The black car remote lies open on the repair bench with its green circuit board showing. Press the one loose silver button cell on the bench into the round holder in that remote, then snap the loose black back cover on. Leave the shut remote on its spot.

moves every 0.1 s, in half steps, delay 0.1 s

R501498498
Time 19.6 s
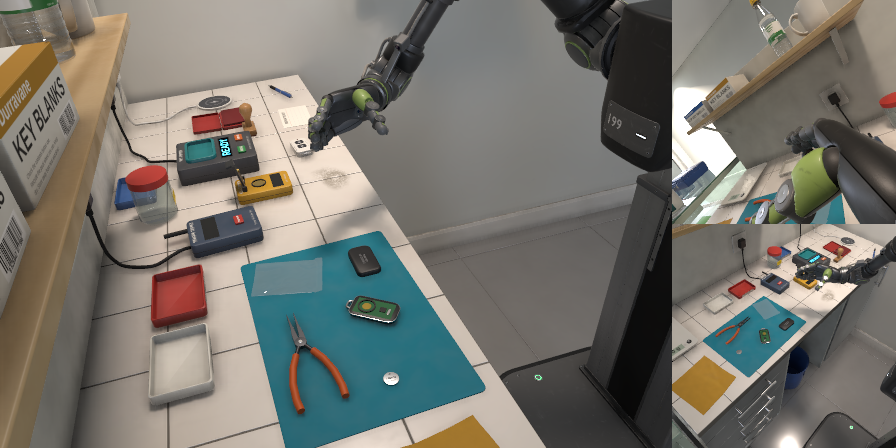C535 R500587438512518402402489486083t516498613i525600610m507602614r489602610l471598591e566525478

Ri499500500m500499500
Ri497500500m499483499r499492502l500498501
Ri495500500m499459487r498467499l501481506
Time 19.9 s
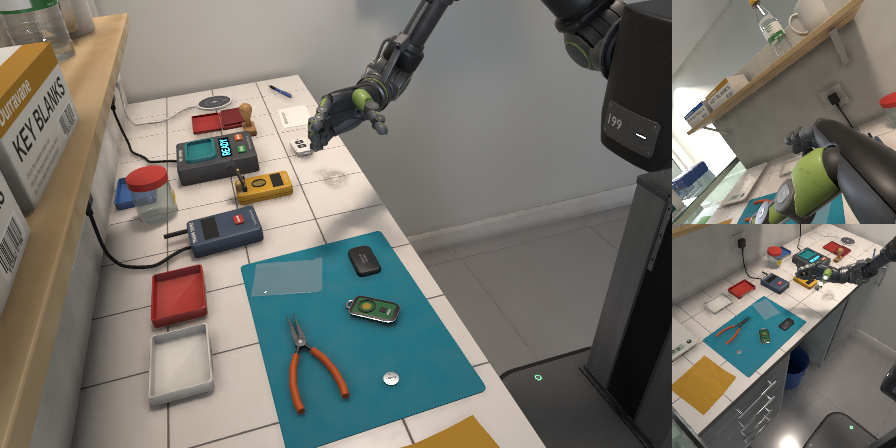C535 R500587438512518402402489486083t516498613i525600610m507601614r489602610l471597591e566525478

Ri494500499m500453466r499447479l502457498
Ri495500499m500469463r500456457l503451476
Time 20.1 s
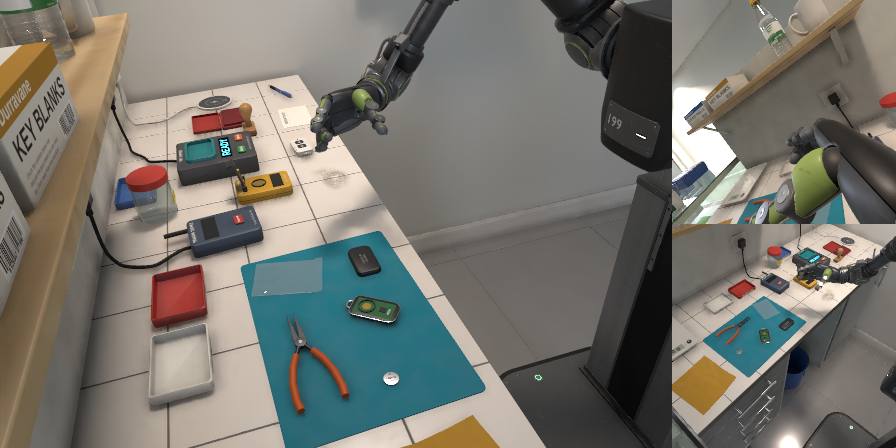C535 R500587438512518402402489486071t516498613i521600610m506571608r487579612l471585596e566525478

Rm501488471r501479457l503468463
Rm501497489r501498474l501490472
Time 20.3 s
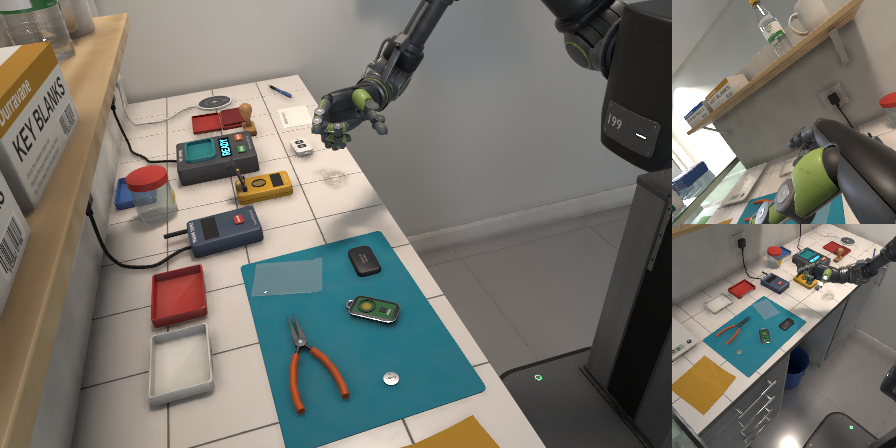C535 R500587438512518402402489486061t516498613i518600609m506552580r487545580l474547580e566525478

Rm500499495l500501488
Rm500500497r500500497l500500495
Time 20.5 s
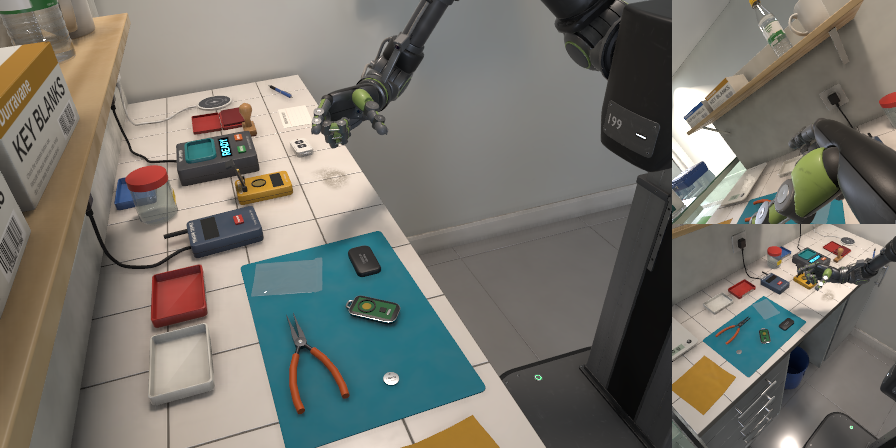C535 R500587438512518402402489486061t516498613i517600609m506550573r488546566l474544562e566525478

hold
Rr500500499
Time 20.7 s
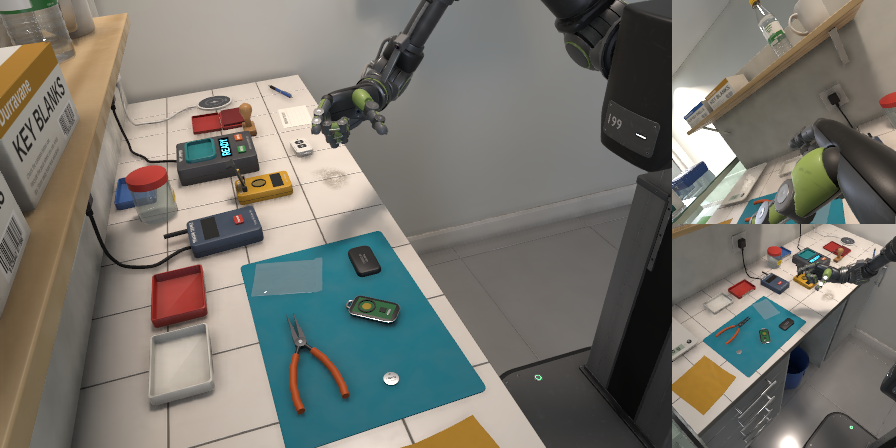C535 R500587438512518402402489486061t516498613i517600609m506550571r488546564l474544559e566525478

hold
hold
Re501500513
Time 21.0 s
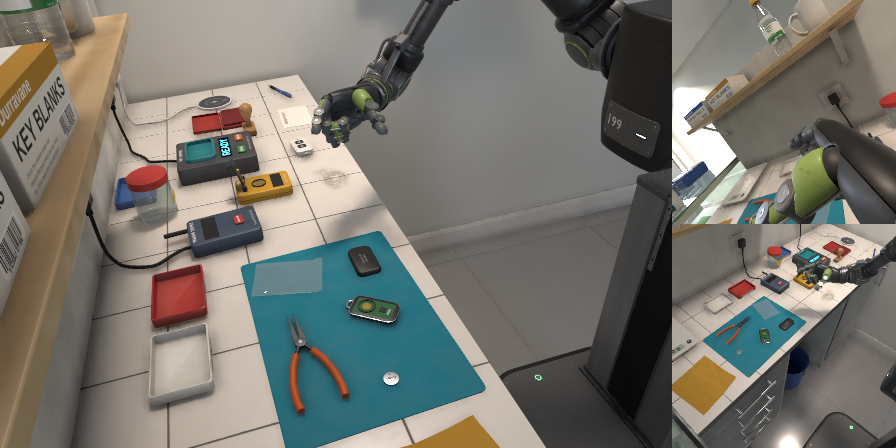C535 R500587438512518402402489486061t516498613i517600609m506550571r488546564l474544558e566525478

Re507500545
R503498499e512504574
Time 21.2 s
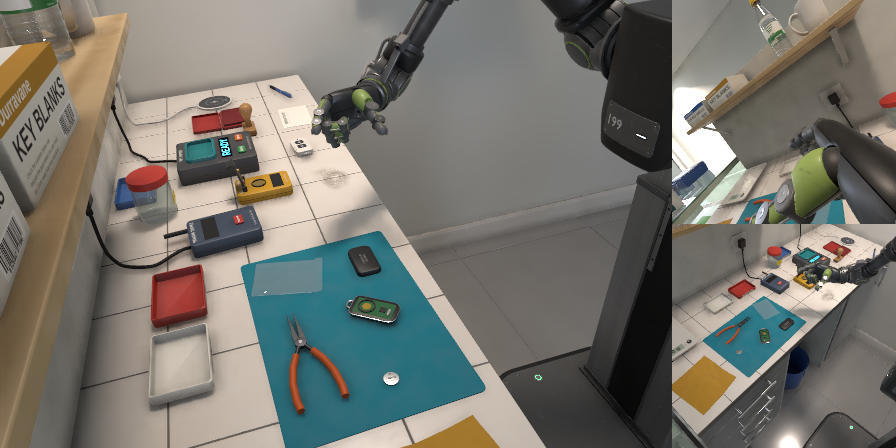C535 R500587438512518402402489486061t516498613i517600609m506550571r488546564l474544558e566525479

Re513510587
Re516518586
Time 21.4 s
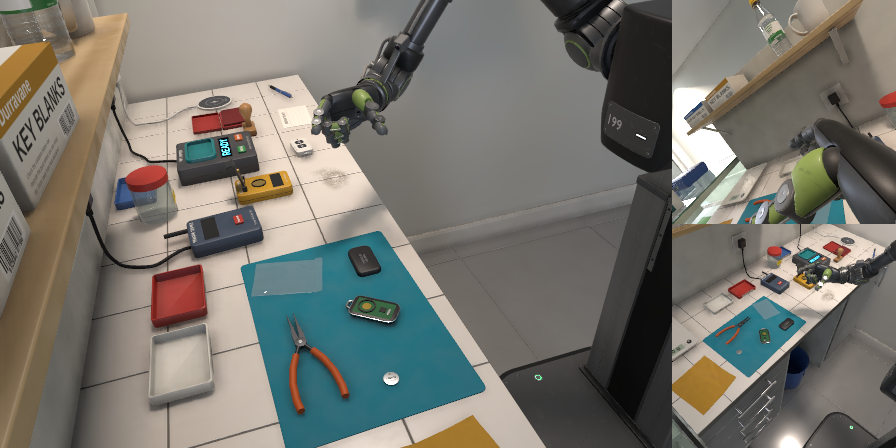C535 R500587438512518402402489486061t516498613i517600609m506550571r488546564l474544558e567526486

Re517526585
Re517532582
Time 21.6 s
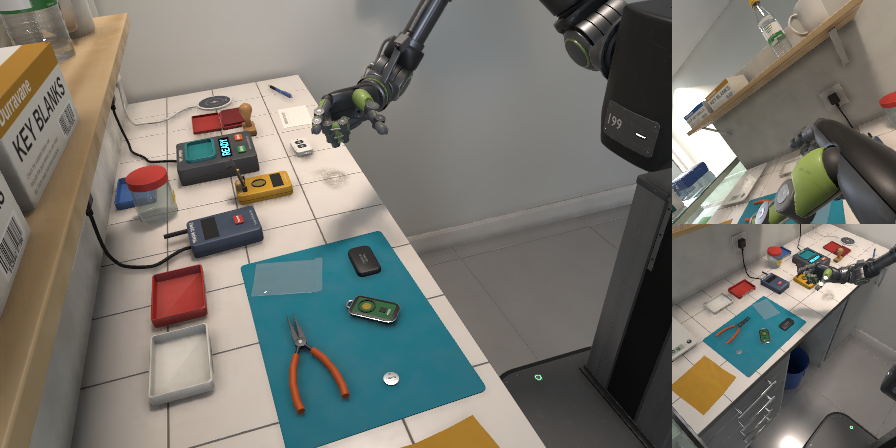C535 R500587438512518402402489486061t516498613i517600609m506550571r488546564l474544558e569527495

Re517538577
Re518544573
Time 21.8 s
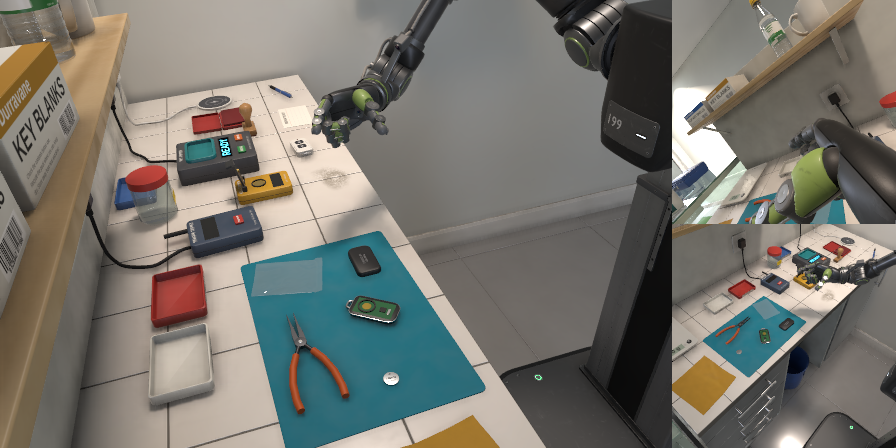C535 R500587438512518402402489486061t516498613i517600609m506550571r488546564l474544558e570530503

Re519550567
Re518554561
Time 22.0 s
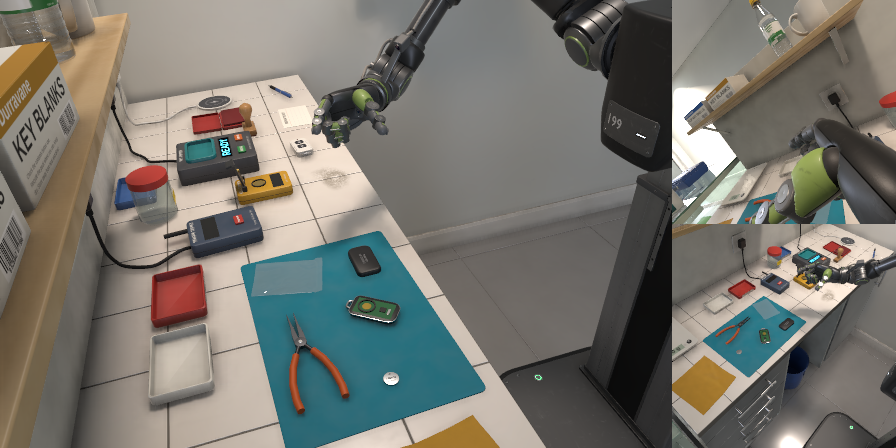C535 R500587438512518402402489486061t516498613i517600609m506550571r488546564l474544558e572535510

Re518556554
Re517560548
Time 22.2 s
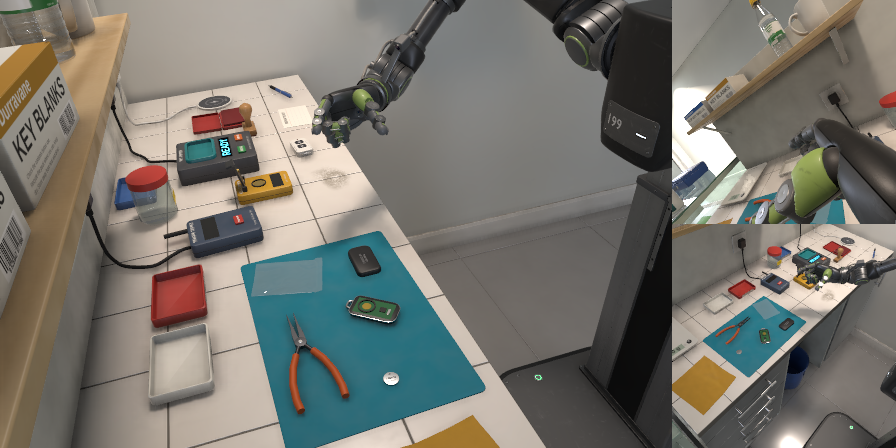C535 R500587438512518402402489486061t516498613i517600609m506550571r488546564l474544558e574540517

Re516558541
Re515554533
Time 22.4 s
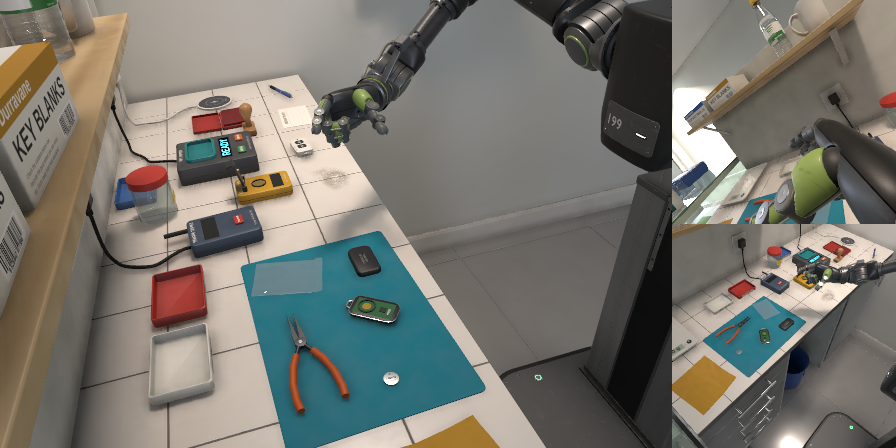C535 R500587438512518402402489486061t516498613i517600609m506550571r488546564l474544558e575546522

R508500495503500499500t500503500i499494501e514546526
R526502486509500501500t500508499i500487494e519524519
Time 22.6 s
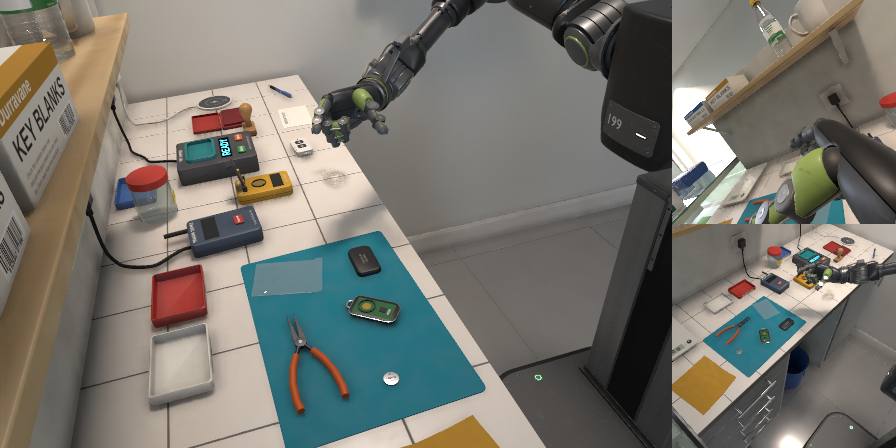C535 R500587438512518402402489486061t516498613i517600609m506550571r488546564l474544558e577552525

R547504471518500502500t500511495i502483488e525506516
R567510450527498503500t501512490i502488488e525498513
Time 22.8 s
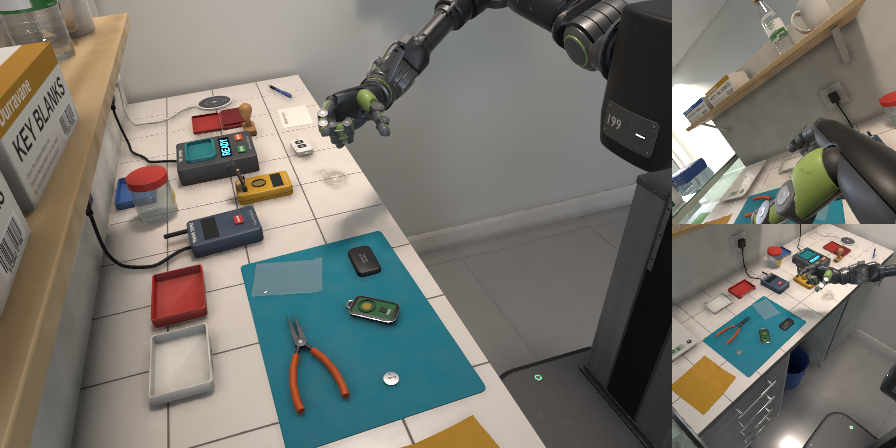C535 R503588436512522403402490485050t516504613i517589607m506550571r488546564l474544558e579555527

R574518433532498502500t502513486i502491494
R566524423532498502500t502511488
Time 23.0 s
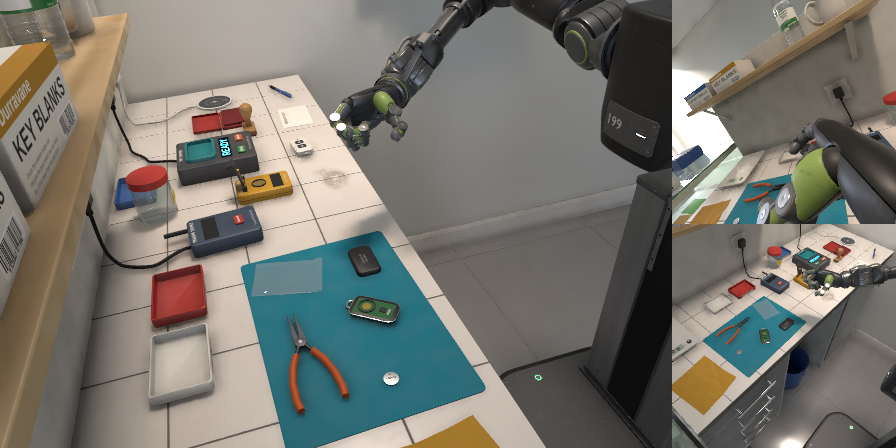C535 R510589431512531406402490484037t517512607i519581598m506550571r488546564l474544558e581555529

R554530418533498500500t501510493i501495500
R540536419532498502500t500505499i500499500e451508473
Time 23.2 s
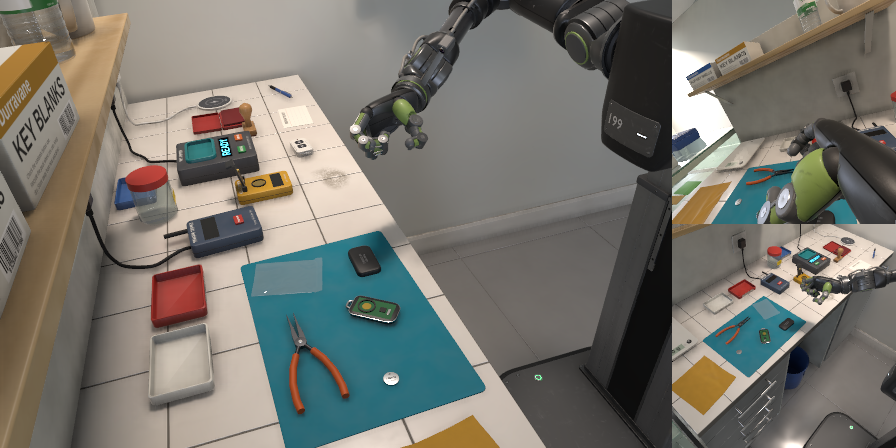C535 R517592423513542410402492482028t518519599i520577598m506550571r488546564l474544558e581556529

R532538413532498502500t500505498i501492498m500500499r500500499l500500499e432484450
R524540404532498502500t500502499i500498500m500499500r499500500l501500500
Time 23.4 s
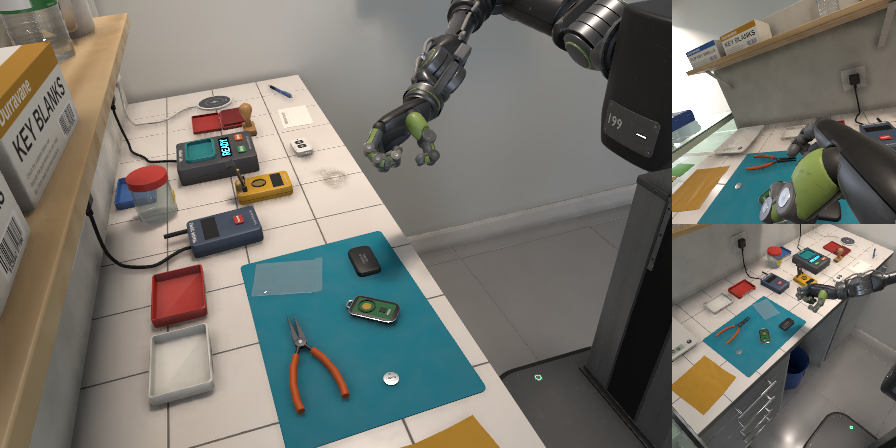C535 R520596416513552415402493481024t518523598i520576598m506550571r488546564l474544558e577558527

R516544396535498501500t500503499m500499500r500500501l500500501
R506548394534498503500t500505498i500497499m500500499r500500499l500500499
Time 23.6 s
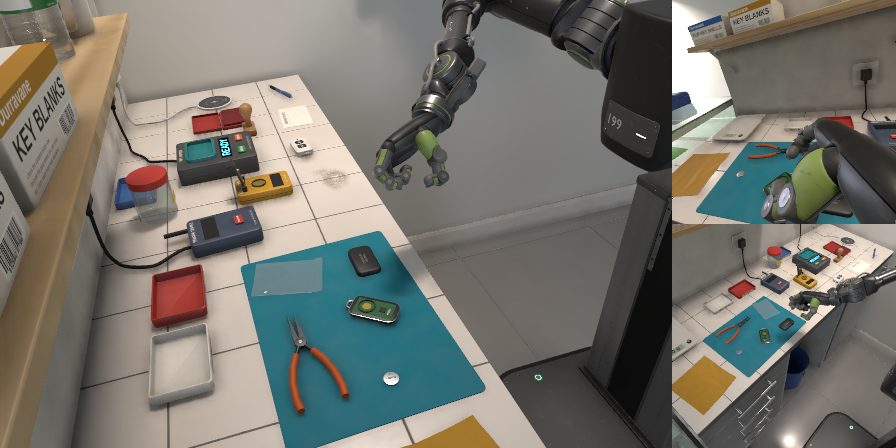C535 R522601406513561422402495480020t518525597i520573597m506550570r488546563l474544558e569555520

R498552395537498502500t500500501i500501500m500501500r501500500l499500500
R490558396537498502500t500500501
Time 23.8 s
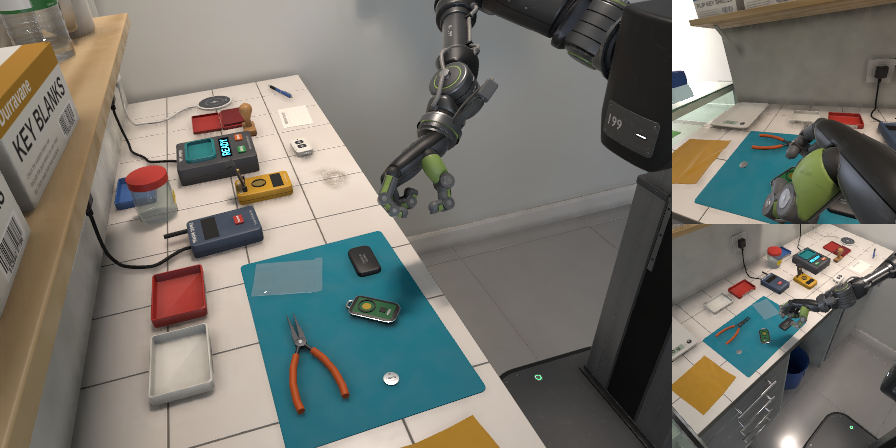C535 R523606396513570430402497478017t518528596i520572597m506550570r488546563l474544558e560550509

R484562399537498502500t500499501m500500501r500500501l500500501e473454334
R476564407537500502500e492466331
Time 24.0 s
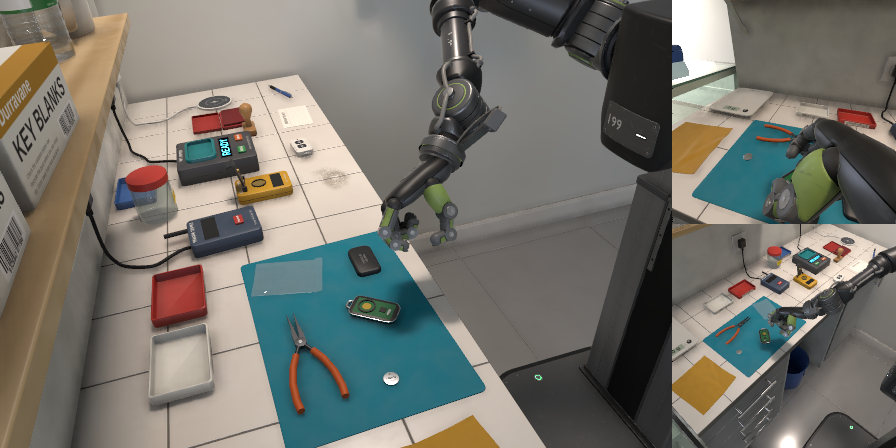C535 R521612386514578440403500477019t518527598i520573597m506550570r488546563l474544558e555545493

R470564412536500504500e505486340
R471558427531500503500e508514372
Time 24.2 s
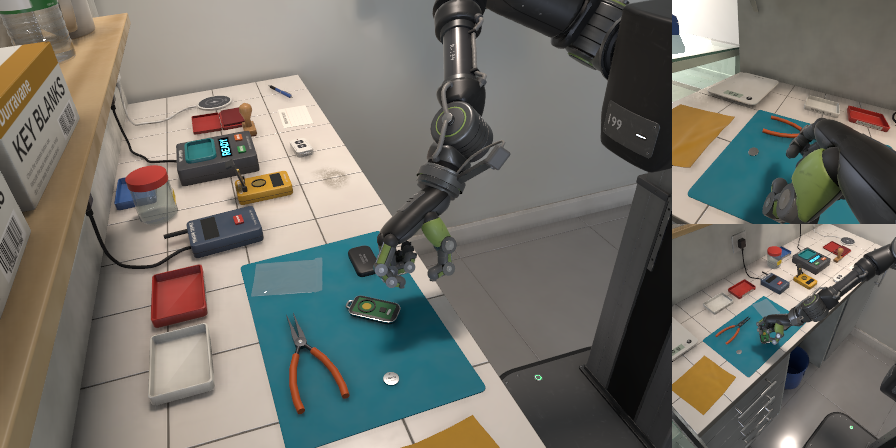C535 R519619377514586450403502477019t518527598i520574597m506550571r488546564l474544558e553542476

R474548448524500503500
R482532469517500504500
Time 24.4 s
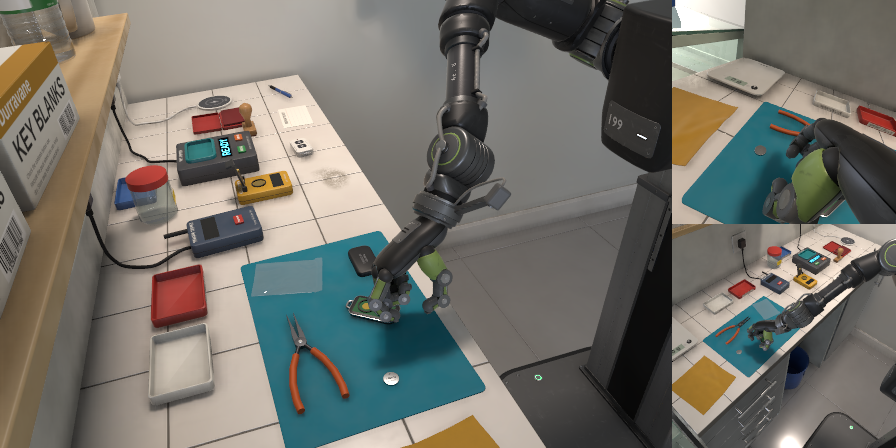C535 R516625370514590459403504477019t518527598i520574597m506550571r488546564l474544558e554543463

R489516488
hold
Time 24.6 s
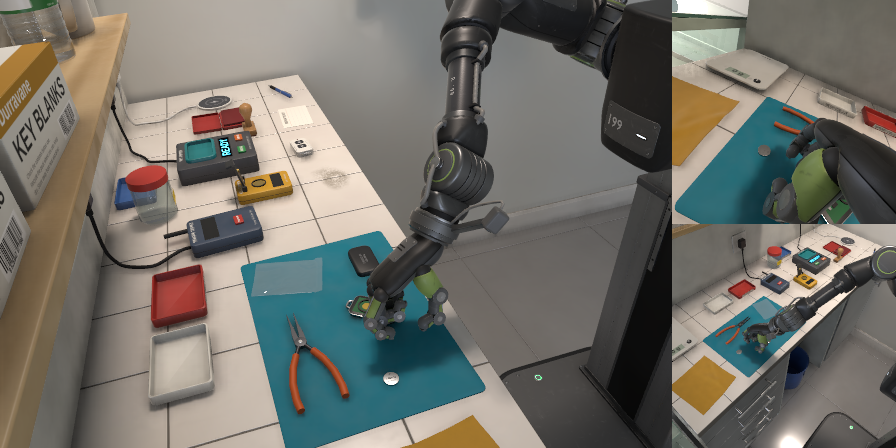C535 R515629368513593464403505477019t518527598i520574597m506550571r488546564l474544558e554546456

hold
R500496500500500500500
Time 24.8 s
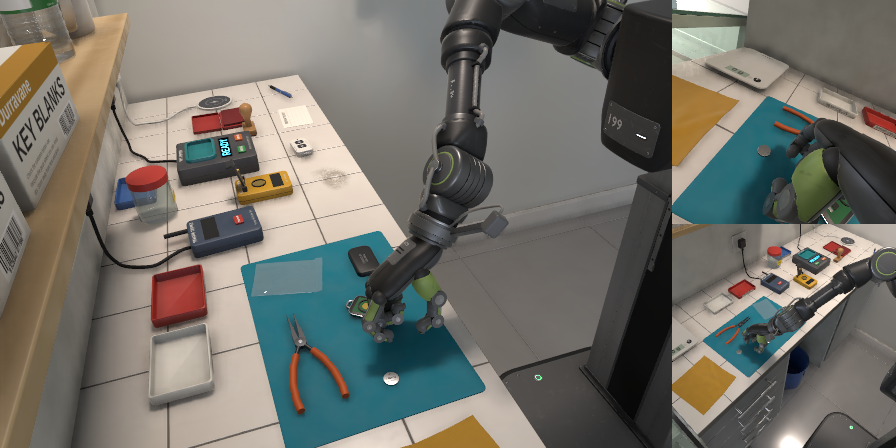C535 R514629368513593464403504477019t518527598i520574597m506550571r488546564l474544558e554547455

hold
hold
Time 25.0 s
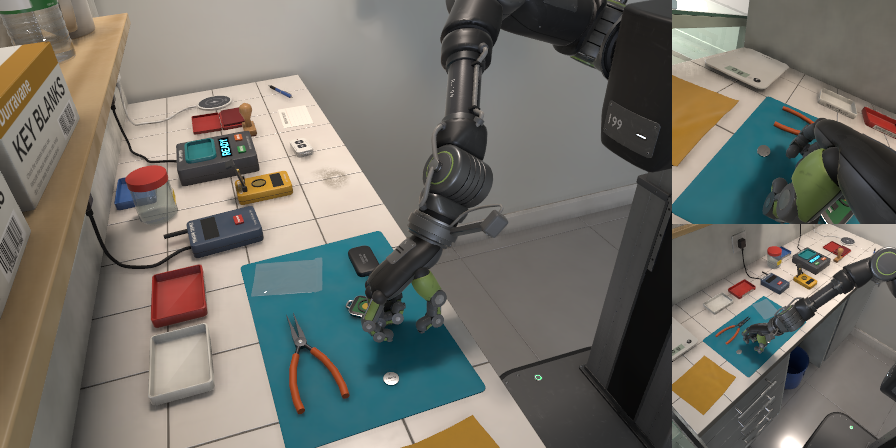C535 R514629368513593465403505477019t518527598i520574597m506550571r488546564l474544558e554546455

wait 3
R503498499
hold
hold
R500500486
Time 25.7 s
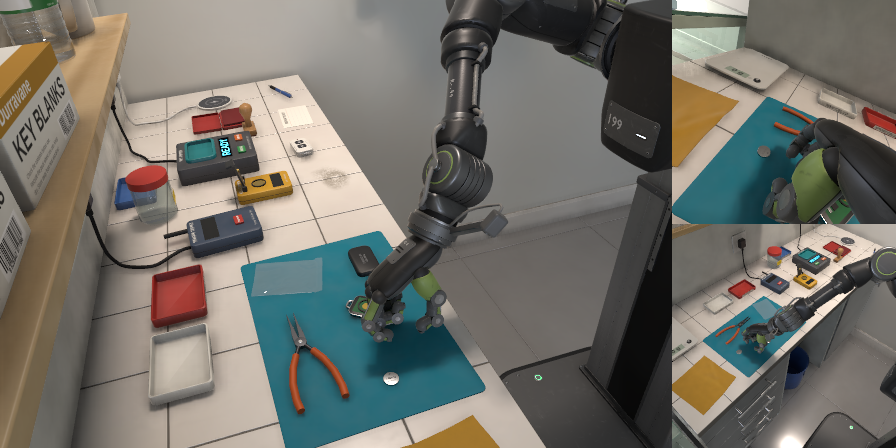C535 R514629368513593464403505477019t518527598i520574597m506550571r488546564l474544558e554546455

R498502470
R495510456
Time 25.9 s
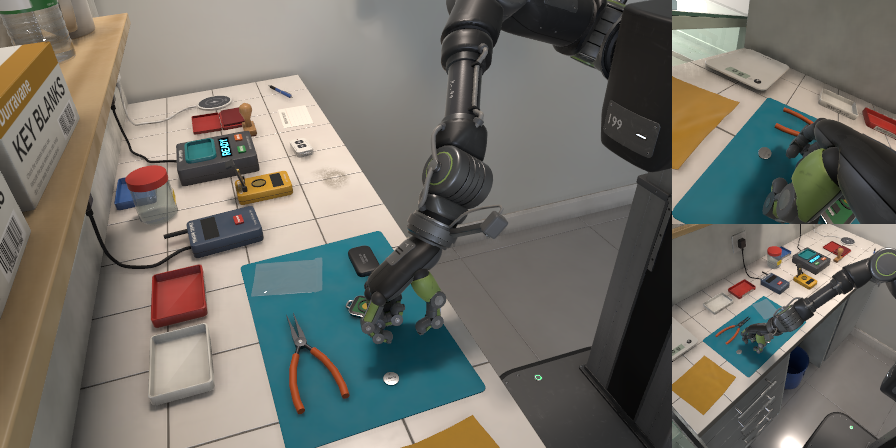C535 R514629366513593464403504477019t518527598i520574597m506550571r488546564l474544558e554547455

R490518453
R485526460
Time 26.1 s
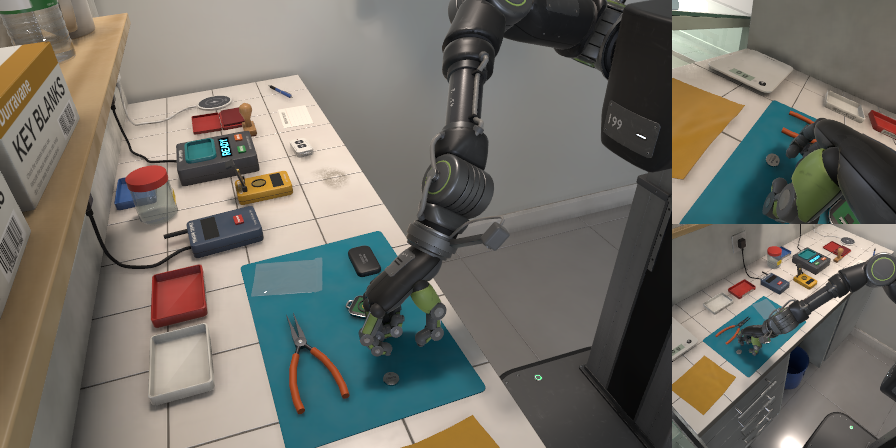C535 R513630362513593465403505477019t518527598i520574597m506550571r488546564l474544558e555549451

R482528472
R483524486
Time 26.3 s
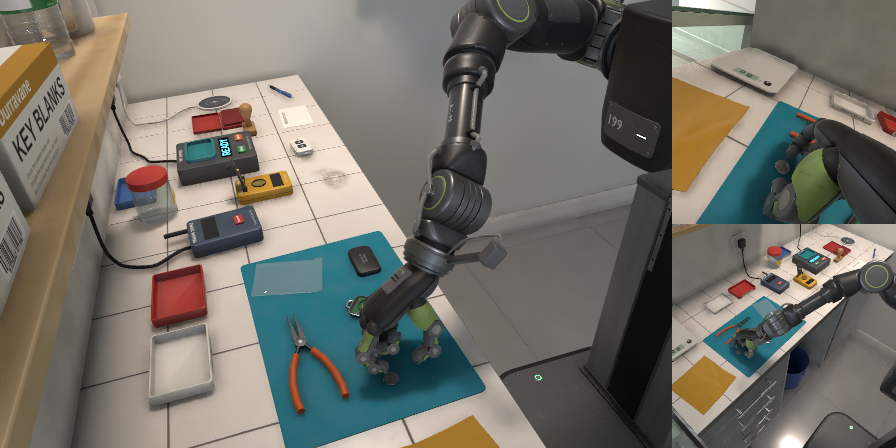C535 R511633358513593465403505477019t518527598i520574597m506550571r488546564l474544558e555554448

R487516494
R493506500
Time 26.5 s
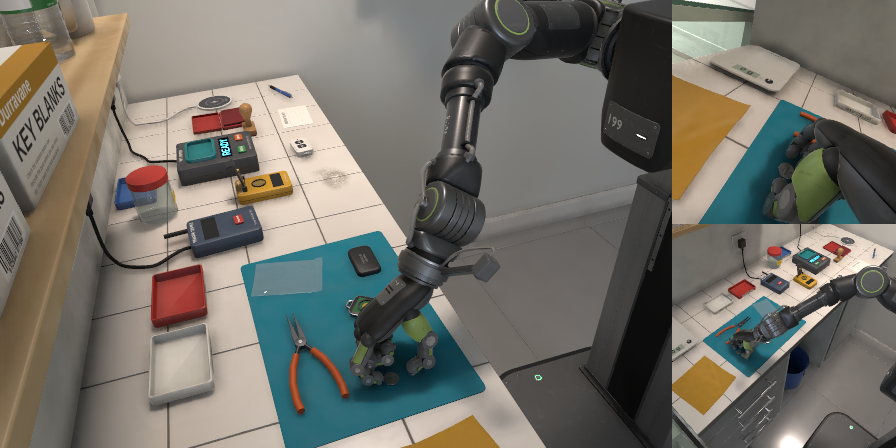C535 R510635357513593465403505477019t518527598i520574597m506550571r488546564l474544558e555558446

hold
hold
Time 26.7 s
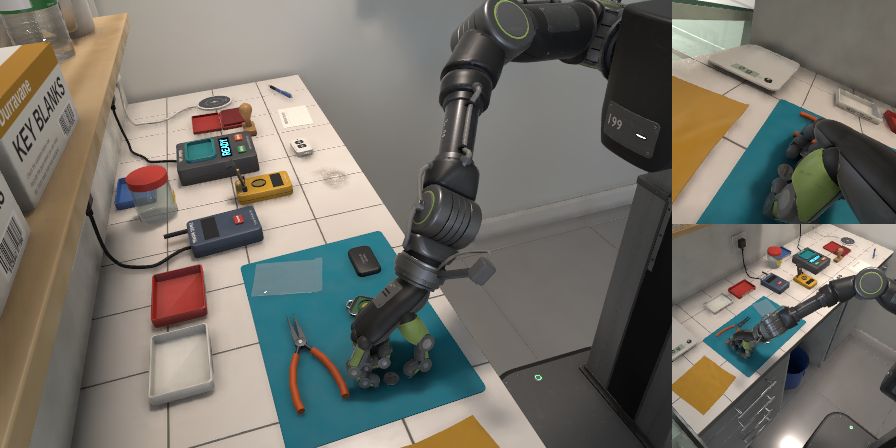C535 R509636357513593465403505477019t518527598i520574597m506550571r488546564l474544558e555559445

hold
R500502500
R498504499
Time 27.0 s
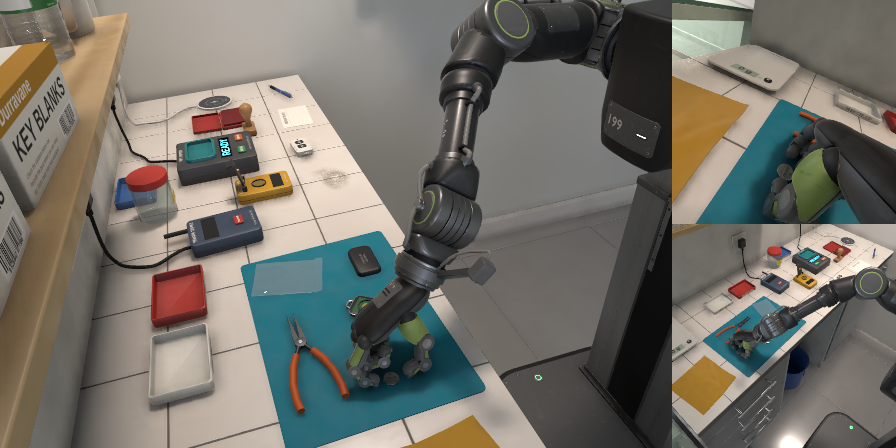C535 R509636357513593464403505477019t518527598i520574597m506550571r488546564l474544558e555559445

R498504499
hold
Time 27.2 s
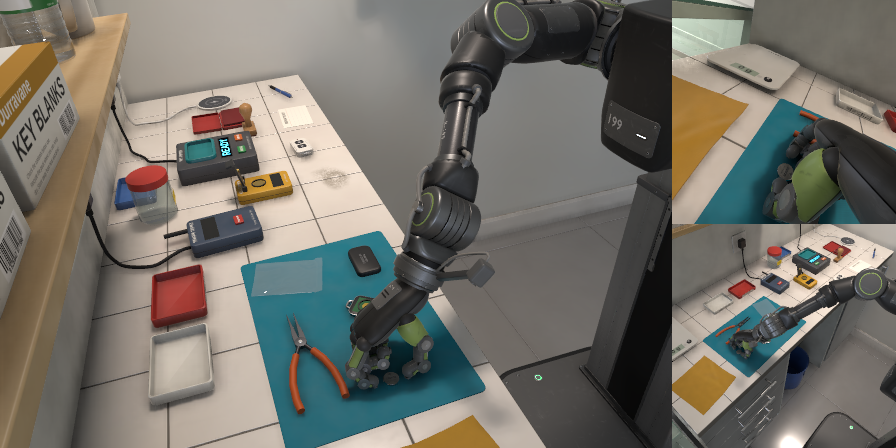C535 R509637357513593465403505477019t518527598i520574597m506550571r488546564l474544558e555560445

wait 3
R500502500
R500504500
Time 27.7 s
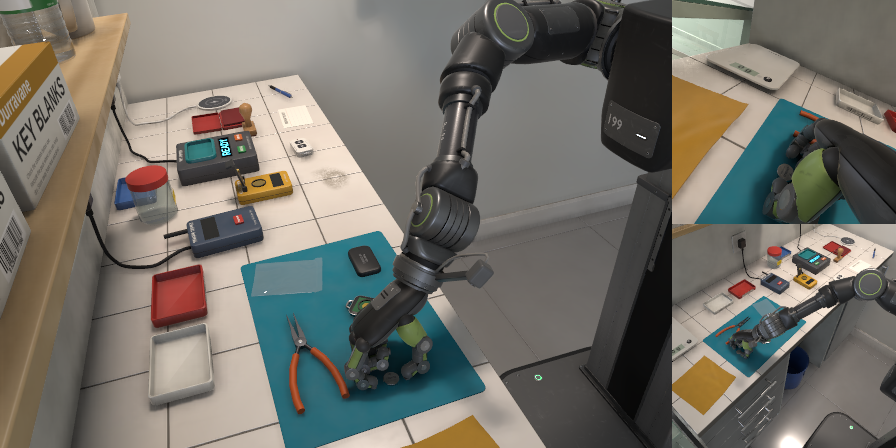C535 R508637357513593465403505477019t518527598i520574597m506550571r488546564l474544558e555560445

R499504502
hold
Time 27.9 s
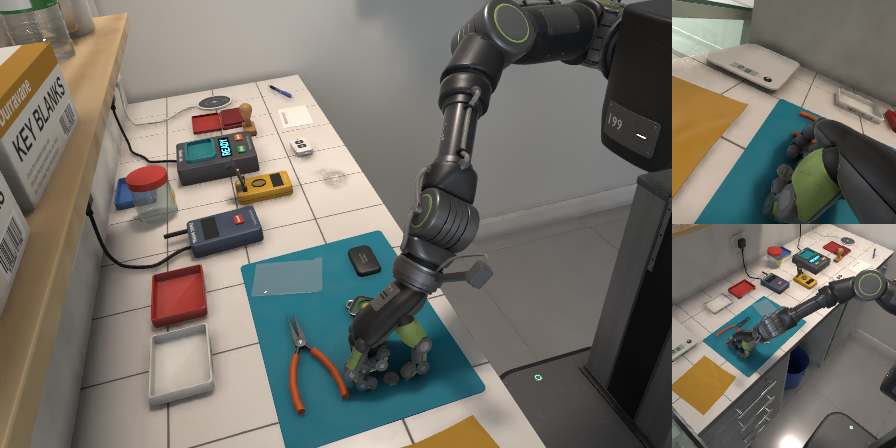C535 R508637357513593464403504477019t519527597i520574597m506550571r488546564l474544558e555560445

R500504500
hold
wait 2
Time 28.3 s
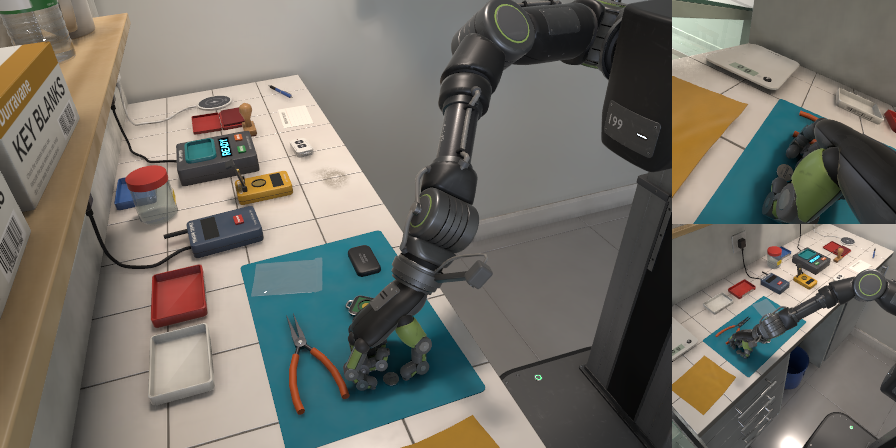C535 R508637357513593464403504477019t519527597i520574597m506550571r488546564l474544558e555560445

Rt499505500i500496500
hold
R500502500t500505500i501496500
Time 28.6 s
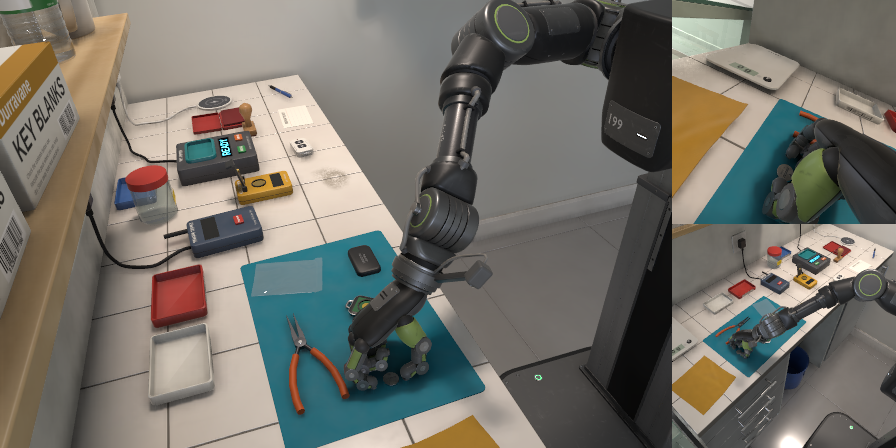C535 R508637357513593464403504477017t519528597i520572597m506550571r488546564l474544558e555560445

Ri501496500
Ri501496500
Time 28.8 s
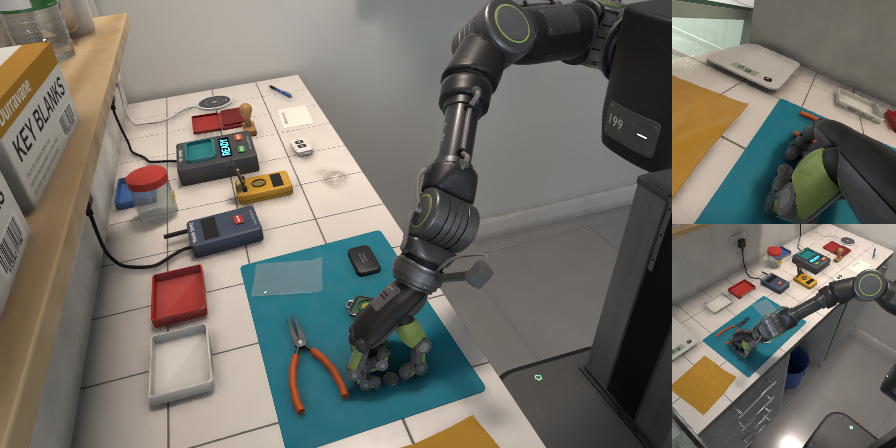C535 R508637357513593464403504477014t519530597i521570597m506550571r488546564l474544558e555560445

Rt499502500i500495500
Rt499503500i500495499
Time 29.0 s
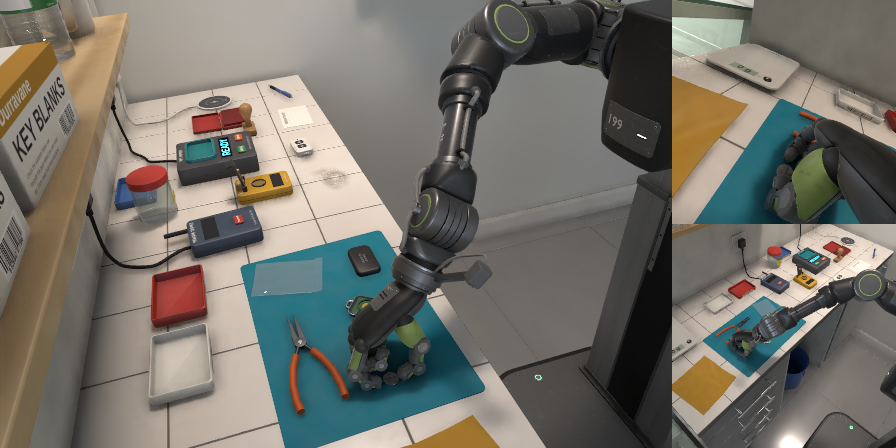C535 R508637357513593464403505477011t519531597i521567597m506550571r488546564l474544558e555560445

Rt499504500i500495499
Rt500504500i501495499
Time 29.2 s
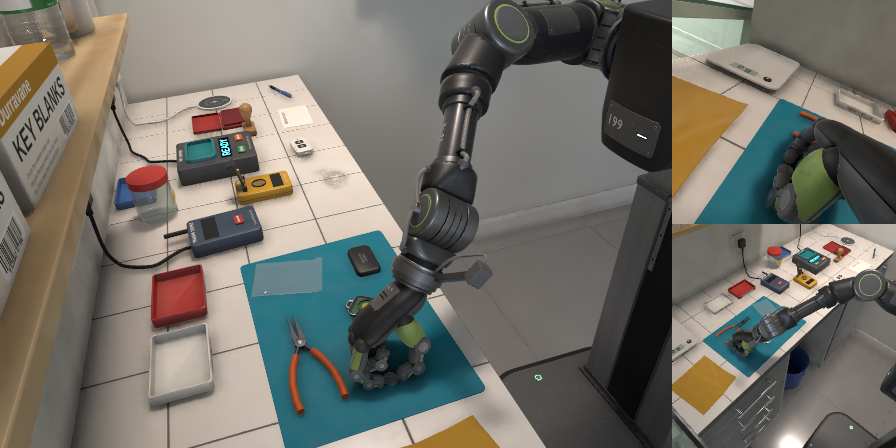C535 R508637357513593464403505477009t519532597i521564597m506550571r488546564l474544558e555560445

Rt500500499i500499499
Rt501503498i501497498m500500498r500500498l500500498
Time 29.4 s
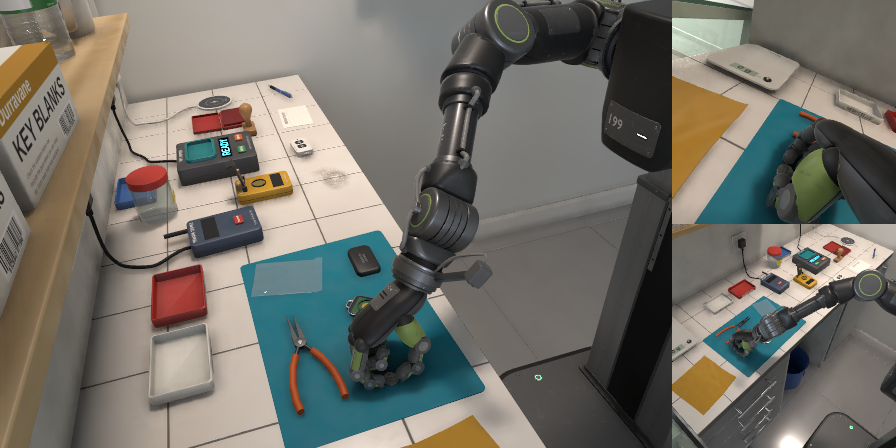C535 R508637357513593464403504477008t519532598i521564597m506550571r488546564l474544558e555560445

R502502501m500500497l501500498
Rt500504498i501496498r500500498l501500498
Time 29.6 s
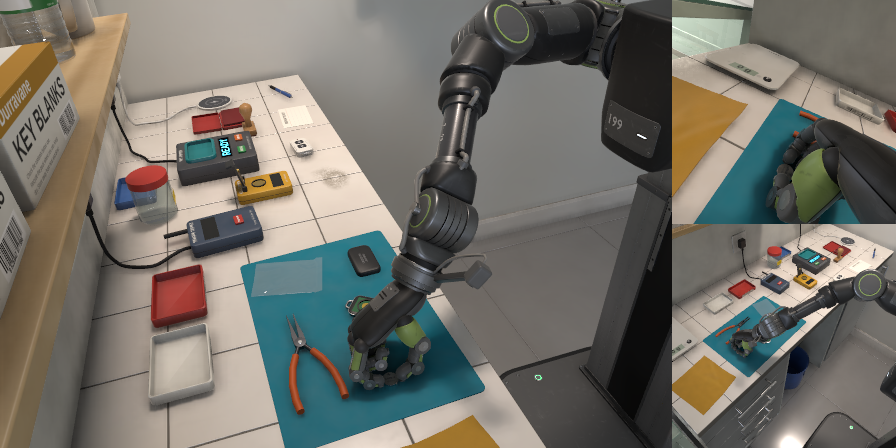C535 R508637357513593464403505477009t519532597i521564597m506550570r488546563l474544557e555560445

Rm500500497r500500498l501500498
Rr500500498
Rm500500497r500500498l500500498
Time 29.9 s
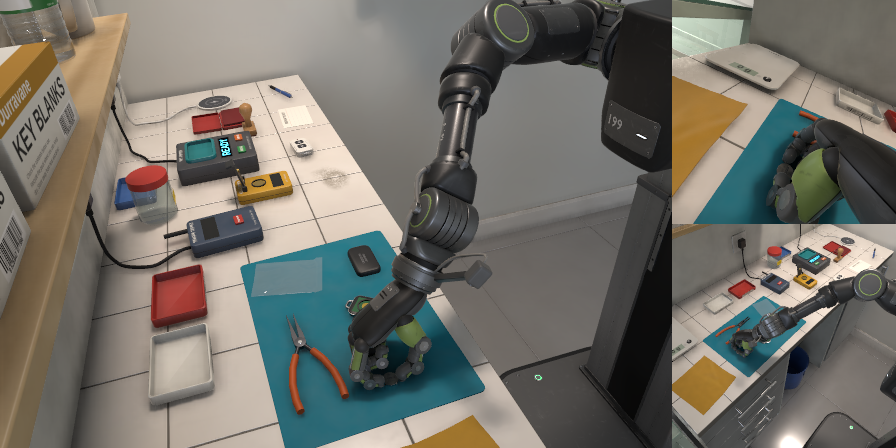C535 R508637357513593464403504477008t519533597i522564597m506550567r488546561l475544556e555560445

Rr500500498l500500498
Rm500500498r500500498
R500498500m500500498r500500498
R500488507500502500500
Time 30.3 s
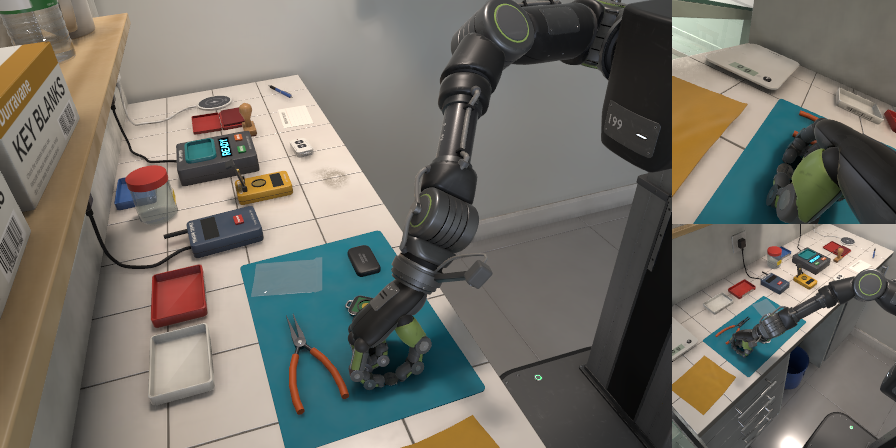C535 R508637357513593464403504477008t519533597i522564597m506550565r488546559l475544554e555560445

R498476518
R493468541500504500500t500502499i500497499r500501499l500501499
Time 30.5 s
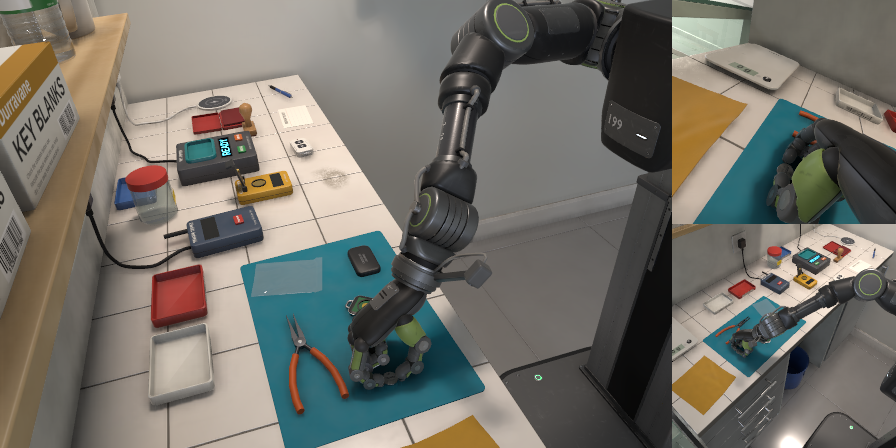C535 R508637357513593465403505477008t519533597i522564597m506550563r488546558l475544553e555560445

R489468566500506500500t500501499m500500501r500501500l500501500
R485476587500510500500e492448561
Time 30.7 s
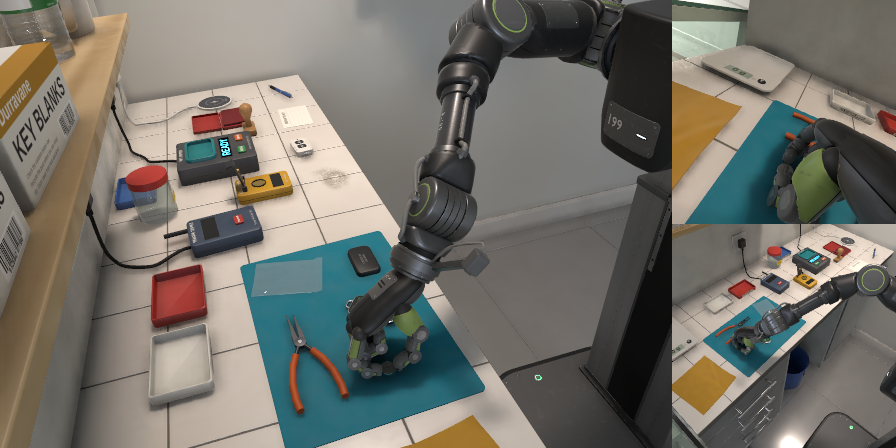C535 R507634360512593464402505478008t519533598i522564597m506550563r488547558l475544553e554556448

R485484597500510500500m500500502r500500501e493454567
R486494593500510500500t500502499e495464563
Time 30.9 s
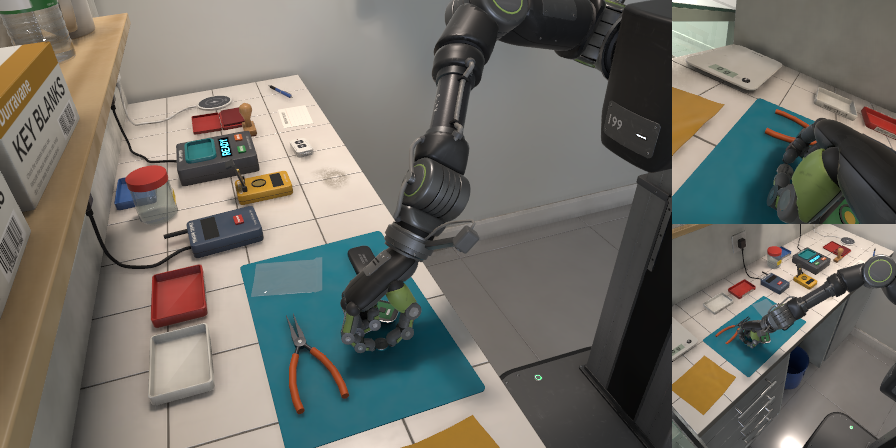C535 R505631369511593464402504482008t519533598i521564597m506550564r488547558l475545553e553550454

R487502584500508500500t500502498i500496498e496476554
R491510563500506500500t501503498m500500499r500500499
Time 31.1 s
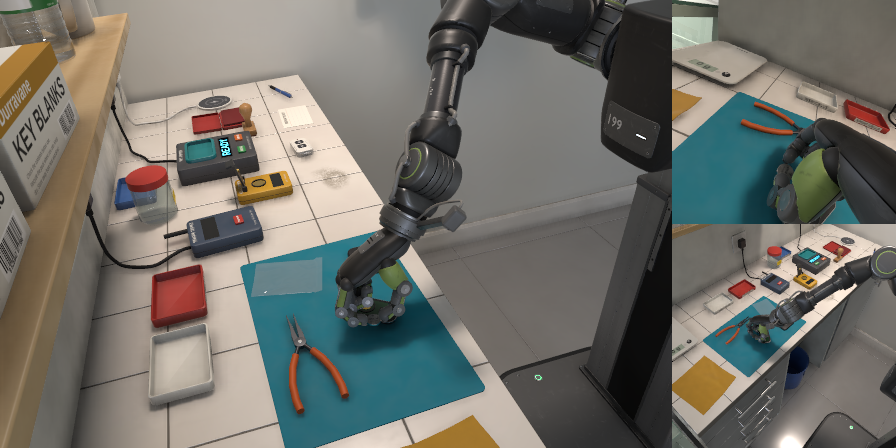C535 R504630378509593463401504485008t519533598i521564597m506550565r488547558l475545553e553546460

R495516542t501502499
R499510521m501500500r499500500
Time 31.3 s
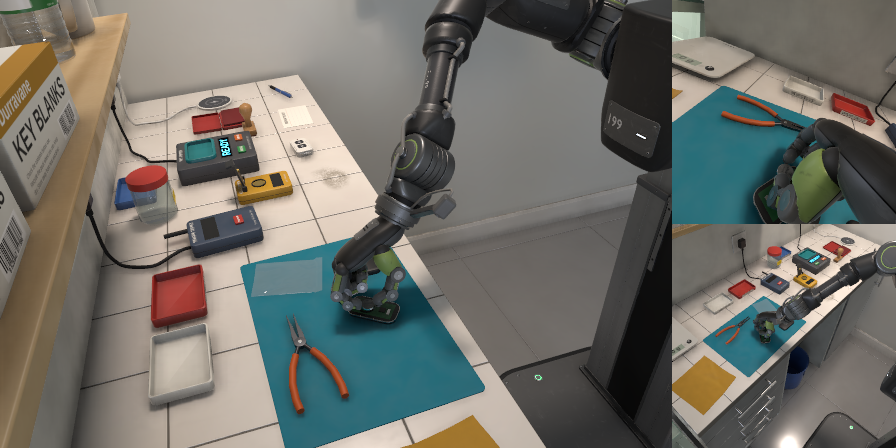C535 R502631385509592463401504487008t518533598i521564597m506550565r488547558l475545553e553545465

R501504506501502498500i501497499m500500501r500500501
Rt500503498l500500501
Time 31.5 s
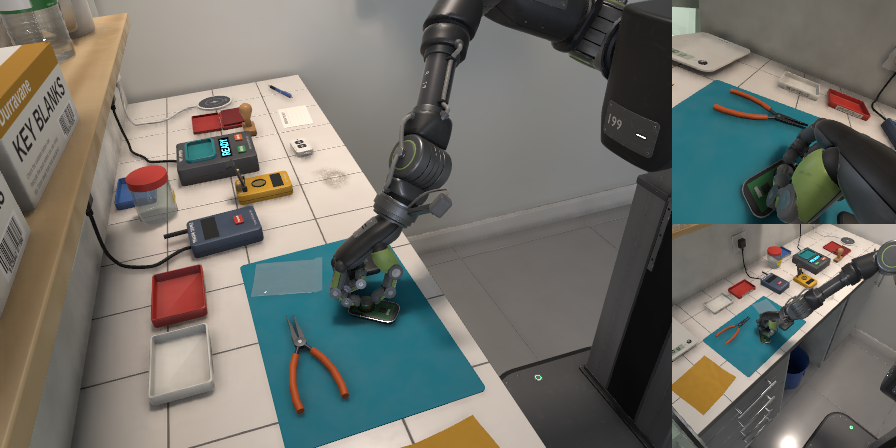C535 R502633388508592463401504488008t519532598i521564597m507550564r488547558l475545553e552545466

hold
hold
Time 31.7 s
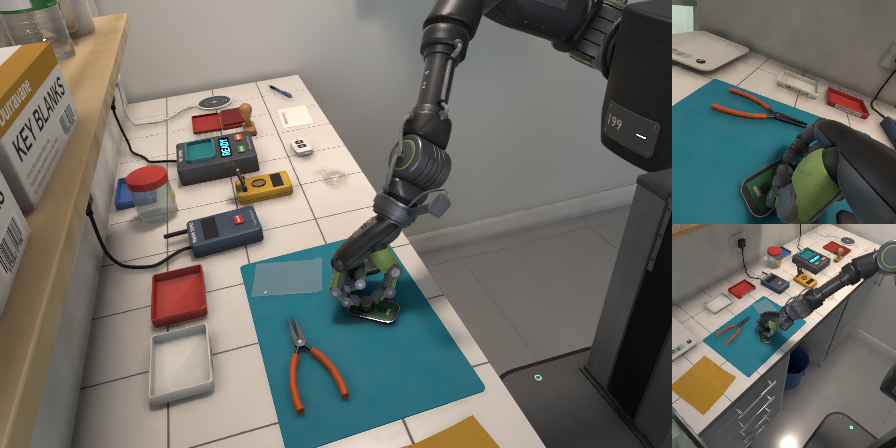C535 R502633388509592463401505489008t519532598i522564597m506550565r488547559l475545553e552545466

R500500500
R500504500
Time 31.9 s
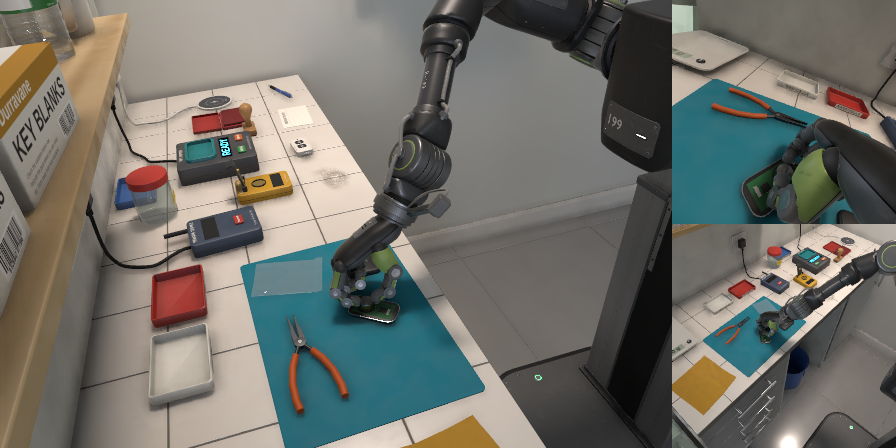C535 R502633388509593463401505489008t519533598i522564597m506550565r488547559l475545554e552545466

R500506500
R503506499
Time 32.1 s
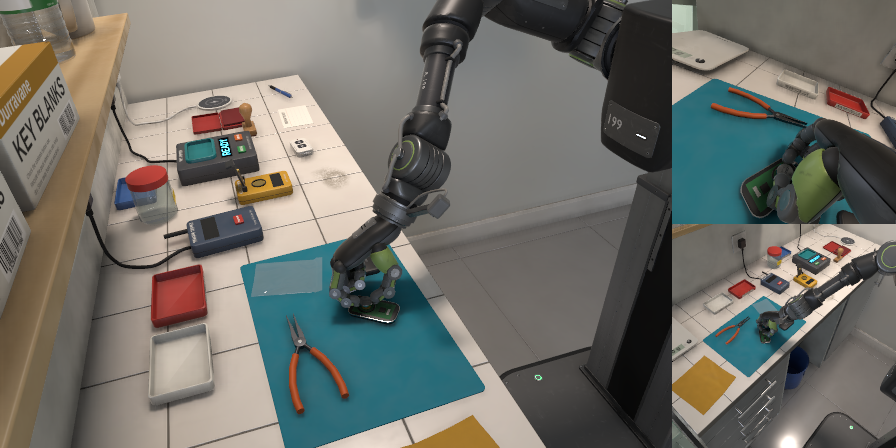C535 R502633388509593463401505489008t519533598i522564597m506550565r488547559l475545554e552545466

R503504499
hold
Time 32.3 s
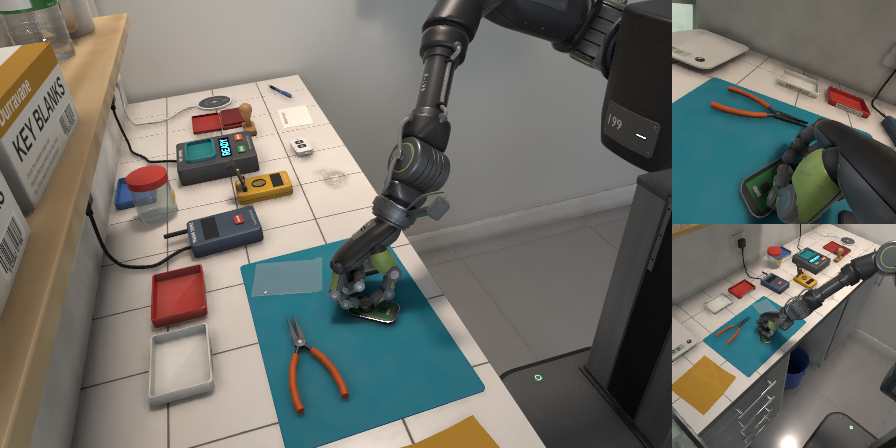C535 R502634388509593463401505489008t519533598i522564597m506550565r488547559l475545554e552546466

hold
hold
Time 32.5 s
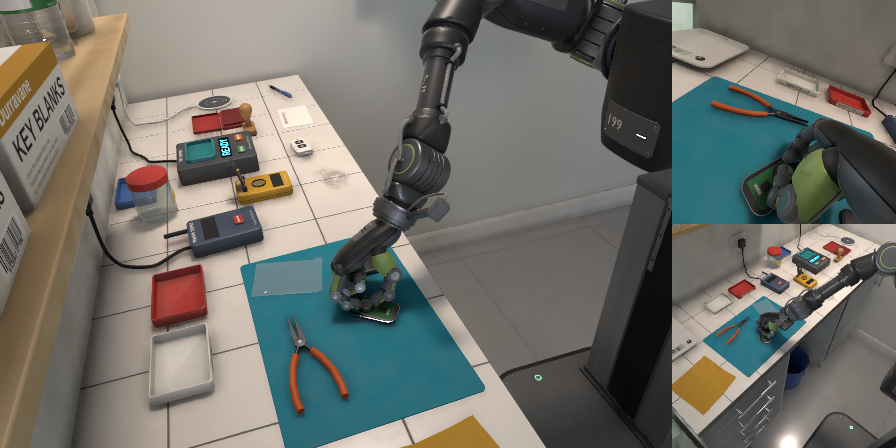C535 R502634388509593463401505489008t519533598i522564597m506550565r488547559l475545554e552546466

Rt500501499i500498499
Rt501500500i500499500
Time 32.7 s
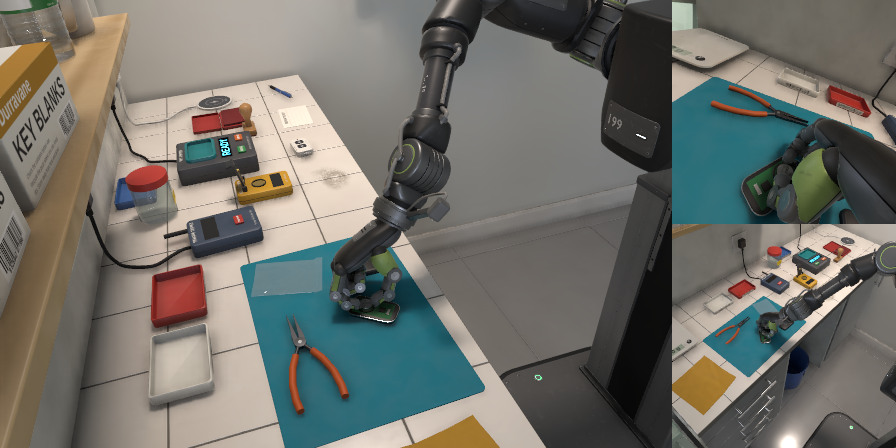C535 R502634388509593463401505489008t519533598i522564597m506550565r488547559l475545554e552546466

Rt500499500i500501500
Rt500498500i500502500
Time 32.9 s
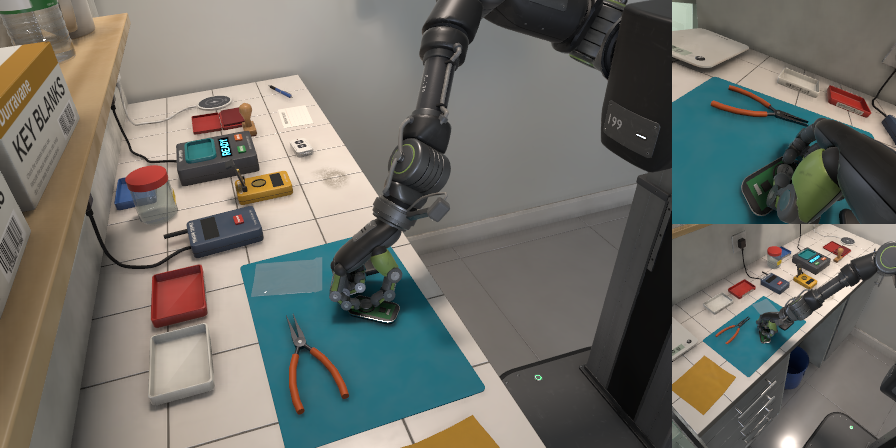C535 R502634388509593463401505489008t519533598i522564597m506550565r488547559l475545554e552546466

Rt500497500i500503500
Ri499505501m500500502r500500502l500500501
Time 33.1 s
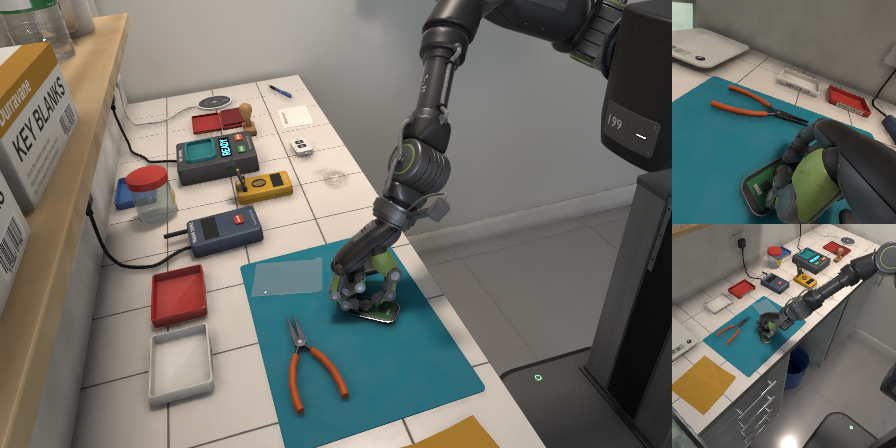C535 R502634388509593463401505489010t519531598i522565597m506550565r488547559l475545554e552546466

Rt500500499m500500504
Rt500501500i499503500m500500504l500500502
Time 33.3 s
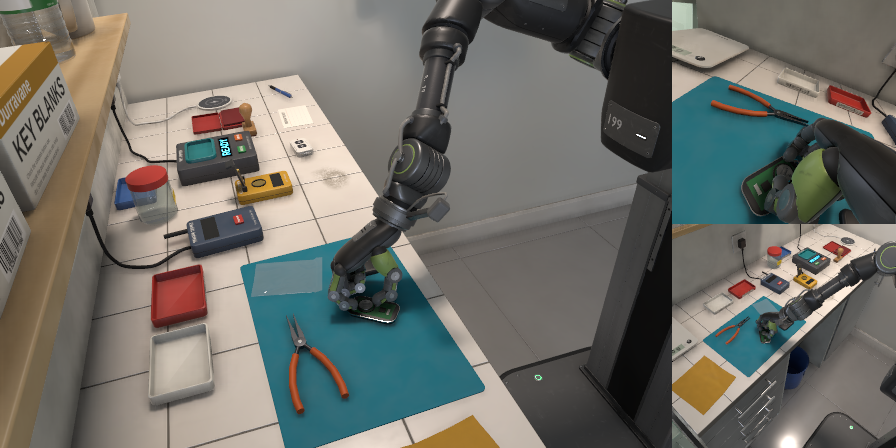C535 R502634388509593463401505489013t519530598i521568598m506550566r488547560l474545555e552546466

R504496500m500500503r500499503l500499503
R509490501m500500502
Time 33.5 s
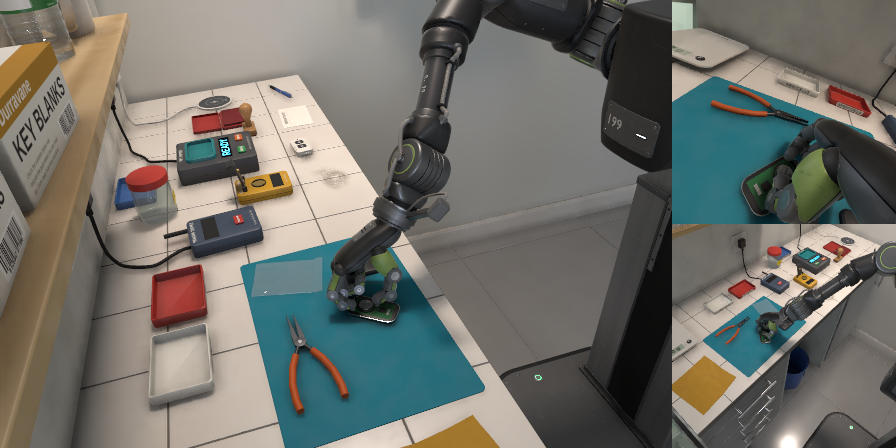C535 R502634388509593463401505489013t519531598i521570598m506550569r488547561l474545556e552546466

R519488500501500498500
R529490502501500491500
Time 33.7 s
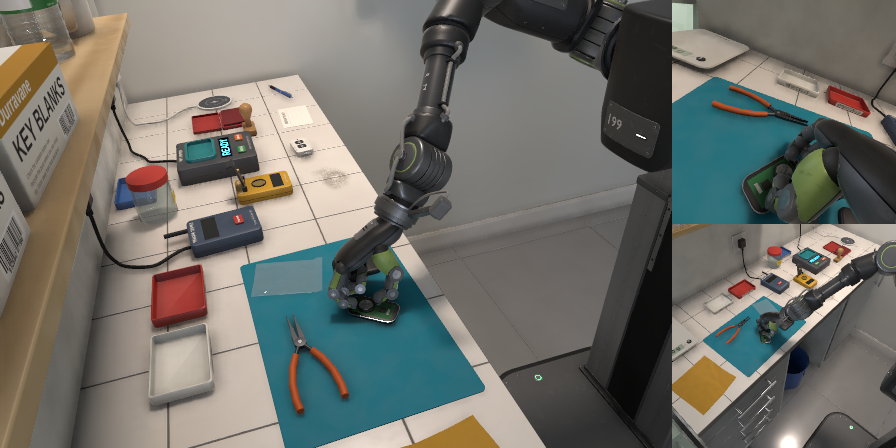C535 R503633388509593463401505489013t519531598i521570597m506550570r488546563l474544557e552545466

R529498502502500489500
R516506501
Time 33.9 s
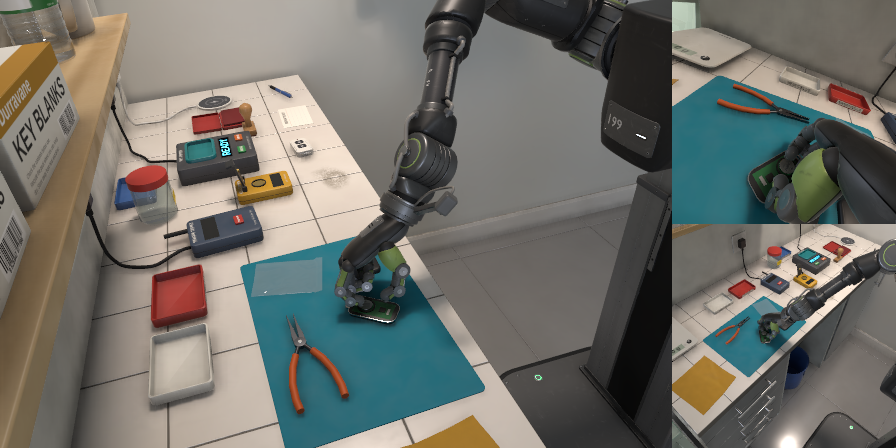C535 R506633389512592463401508489013t519531598i521570597m506550570r488546563l474544558e553544466

R507512500
R501514498
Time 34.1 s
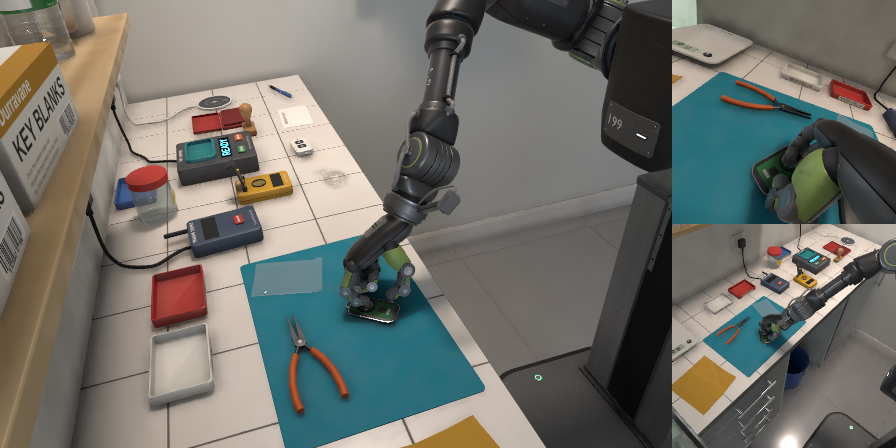C535 R507634389513592464401510489013t519531598i521570597m506550570r488546563l474544558e553544467

R501510498
hold
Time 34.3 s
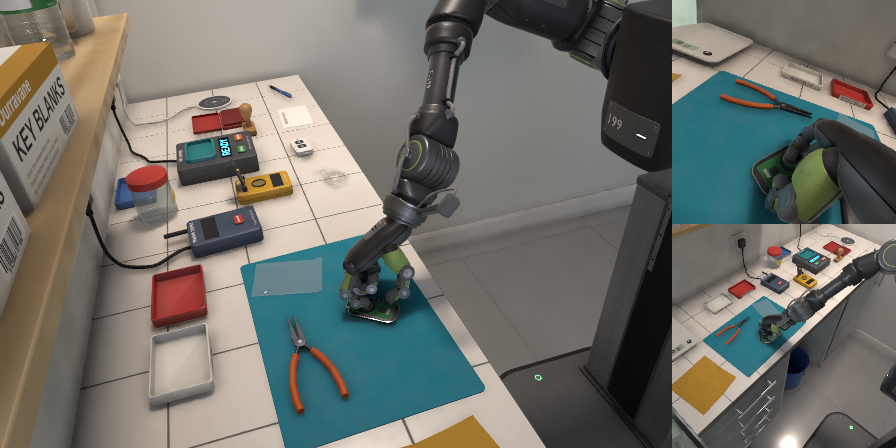C535 R507634389513592464401510489012t519531598i521569596m506550570r488546563l474544558e553544466

hold
R503484507504498500500t499495501i498507502
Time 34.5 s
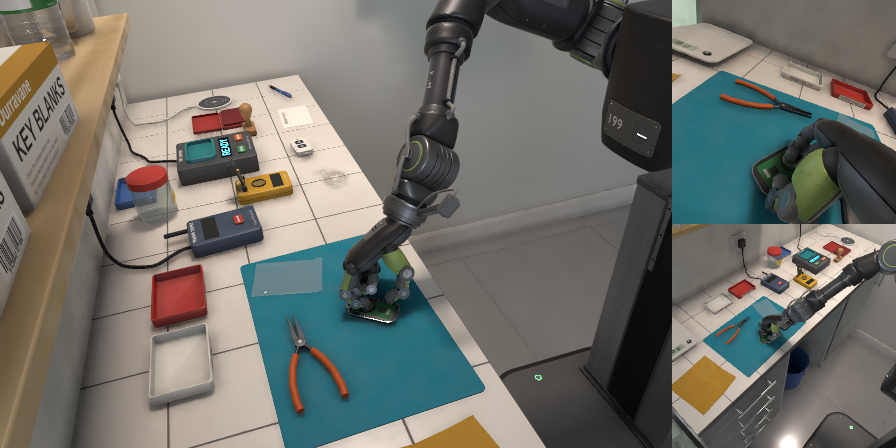C535 R507634389513592464401509489012t519531598i521569596m506550570r488546563l474544558e553544466

R503462521509496501500t500490500i498515501
R498450551517494506500t500489501i498515500
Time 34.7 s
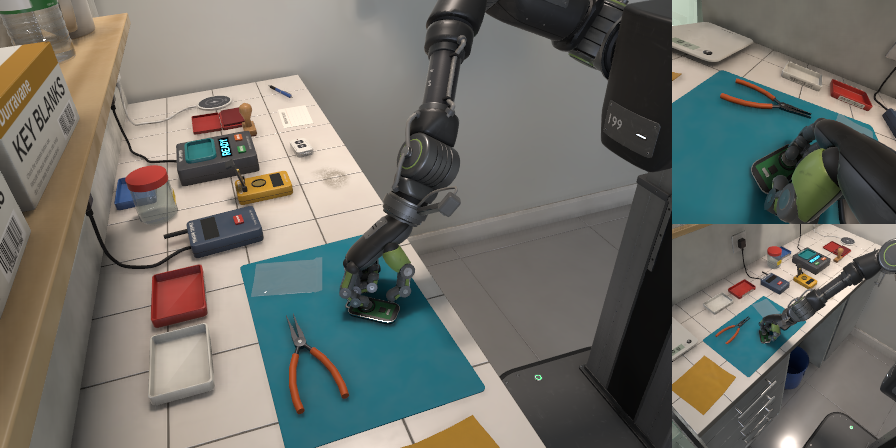C535 R507633389513593466401509488017t519528598i520573598m506550570r488546563l474544558e553544466

R497456583526490512500t500491501i499508499
R495476601529488514500t500496500i500501500e522462552
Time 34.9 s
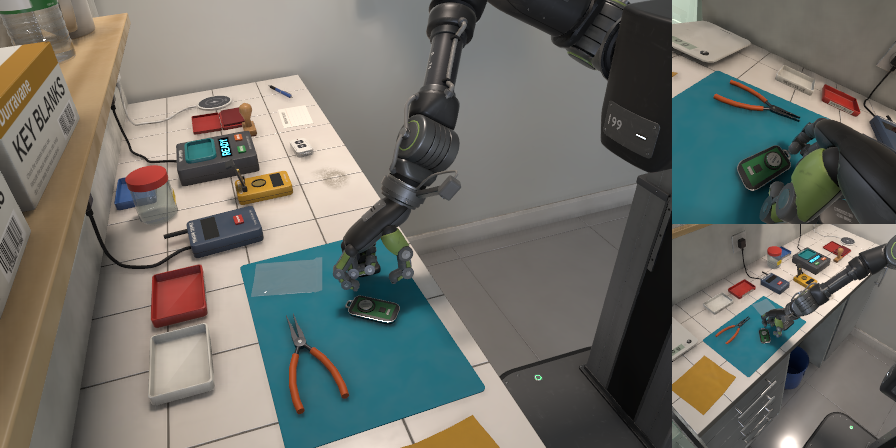C535 R506628395511595472401508487029t519521599i519583597m506550571r488546563l474544558e555539469

R495496604529488514500e518474547
R495512587524492511500
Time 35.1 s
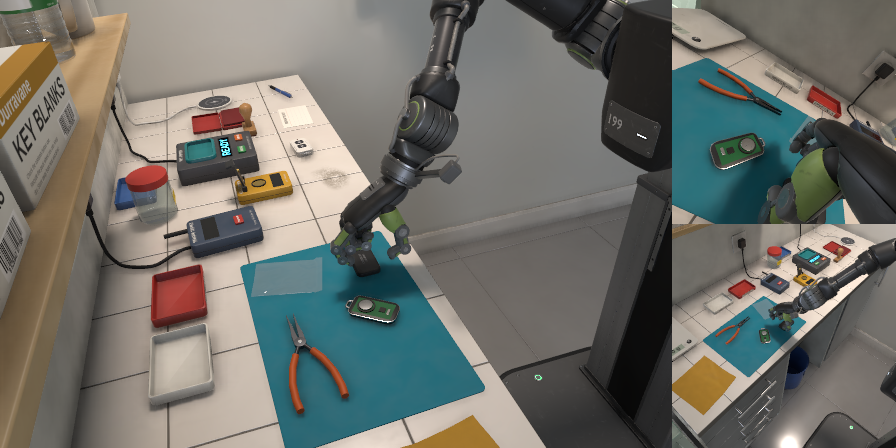C535 R506626406507598482402504483032t519519599i519583597m506550571r488546563l474544558e557535474

R496516562516496505500
R500512531508498503500
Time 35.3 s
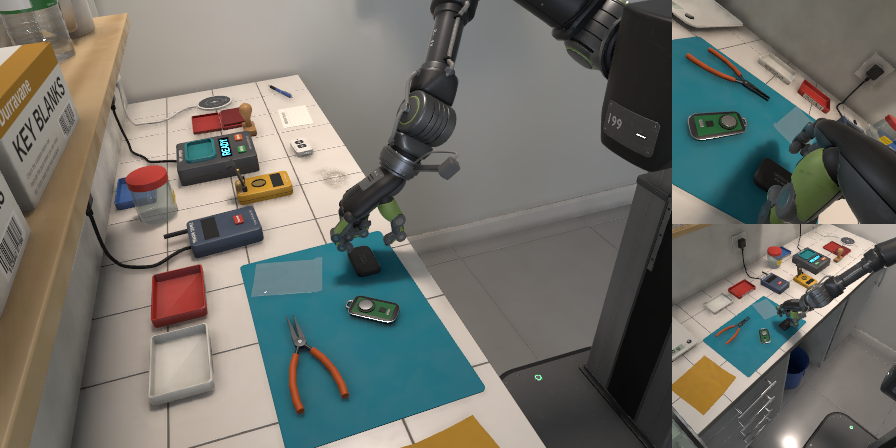C535 R505627415504599489402502481031t519519598i519583598m506550571r488546563l474544558e559533478

hold
R502500501
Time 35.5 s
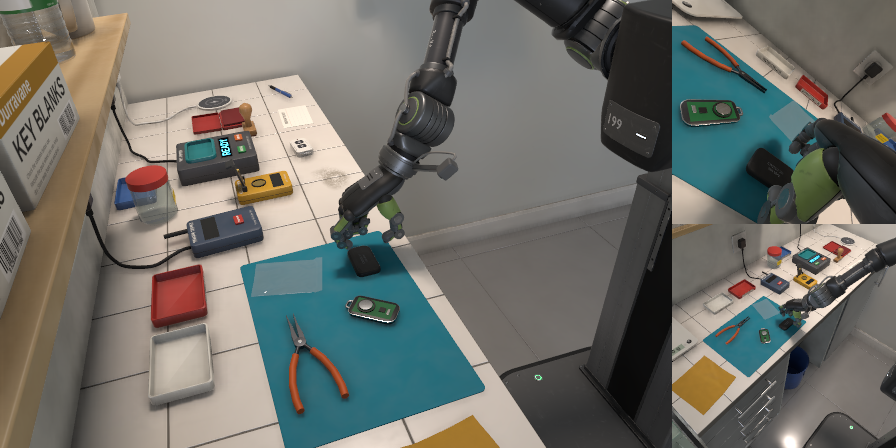C535 R505629418503600491402502480031t519519598i519582598m506550571r488546563l474544558e559533480

hold
hold
R493508496
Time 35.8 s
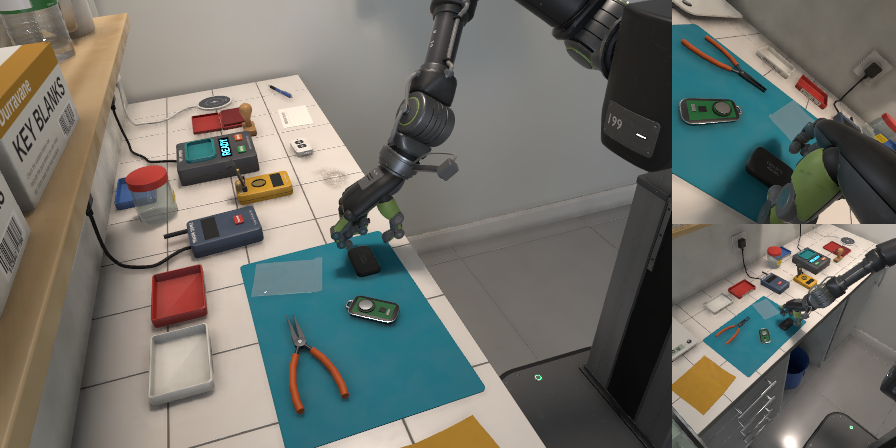C535 R505629418503600492402502480031t519519598i519582598m506550571r488546563l474544558e559533480

R487518494
R487528494
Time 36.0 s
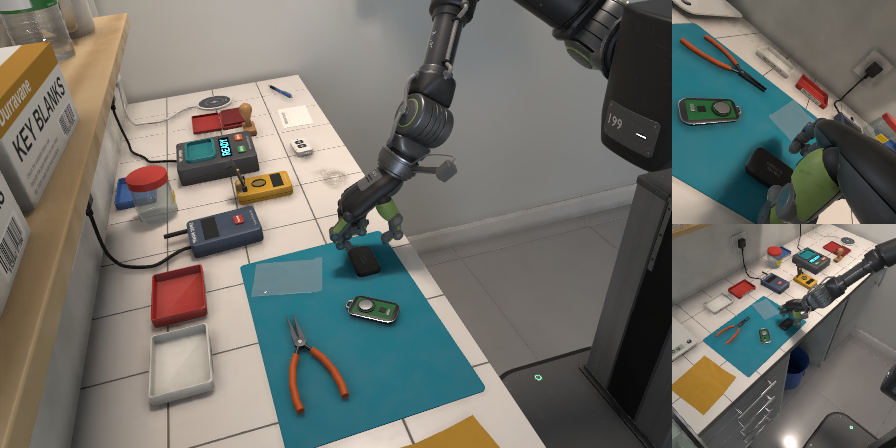C535 R504630417503600492402502480031t519519598i519582598m506550571r488546563l474544558e559533479

R490532496
R497530498
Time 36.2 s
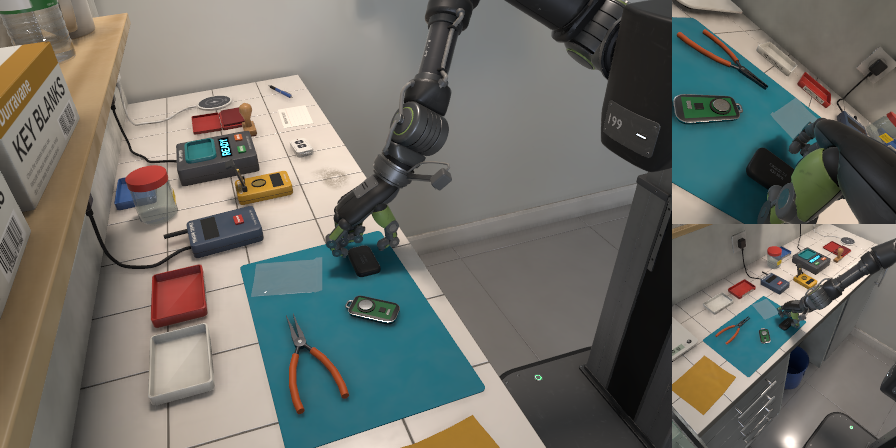C535 R502633417504600492402502480031t519519598i519582598m506550571r488546563l474544558e557535478

R501522498
hold
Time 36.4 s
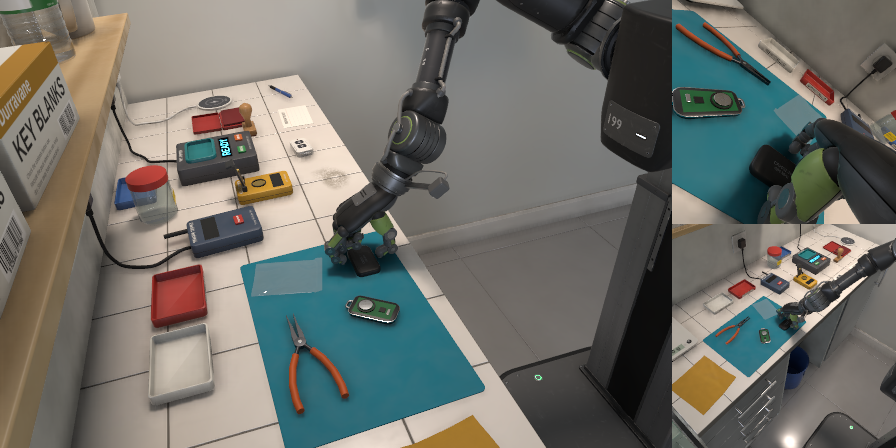C535 R502636417504600492402502480031t519519598i519582598m506550571r488546563l474544558e556537477

R501502498
hold
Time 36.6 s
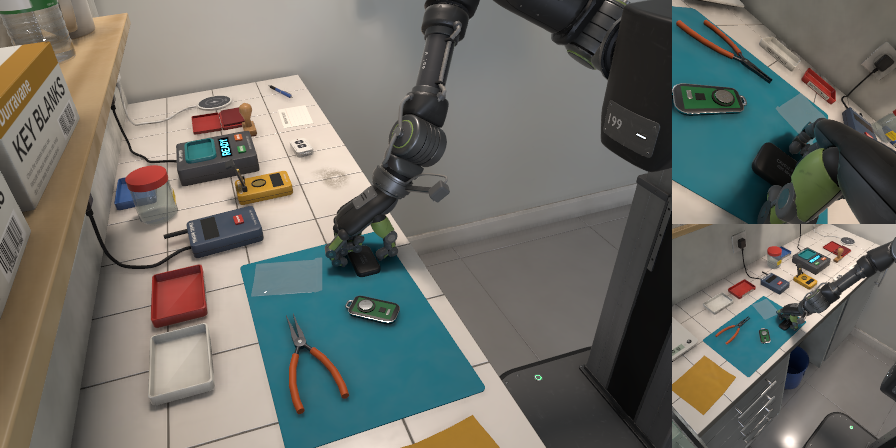C535 R502637417503600492402502480031t519519598i519582597m506550571r488546563l474544558e555538476

hold
Rt500499500
hold
Rt500503499i500498500
Rt500505499i501495500
hold
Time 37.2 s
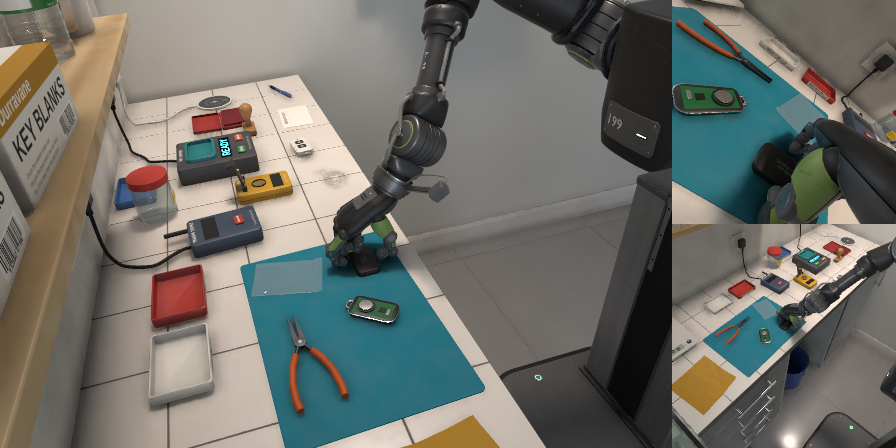C535 R502637417503600491402502480031t519518598i519582597m506550571r488546563l474544558e555538476

Rt500504500i501495500
Rt500503500i500495500
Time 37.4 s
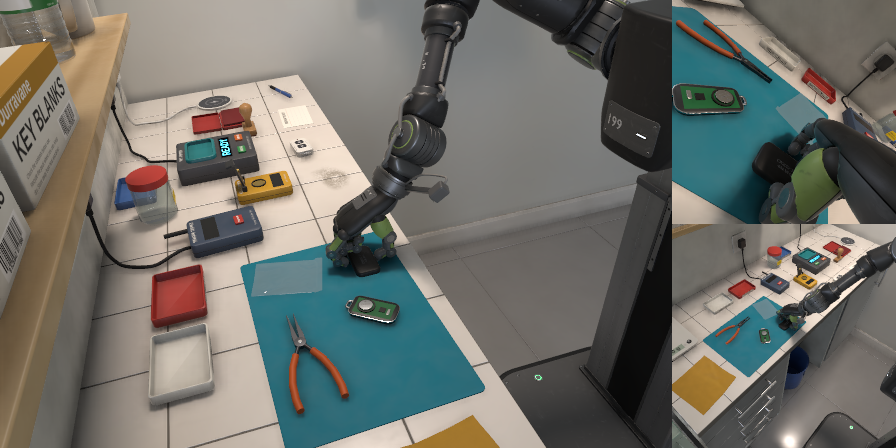C535 R502637417503600491402502480026t519522597i520579597m506550571r488546563l474544558e555538476

Ri500495500
Rt500498500i500499500
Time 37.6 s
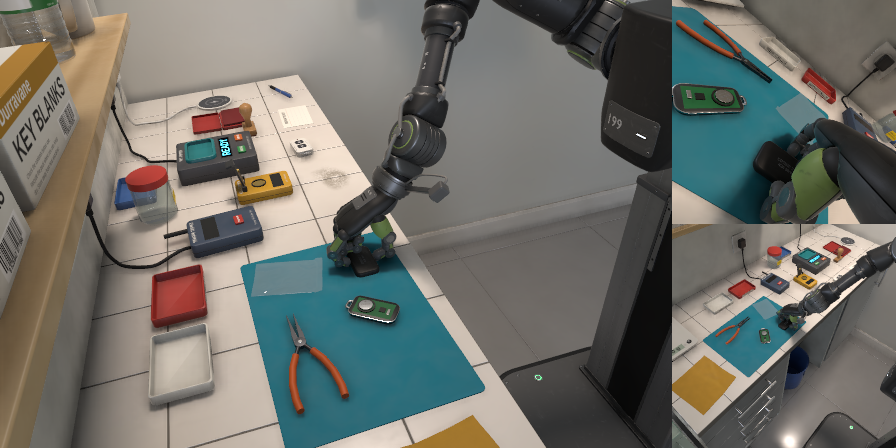C535 R502637417503600491402502480023t519523598i520576597m506550571r488546563l474544558e555538476

Rt500501499i500498499m500500499r500500499l500500499
Rt500503499i500497499m500500497r500500498l500500498
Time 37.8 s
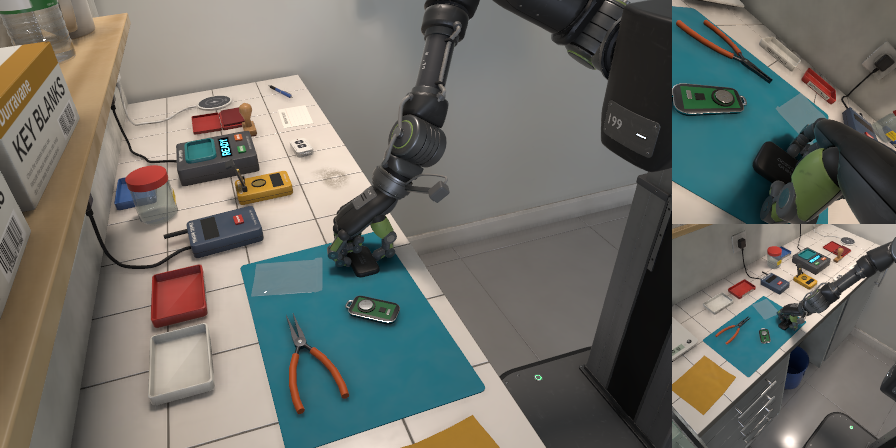C535 R502637417503600492402502480023t518523598i520575598m506550571r488546563l474544558e555538476

Rt500505499i500496500
Rm500500497r500500498l500500498
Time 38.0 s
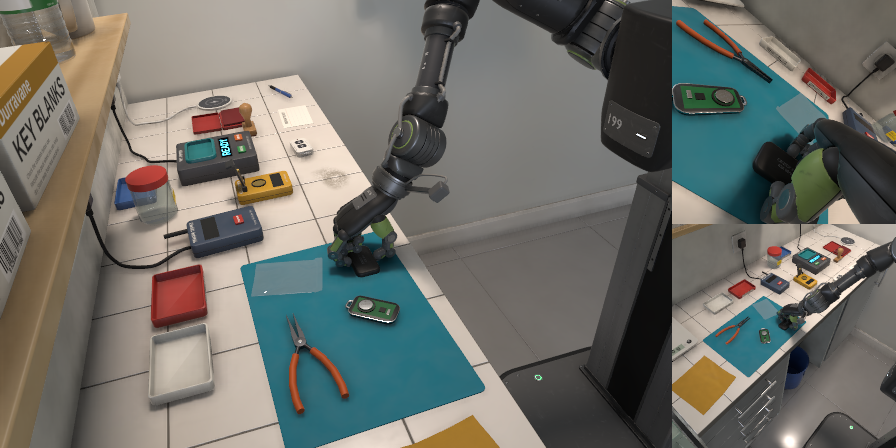C535 R502637417503600492402502480023t519523597i520575597m506550569r488546562l474544557e555538476

Rm500500497r500500498l500500498
Ri501496499r500500498
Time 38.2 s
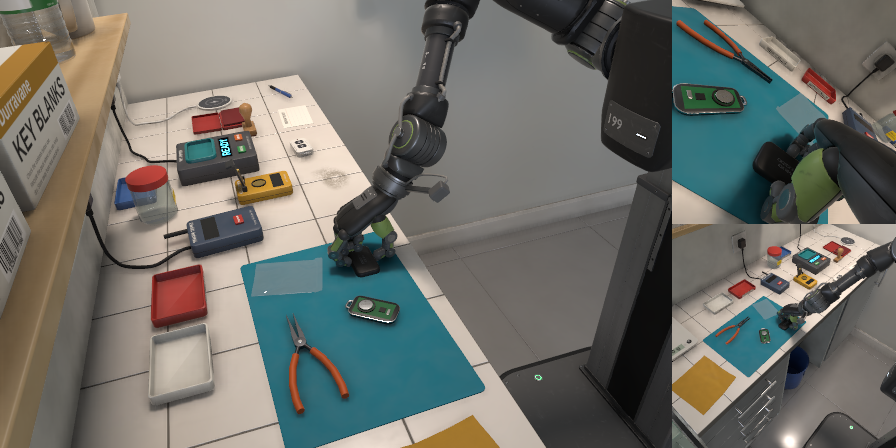C535 R502637417503600492402502480023t518523598i520575598m506550567r488546561l474544556e555538476

Rm500500497r500500498l500500498
R501492498501498503500
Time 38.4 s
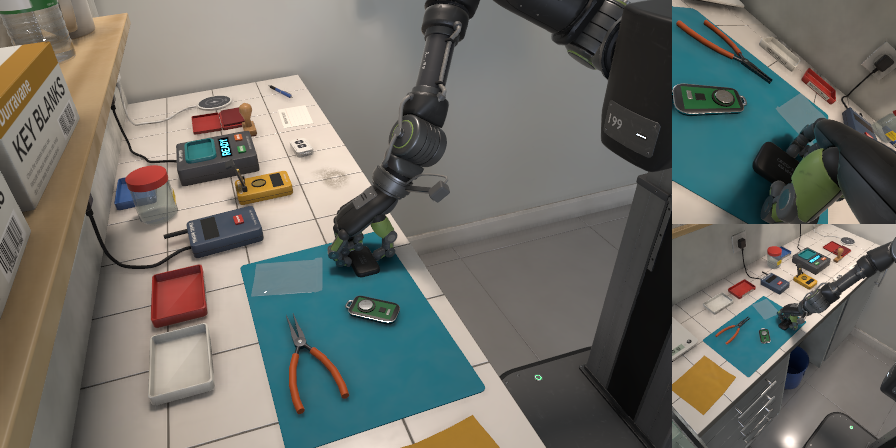C535 R502637417503600492402502480023t518524598i520575598m506550566r488546560l474544554e555538476

R503478495498494506500m500500498r500500498
R504466490495486511500
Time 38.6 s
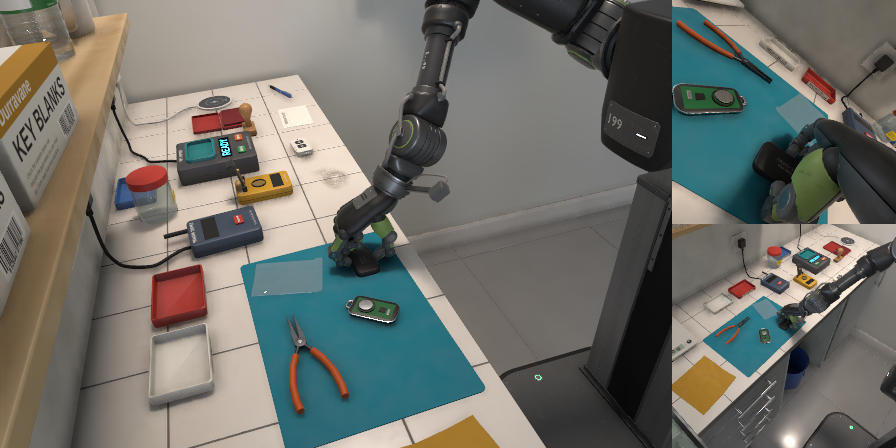C535 R502636417503600492402501480023t518524598i520575598m506550564r488546559l474544553e555538476

R504466486494476517500
R504472483493470522500
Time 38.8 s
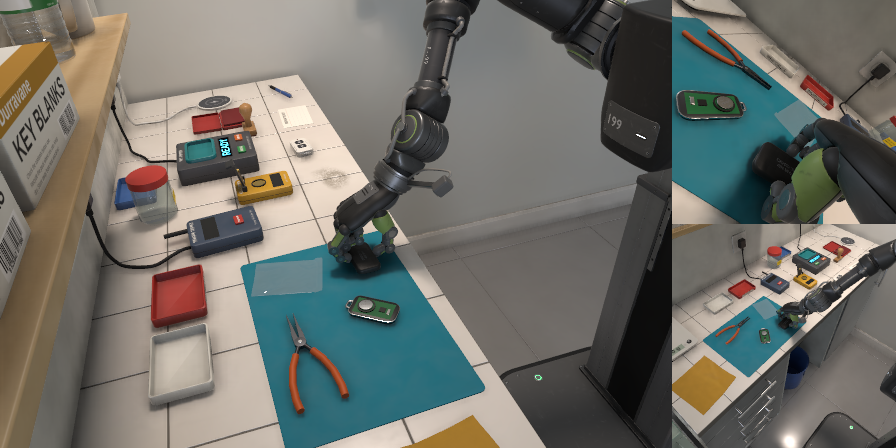C535 R502633416500600490403497476023t518524598i520575598m506550563r488546558l474544553e556537478

R502478478492468523500
R500480469494466517500t501504498r500501499l500501499
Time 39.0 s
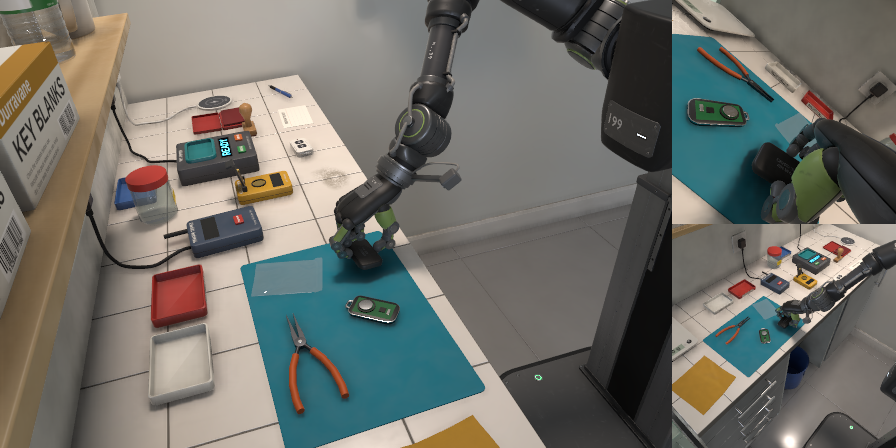C535 R502630414494599488407490466023t518524598i520575598m506550563r488546557l474544553e556537482

R501484461500464504500
R500486452506462494500
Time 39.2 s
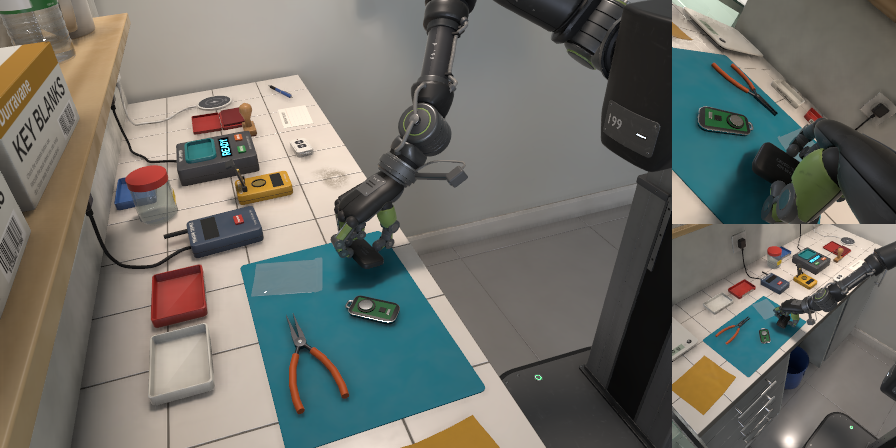C535 R502629412489598485412483456023t518524598i520575598m506550563r488546557l474544553e556539485

R498488447508460491500
R498492447508460491500
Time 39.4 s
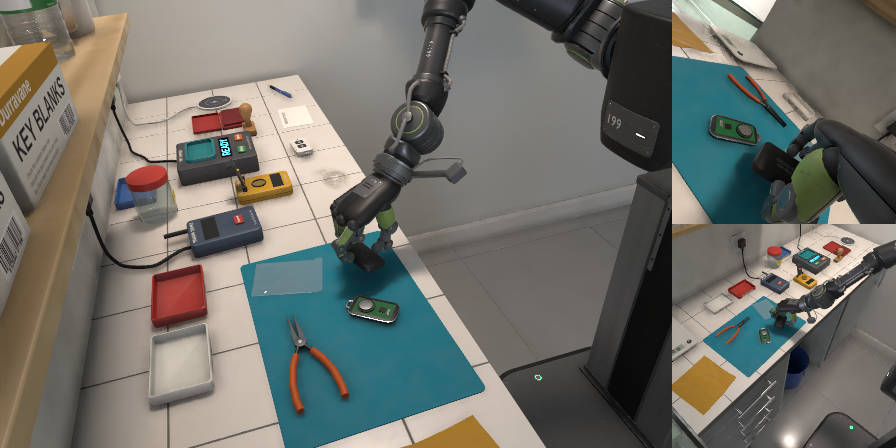C535 R502628407492599485418485444023t519524598i520575598m506550563r488547557l474545552e556537480

R497498448508462491500
R497502448508462491500
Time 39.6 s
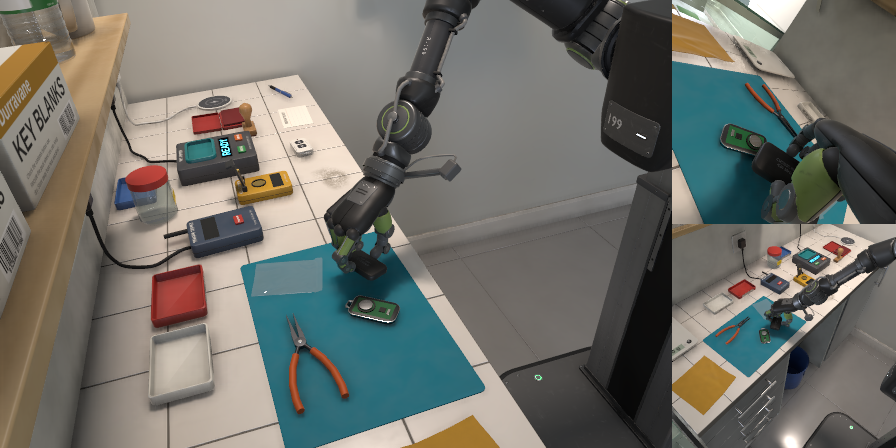C535 R502627402497599487427489433023t519524598i520575598m506550563r488547557l474545552e559533470

R500508448508462491500e508528417
R501516453508464491500e495542445
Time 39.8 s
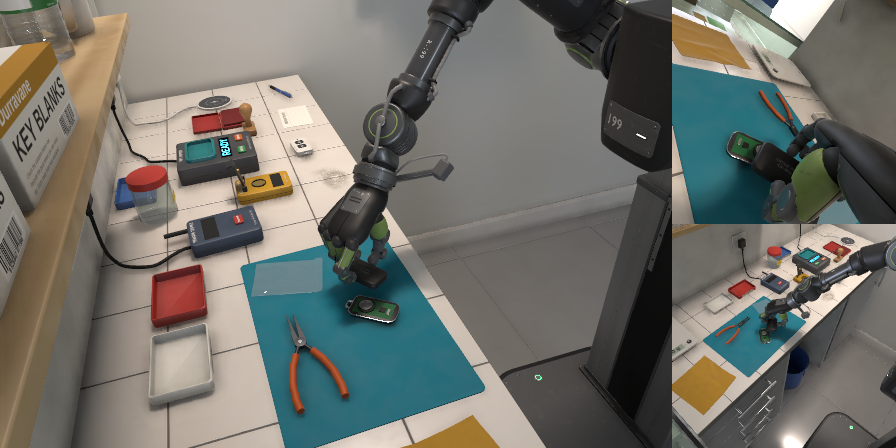C535 R501627397502599490436494424023t519524598i520575598m506550563r488547557l474545552e561534458

R501522465507470493500
R501520477505478496500
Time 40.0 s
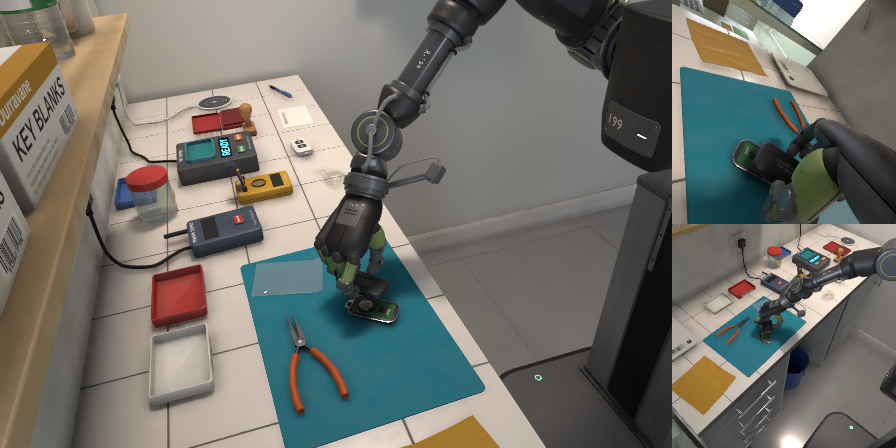C535 R501629392506600494446498416023t519524598i520575598m506550563r488547557l474545552e561538451

R502510489
R503502495500498500500
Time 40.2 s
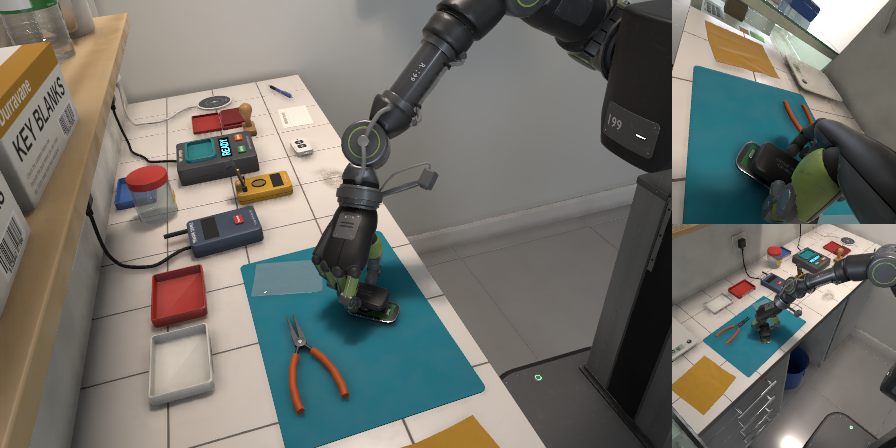C535 R501631390509600497454501411023t519524598i520576598m506550563r488547557l474545552e560542449

hold
hold
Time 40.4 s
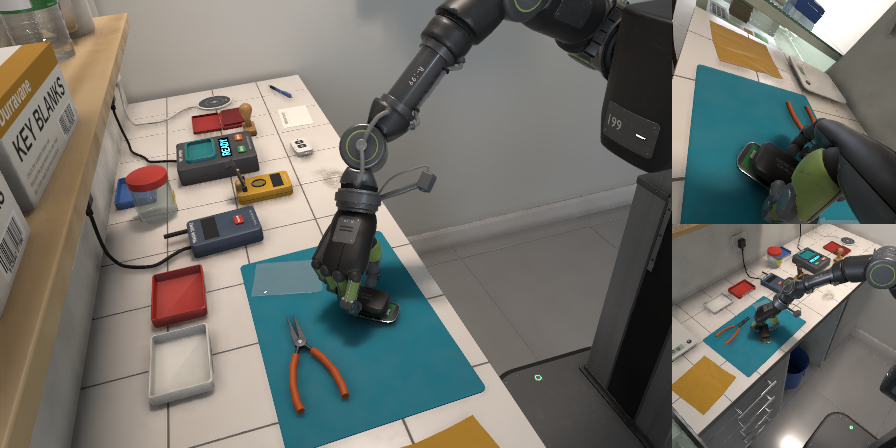C535 R501631389509600497455501411023t519524598i520576598m506550563r488547557l474545552e560542448

R510502495
R520506491
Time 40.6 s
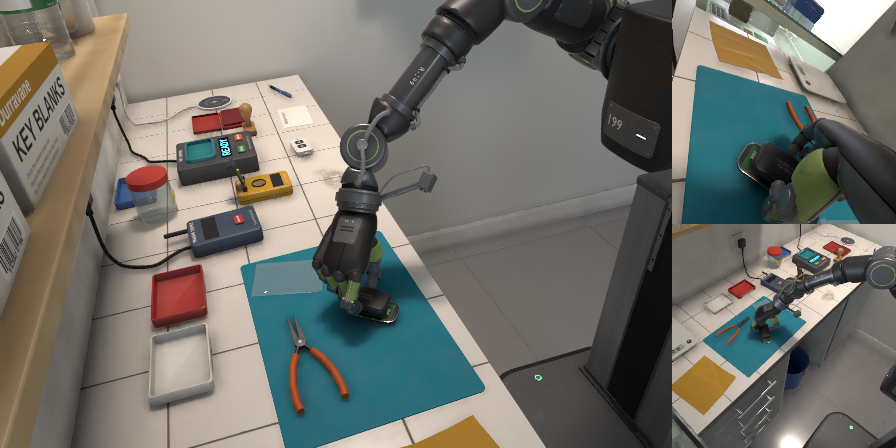C535 R501632389509600497455501411023t519524598i520576598m506550563r488547557l474545552e560543448

R520512491
R512516496
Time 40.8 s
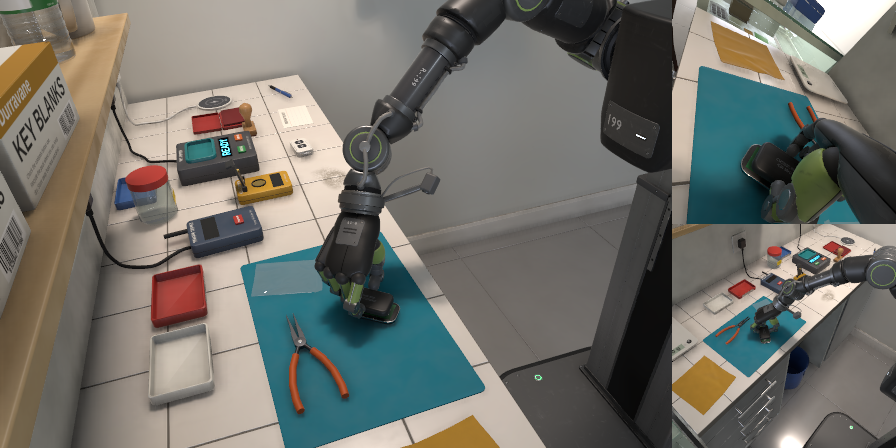C535 R503632388509600497455501411023t519524598i520576598m506550563r488547557l474545552e560542448

hold
hold
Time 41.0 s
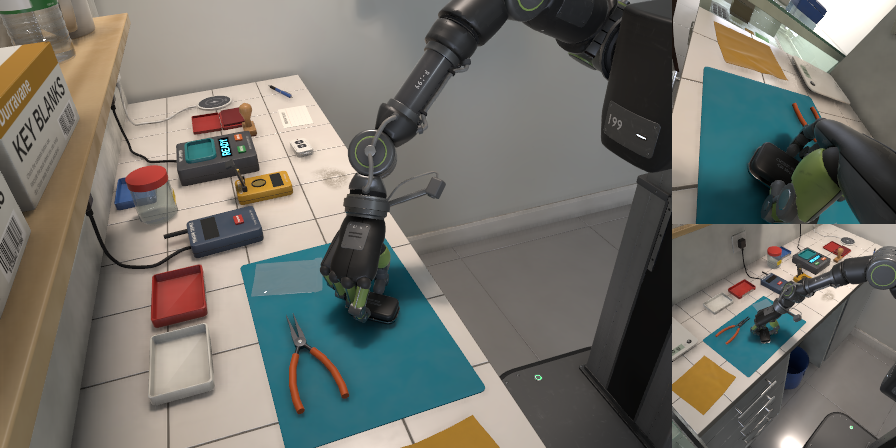C535 R504634388509600497455501411023t519524598i520575598m506550563r488547557l474545552e560542448

hold
R503502499t501508497i501492497
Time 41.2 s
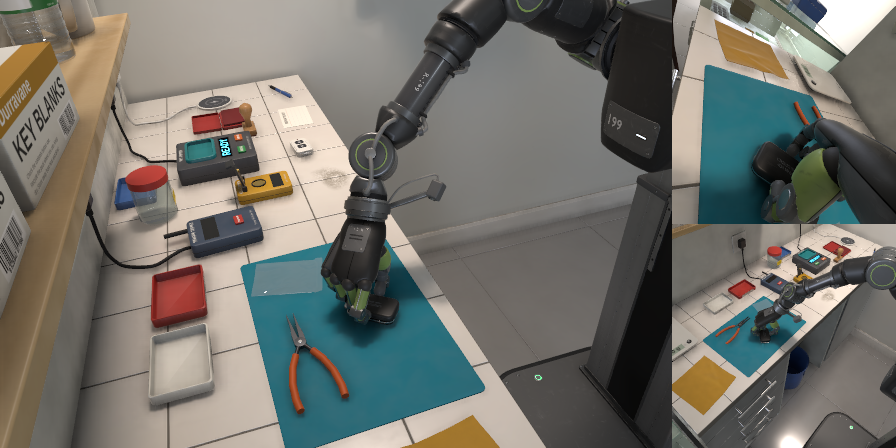C535 R504634388509600497455501411023t519524598i520576598m506550563r488547557l474545552e560543448

R503504499t502514495i502486495
R503506499t502517493i502483494
R503508499m500500499r500501499l500501499
R503512499t502518493
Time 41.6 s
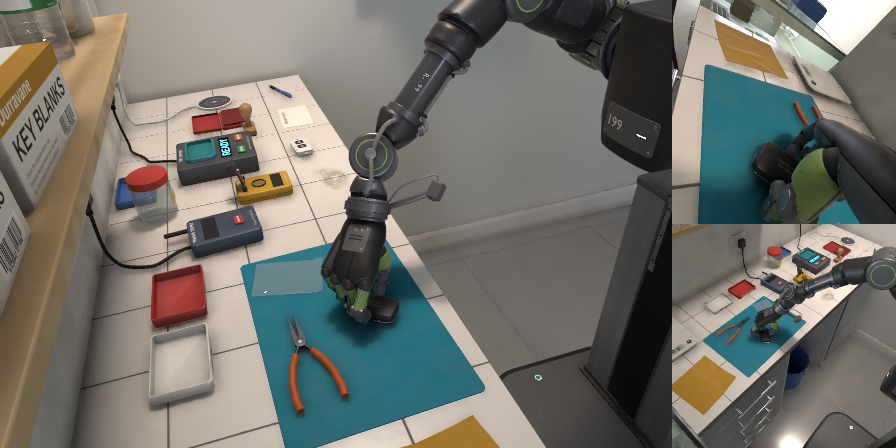C535 R504634388509600496455501411022t519524598i520575598m506550563r488547557l474545552e560543448

R500516500m500500499
R500518500
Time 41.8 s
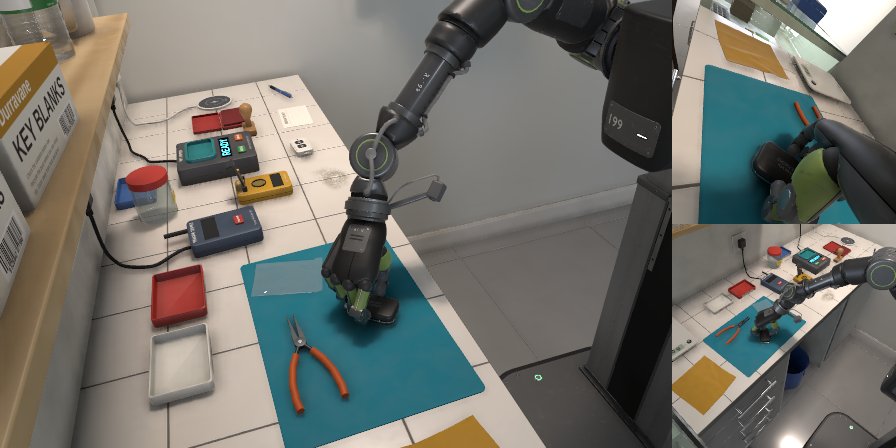C535 R504635388509600496455501411023t518524598i520576598m506550562r488548556l474546551e560543448

R502520501
R502520501
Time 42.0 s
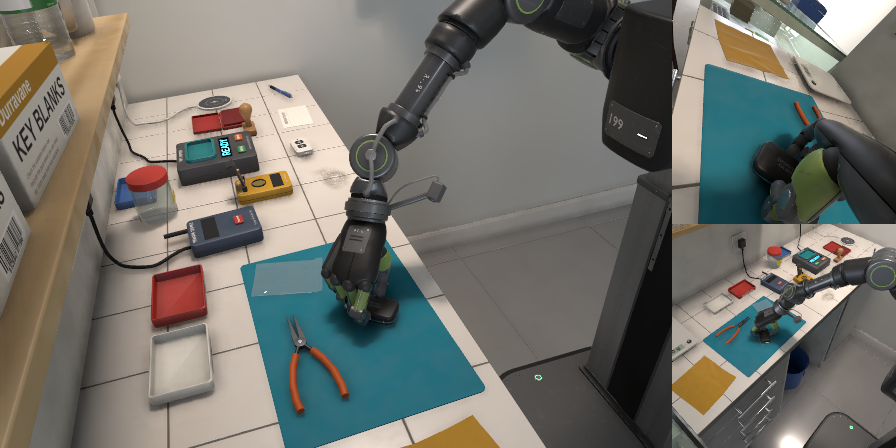C535 R504635388508600496455500411023t519524597i520576598m506550562r488548556l474546551e559544448

hold
hold
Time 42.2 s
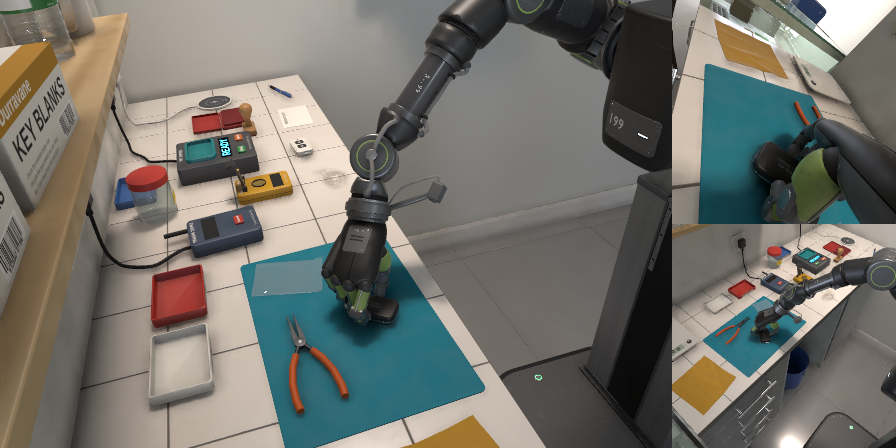C535 R504635388508600496454500411023t519524597i520576597m506550562r488548556l474546551e559544448

R502514501t501509497i501491497
R502508501t500501500i500499500
R503504499t500499500i500501500
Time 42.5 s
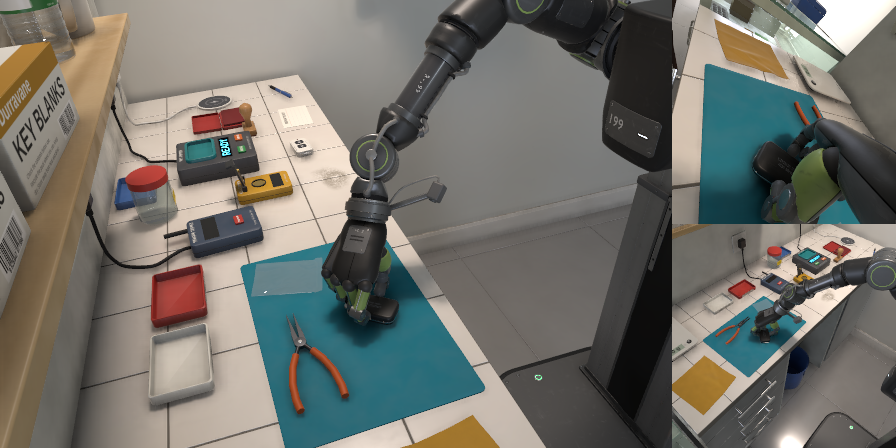C535 R504635388508600496455500411023t519524597i520576597m506550562r488548556l474546551e559544448

R503500499t500498500i500502500
R503496499t500497500i500502500
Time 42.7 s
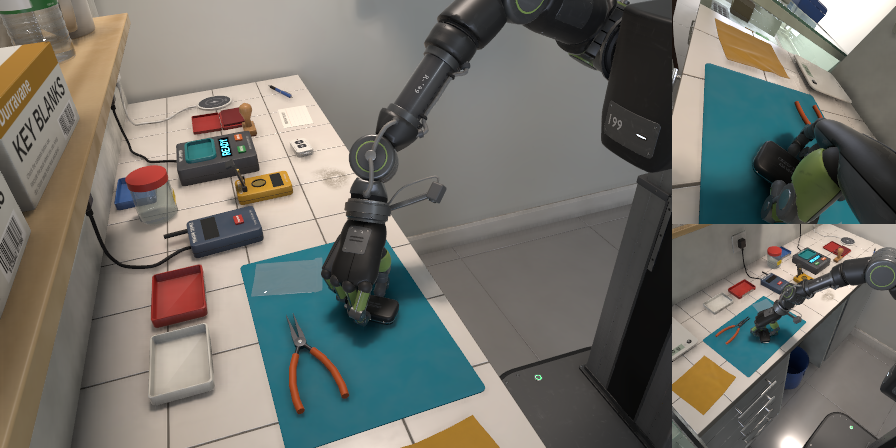C535 R504635388509600497455501411023t518524597i520576597m506550562r488548556l474546551e560543448

R502490501t500496500i499503500
R502474501498500503500t499492506i498508505m500500503r500500501l500499502
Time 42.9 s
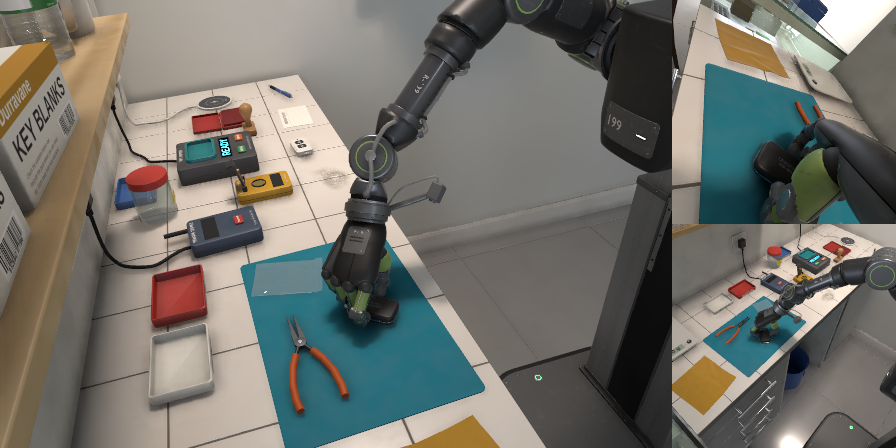C535 R504635388509600497455501411026t518522597i520578597m506550562r488548556l474546551e560543447

R502456501493500507500t498488512i497512511m500500505r500499505
R505440503485502516500t498485515i498515512m500500505r500499503l500499505e501456558
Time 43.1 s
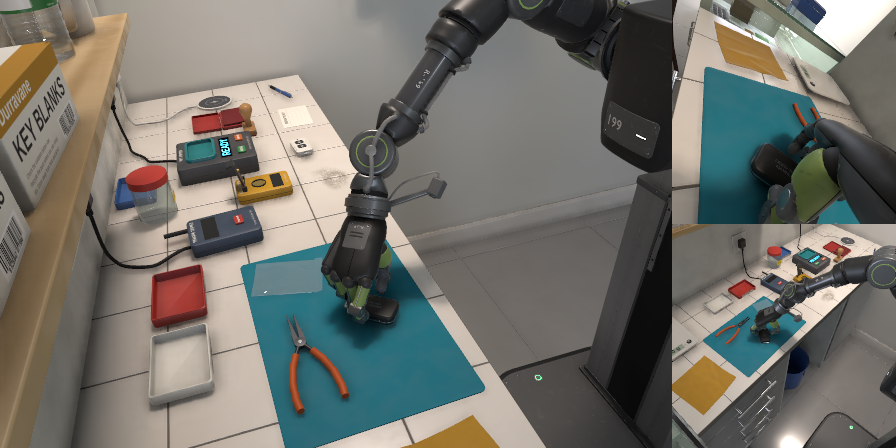C535 R504632388508600496455500411033t518518601i518583601m506550563r488548556l474545552e560542448

R508432505478502524500t499484510i500514505m500500505r500498504l500500503e490456593
R512428508476502527500i501508501m500500504r500499504l500500504e482474621
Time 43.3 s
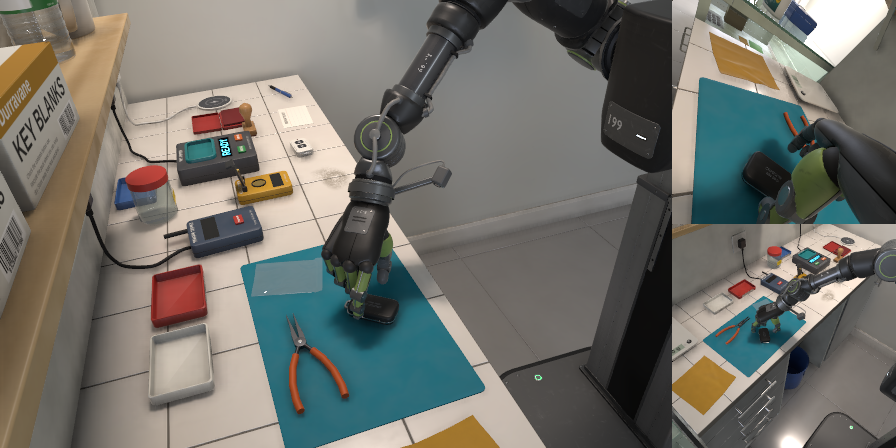C535 R504626388501599490454492412049t516507611i516595609m506550567r488547559l474544555e561538452

R512428508476502527500l500499503
R516432508476502527500t500497500i500501500
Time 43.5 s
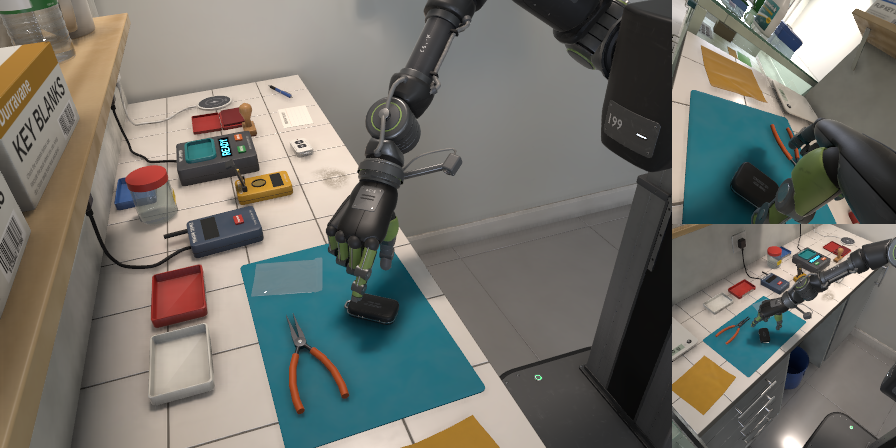C535 R505619389491598481455479413058t516500613i517600609m506550570r488546562l474545557e559534464

R517434511476504527500
R516440515478504527500
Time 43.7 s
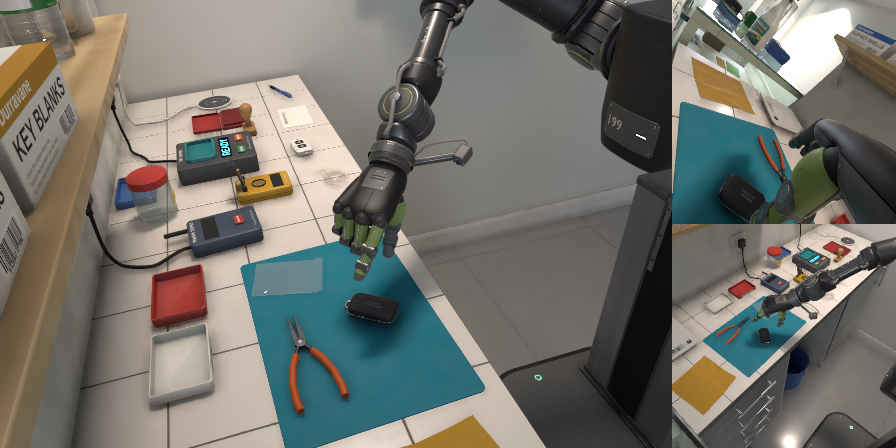C535 R507612389482595473457468416060t516499613i517600609m506550570r488546563l474544558e557537479

R514450516482502521500
R511470509490500512500
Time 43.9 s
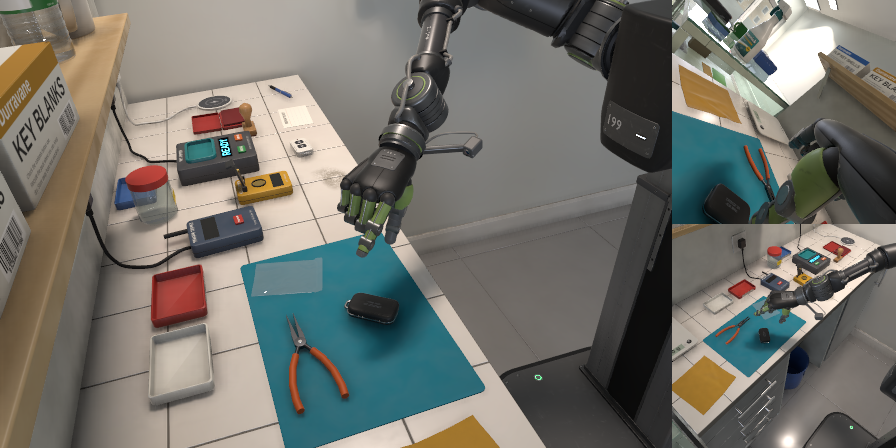C535 R508606391473590467459458419060t516498613i517600609m506550570r488546563l474544558e555545492

R506490502495500504500
R502500497
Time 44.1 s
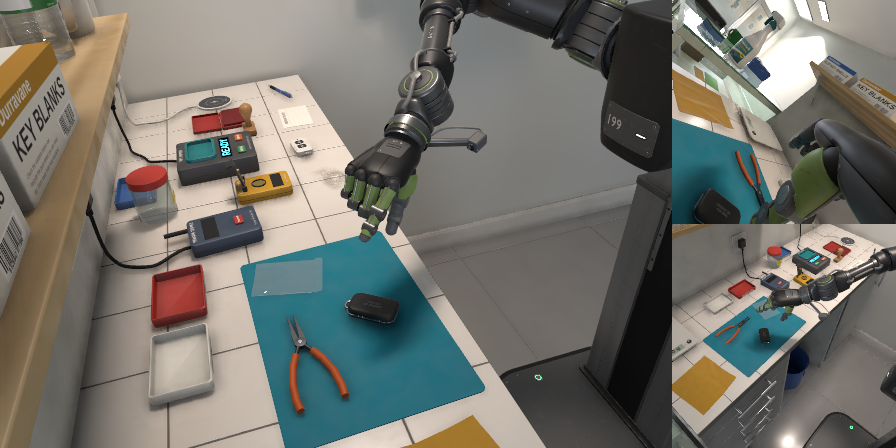C535 R509603392470588464461454420060t516498613i517600609m506550570r488546563l474544558e555549498

hold
hold
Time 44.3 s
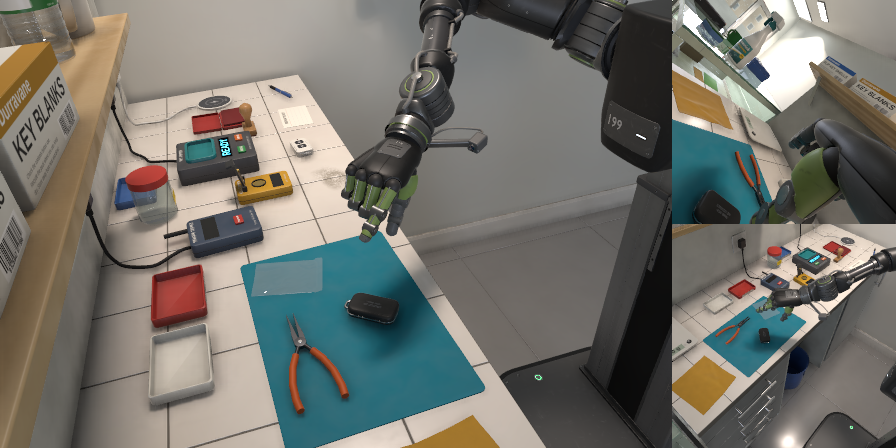C535 R508603391470588464460454421060t516498613i517600609m506550570r488546563l474544558e555549498

hold
hold
R502500497
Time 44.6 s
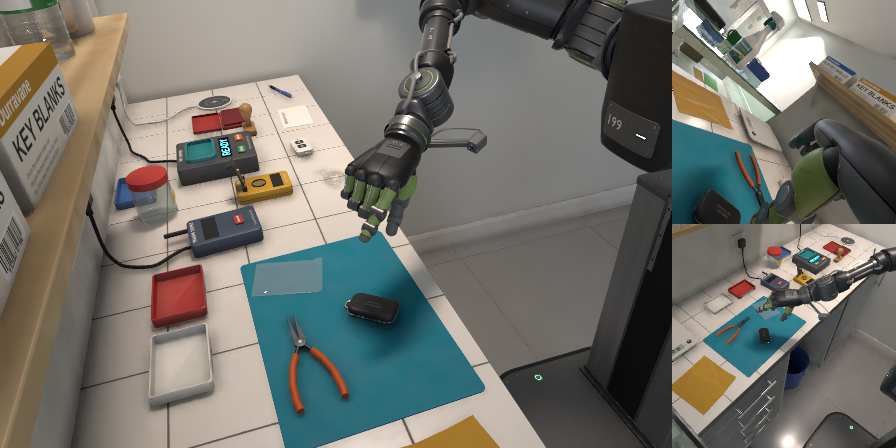C535 R508603391470588464460454421060t516498613i517600609m506550570r488546563l474544558e555549498

hold
hold
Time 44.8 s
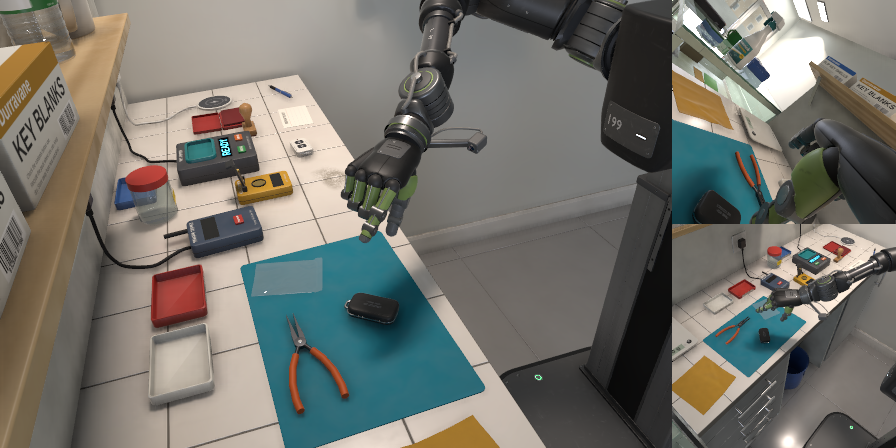C535 R508604391470588464460454421060t516498613i517600609m506550570r488546563l474544558e555549498

hold
hold
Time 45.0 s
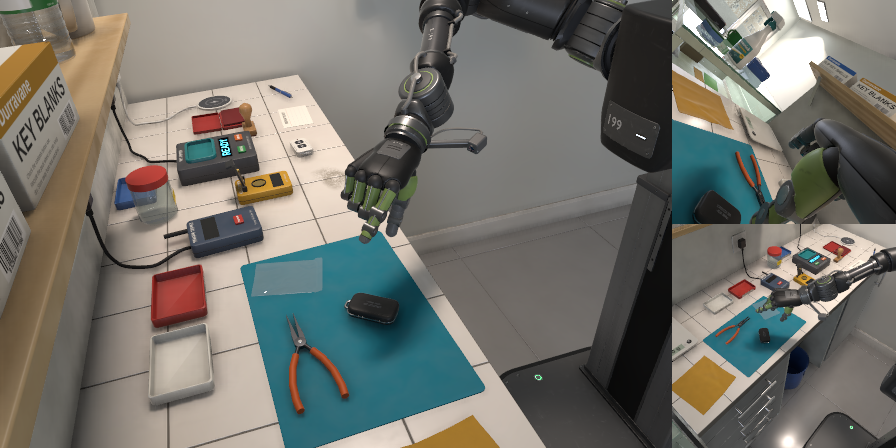C535 R508604391470588464460454421060t516498613i517600609m506550570r488546563l474544558e555549498

hold
hold
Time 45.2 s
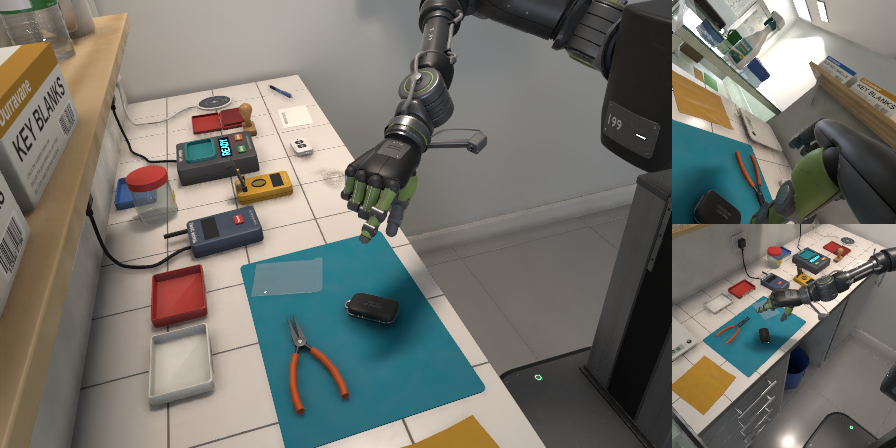C535 R508604391470588464460454421060t516498613i517600609m506550570r488546563l474544558e555549498

hold
hold
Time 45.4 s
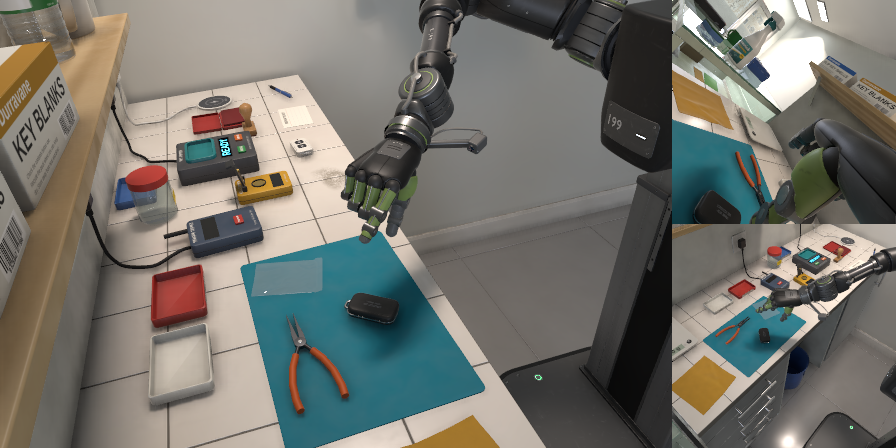C535 R508604391470588464460454421060t516498613i517600609m506550570r488546563l474544558e555549498

hold
hold
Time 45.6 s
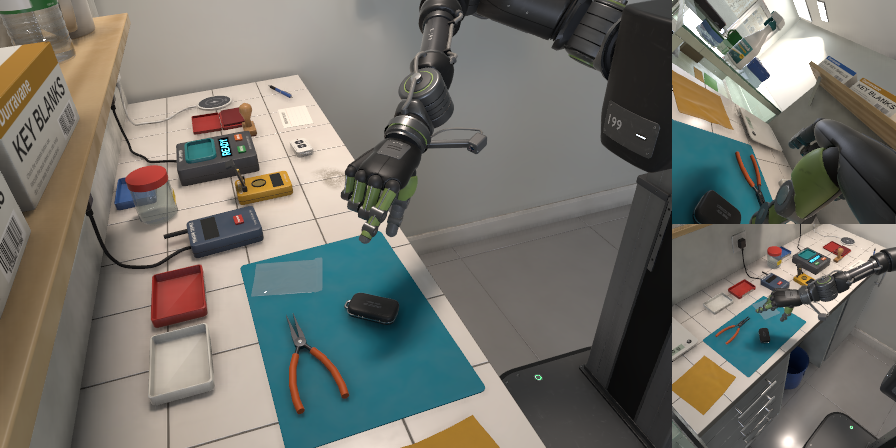C535 R508604391470588464460454421060t516498613i517600609m506550570r488546563l474544558e555549498

done
